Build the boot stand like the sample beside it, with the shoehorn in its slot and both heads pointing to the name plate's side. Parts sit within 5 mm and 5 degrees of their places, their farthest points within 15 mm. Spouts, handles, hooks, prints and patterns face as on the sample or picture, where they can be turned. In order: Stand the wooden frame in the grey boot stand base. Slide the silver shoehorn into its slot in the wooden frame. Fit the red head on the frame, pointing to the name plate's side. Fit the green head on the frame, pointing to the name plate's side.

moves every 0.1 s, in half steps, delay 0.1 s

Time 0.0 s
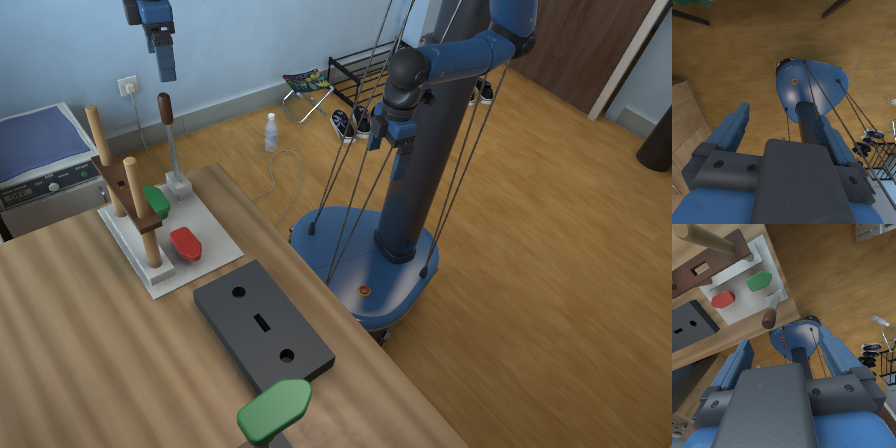C547 R431631461500600500457500590094e480596520 L546676459500600500457500590094e610619507

hold
B502500505
B507499517
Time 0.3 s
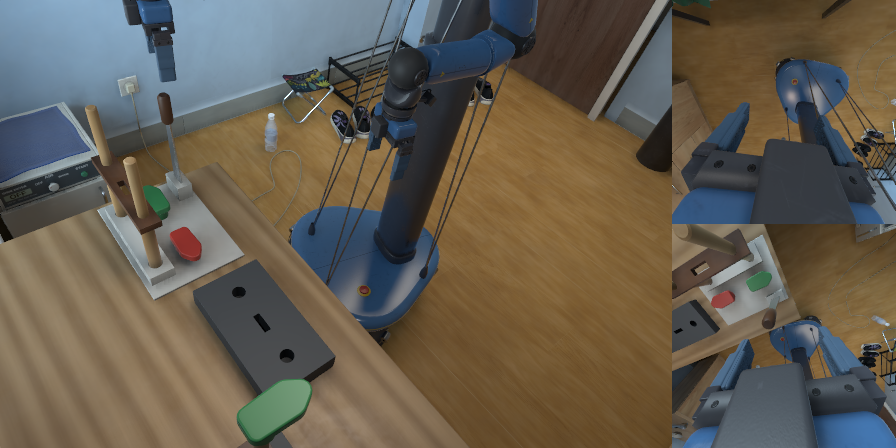C547 R431631461500600500457500590094e480596520 L547676458500600500457500590094e610619507

B514497534
B520497549
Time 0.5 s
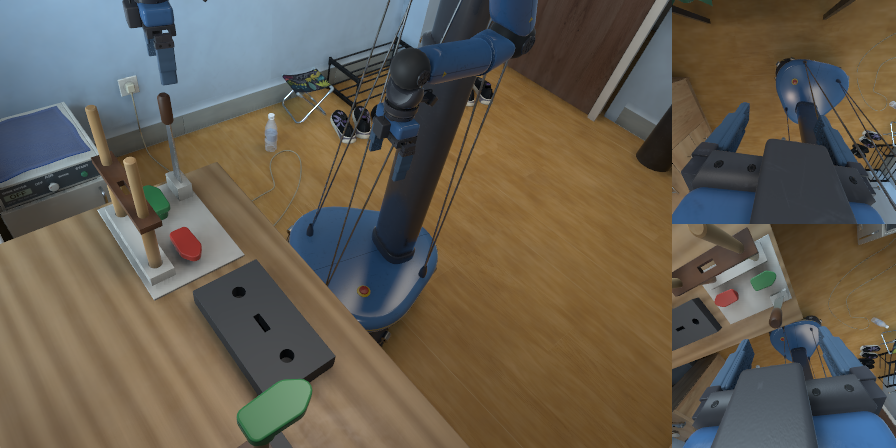C547 R433630456500600500454500589094e479596517 L548676458500600500454500589094e609619508

B524497560
B527496566
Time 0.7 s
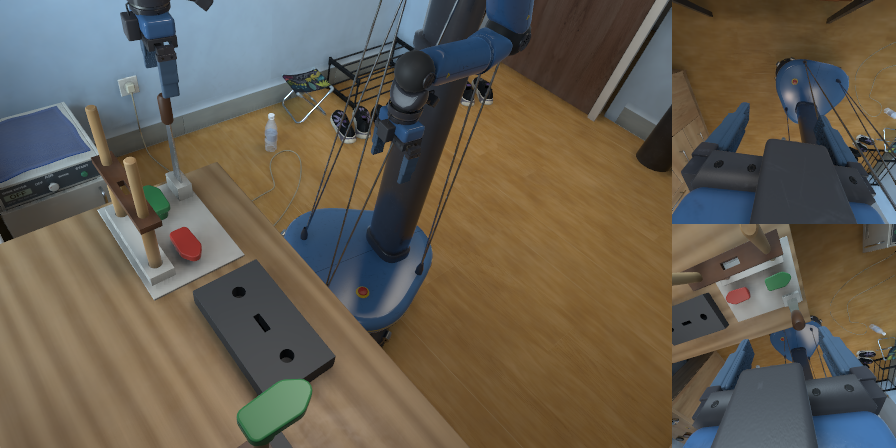C547 R435630444500600500447500585094e476596510 L550676455500600500447500585094e607619510

B528496567
B526497563
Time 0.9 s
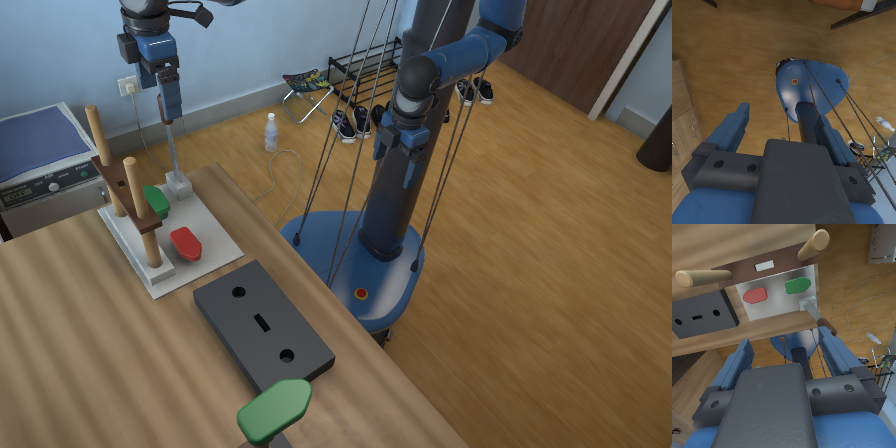C547 R437631432500600500441500580094e474596499 L551676452500600500441500580094e604619512

B522497555
B516497544
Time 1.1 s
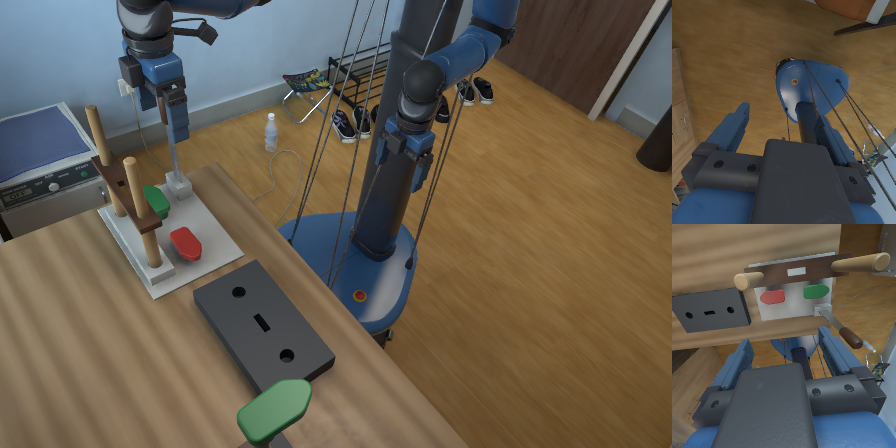C547 R442631418500600500433500574094e472596488 L553676449500600500433500574094e600619514

B510498528
B504500512
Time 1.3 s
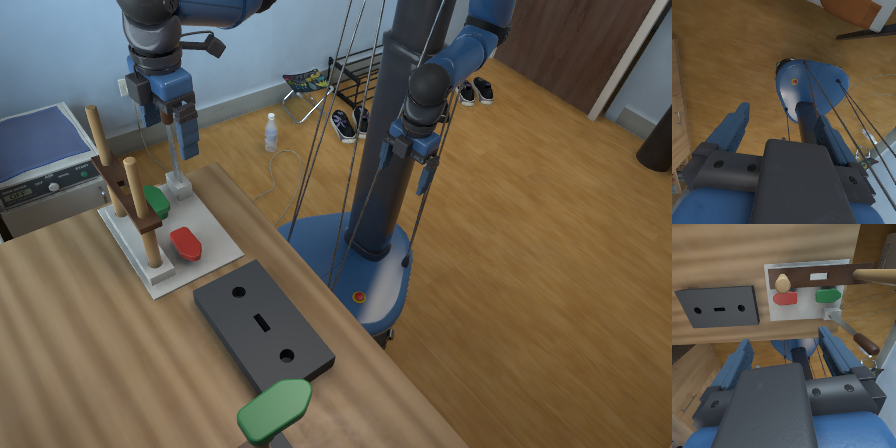C547 R448631406500600500427500568094e472596481 L556676447500600500427500568094e598619516

hold
hold
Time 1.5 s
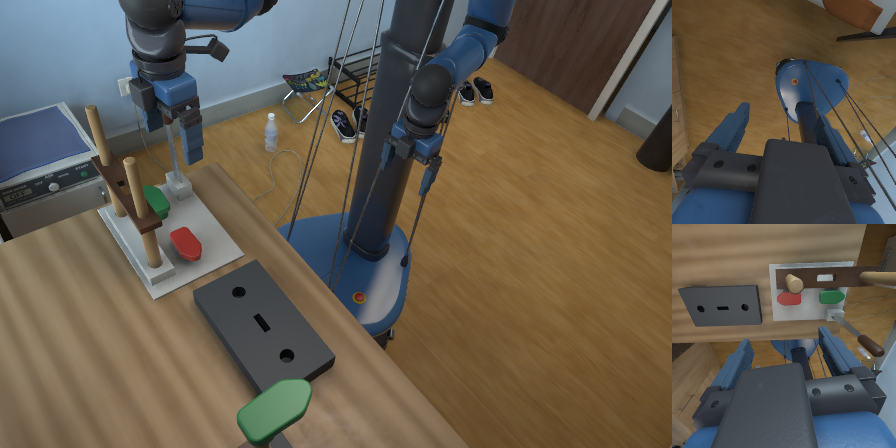C547 R449631405500600500426500568094e472596478 L557676447500600500426500568094e597619516

hold
hold
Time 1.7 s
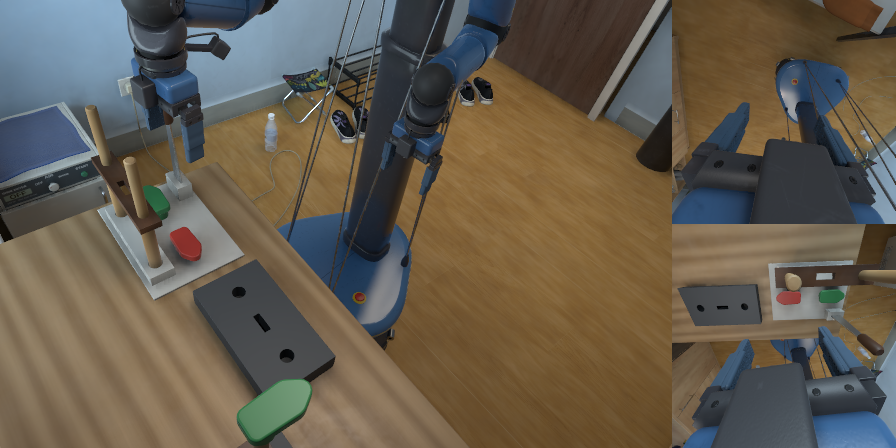C547 R449630406500600500426500568094e472596478 L557676447500600500426500568094e597619516

hold
R491504512493496504460 L477502497502496510460
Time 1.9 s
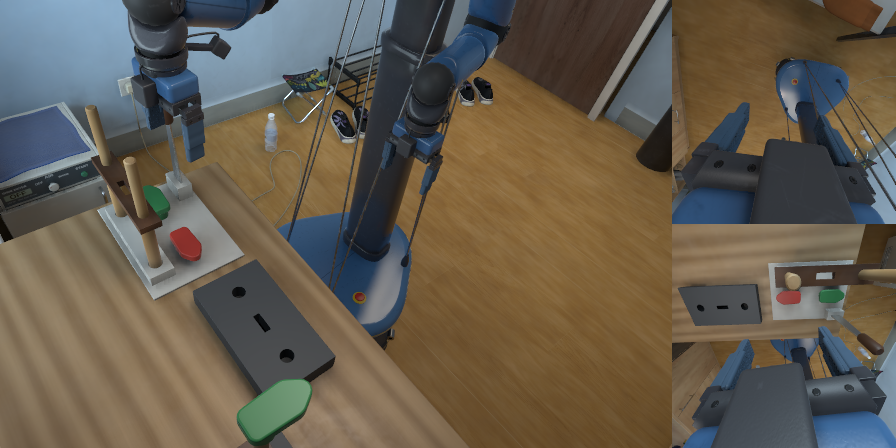C547 R449631406500600500426500568094e472596478 L557676447500600500426500568094e597619516

R484506530485492508460 L454506496503492522460
R480508548482490510460 L437508494502490528460
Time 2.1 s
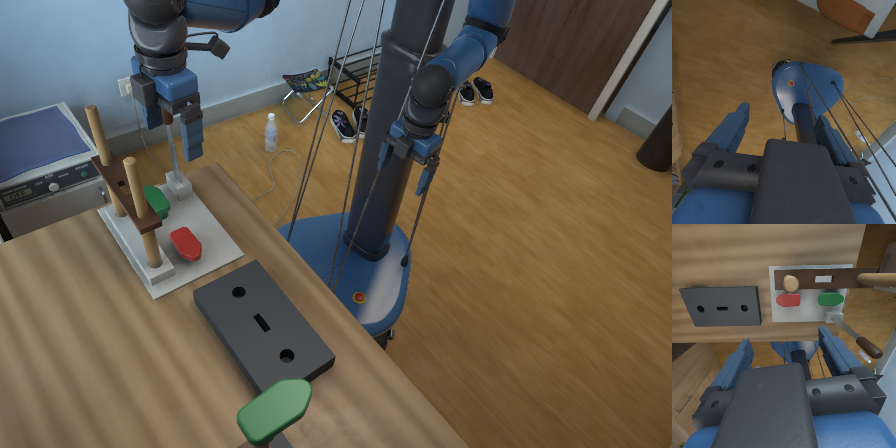C547 R448631407499600498426501567094e472598480 L555676447497600501426497567094e597619516

R474508557480490511500 L426508492504490534460
R472510564478488511463 L422508489504490536471
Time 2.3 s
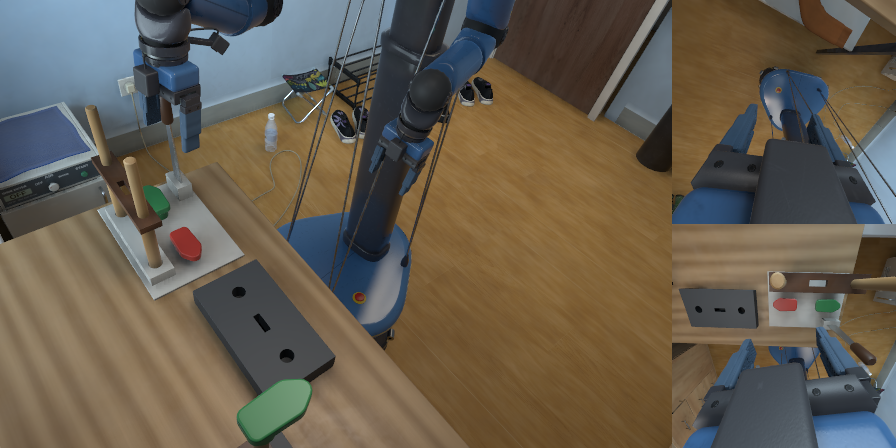C547 R446632413494599489422503563080e473605486 L546678446483599502424486563066e596620514

R472510566478486513500 L417508486506490536500
R474508572477486516500 L412508483507490537500
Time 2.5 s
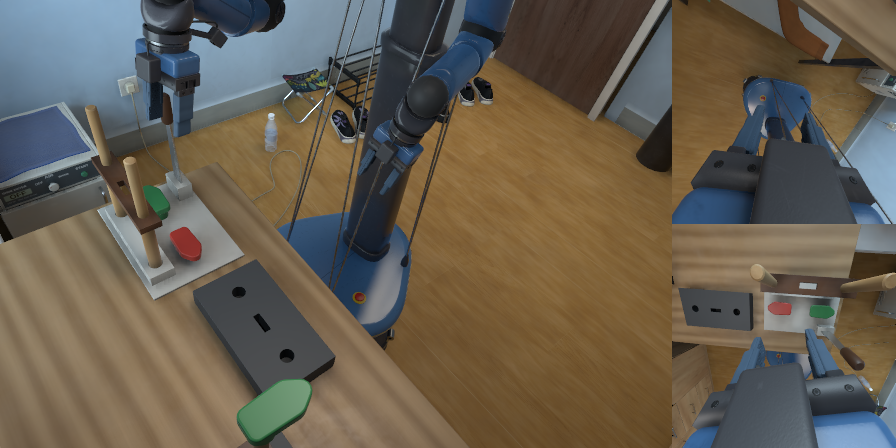C547 R443633420491597479419505559052e473613495 L537679444470595502424475560052e595621513

R474506576475484516500 L410508482507488537500
R478506583475484516500 L409508480507488537500
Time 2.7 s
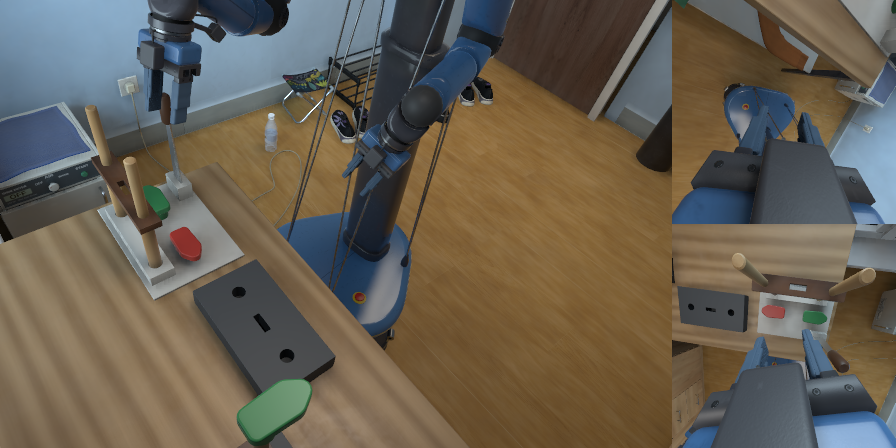C547 R440634426487595473417505555050e475619505 L530679443460592503425466557044e594623510

R482504588475486516500 L409506480507490537500
R488504589473488517500 L409504480507490537500
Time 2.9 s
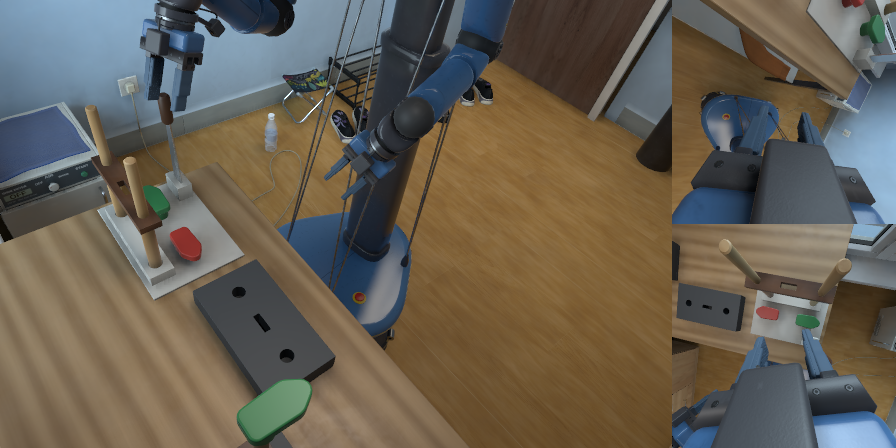C547 R437635438483590460412505548050e478625516 L518681440445584504430451552044e593624506

R491506586473488517500 L409502478507490537500
R496510581477488516500 L408500476506490536500
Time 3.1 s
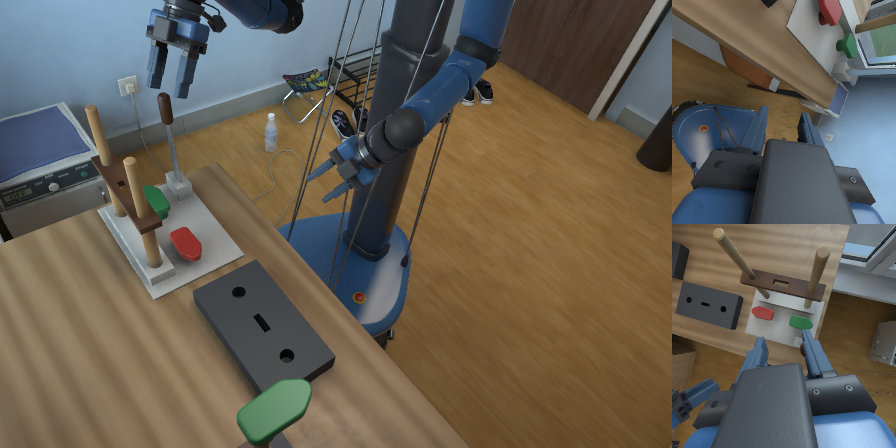C547 R436635448479584450410504543050e482630529 L507681438434575504435441548044e592626502

R500510572479490515500 L408500476506490536500
R502508561482494512500 L410498476509488537500
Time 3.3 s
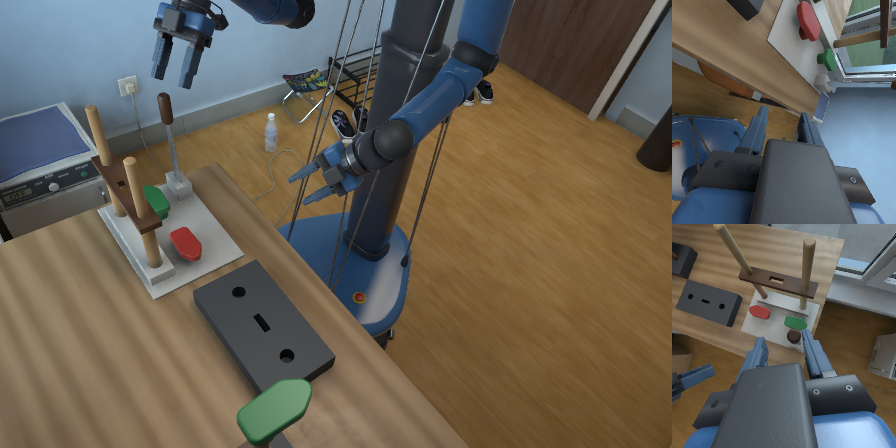C547 R436636456477578442408502539050e489632541 L497681436425566503442431544044e590628497

R503508547485496508500 L412496473509488537500
R501510522493498504500 L410492474508488535500
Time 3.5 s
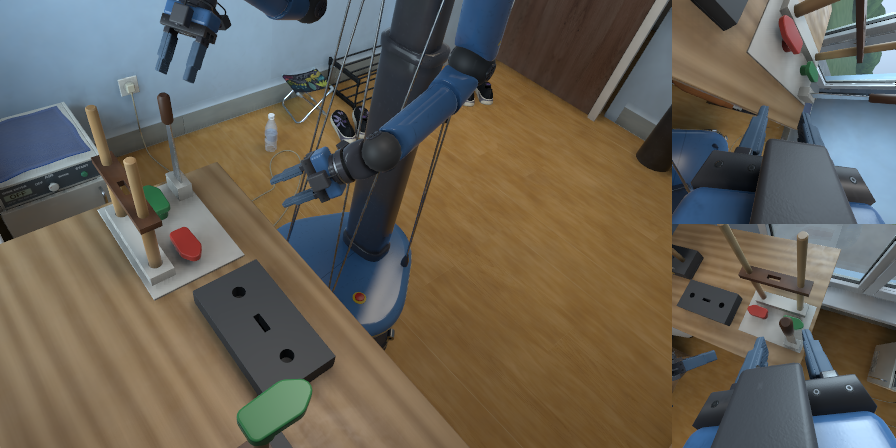C547 R436637461476574437407501537050e496632550 L490681434418557502448425540044e588629492

R498510500 L410490476510488535500
R496508493 L412488475512486534500
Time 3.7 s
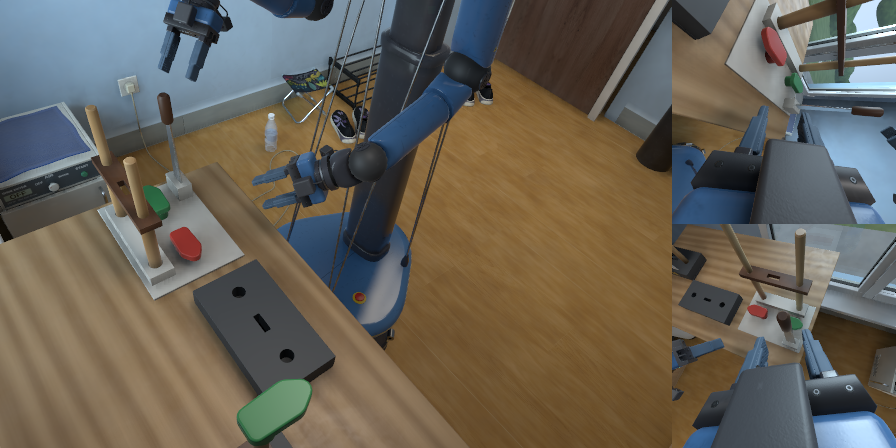C547 R436638465475571435407501536050e500632554 L480680431411546500457417535044e585631487

R497504495500500500500 L414484473512484532500
L416480474514484532500
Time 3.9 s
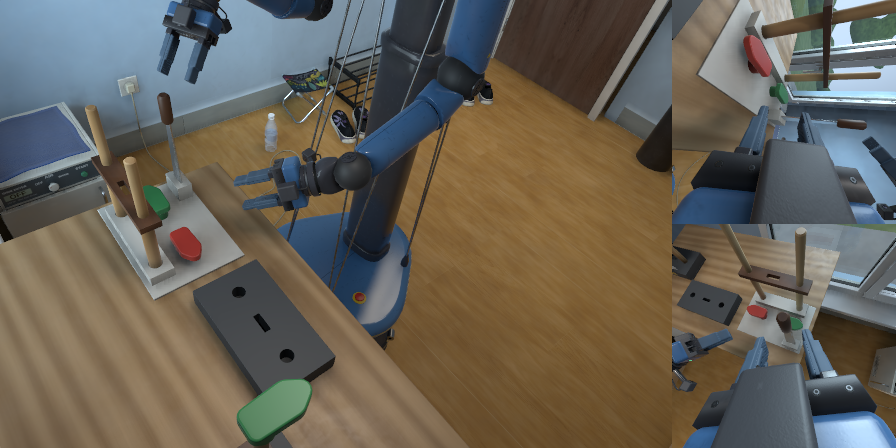C547 R436639464475572435407500536050e500632554 L468679427405531496469409528044e580632482

L420476475515484529500
L425474476516482525500
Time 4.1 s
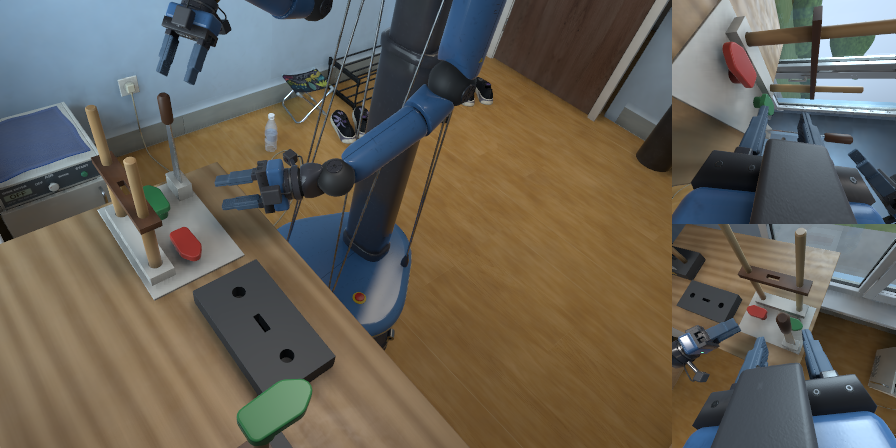C547 R436639463475571435407500536050e500632554 L459676424402520491478405521044e575632476

L429474477516482523500
L433474478515484521500
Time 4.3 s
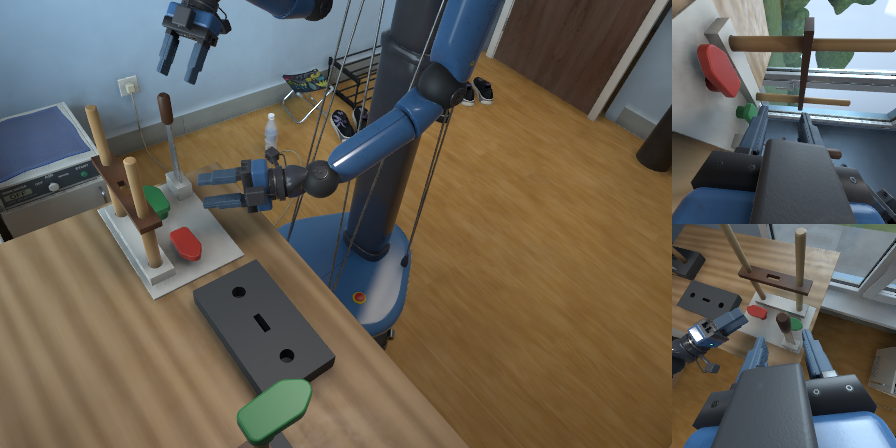C547 R436639464475571435407500536050e500632554 L451673422402512486486402514044e569632472

L440476479517484519500
L451478483516486515500
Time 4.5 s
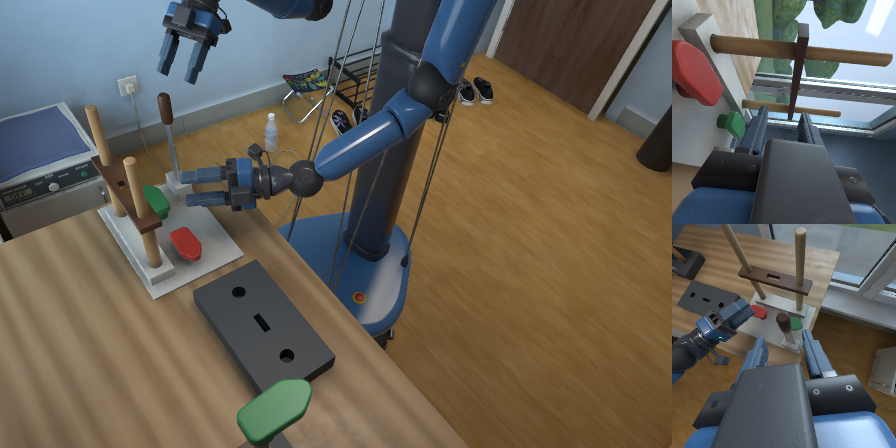C547 R436639464475571435407500536050e500632554 L444671419402505480493401507044e563632469

L462482486511490512500
L473488492506494507500
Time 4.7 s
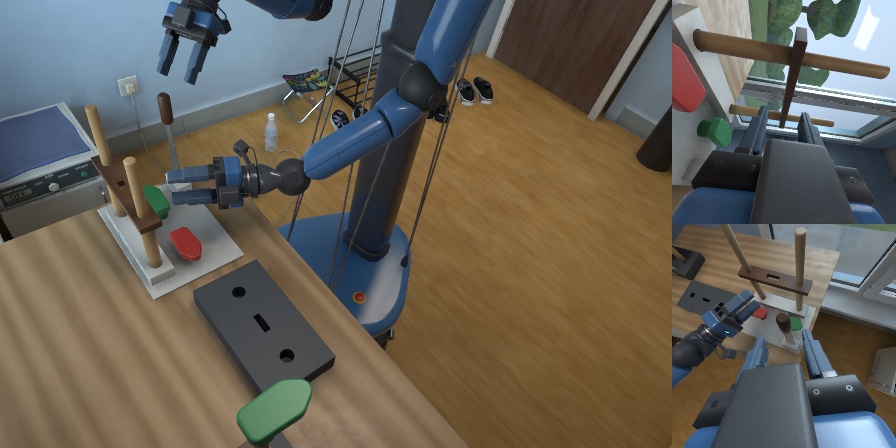C547 R436639464475572435407500536050e500632554 L439669418403502477497400503044e558631467

R502498501 L483496496
L491498498
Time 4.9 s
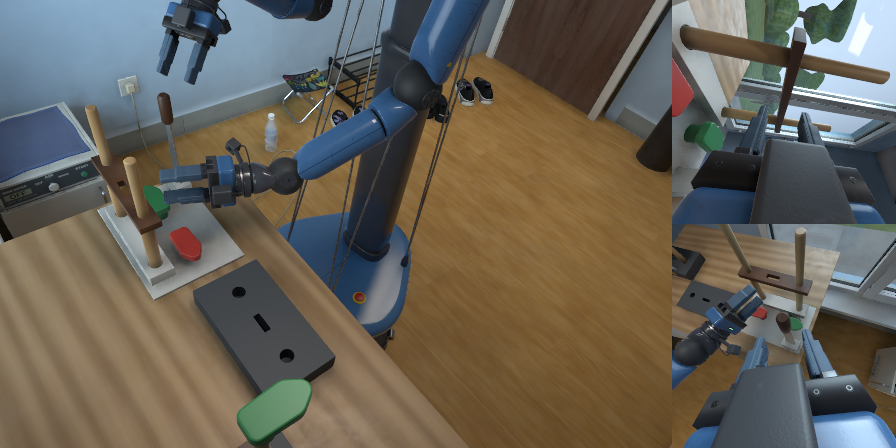C547 R436639464475572435407500536050e500632554 L436668417403500474500400500044e555630465

hold
hold
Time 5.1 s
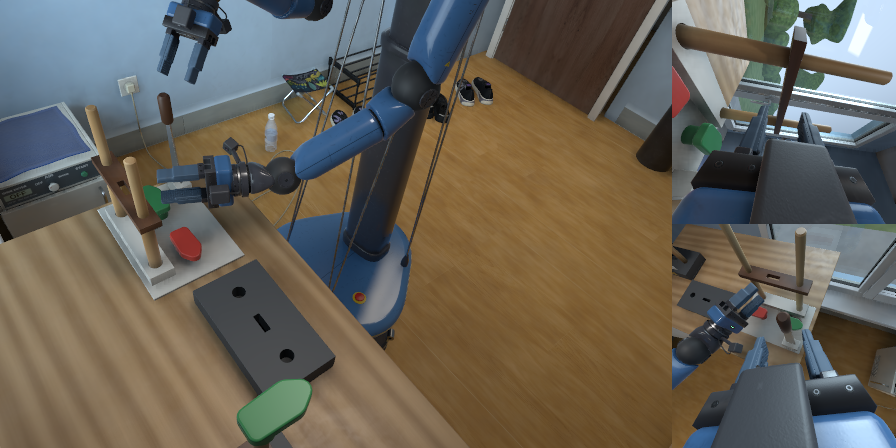C547 R436639464475572435407500536050e500632554 L435668417403500474500400500044e554630465

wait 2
L502500501
hold
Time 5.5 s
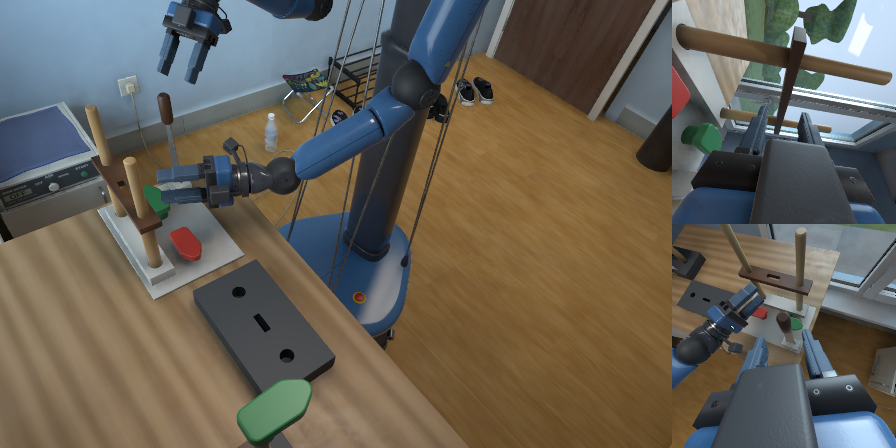C547 R436639464475572435407500536050e500632554 L435668417403500474500400500044e554630465

hold
hold
L472500492
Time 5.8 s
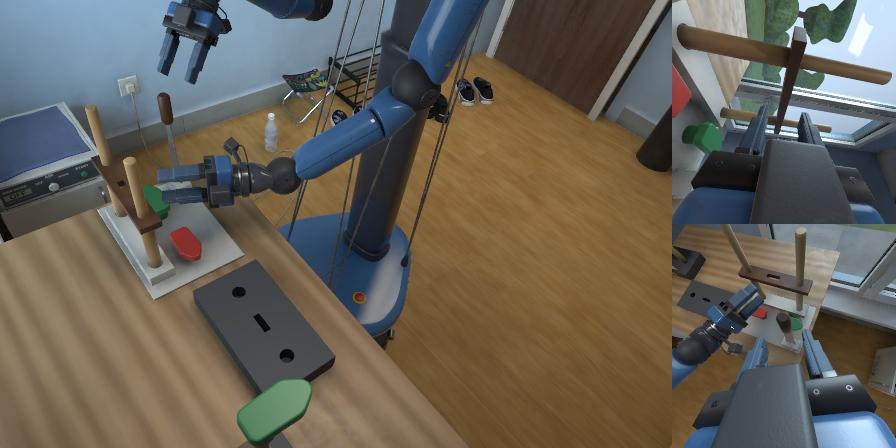C547 R436639464475572435407500536050e500632554 L435668417403500474500400500044e554630465

L441500485500502500500
L421498479
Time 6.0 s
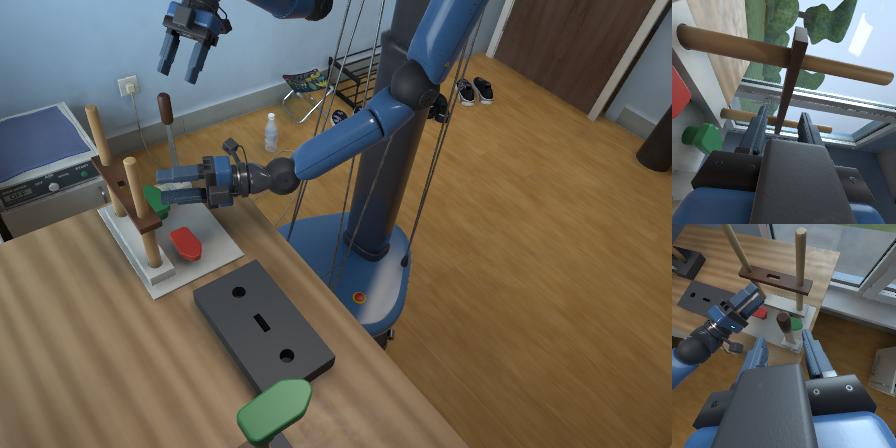C547 R436638464475571435407500536050e500632554 L433668416403500474500400500044e552629464

L419502480
L433500485
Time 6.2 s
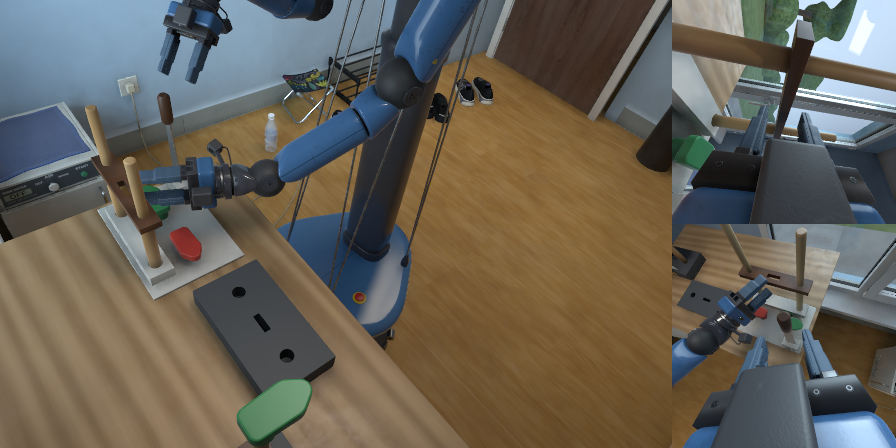C547 R436638464475571435407500536050e500632554 L427668415403500475500400500044e542625459

L455500490
L480500494
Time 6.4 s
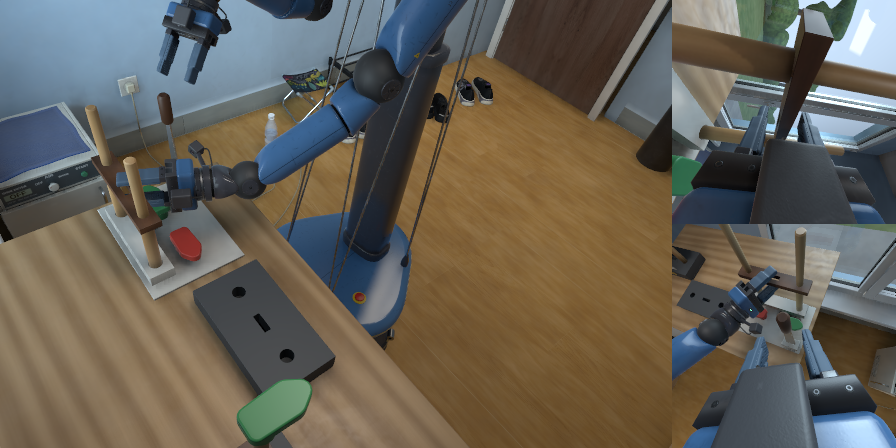C547 R436639464475572435407500536050e500632554 L417668412403500475500400500044e531620455

R502498501
hold
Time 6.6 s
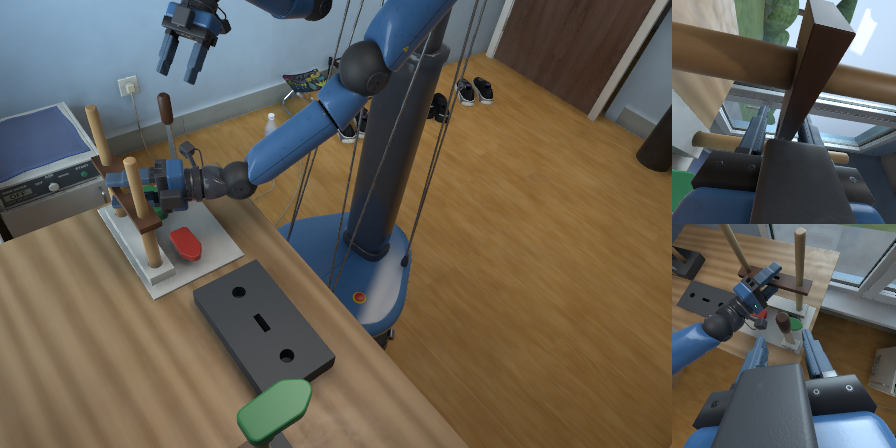C547 R436639464475572435407500536050e500632554 L414668411403500475500400500044e526616452

L502498500502500500460
L500500500502500500460
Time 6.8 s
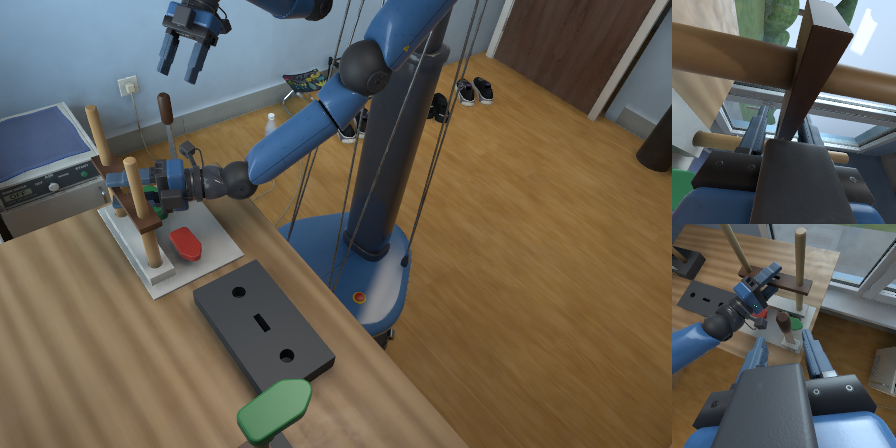C547 R436638464475571435407500536050e500632554 L414668411403500475500400500044e526616452

L498502500500500500460
L498500500500500500463
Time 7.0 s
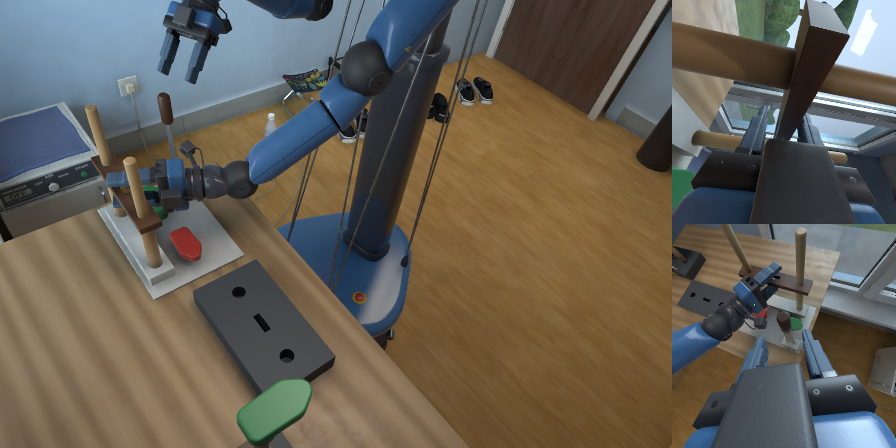C547 R436638464475571435407500536050e500632554 L414668411403500475500400499038e527616453

L500498500
hold
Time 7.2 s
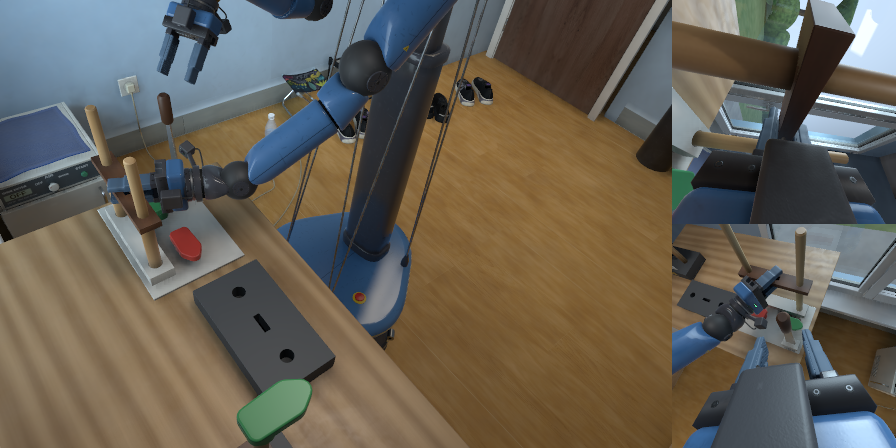C547 R436639464475572435407500536050e500632554 L414668411403500475500400499019e526616452

hold
L500490500
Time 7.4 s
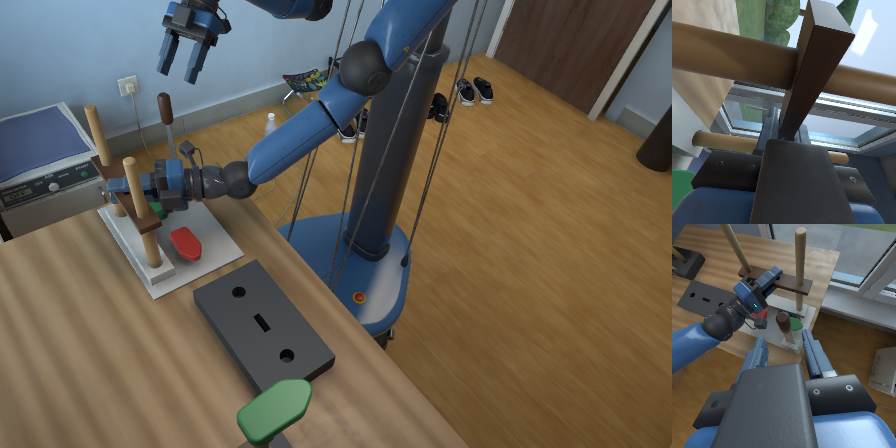C547 R436639464475572435407500536050e500632554 L414668411403500475500400500019e526616452

L500476500
L500458500
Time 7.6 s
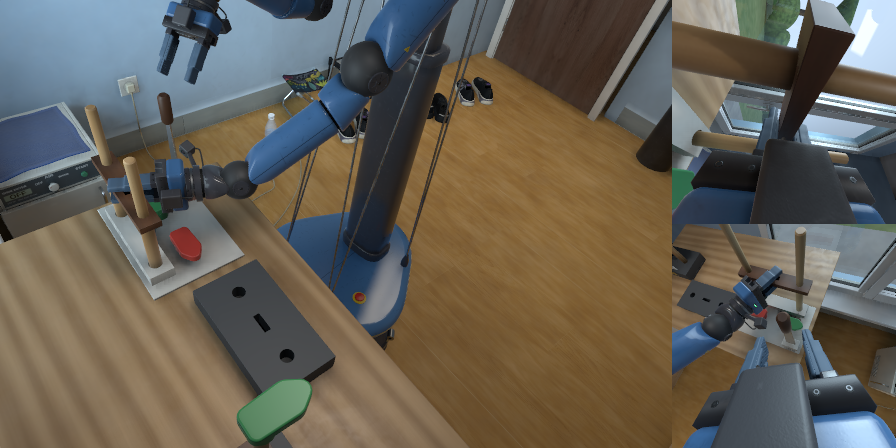C547 R436639464475572435407500536050e500632554 L414667411403500475500400499019e527617453

L506448499
L524448486497498503500
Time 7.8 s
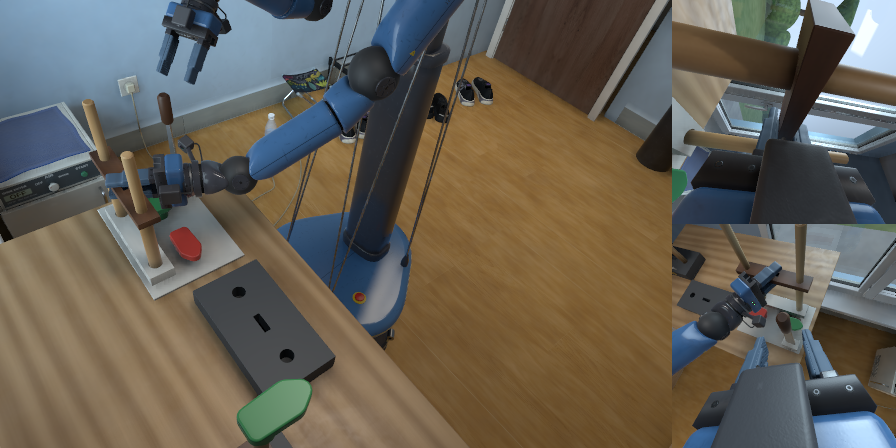C547 R436639464475572435407500536050e500632554 L414663411403501475499400499019e532620455

L542458470497498505500
L559468455497500507500
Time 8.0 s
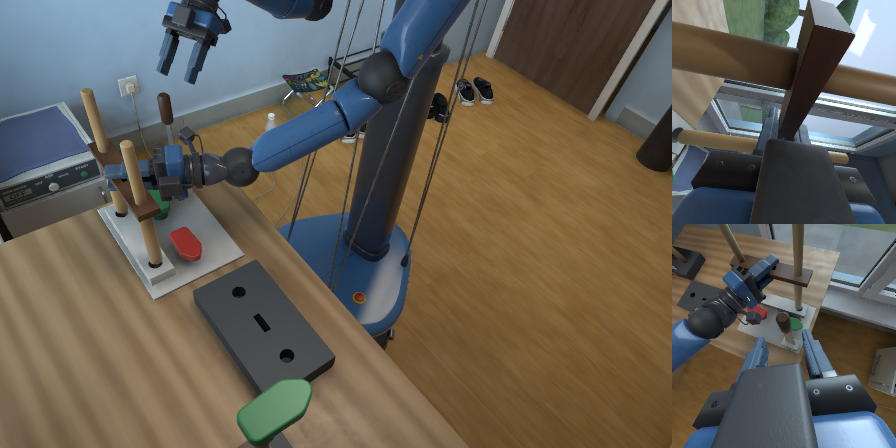C547 R436639464475572435407500536050e500632554 L416658410403500474500400500019e538623457

L574476446497500507500
L583482440497498505500
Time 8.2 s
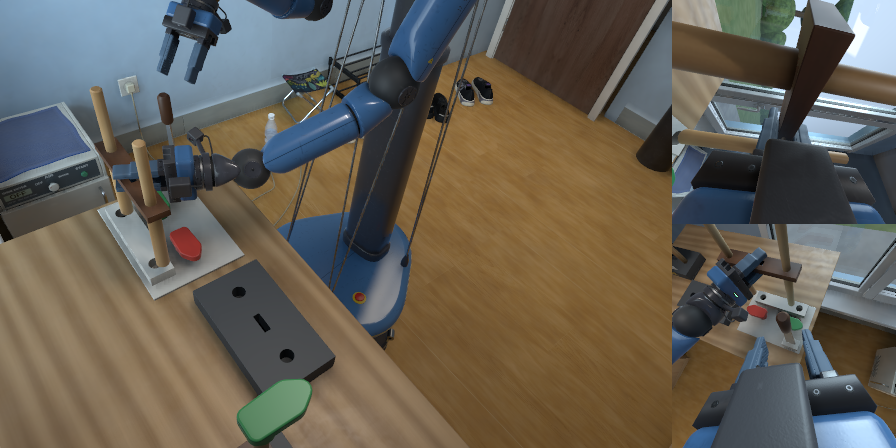C547 R436638464475571435407500536050e500632554 L420655407403498474501400501019e543626457

L586484437497498505500
L588488436
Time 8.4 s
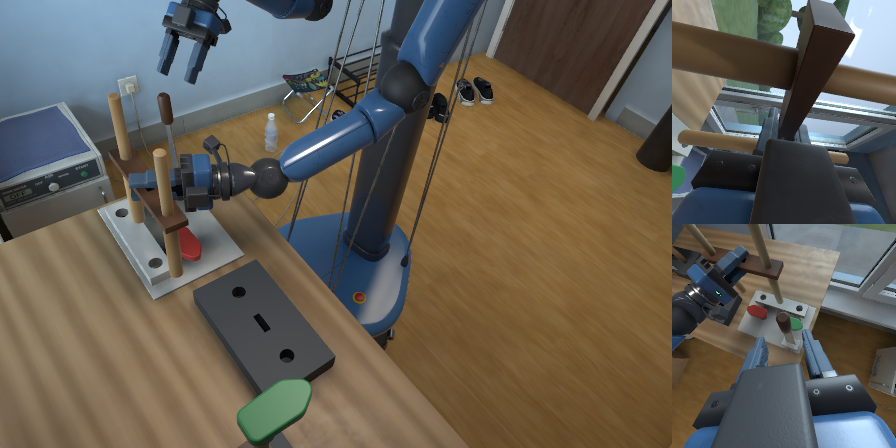C547 R436639464475572435407500536050e500632554 L431653399404496474504400502019e549628458

L588492438499500502500
L587494441
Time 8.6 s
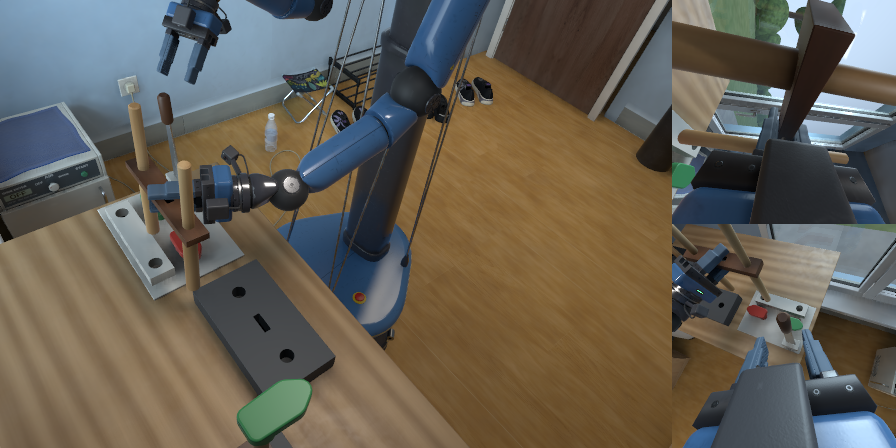C547 R436639464475572435407500536050e500632554 L441651392404495474505400503019e554629458

L588496438500502500500
L590500438501502498500
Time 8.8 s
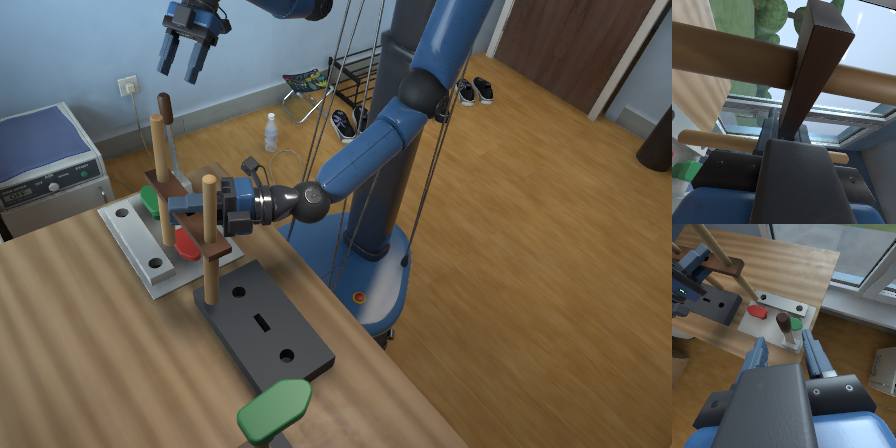C547 R436639464475571435407500536050e500632554 L451651385404494474505400503019e558629457

L589504440501500496500
L585508443503500495500
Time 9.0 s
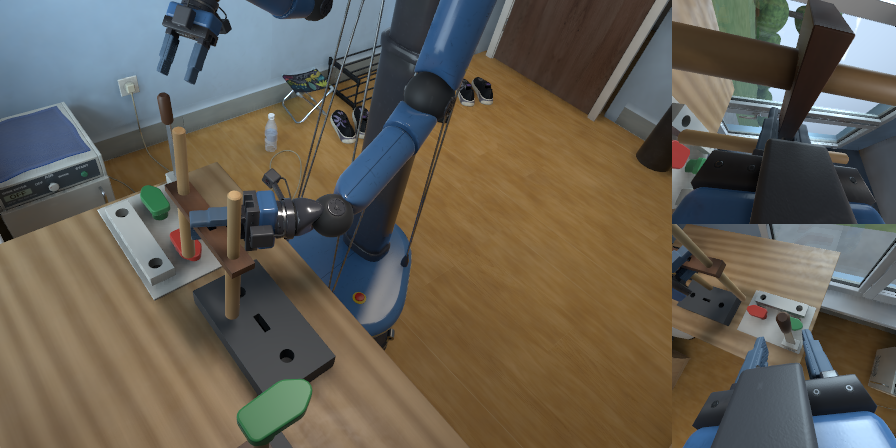C547 R436639464475571435407500536050e500632554 L458651380403495475505400503019e560629456

L578510449503500497500
L566512456503498497500
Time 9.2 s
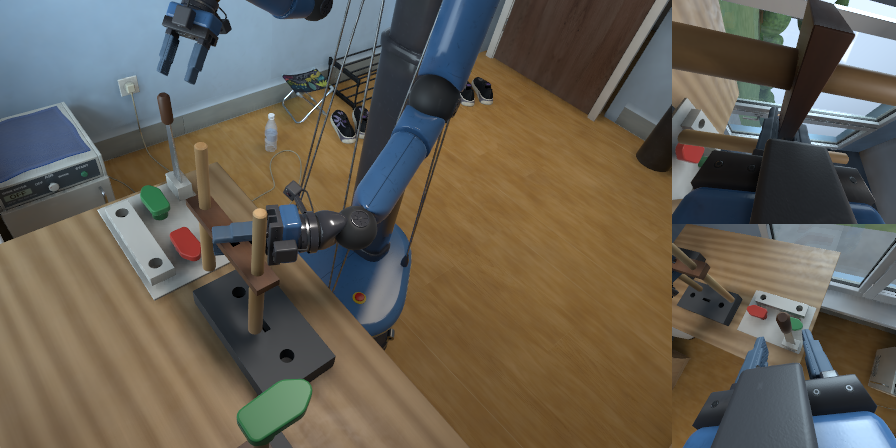C547 R436639464475572435407500536050e500632554 L471652372403497475502400501019e562629454

L554514467503498495500
L528514481
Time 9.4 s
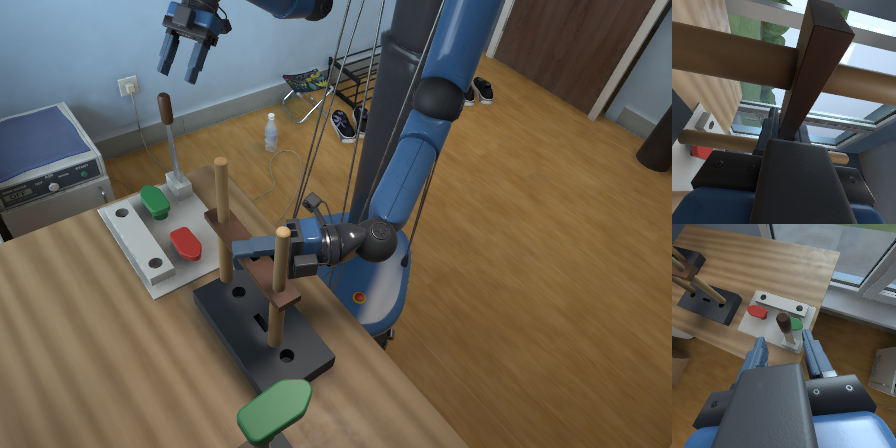C547 R436639464475572435407500536050e500632554 L478654367403499475501400500019e564629452

L509512494
L500506500
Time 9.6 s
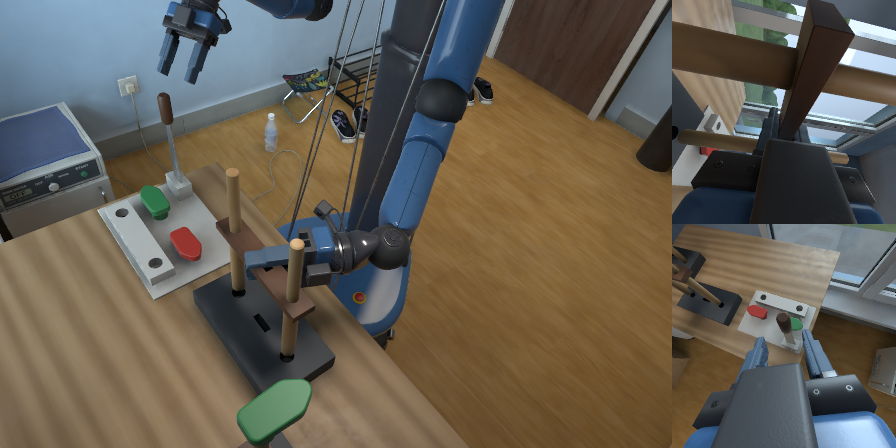C547 R436639464475572435407500536050e500632554 L482655365403500475500400499019e564629451

hold
hold
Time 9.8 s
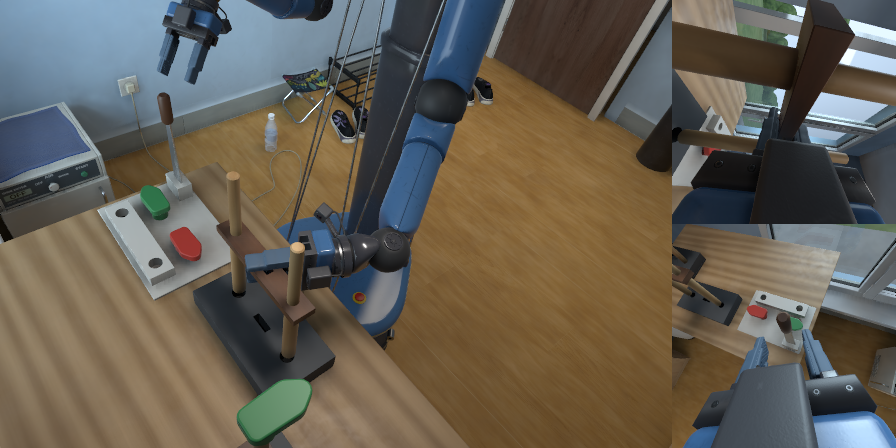C547 R436639464475572435407500536050e500632554 L482656364403500475500400499019e564629450

hold
L499506502
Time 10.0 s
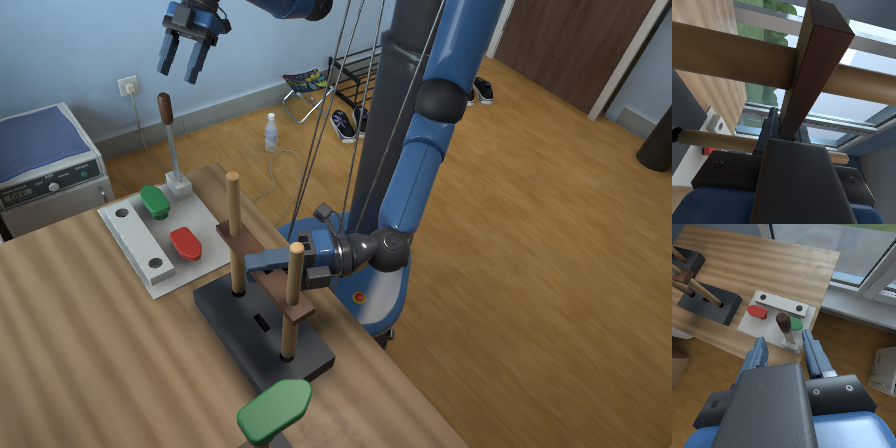C547 R436639464475572435407500536050e500632554 L482656365403500474500400499019e564629450

L499516502498502500500
L498520500
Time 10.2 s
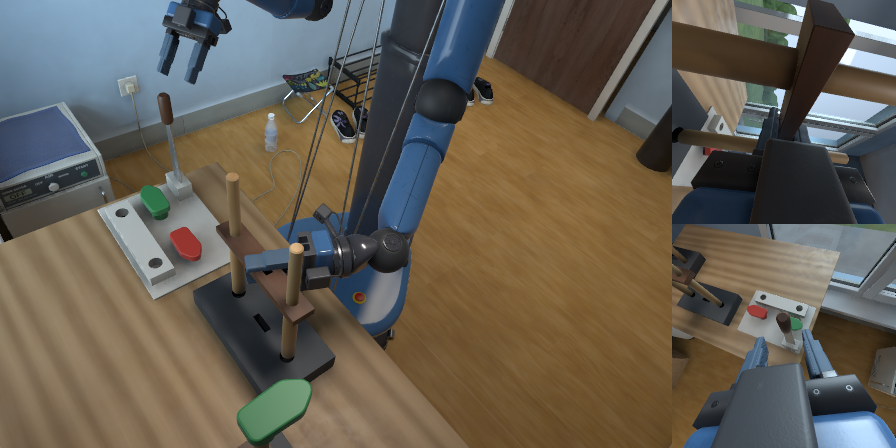C547 R436639464475572435407500536050e500632554 L482657365403500474500400499019e564628450

L500524500500500500500
L500532500
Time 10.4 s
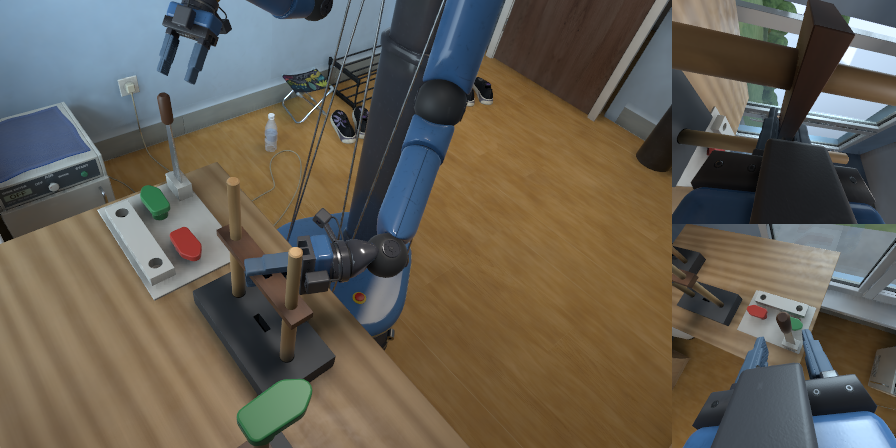C547 R436639464475572435407500536050e500632554 L482660365403500475500400500019e564628448

L500544502
L500552502
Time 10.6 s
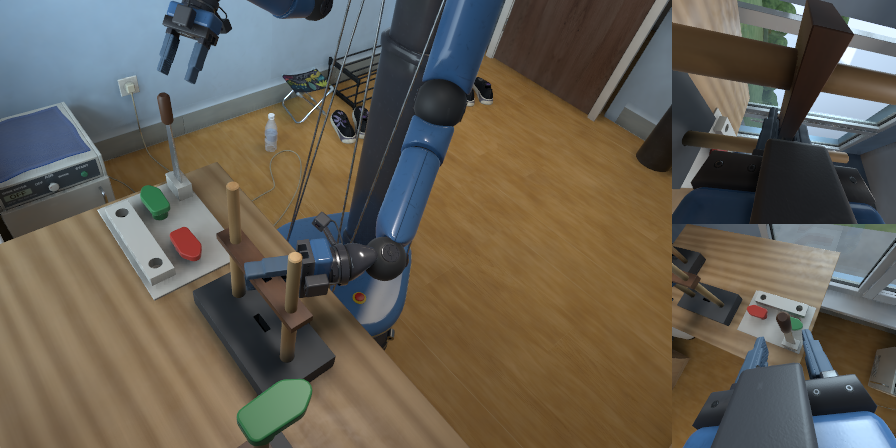C547 R436638464475571435407500536050e500632554 L482662365403500475500400501019e563627447

L500550500
L498528499
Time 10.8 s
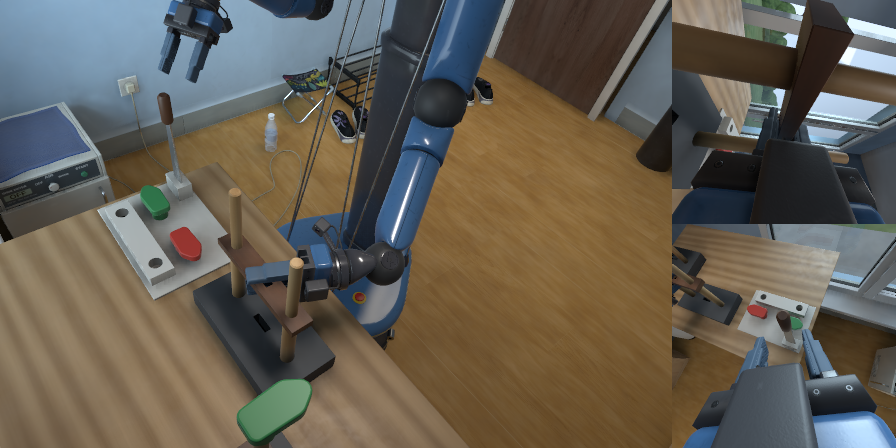C547 R436638465475571434407500536050e500632554 L482666365403499475501400501019e562626444

L498504500
L500502502
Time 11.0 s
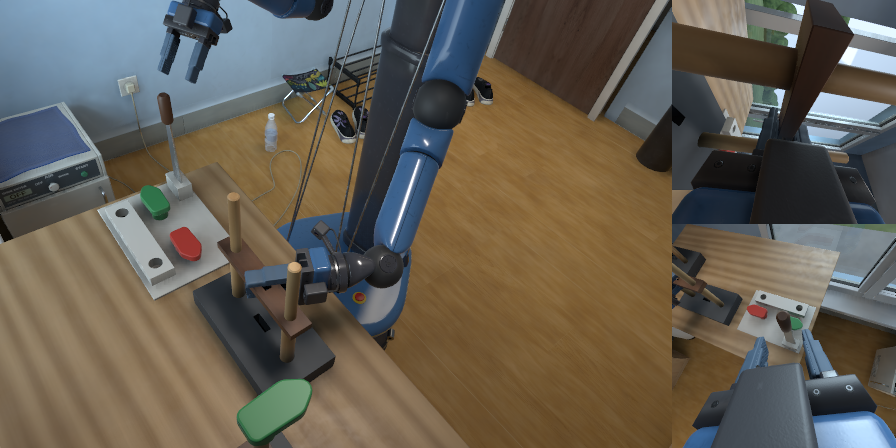C547 R436638464475571435407500536050e500632554 L482667365403500475500400500019e562626443

hold
hold
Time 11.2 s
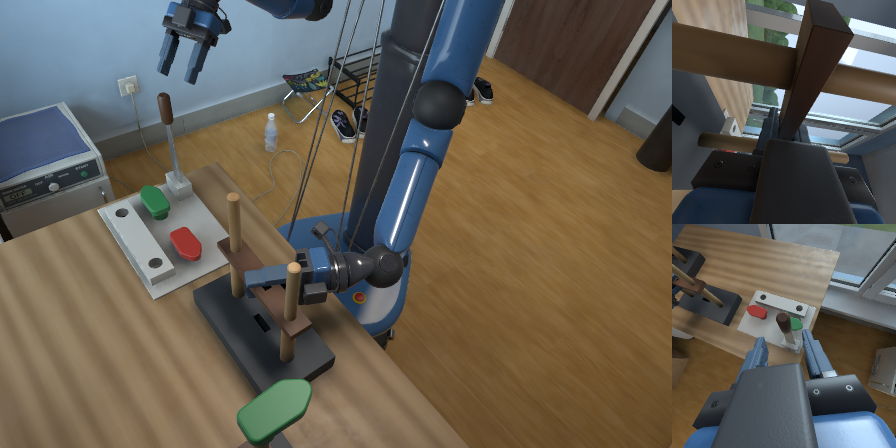C547 R436639464475572435407500536050e500632554 L482667365403500475500400500019e562626444

R491522479
R480546457
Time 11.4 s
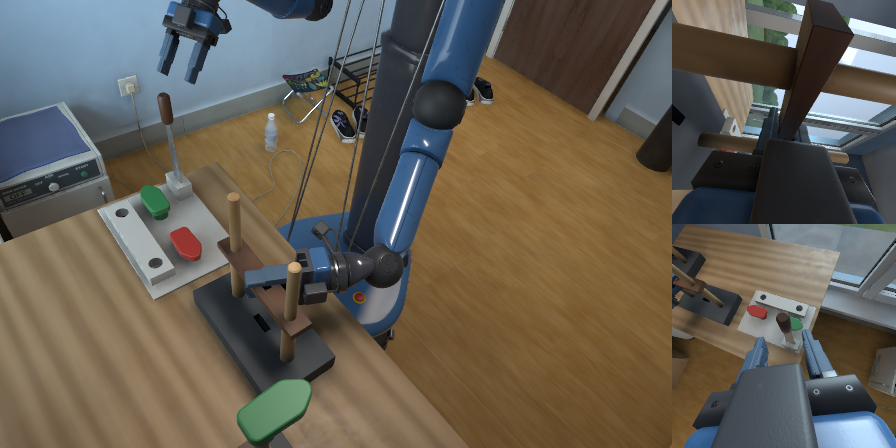C547 R436639463475571435407500536050e500632554 L482667365403500475500400500019e562626444

R475558446
R477560444
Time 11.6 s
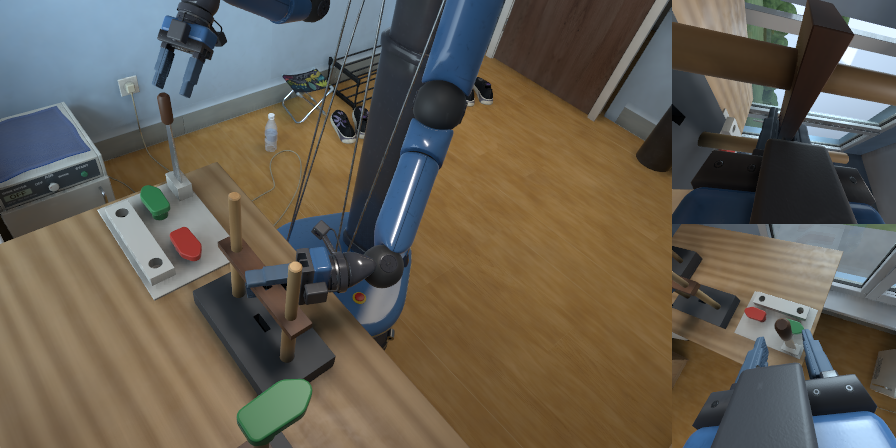C547 R433645458475572435407500536050e498632552 L482667365403500475500400500019e562626444

R483550455
R488536468
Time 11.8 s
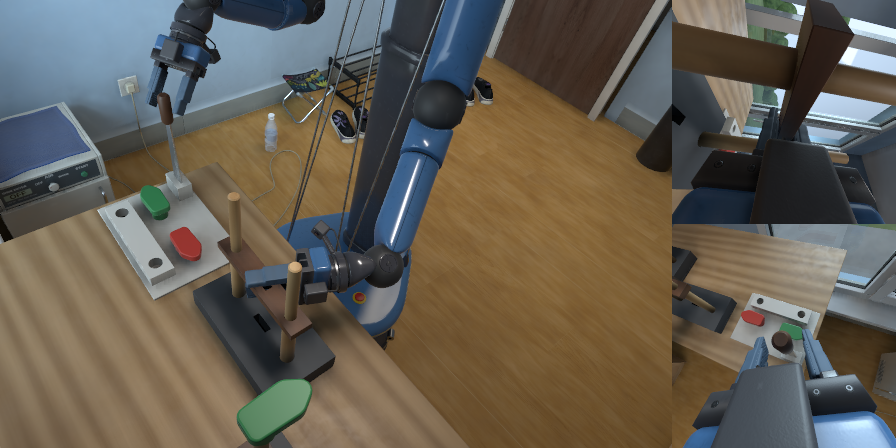C547 R431650453475572435407500536050e495632549 L482667365403500475500400500019e562626444

R494518483500500500500
hold
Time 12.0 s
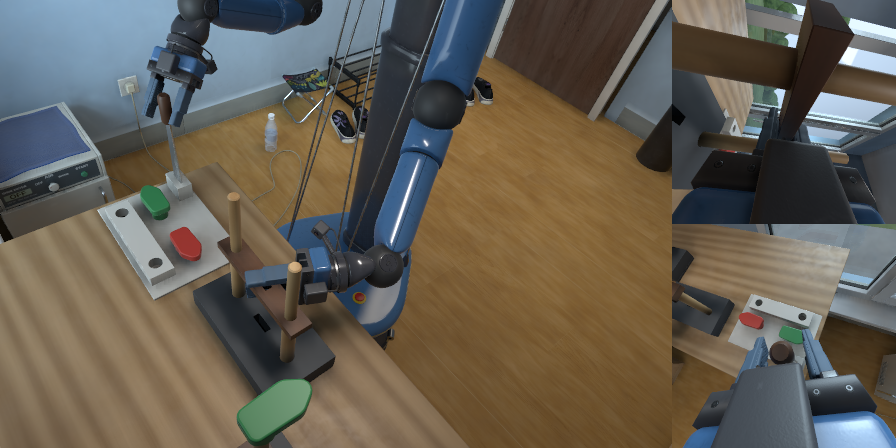C547 R430654449475572435407500536050e493632547 L482667365403500475500400500019e562626444

hold
R500500500500500500460 L500502500500500500526
R500500500500500500460
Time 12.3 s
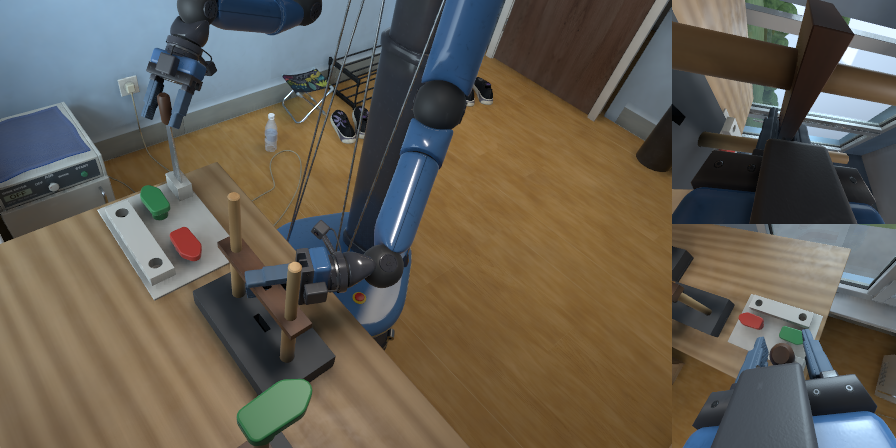C547 R430655449475572435407500536050e493632547 L482667365403500475500400500019e562626444

R500500500500500500460
R500500500500500500460
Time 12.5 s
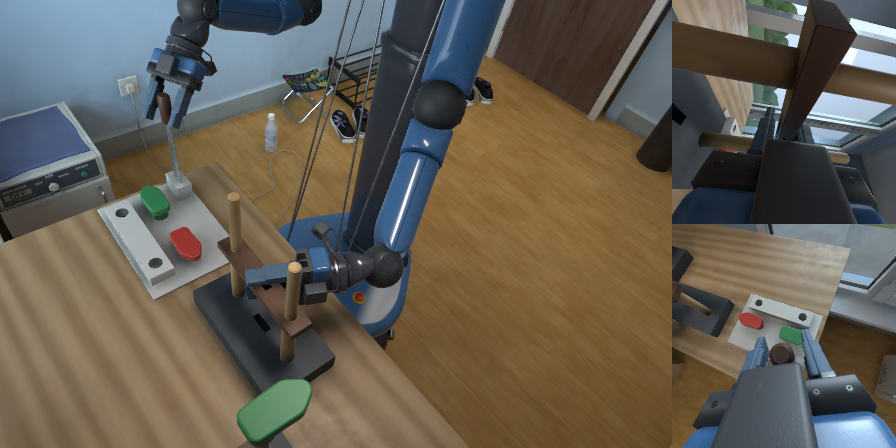C547 R430655449475572435407501536041e493632547 L482668365403500475500400500034e562626444

R500500500500500500466 L500498500
hold
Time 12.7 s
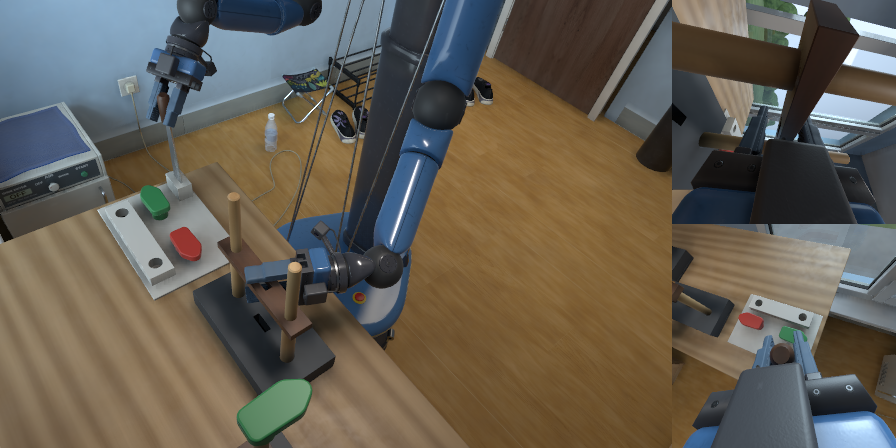C547 R430655448475572435407501536028e493632547 L482668365403500475500400500045e562626444

R500496502 L502500501
R500484500 L511500504
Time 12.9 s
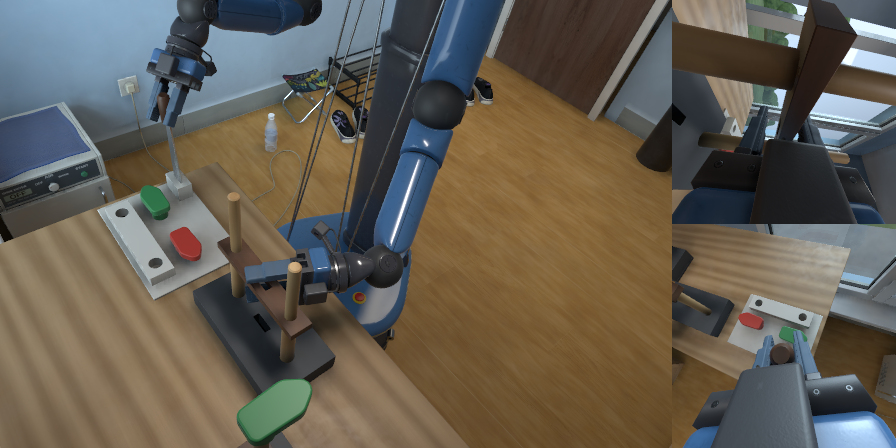C547 R430655448475572435407500536027e493632547 L482667365403500475500400500045e562626444

R500466500 L527500508
R500440500 L555498514
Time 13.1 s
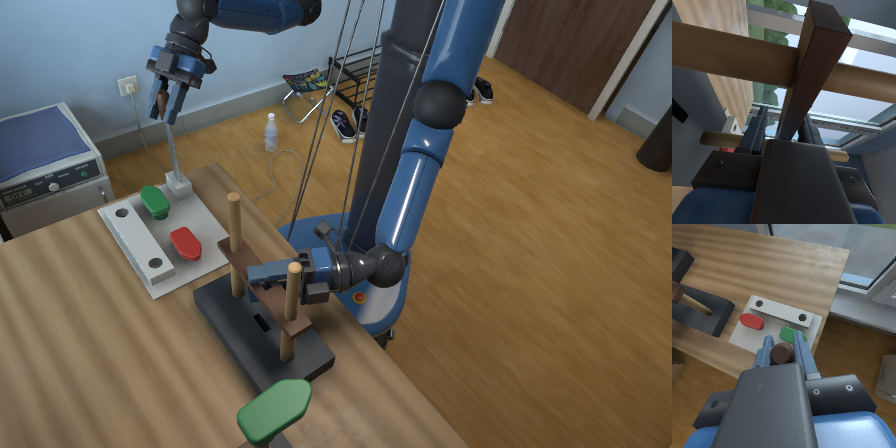C547 R430653449475572435407501536027e493632547 L483668365403500475500400500045e562626444

R503422495 L575500522500500498500
R514420470498500500500 L563502531494502491500
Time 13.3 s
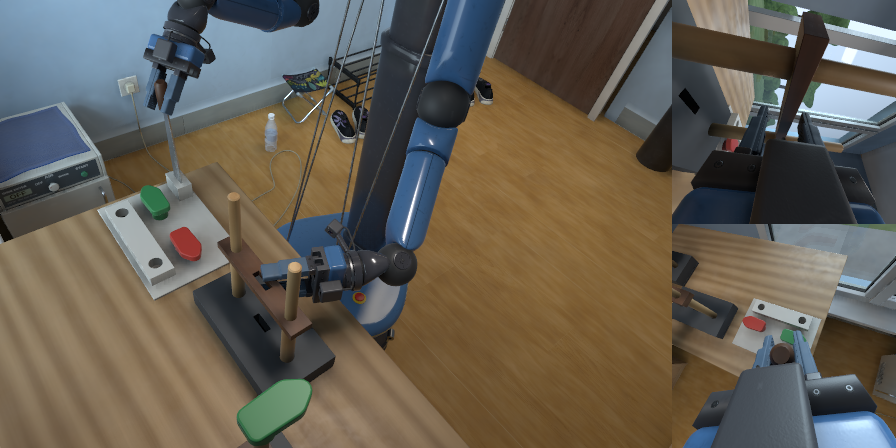C547 R429648449475572435407501536027e492632545 L488667366403500475500400500045e565628448

R523428441496498501500 L536504539488506484500
R529438419495498503500 L510508545484508477500
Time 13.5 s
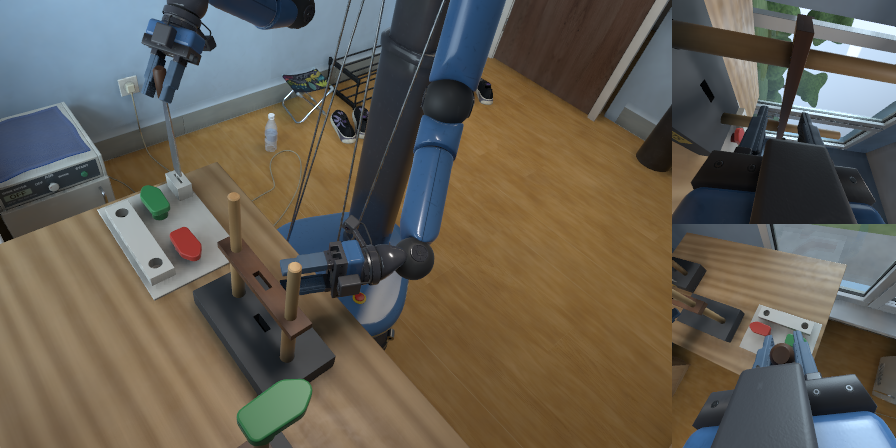C547 R432637444475571434407501536027e489632542 L497668371403504476495400503045e568630453

R532448408495498503500 L492512547481508472540
R536454406495500503500 L481512550481508470540
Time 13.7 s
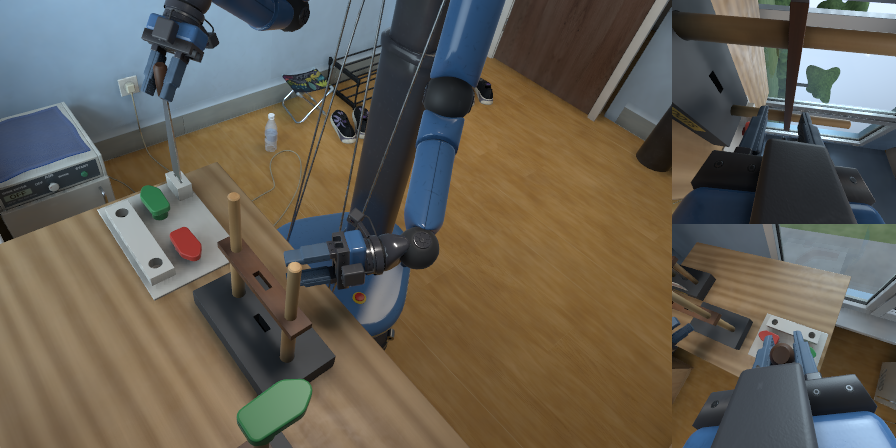C547 R435631435474569433406500535027e486631535 L497669376403512478485402510045e570631459

R537458405493500504500 L473512553479508470540
R540462407493500506500 L467512553479508470540
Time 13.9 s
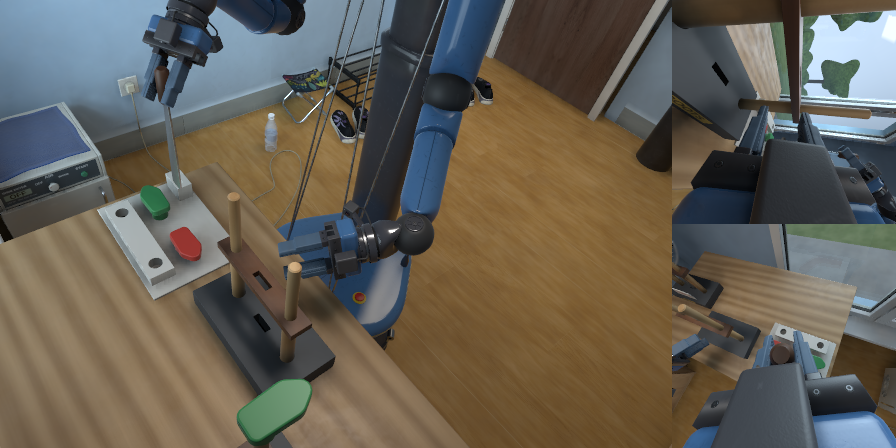C547 R439626424473568431407499536027e484629527 L494670381405522480474405518045e571632465

R540464407493500506500 L463514552481508470540
R541464404493500504500 L458516551481508470532
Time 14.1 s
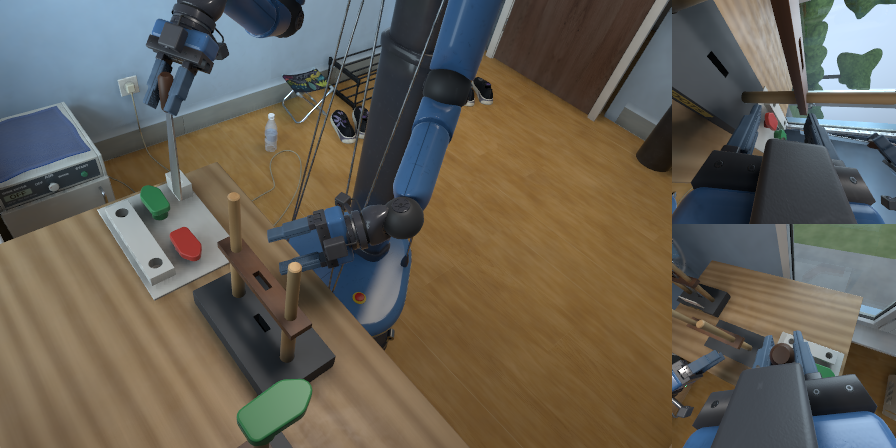C547 R443622414472566430407498536027e483627520 L490672387407531481464410526070e571632470

R541466402493500504500 L454518548479510470500
R541468404495500503500 L450520542479510470500
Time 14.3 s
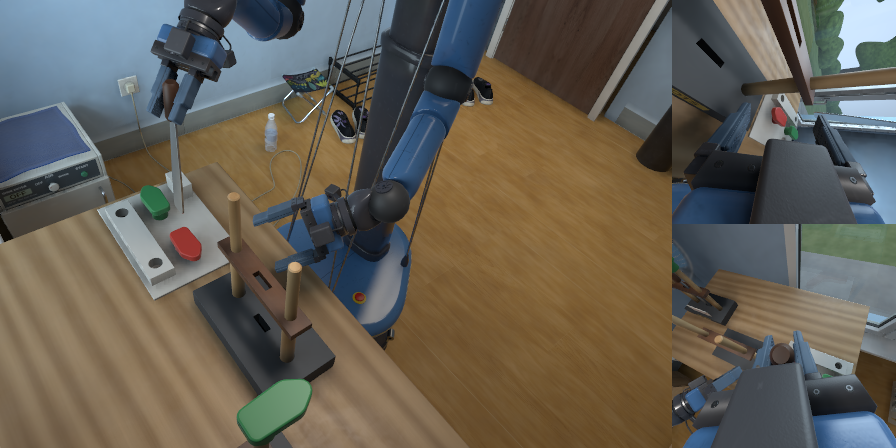C547 R448618403471563428407498536027e483624512 L486674393411541481455418534094e572632473

R544470406495500503500 L449522538479508470500
R548470407497500503500 L448522535479508472500
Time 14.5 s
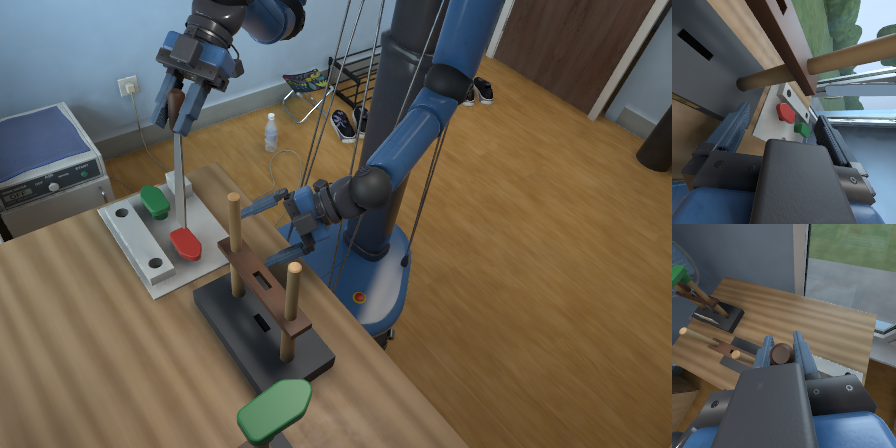C547 R451616395470562427407497536027e484621504 L481676396414547480449424541094e573632474

R553472410 L448524533477510472500
R560474414 L450526530477512472500
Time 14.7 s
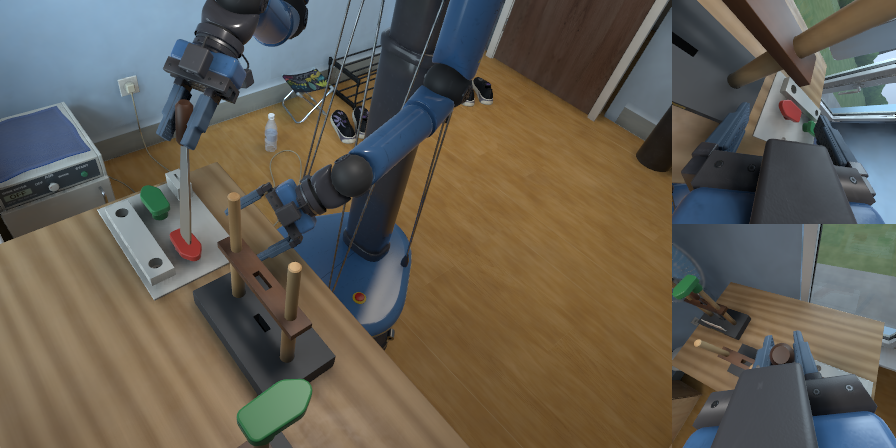C547 R458612382469561427407497536027e485616496 L474679401420556478441436550094e572632474

R568476423503500497500 L451526528477510472500
R579480432507500494500 L451526526477510472500
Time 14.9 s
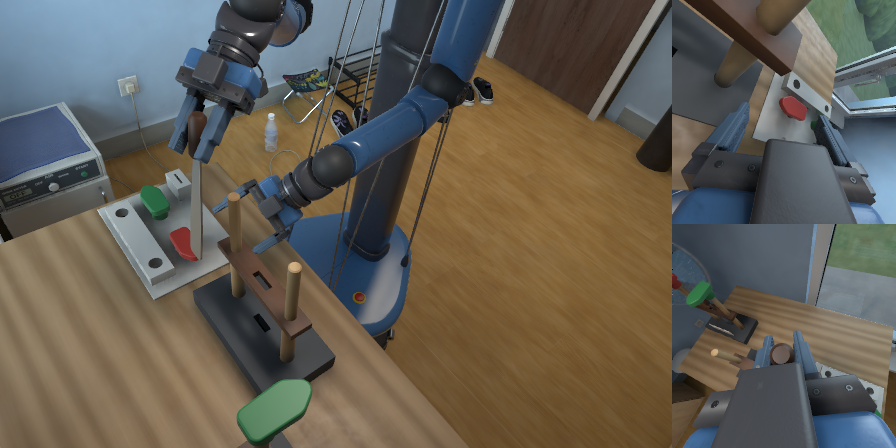C547 R465609373469561427407497537027e488610489 L469682404426562476438447558094e571632472

R588488445510500491500 L452526523477510472500
R586498464512500491500 L458526522475510473500
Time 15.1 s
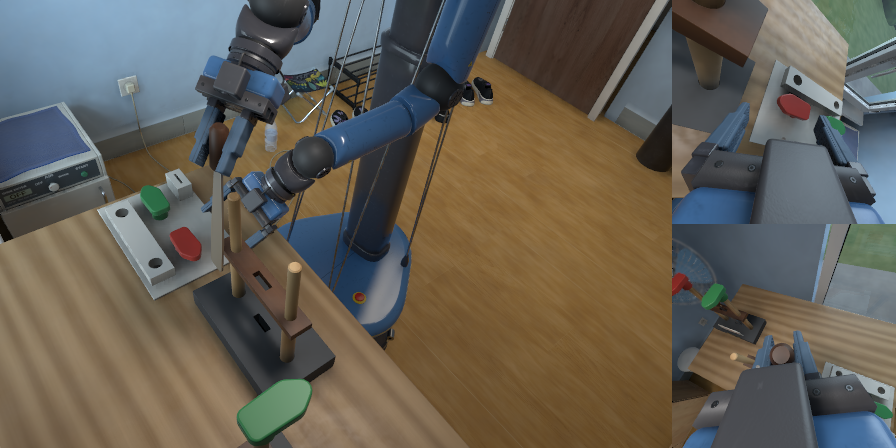C547 R474608365471564429407498537027e491604482 L463685406431568473435460564094e567632470

R573504479512498491500 L460524522475512473500
R543510490509498494500 L464522521477512472500
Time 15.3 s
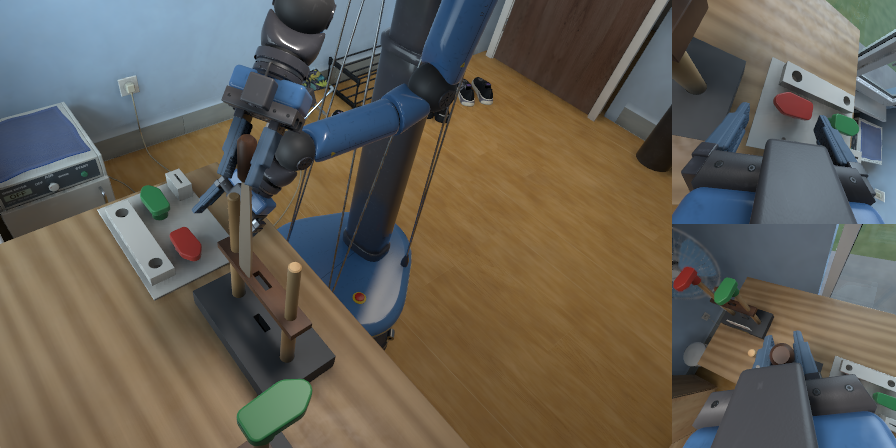C547 R481608362472567432407499537027e495598477 L459687408436571470434469569094e563632469

R514512499 L467520518478510474500
R499508502 L473516515480508478500
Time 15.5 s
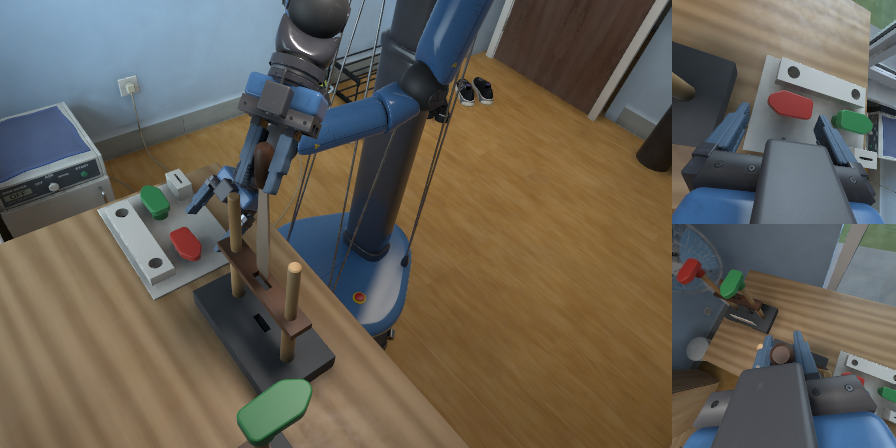C547 R487609361474571434407500536027e497595474 L455690411443575465435486575094e559631467

L478514511484506483500
L486512503491504490500
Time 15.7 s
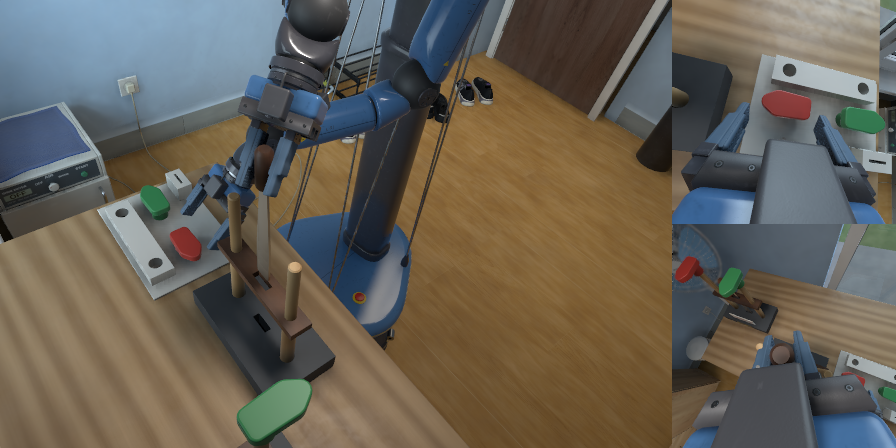C547 R486610361475571434407500536027e498596475 L451692412448576461436496577094e554630466

L493510497497502497500
L497504497
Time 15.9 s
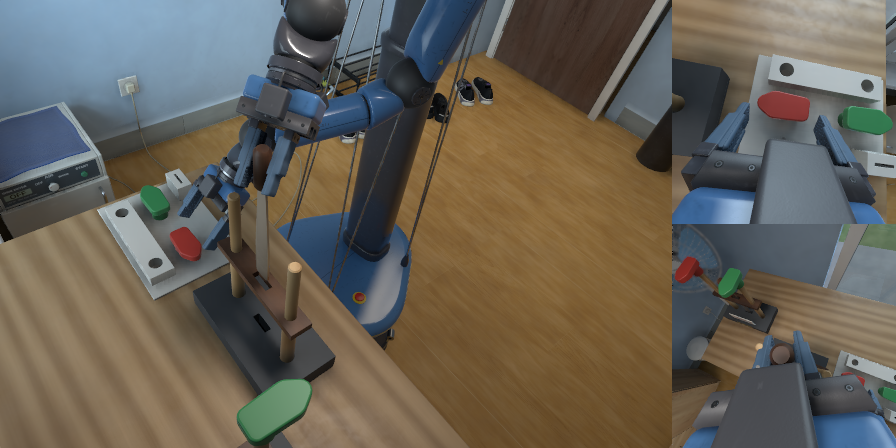C547 R486610361475571434407500536027e497596475 L450693412450577460437500578094e552629466

hold
hold
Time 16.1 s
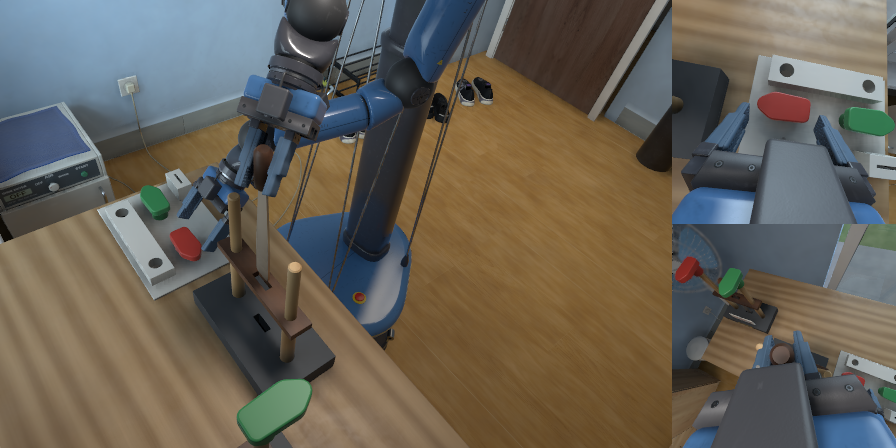C547 R486610361475571434407500536027e497596475 L450694412450577460437500578094e551629466

hold
hold
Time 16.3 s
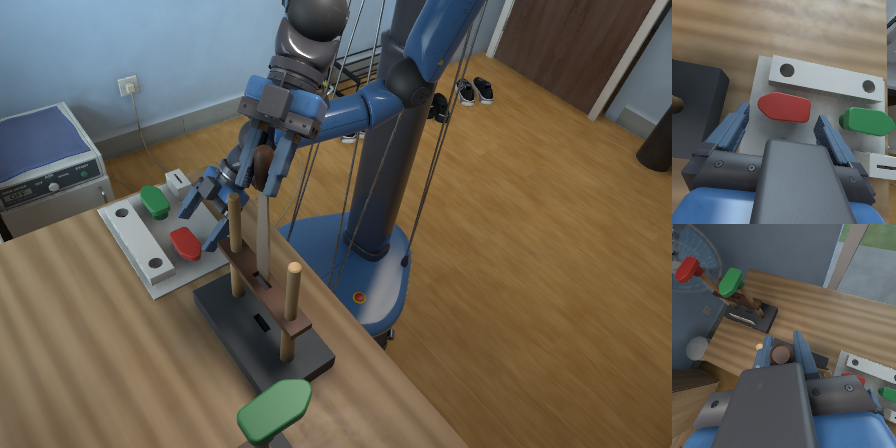C547 R486610361475571434407500536027e497596475 L450694412450577460437500578094e551629465

hold
hold
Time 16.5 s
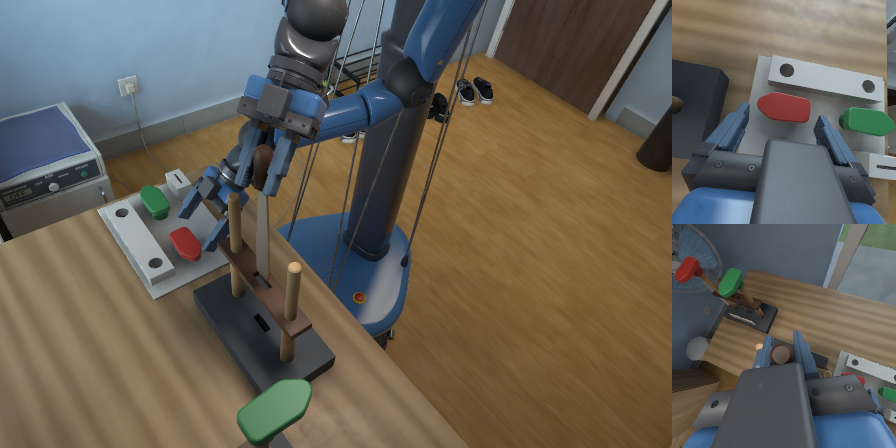C547 R486610361475571434407500536027e497596475 L450694412450577460437500578094e551629465

R500498502
hold
hold
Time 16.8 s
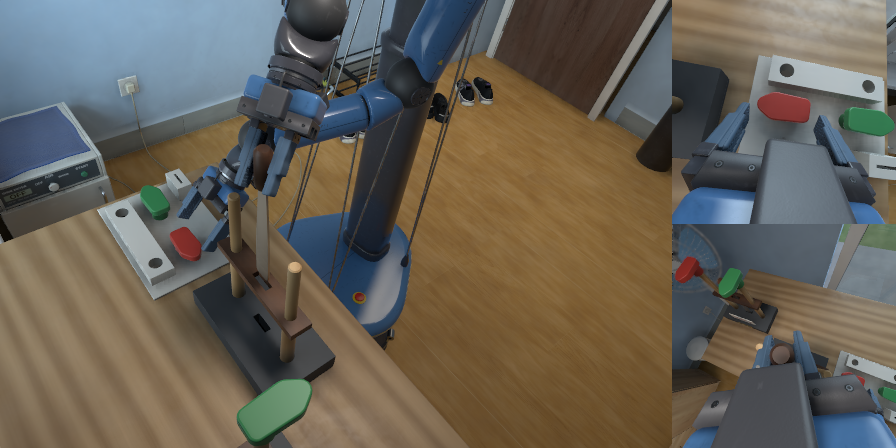C547 R486610361475571434407500536027e497596475 L450694412450577460437500578094e551629465

R500512502
R501528504499502502500
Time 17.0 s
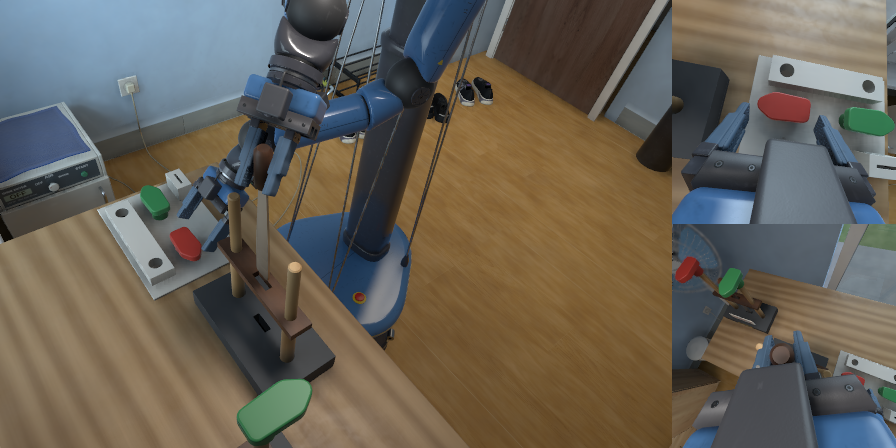C547 R486610361475571434407500536027e497596475 L450694412450577460437500578094e551629465

R500544502
R500556502500500500500
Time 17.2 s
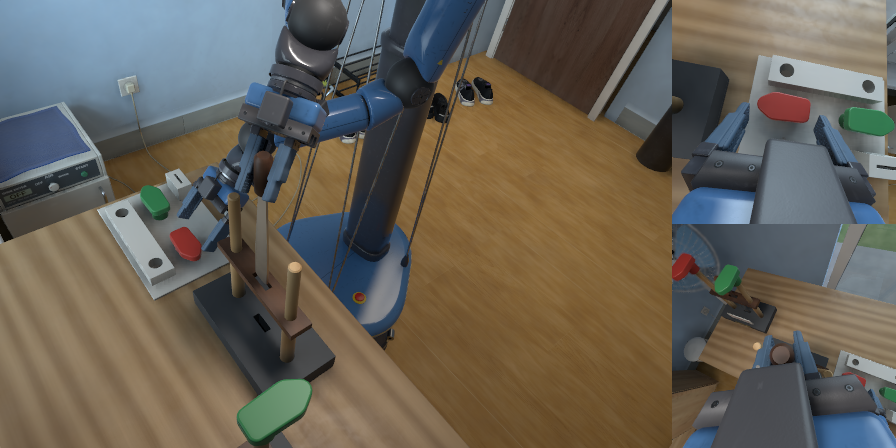C547 R486614361473570434407499537027e498597476 L450694412450577460437500578094e551629465

R500572500
R500588500 L500500500
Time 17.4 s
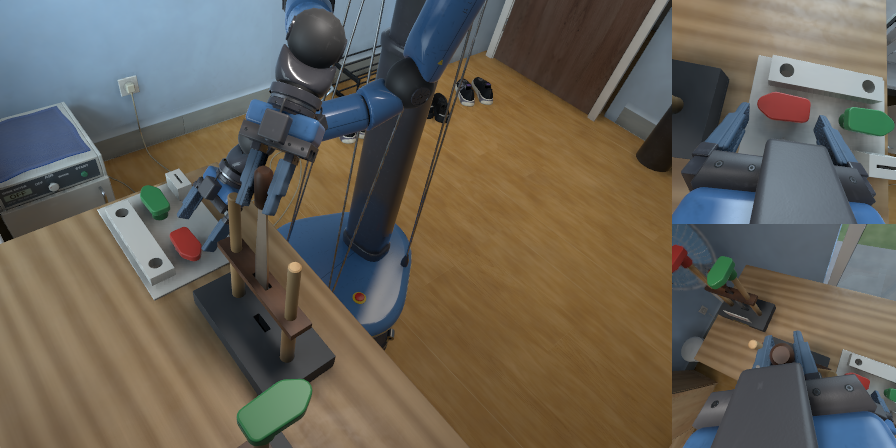C547 R486619361473570434407499537027e498599477 L450694412450577460437500578094e551629465

R500592502
R500588502 L500502500
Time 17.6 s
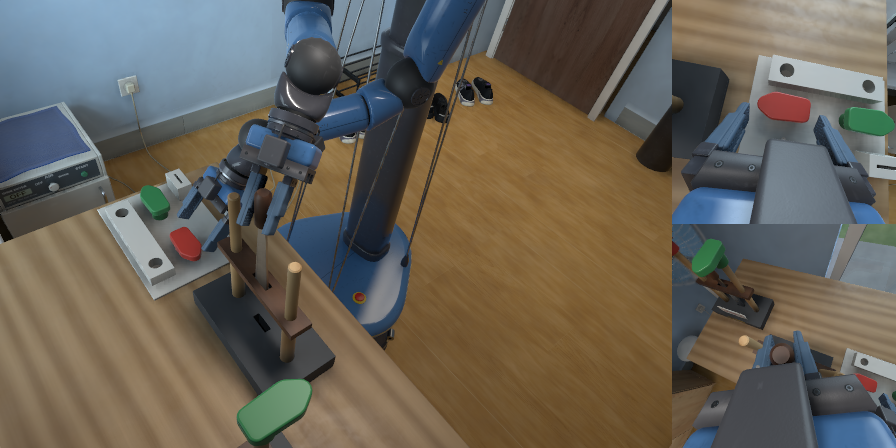C547 R486631361473570434407499537027e497601479 L450694412450577460437500578094e551629465

R500578502 L493510496
R500564502 L485518489
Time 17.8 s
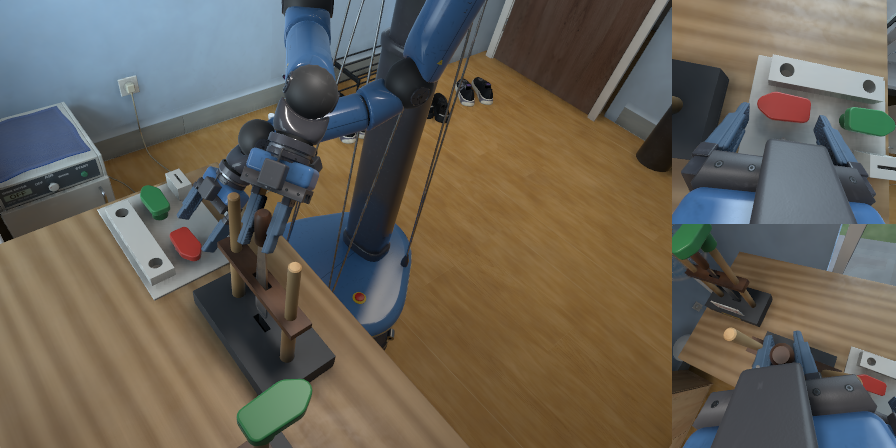C547 R486639361473570434407499537027e497602480 L450694412450577460437500578094e551629465

R500552502 L482524486
R500544500 L482528486
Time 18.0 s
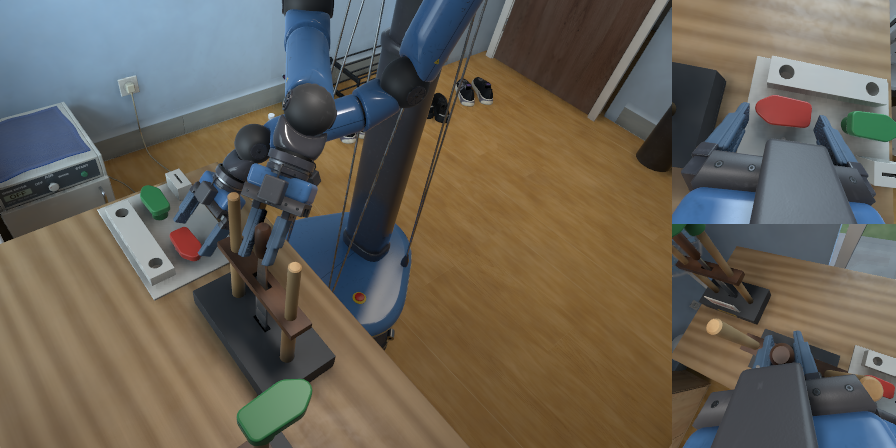C547 R486648361473570434407499537027e497602480 L448697410450577460437500578094e548628464

R500530500 L485522487
R500518500 L490514492
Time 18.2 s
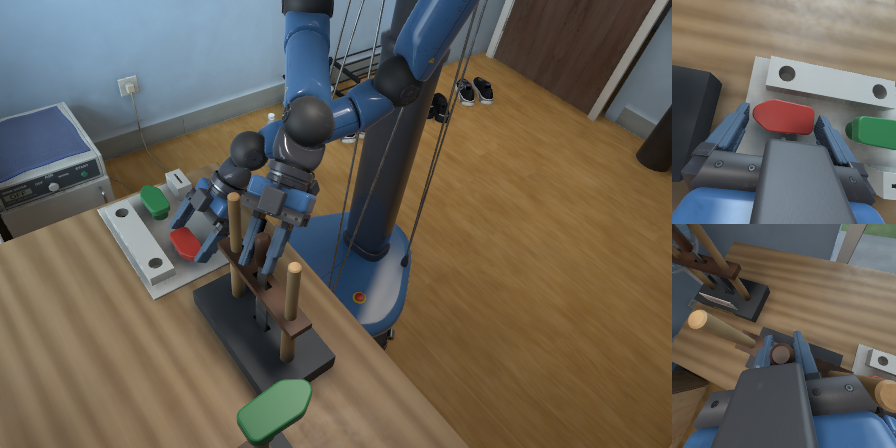C547 R486651361474570434407499537027e497602480 L446699409450577460437500578094e545627463

R500508502 L495508497
hold
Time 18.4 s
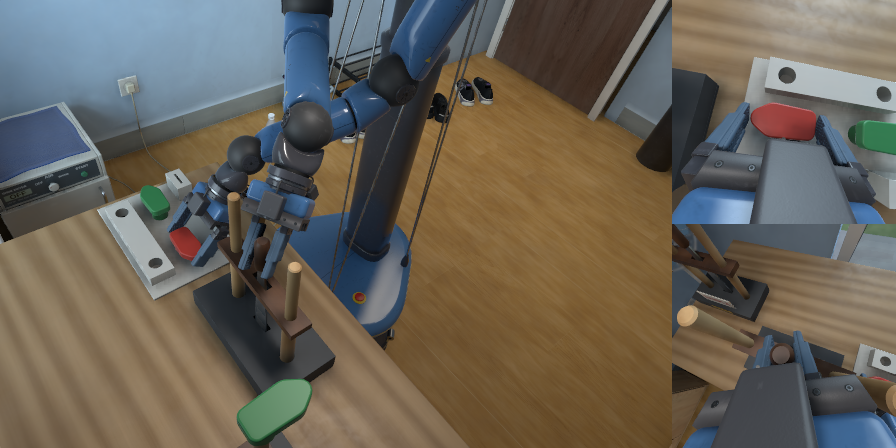C547 R486654361474570434407499536027e497601479 L445701408450577460437500578094e542626461

hold
R502498501500500500523 L502498501500500500460
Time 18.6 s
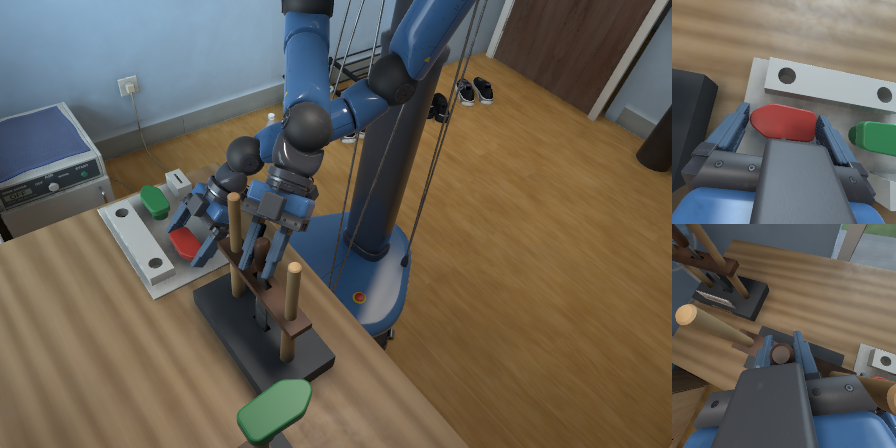C547 R486654361474570434407499536027e497601479 L445702408450577460437500578094e542626461

L502498501500500500460
L500500500500500500460
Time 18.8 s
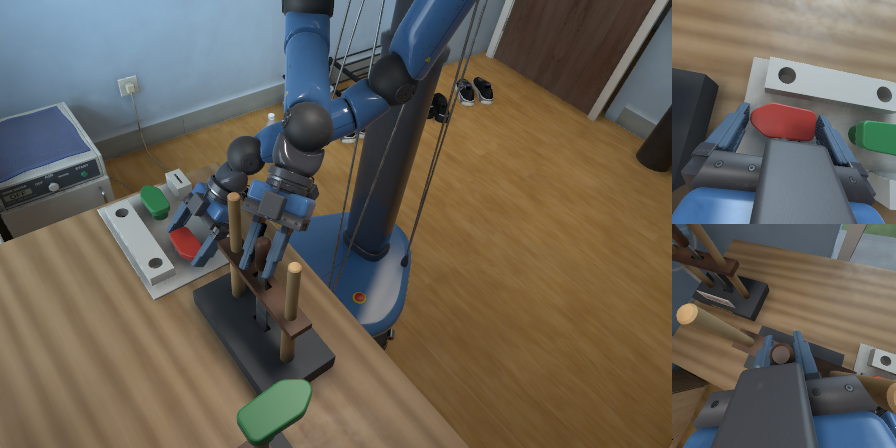C547 R486654361474570434407499536027e497601479 L445701408450577460437500578094e542626461

hold
L500498500500500500460
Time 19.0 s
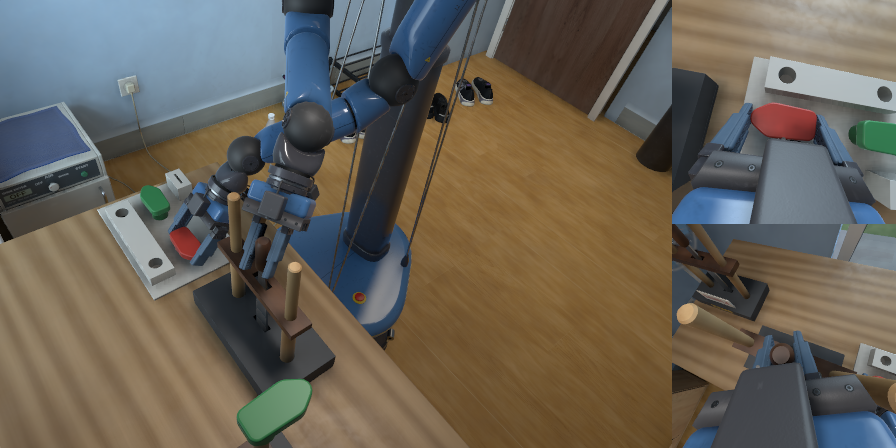C547 R486654361474570434407499536031e497601479 L445701408450577460437500578085e542626461

L500498500500500500490
R500498502 L500498500500500500490
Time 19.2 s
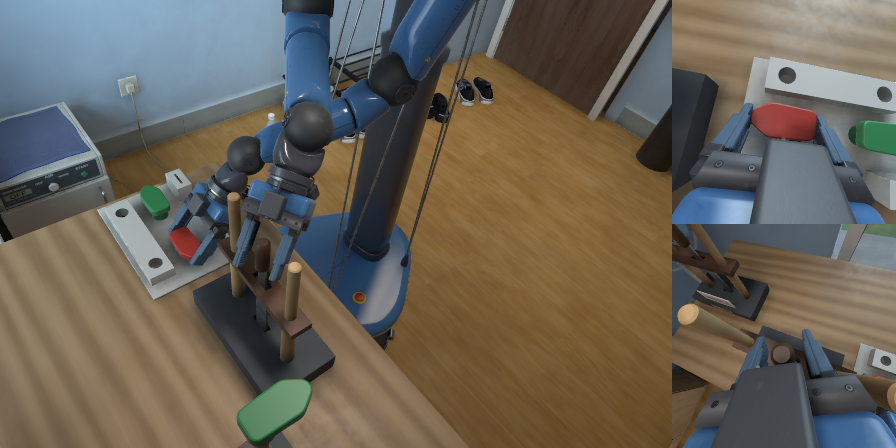C547 R486654361474570434407499536050e497601479 L445701408450577460437500578085e542626461

R502492510 L500490500500500500490
R506480519 L500478502
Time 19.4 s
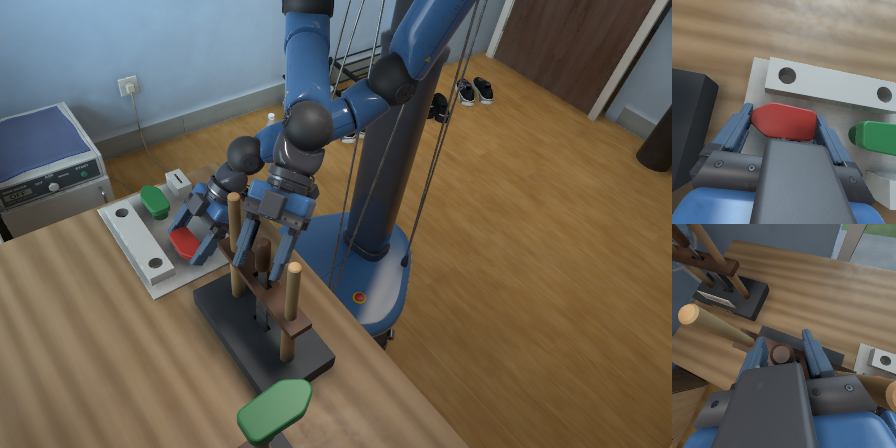C547 R486654362474570434407499537050e497601479 L445701408450577460437500578085e542626461

R514464534 L500464502
R516450542 L502454501
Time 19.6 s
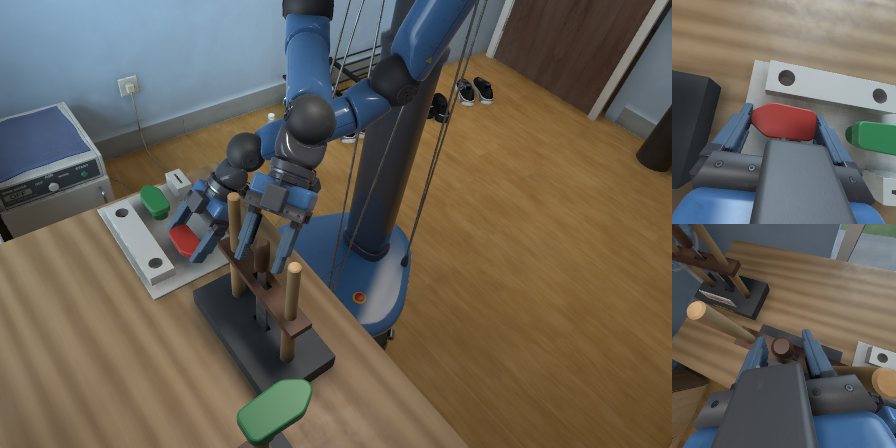C547 R487652363474570434407499536050e498604482 L445699408450577460437500578085e543626462

R502440526501502496500 L520450497500492500500
R480438503502502489500 L542452494500482502500
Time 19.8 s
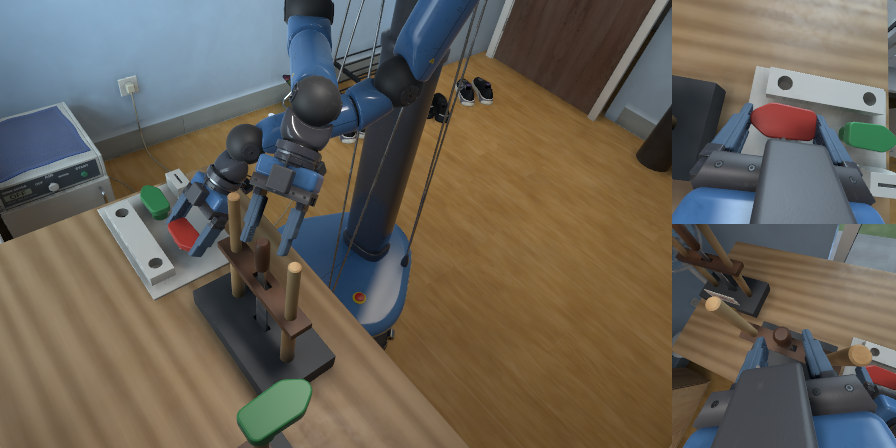C547 R488647368474570434407499536050e498609487 L445694408450577460437500578085e545627462

R454446494503506487500 L557452489501474504500
R432458499507510484540 L569452486500470502500
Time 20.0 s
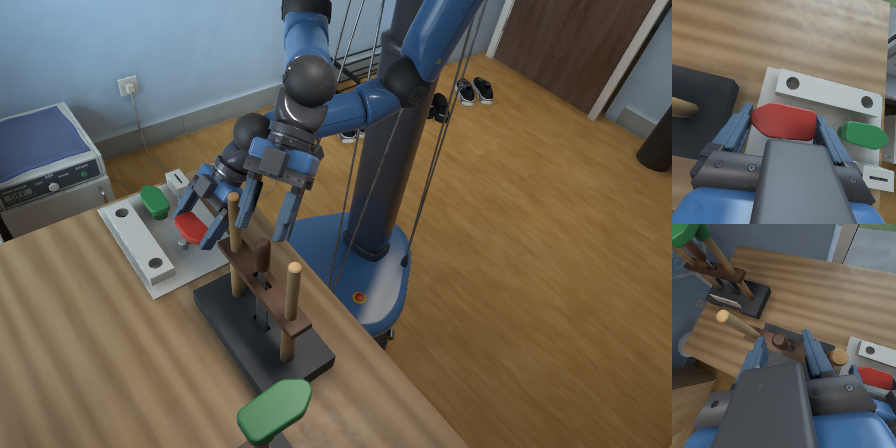C547 R485638369477572435407504538050e497608486 L451688407453576456431499572085e549628464

R419476513509512484540 L576452484500466502500
R409492525511514485540 L583450485500464502500
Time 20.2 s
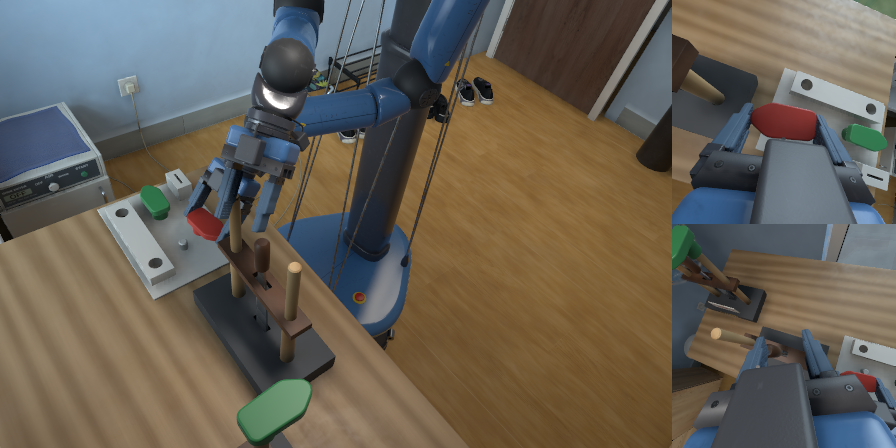C547 R480635369478574437409507541050e493606484 L457684406456576452425498566085e555630467

R404508539513514485540 L584444483500462502500
R404518547515516486536 L583440479500462500500
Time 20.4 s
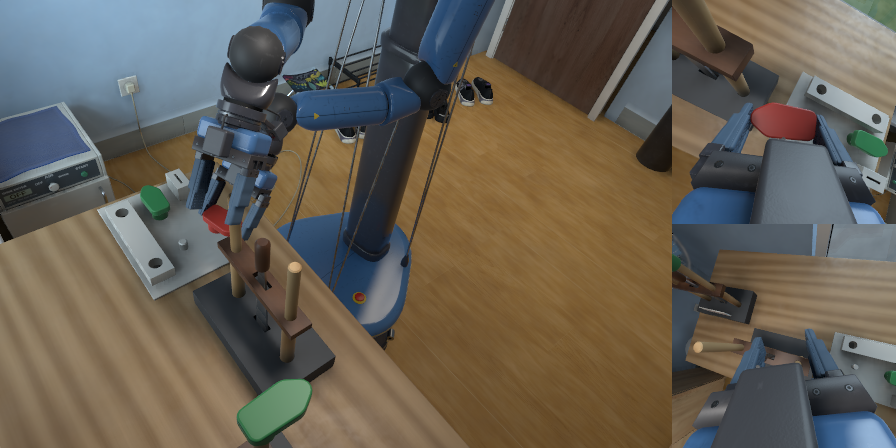C547 R467634372479579442412511547066e488606484 L468677404464576446415497552085e560631469

R410534556518516488500 L582436473500460500500
R418542562518514488500 L578434465500460500500
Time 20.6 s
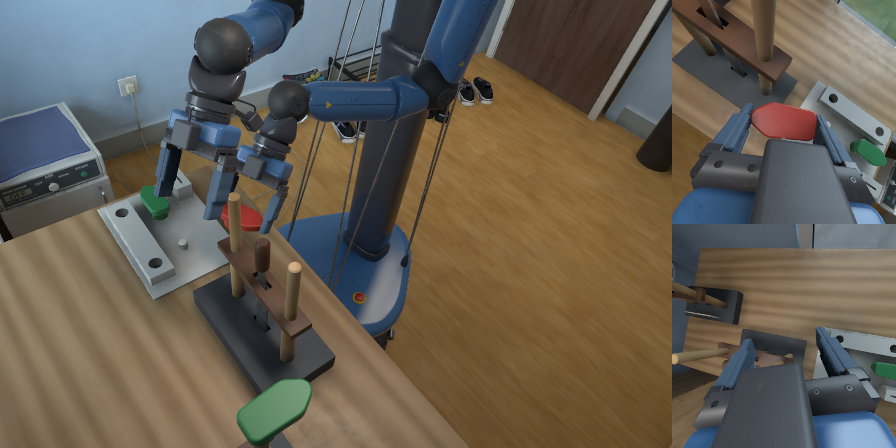C547 R457637378481583449416513553091e483606484 L477670401472576442408497540085e564632471

R428550568520514487500 L573432460500462498500
R432554571520514487500 L566430456500462498500
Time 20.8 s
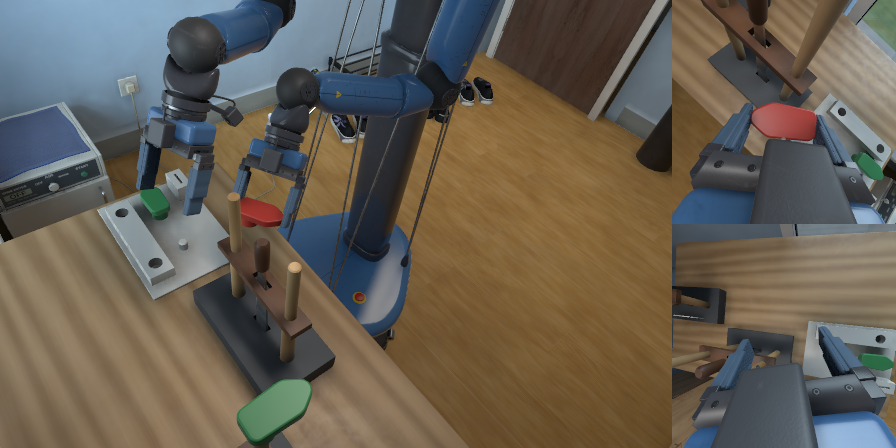C547 R450641383482587453419513557094e479607486 L484664399478576439404496529085e566632471

R440560576520512489500 L558428450500460498500
R444560577520512489500 L551428445500460498500
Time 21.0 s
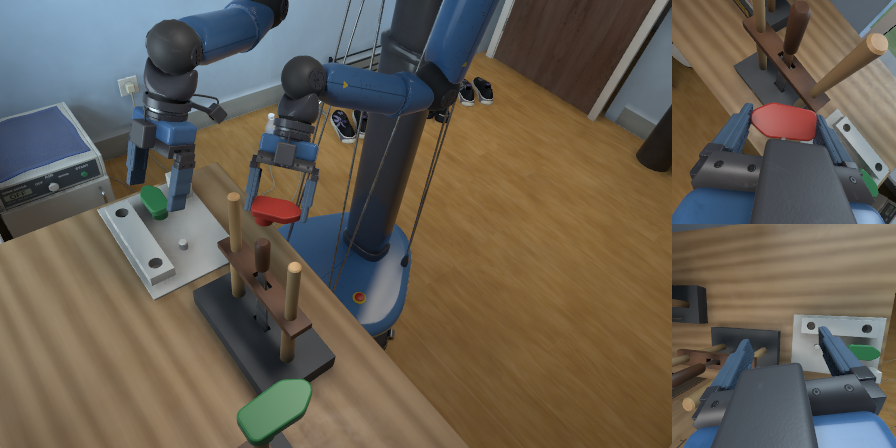C547 R441649393485592463423513563094e475608489 L493655393490577436401497512085e565632470

R448562578520512489500 L543430439500462498500
R451564579520510489500 L534432435500462498500
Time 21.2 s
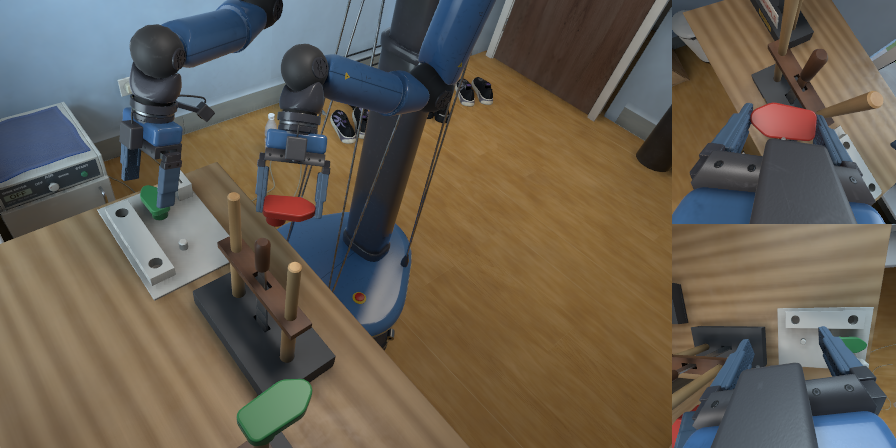C547 R435655401487595470427511567094e472610492 L498647387500577436400497497085e561631467

R455566578519510492500 L525434431500462498500
R459568579519510492500 L518438428500462498500
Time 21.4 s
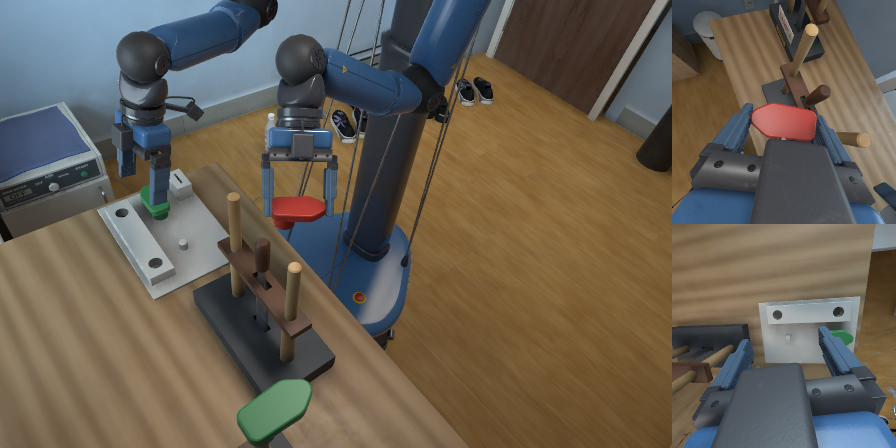C547 R430662410490597478430509571094e470611494 L502640379509577436402497483085e556630462

R463568580518508490500 L514444429500462498500
R468568581516508490500 L510448430500462498500
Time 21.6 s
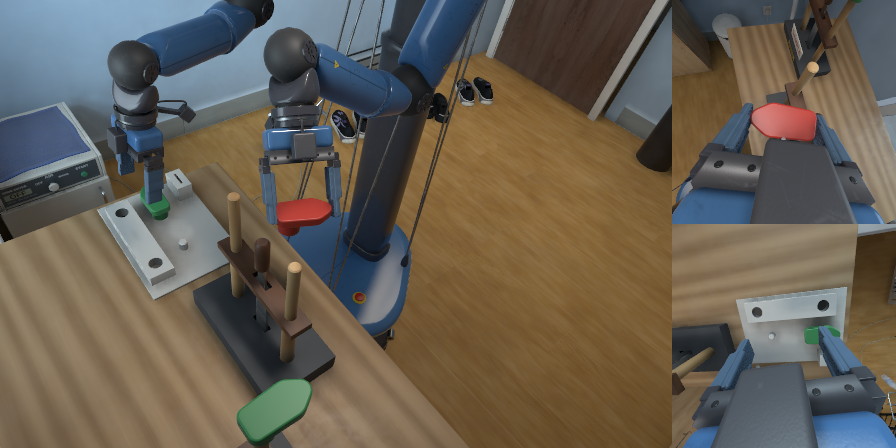C547 R425670419493599485433506574094e468613497 L503633371519577439405498468085e548627455

R477568577517508492500 L509458432500464498500
R487566569515506494500 L508466437500466500500
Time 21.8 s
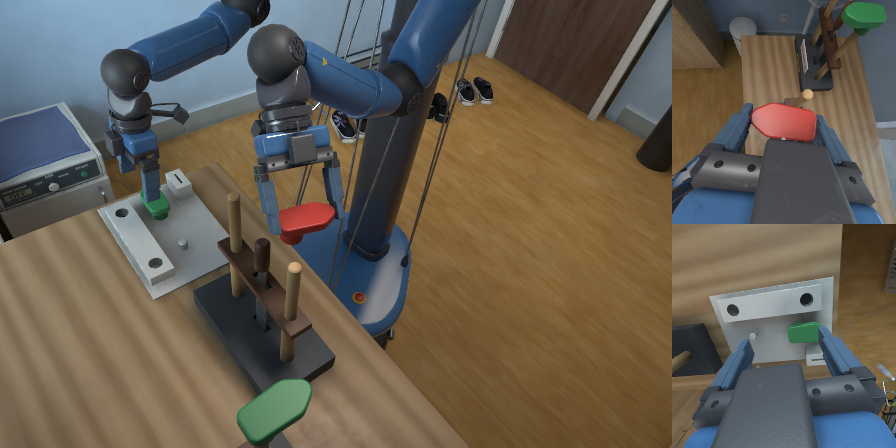C547 R422678428496600491435504576094e466614500 L504628364528576442411499455085e542622447

R501558555513504495500 L508480447500470500500
R509550541509502494500 L507490457502478500500
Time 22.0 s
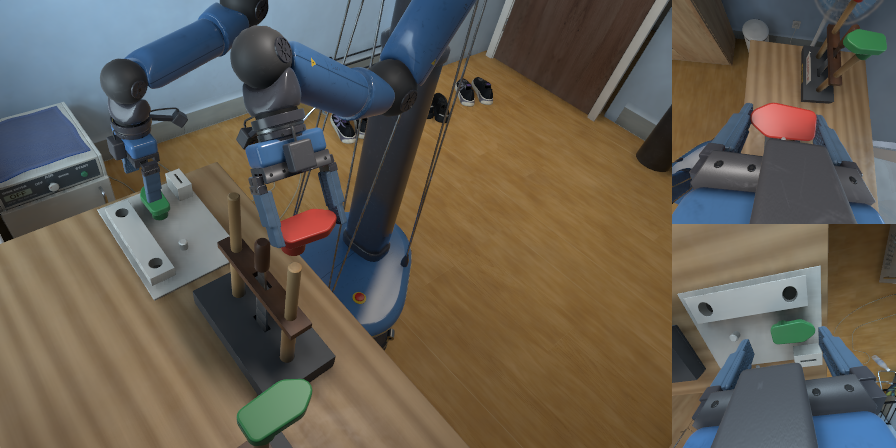C547 R421685435498600497437501577094e465615503 L505625357536576446417499444085e537617440

R507534521 L505502476502488500500
R504520507502500500500 L503510493500496500500
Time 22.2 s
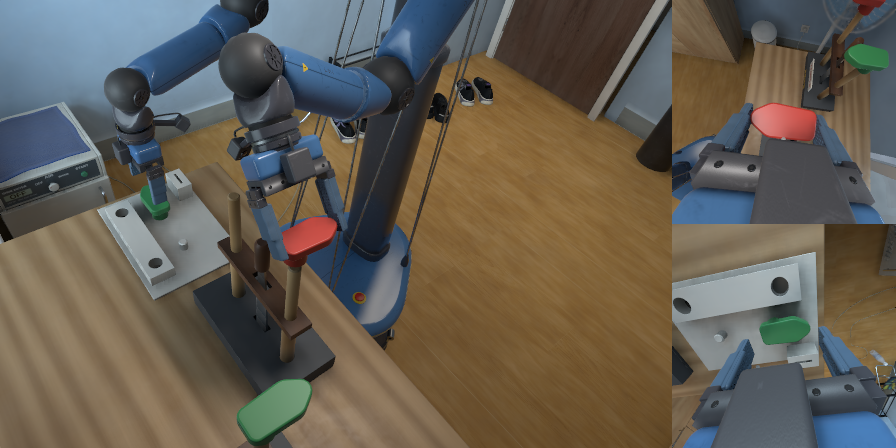C547 R422690438501600500437501578094e465616504 L506625353540577450422500438085e534613435

L500508502
L499502502
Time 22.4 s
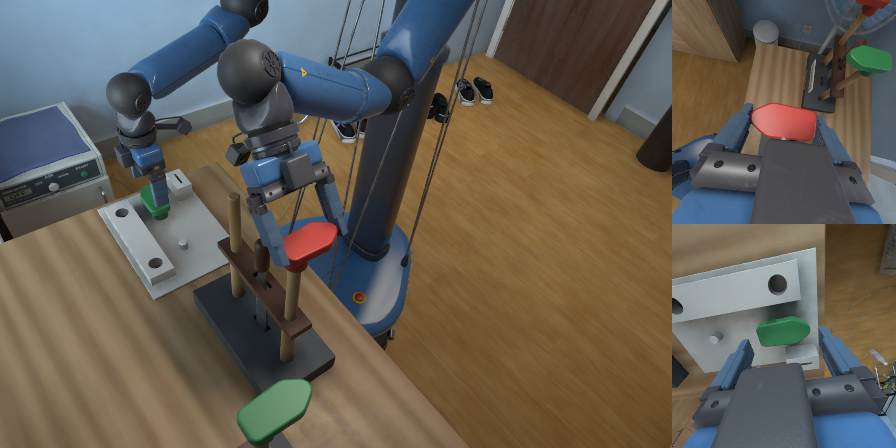C547 R422692439500600500437500578094e465616504 L506626352540577450422500437085e534613434

hold
hold
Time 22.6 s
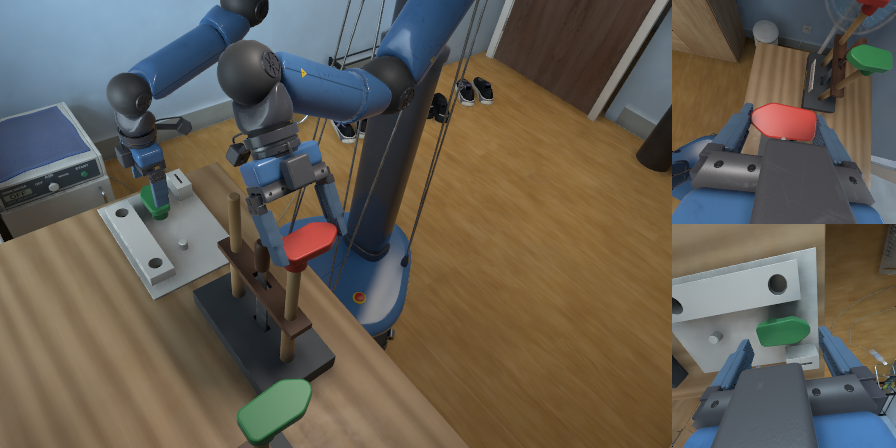C547 R422692439500600500437500578094e465616504 L506626352540577450422500437085e534613434

R500500500 L500506502
L500514502
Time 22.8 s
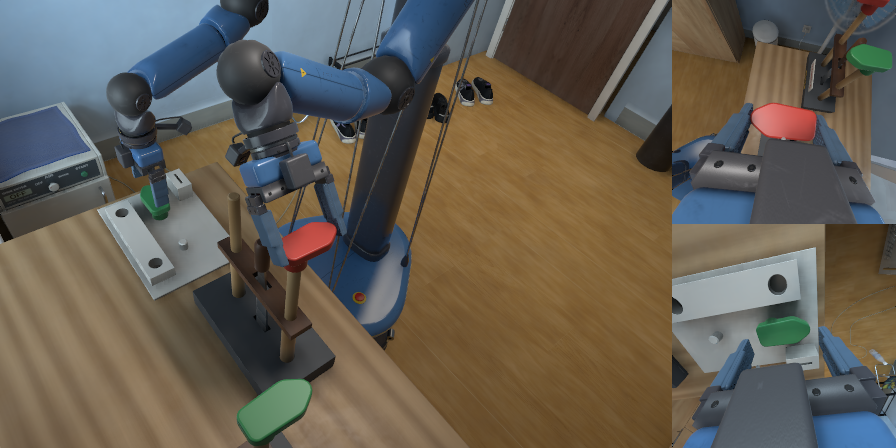C547 R422692439500600500437500578094e465616504 L506626352540577450422500438085e534613434

L500522502
L500524502
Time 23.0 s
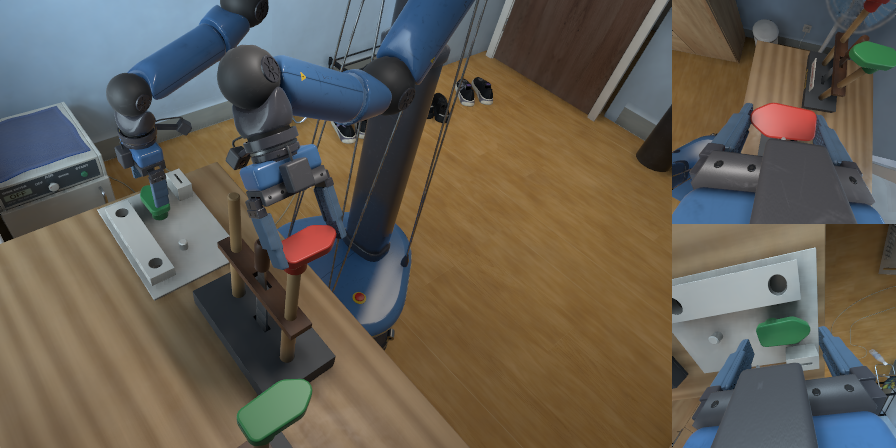C547 R422692439500600500437500578094e465616504 L506628353540577450422500438085e534613435

L500528500
L500536500
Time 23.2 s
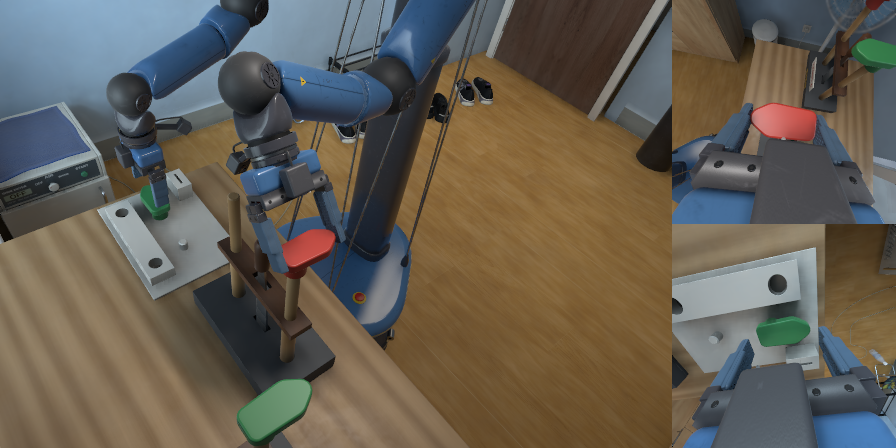C547 R422692439500600500437500578094e465616504 L506630353540576449422499437085e535614436

L500540500
L500536500
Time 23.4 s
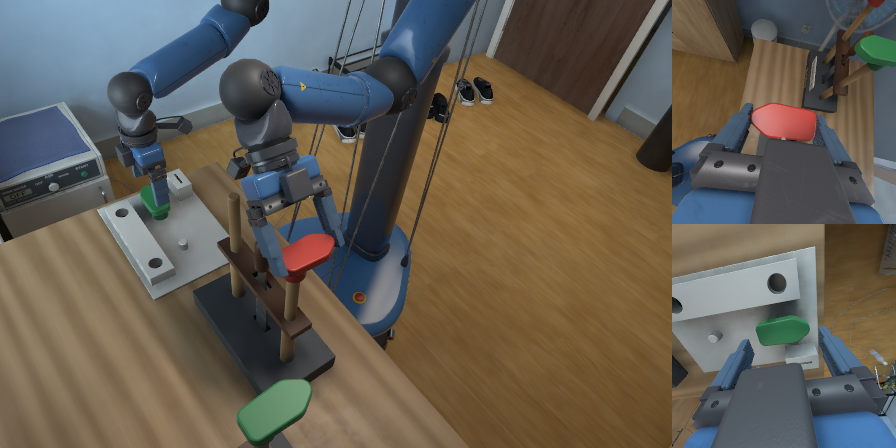C547 R422692439500600500437500578094e465616504 L506633353540576449422498437085e535614436

L500516500
L500504500
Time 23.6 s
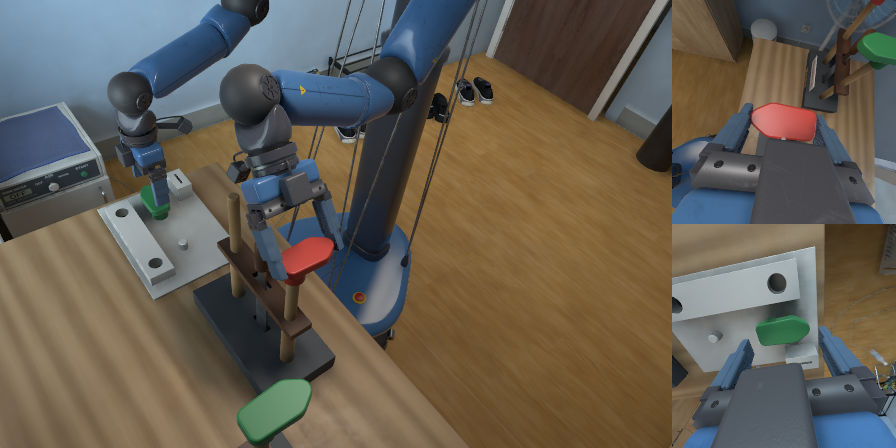C547 R422692439500600500437500578094e465616504 L506634353540576448422498437085e535615437

L500502500
hold
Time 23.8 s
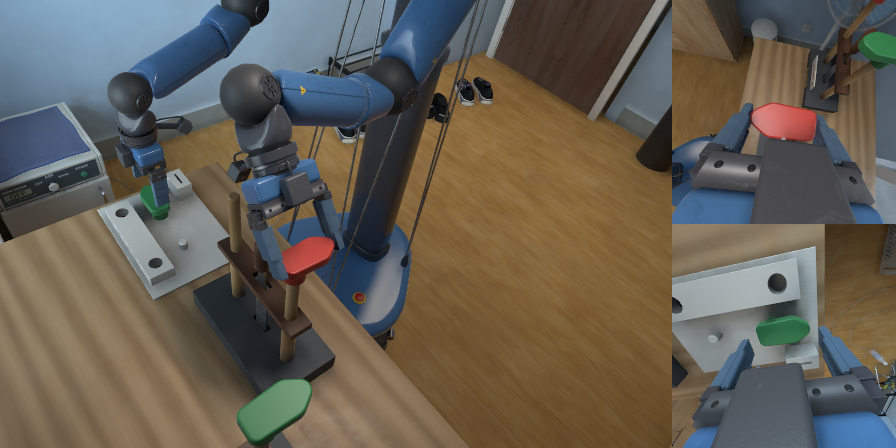C547 R422692439500600500437500578094e465616504 L506634353540576449422499437085e535615436

hold
hold
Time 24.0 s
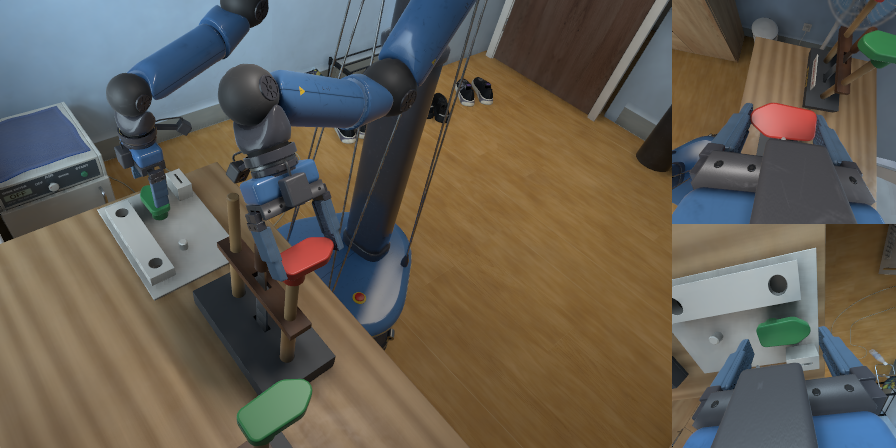C547 R422692439500600500437500578094e465616504 L506634352540576449422500437085e535615436

R502512501
R502528501500502500500
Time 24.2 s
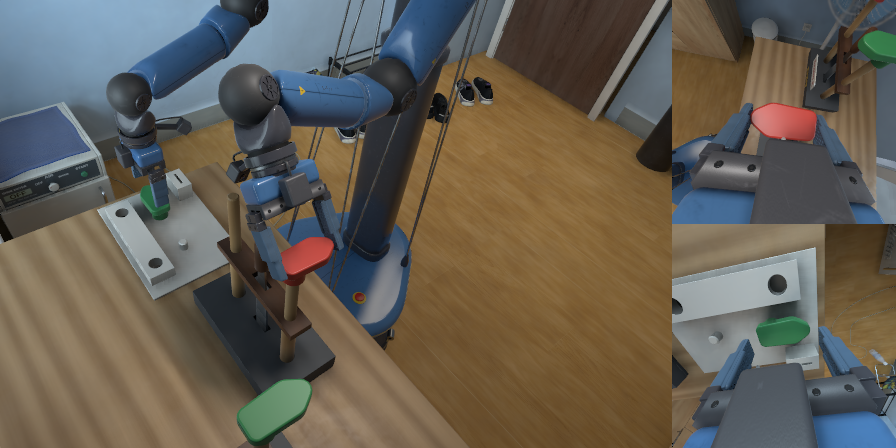C547 R422692439500600500437500578094e465616504 L506634353540576449422499437085e535615436

R502536500
R500534498
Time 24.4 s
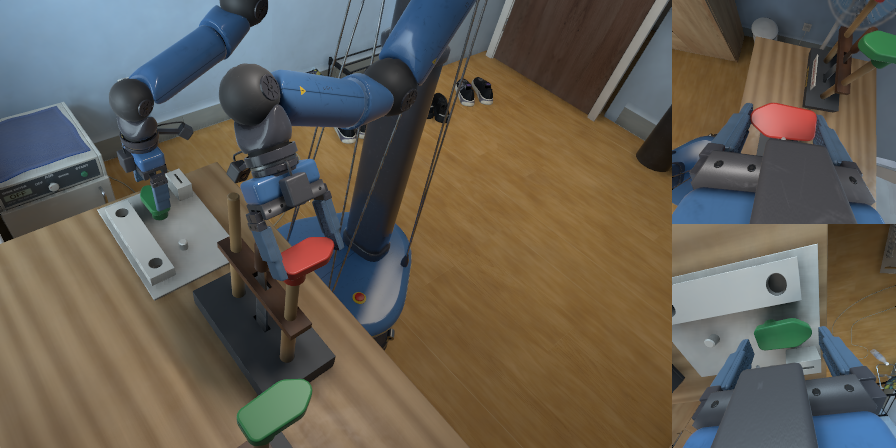C547 R422696439500600500438500578094e464615503 L506634353540576449422499438085e535615436

R500528500
R500520500
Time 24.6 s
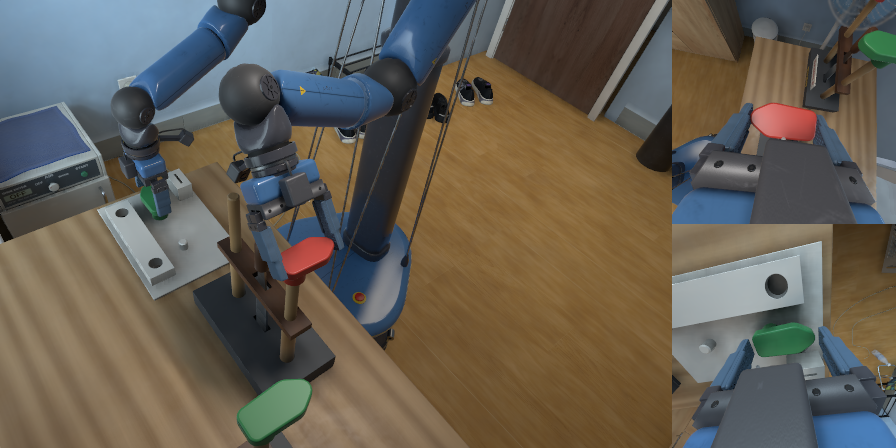C547 R422700439500600500438500578094e464614502 L506634353540576449422499437085e535615436

R500510500
hold
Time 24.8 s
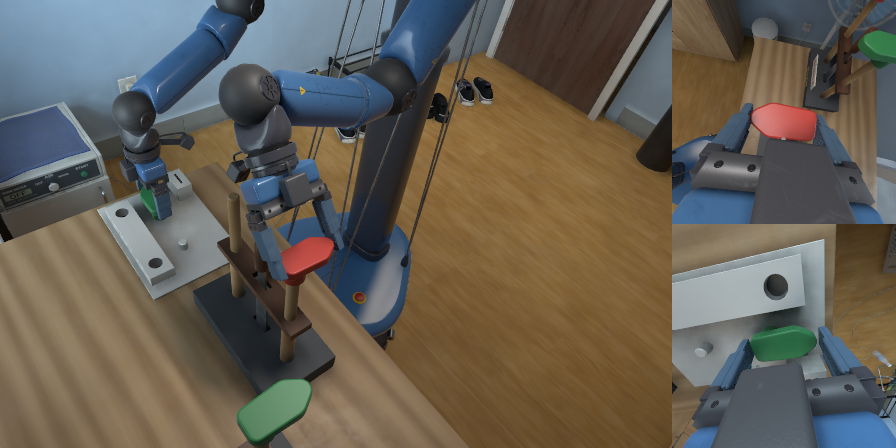C547 R422701439500600500438500578094e463613501 L506634353540576449422500437085e535615436

hold
R500500502500500500460 L500502502502500500510
R500500502500500500460
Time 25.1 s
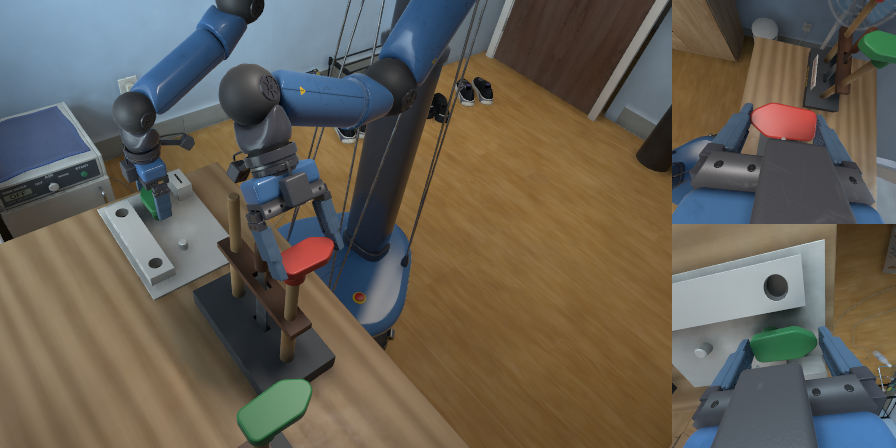C547 R422702439500600500438500578094e463613501 L506634353540576449422500437085e535615436

R500500500500500500460
hold
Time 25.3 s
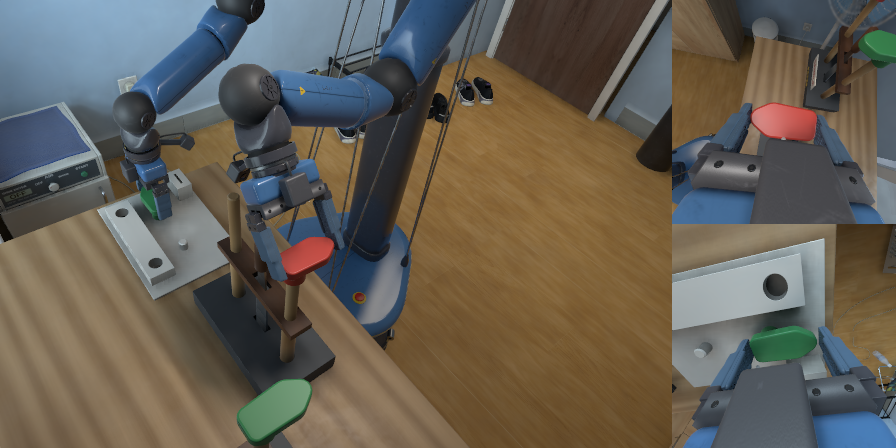C547 R422702439500600500438500578094e463613501 L506634353540576450422500437087e535615436

R500500500500500500460
R500500500500500500490 L500498500
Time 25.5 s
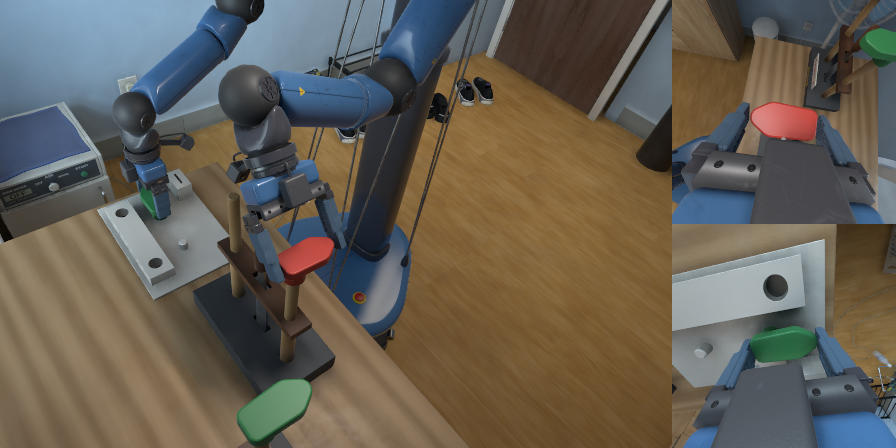C547 R422702439500600500438500578085e463613501 L506634353540577450422500438094e535615436

R500498502500500500490
R500490502500500500490 L495490505
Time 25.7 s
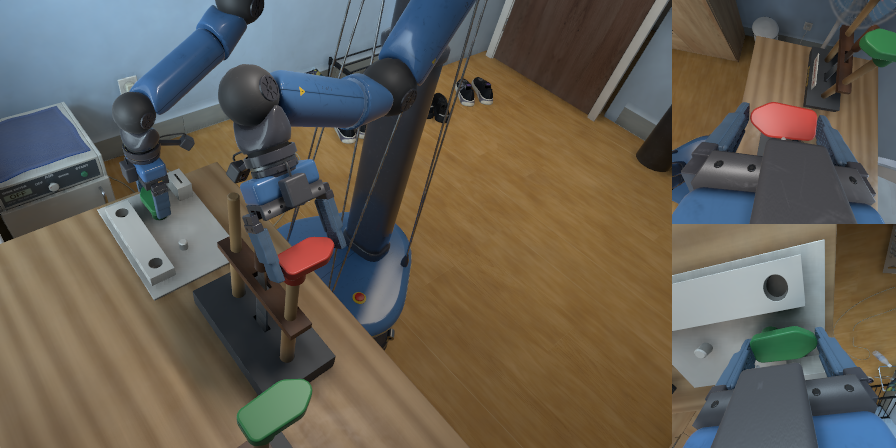C547 R422702439500600500438500578085e463613501 L506634353540577450422500438094e535615436

R500480500 L489478513
R500464500 L483466523
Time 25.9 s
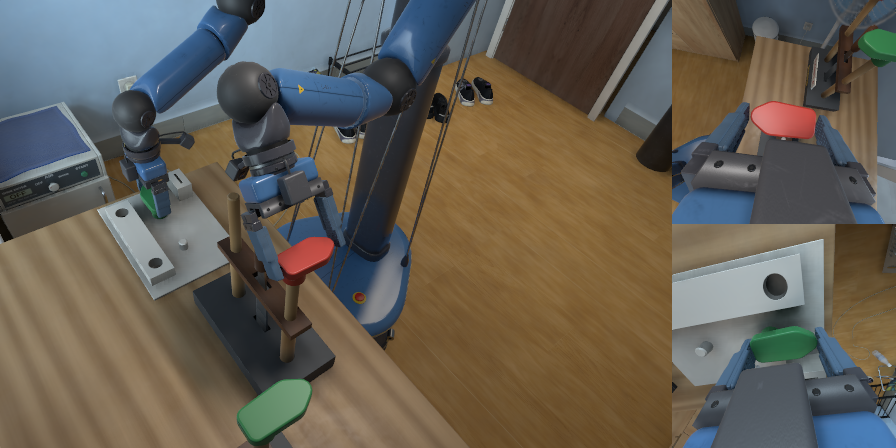C547 R422700439500600500438500578085e463614501 L505633353540577450422500438094e535614436

R501452498 L484458528
R510448489502508500500 L513458522496500501500
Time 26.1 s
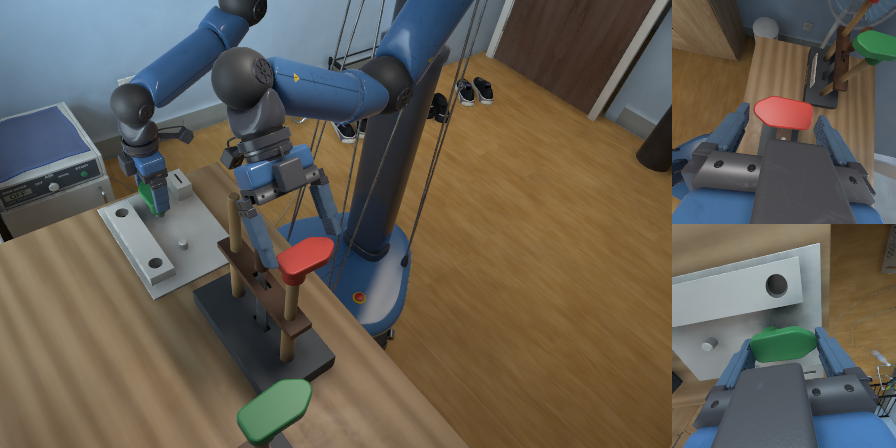C547 R422696439500600500438500578085e464615503 L503629356540577450422500438094e534614437

R518444479502518500500 L547464510494500501500
R526440469502526500500 L579478502496502501500
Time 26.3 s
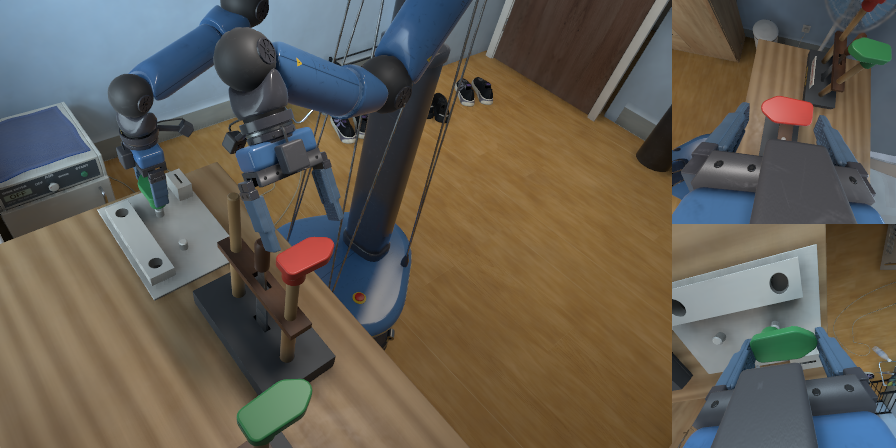C547 R424690437500600501441500581085e465615503 L505624358540576448422498438094e533614437

R532440462502532500500 L598488500496500501500
R535440457504536501500 L607502500500498500500
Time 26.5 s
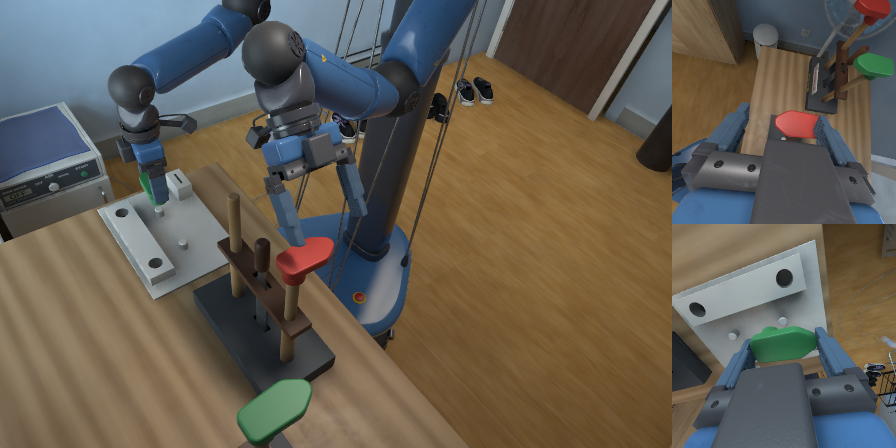C547 R426684434501600501450499587085e466615502 L515622358539576447421497438094e538617439

R539438456504536501500 L603512503504498499500
R541436454502536500500 L592520505
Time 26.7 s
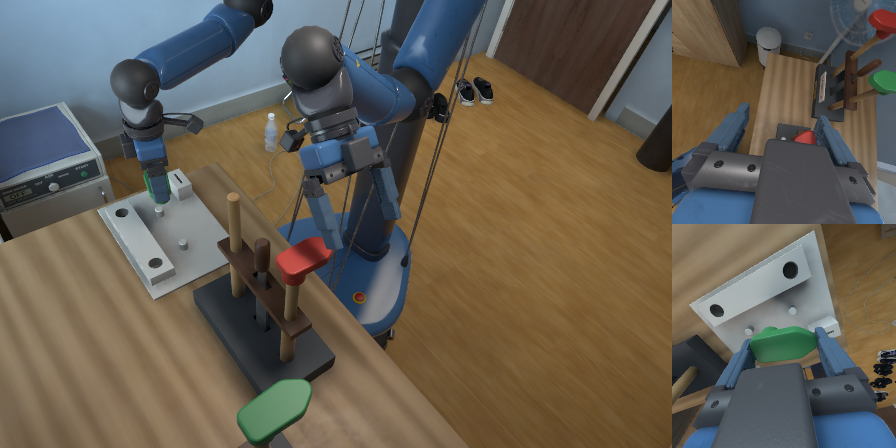C547 R431677429500600503463497593085e467613499 L526623358539576448422497438094e544621441

R543438455502538500500 L573522506503498497500
R544436453502538501500 L540514505
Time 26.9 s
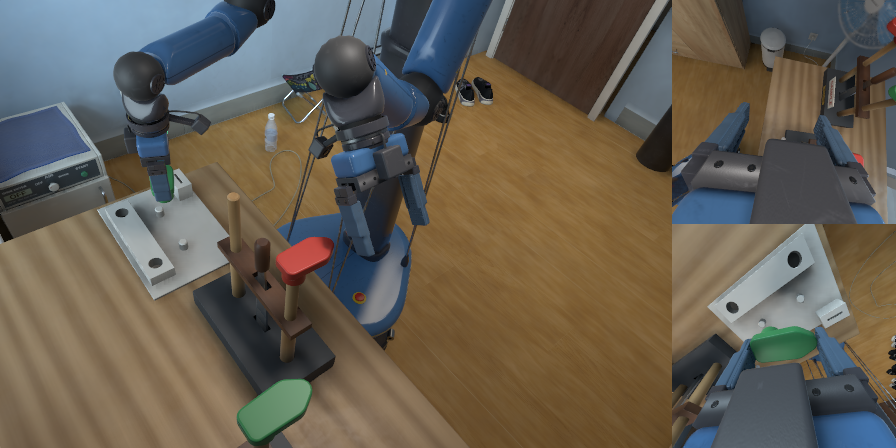C547 R435670424501600503476497597085e468611495 L536626359539576449422498438094e550624443

R546436450502536501500 L513504501502500500500
R548436452502538500500
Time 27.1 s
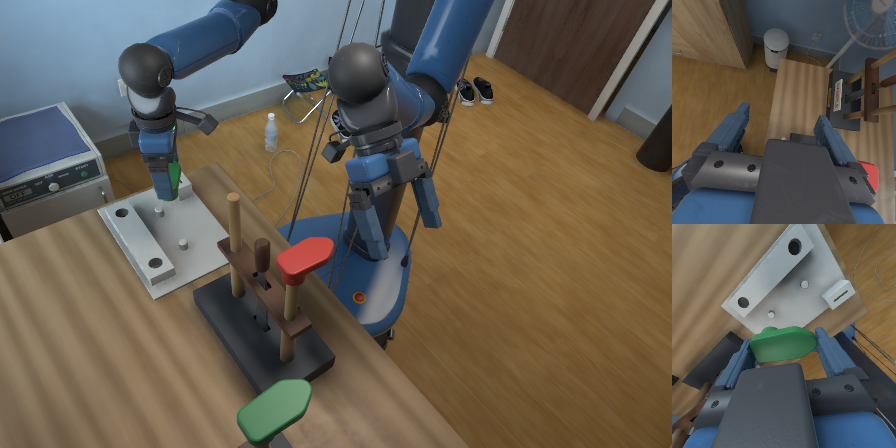C547 R440663418500600504491496599085e470608491 L539627359540577450422499437094e553625445

R550436451502538500500
R551434453500538502500
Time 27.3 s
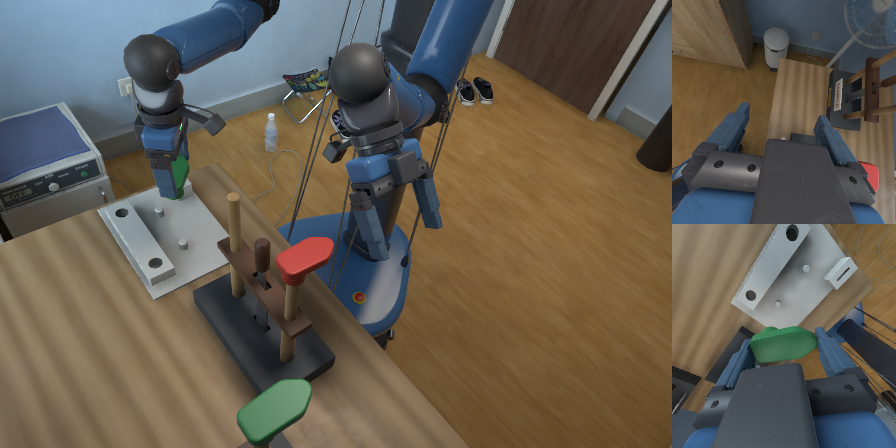C547 R446656413501600505505495600085e471605486 L539627359540577450422500437094e553625445

R551434453500538502500 L500498502
R553436455500536502500
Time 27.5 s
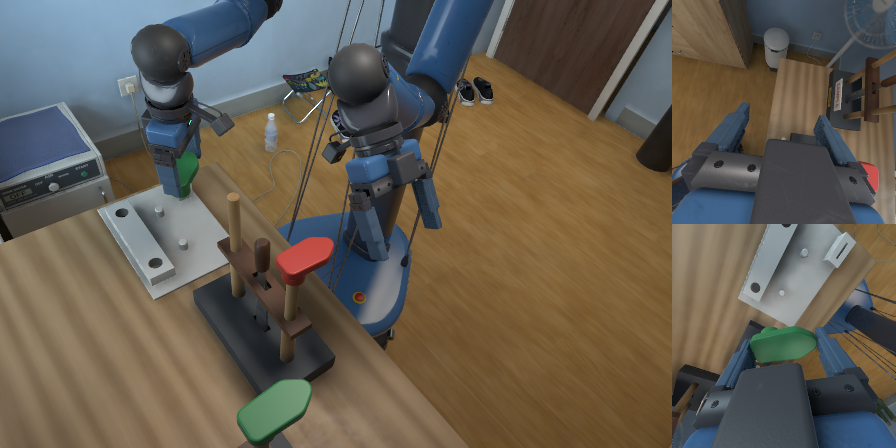C547 R451649408501600505520495598085e473601482 L539627359540577450422500437094e553625445

R554438457500536502500
R552442457498538500500
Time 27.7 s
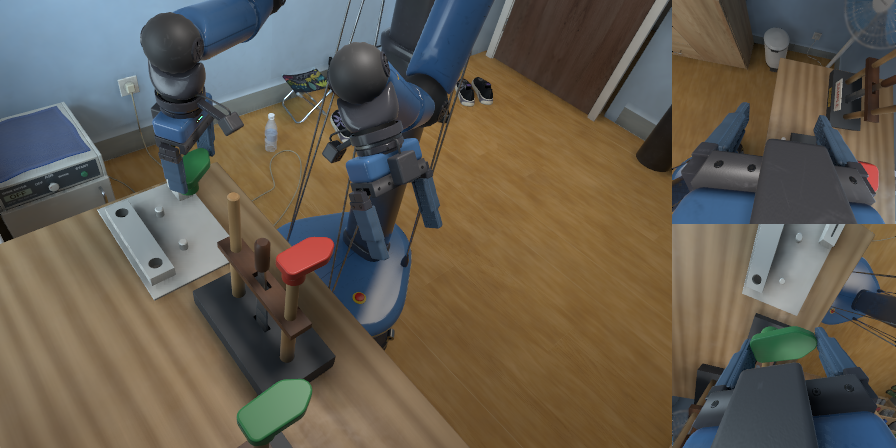C547 R457642403501600505533495594085e475596477 L539627359540577450422500437094e553625445

R552444457498538500500
R550448460499538502500
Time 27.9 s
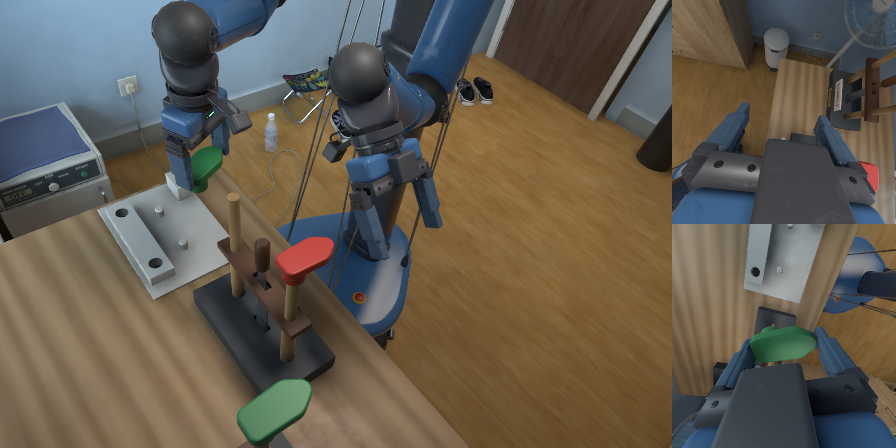C547 R463636398501600505546496588085e478591473 L539627359540577450422500437094e553625445

R551452462497536503500
R549462464496534501500
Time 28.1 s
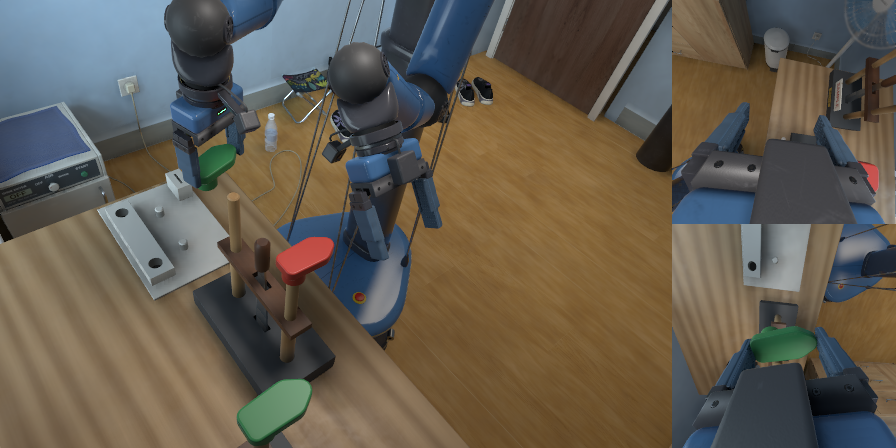C547 R467631394501600504556496583085e480586470 L539627359540577450422500437094e553625445

R548470466496534501500
R542482470494528501500
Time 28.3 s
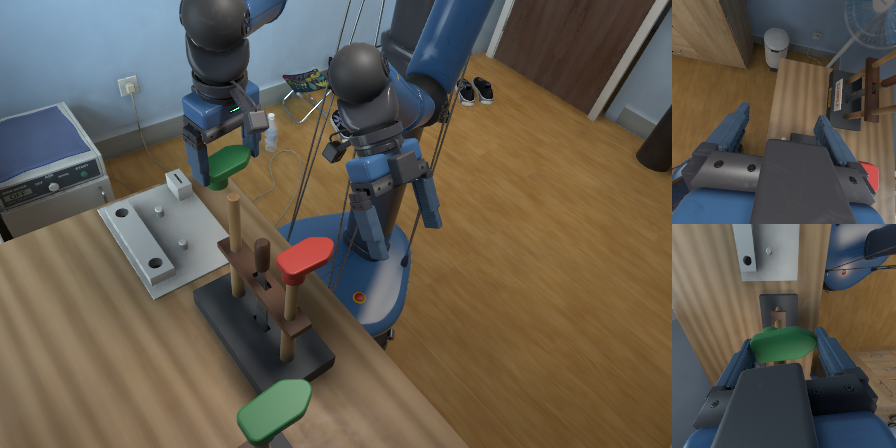C547 R474626389501600503569498573085e483582467 L539627359540577450422500437094e553625445

R535494475494522501500
R519504485498512500500
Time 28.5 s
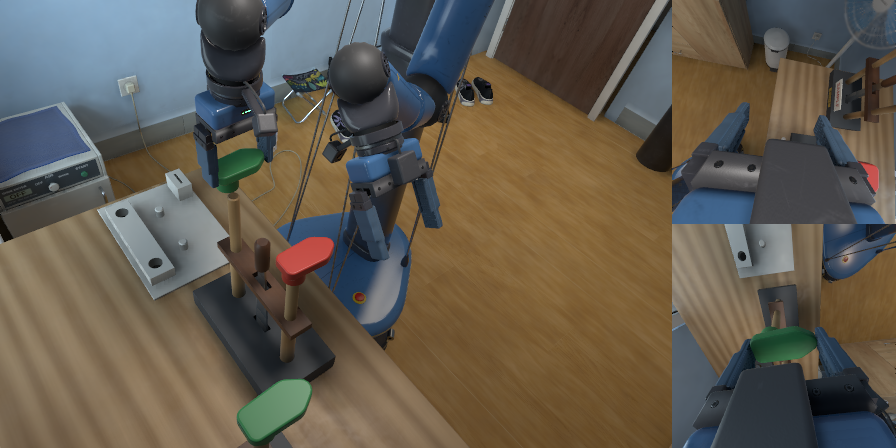C547 R478625386500600501576500565085e485578465 L539627359540577450422500437094e553625445

R505510495500504500500
hold
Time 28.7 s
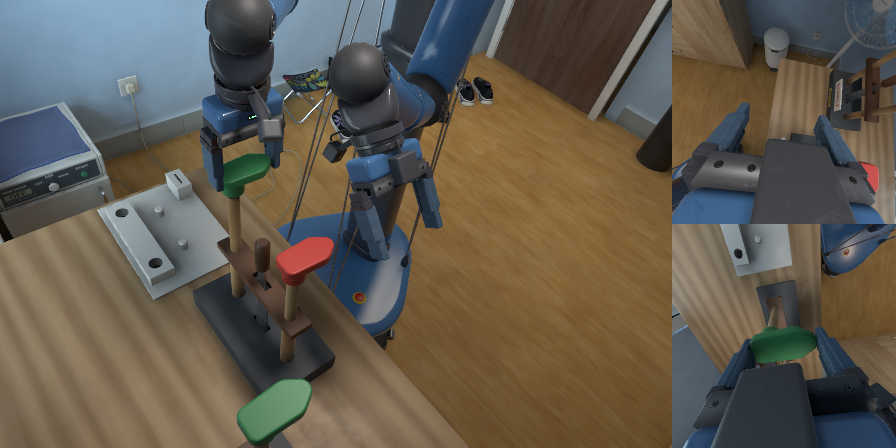C547 R480626385500600500578500563085e487576464 L539627359540577450422500437094e553625445

hold
hold
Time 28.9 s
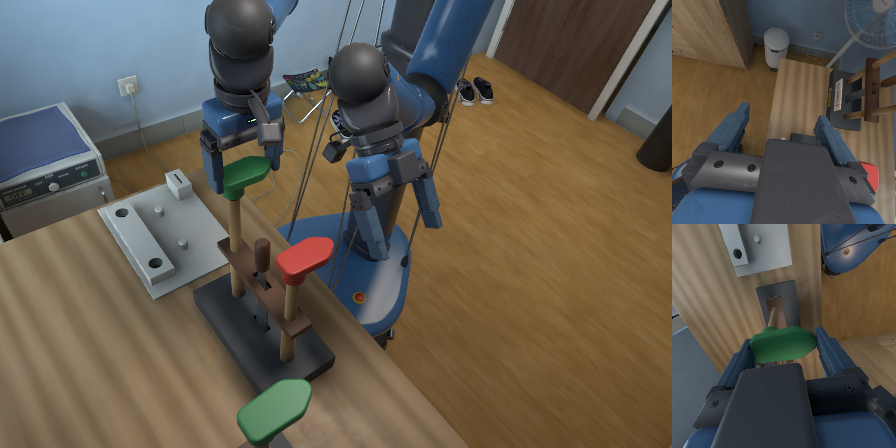C547 R480626385500600500578500562085e487576464 L539627359540577450422500437094e553625445

R500500502
hold
R500506500
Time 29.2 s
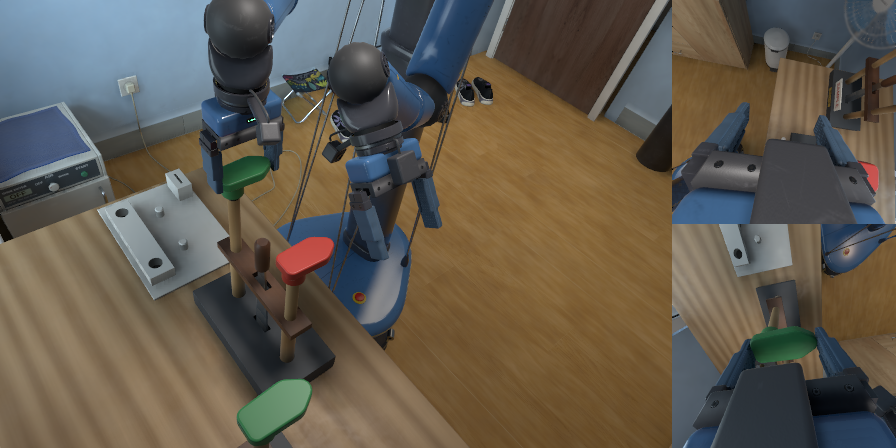C547 R480626385500600500578500563085e487577464 L539627359540577450422500437094e553625445

R500514500499498502500
R500520500
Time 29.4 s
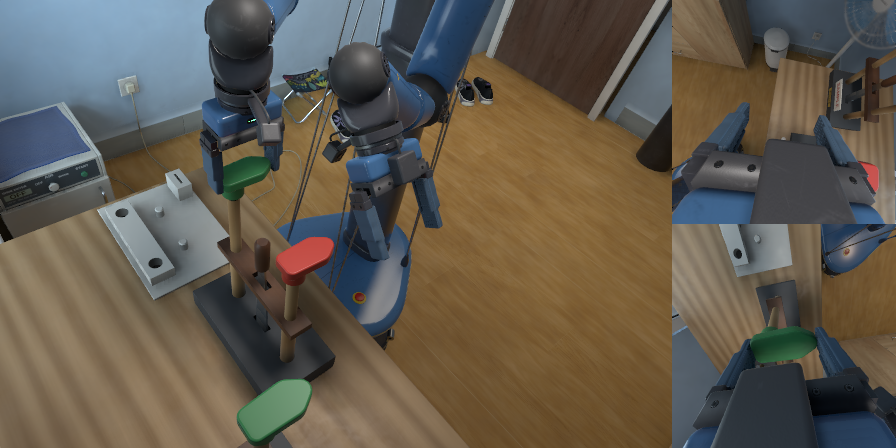C547 R480627385500600500578500563085e487577464 L539627359540577450422500437094e553625445

R500526502500500502500
R500528502
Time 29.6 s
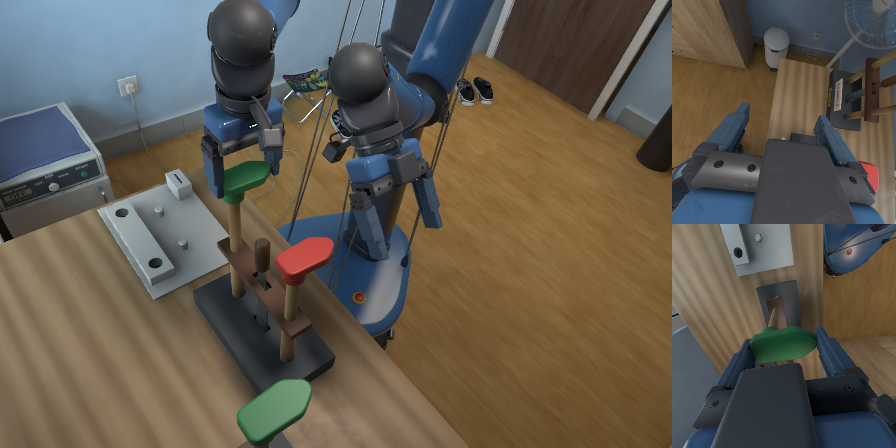C547 R480629385499600500577501563085e487578465 L539627359540577450422500437094e553625445

R500536502
R500540502
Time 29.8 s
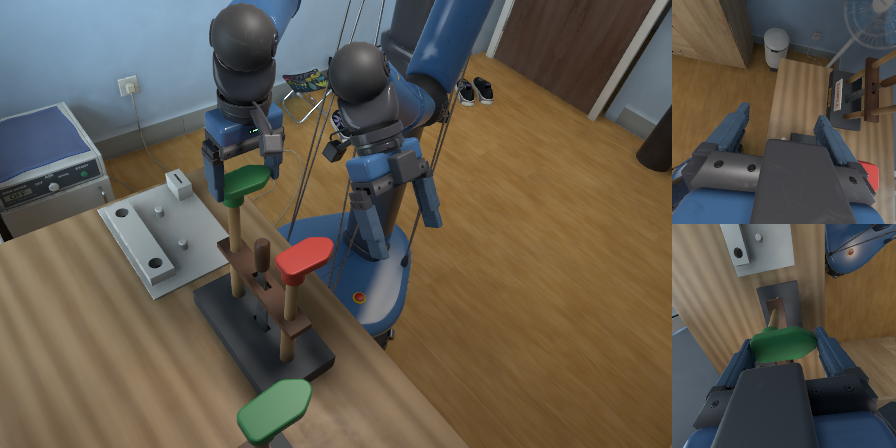C547 R480631385498600499578502563085e487578465 L539626359540577450422500437094e553625445

R500536502
R500516502
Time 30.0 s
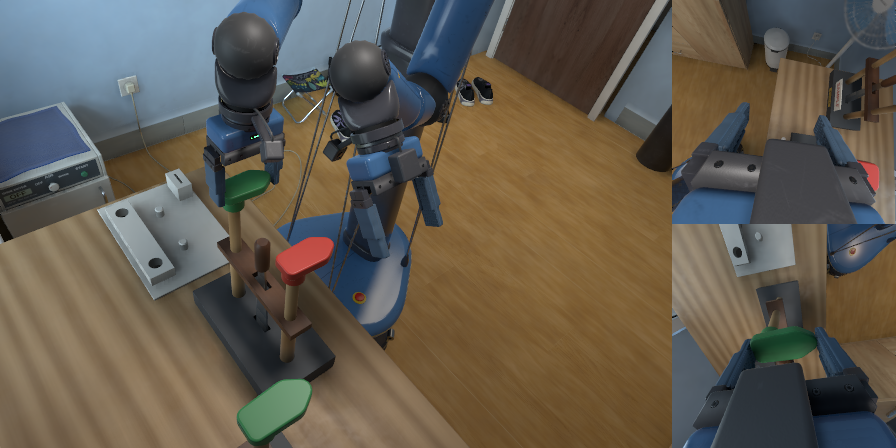C547 R480634385498600499578503563085e487578465 L539626360540577450422499437094e553625445

R500504502
R500502500
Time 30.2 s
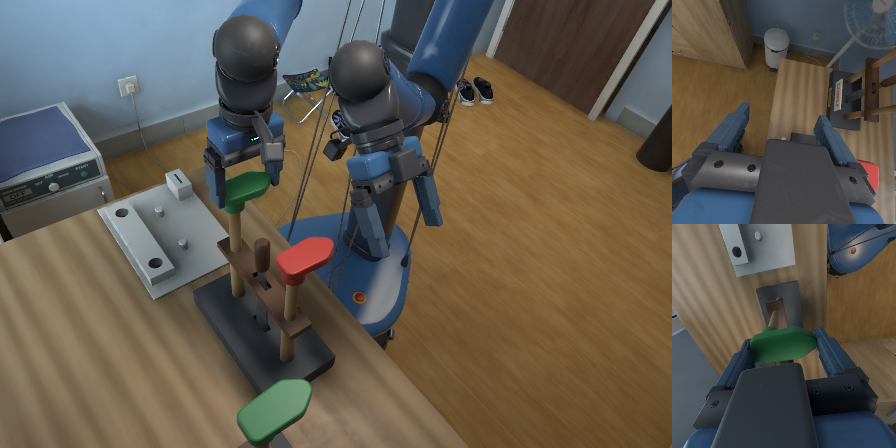C547 R480634385498600499578503563085e487578465 L539626360540577450422499437094e553625445

hold
R500502502
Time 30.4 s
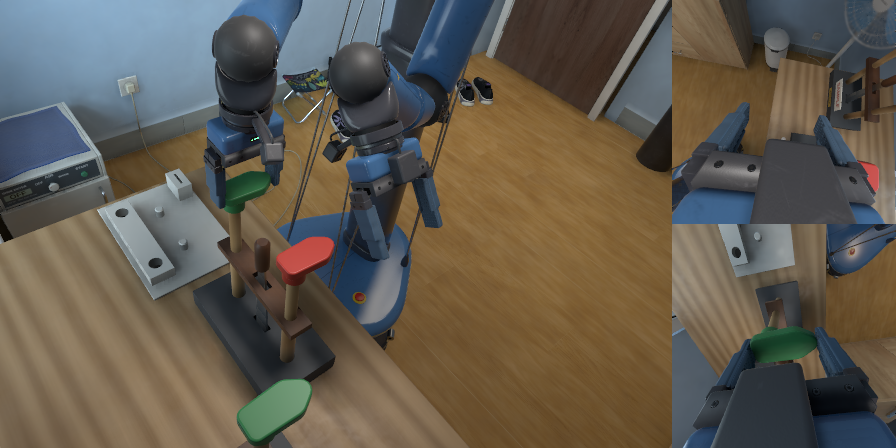C547 R480634385498600500578502563085e487579465 L539627359540577450422500437094e553625445

hold
hold
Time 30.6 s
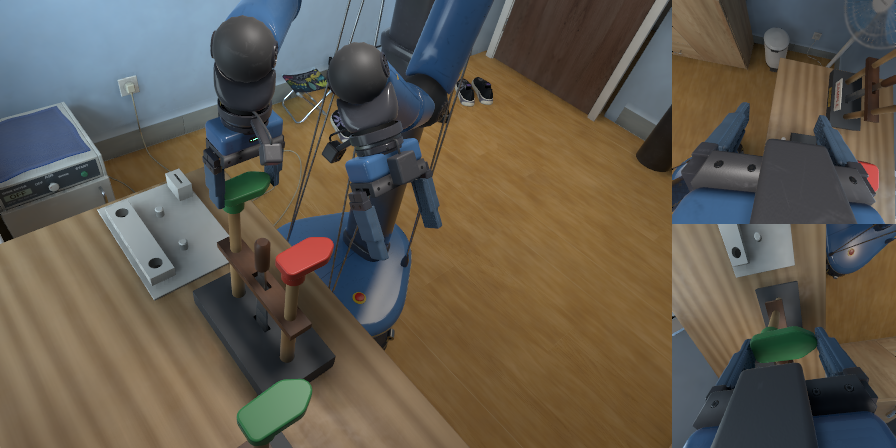C547 R480634385498600500578502563085e487578465 L539627359540577450422500437094e553625445

hold
R500502500501500498510
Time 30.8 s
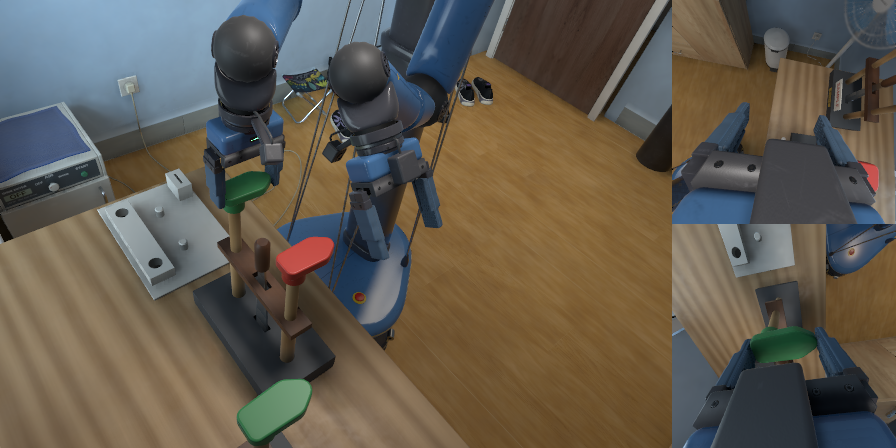C547 R480634385498600500578502563085e487579465 L539627359540577450422500437094e553625445

hold
R500502500500500500500
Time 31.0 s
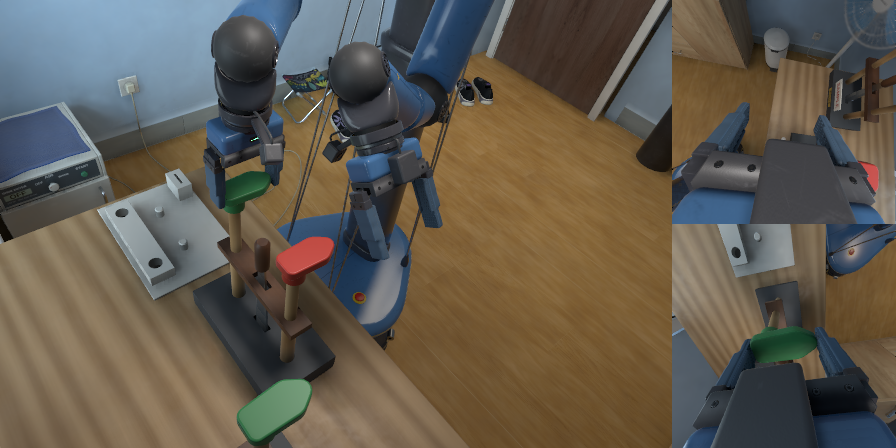C547 R480634385498600500578501563085e487578465 L539627359540577450422500437094e553625445

hold
R500500500
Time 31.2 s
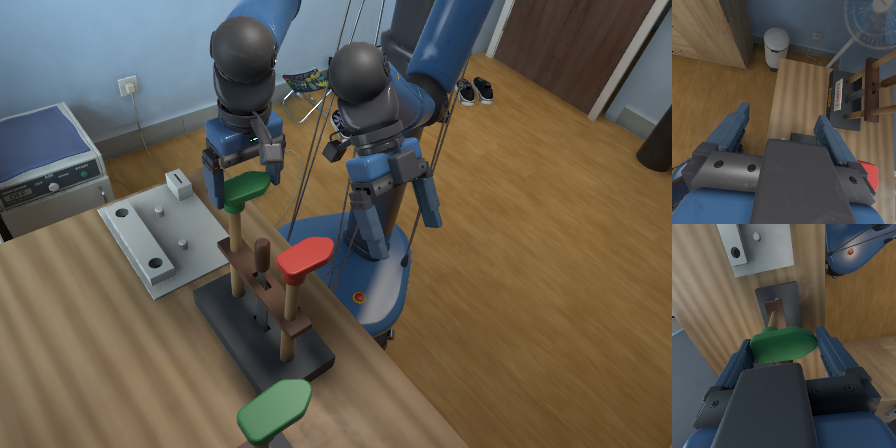C547 R480635385498600500578501563094e487578465 L539627359540577450422500437094e553625445

hold
R500496502
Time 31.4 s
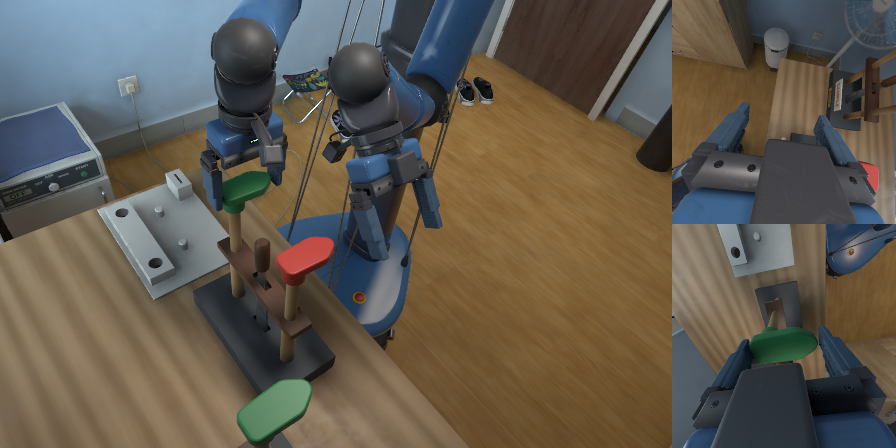C547 R480635385498600500578501563094e487578465 L539627359540577450422500437094e553625445

R500486502
R500474502
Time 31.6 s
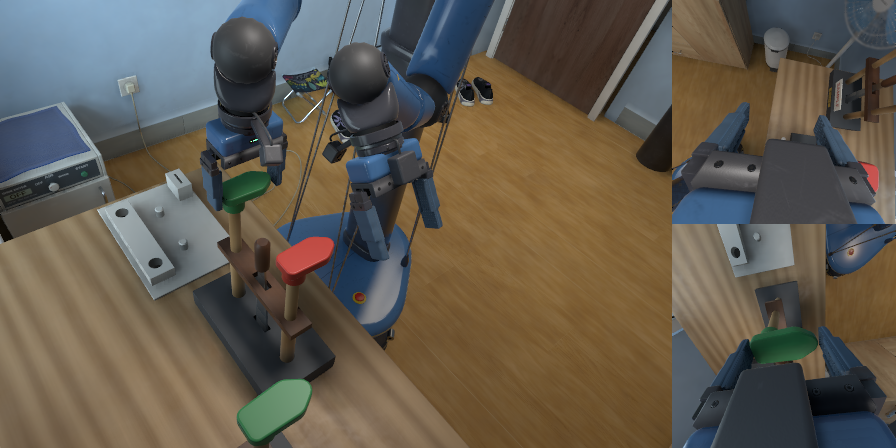C547 R480634385498600500578501563094e487578465 L539627359540577450422500437094e553625445

R500456500
R500444500
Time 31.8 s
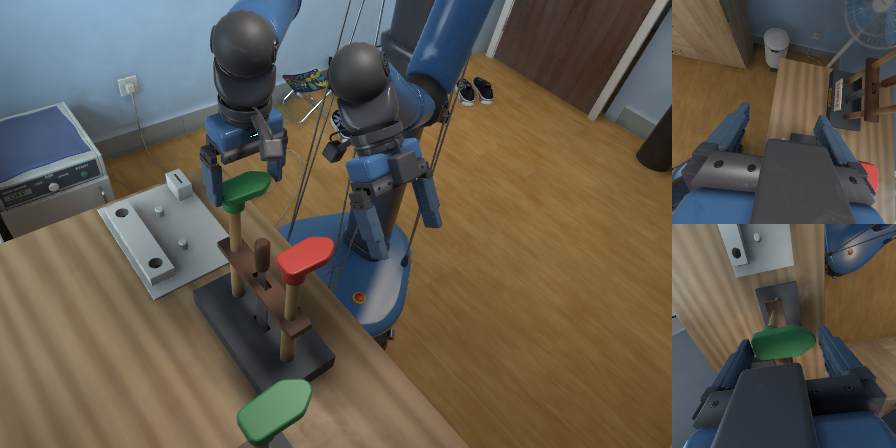C547 R480632385498600500578501563094e487578465 L539627359540577450422500437094e553625445

R500446500
R500456502
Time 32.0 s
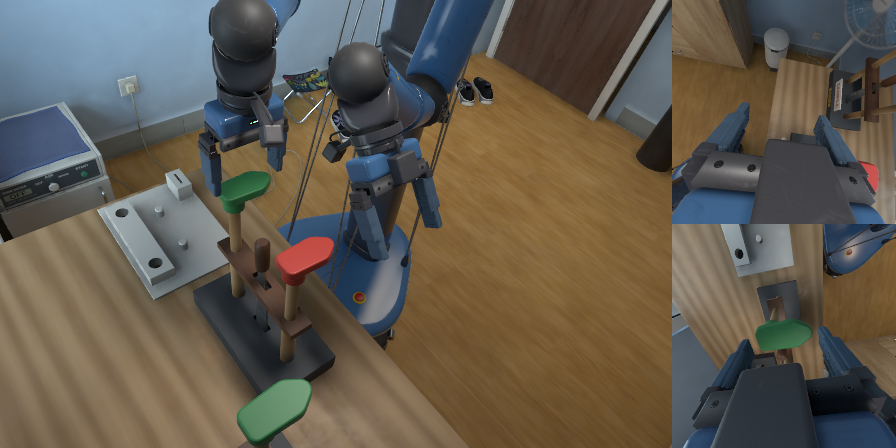C547 R480626385498600500578501563094e487577464 L539627359540577450422500437094e553625445

R500464502
R500472500
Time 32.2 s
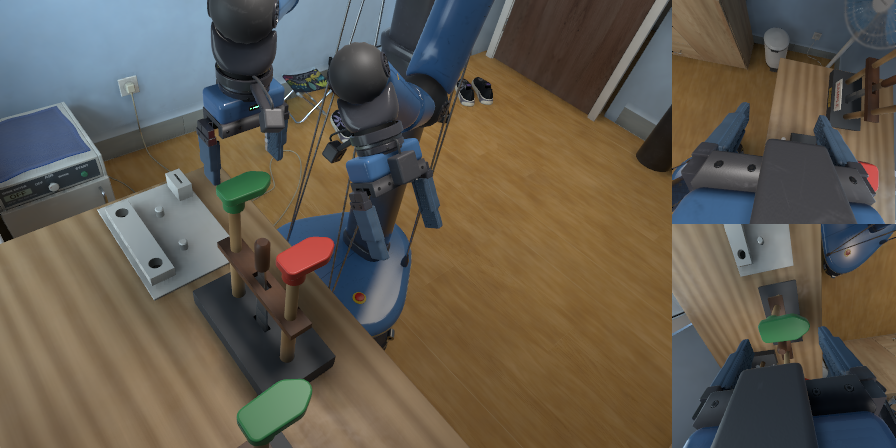C547 R480621385498600500578501563094e487576464 L539627359540577450422500437094e553625445

R500484500
hold
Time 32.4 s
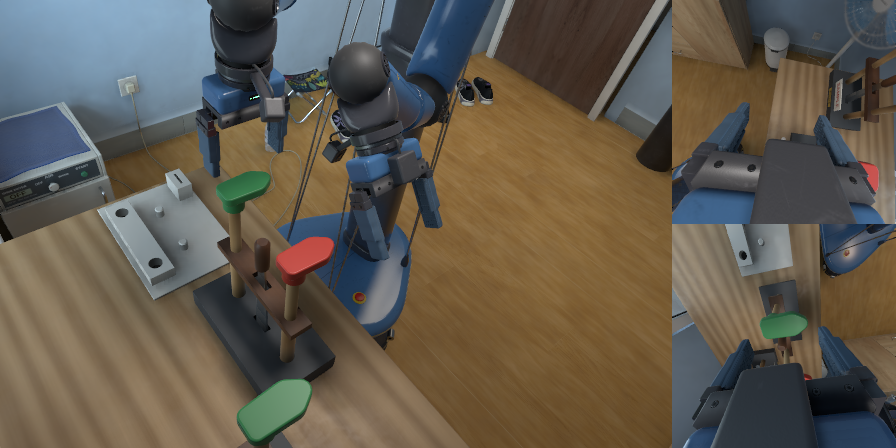C547 R480618385498600500578501563094e487575463 L539627359540577450422500437094e553625445

hold
hold
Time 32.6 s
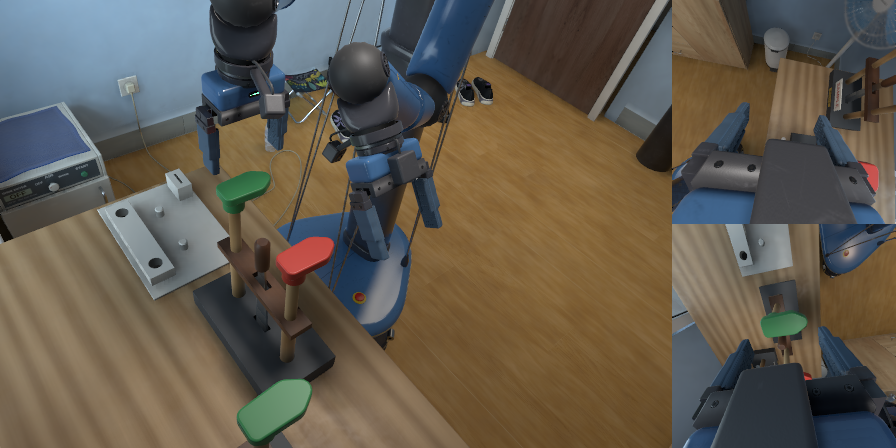C547 R480617385498600500578501563094e487575463 L539627359540577450422500437094e553625445

hold
hold
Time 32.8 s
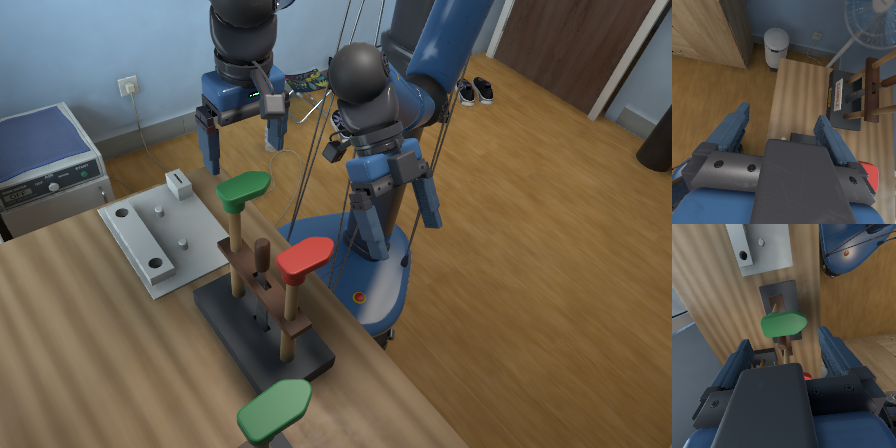C547 R480617385498600500578501563094e487575463 L539627359540577450422500437094e553625445

hold
hold
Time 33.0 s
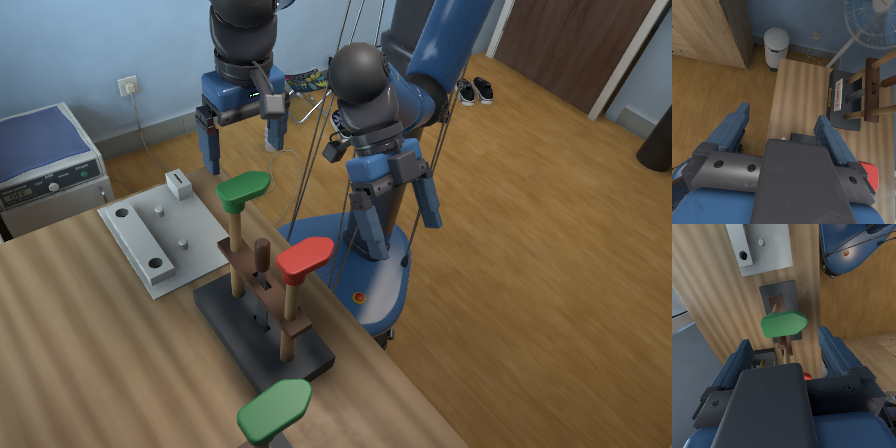C547 R480617385498600500578501563094e487575463 L539627359540577450422500437094e553625445

hold
hold
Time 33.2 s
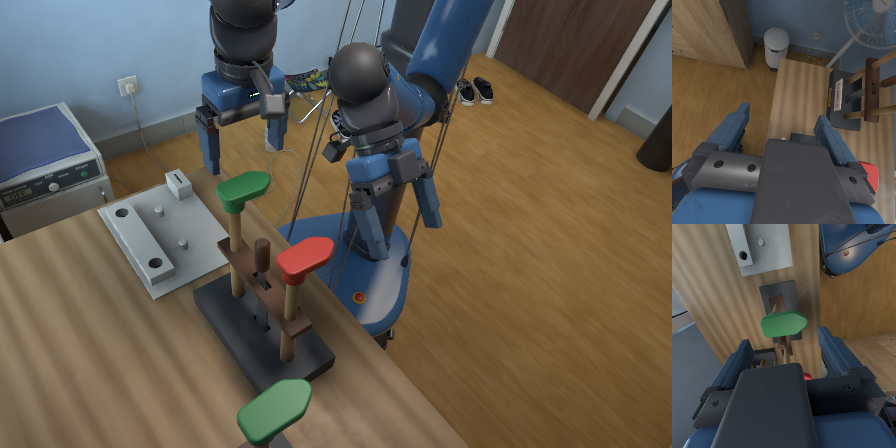C547 R480617385498600500578501563094e487575463 L539627359540577450422500437094e553625445

done
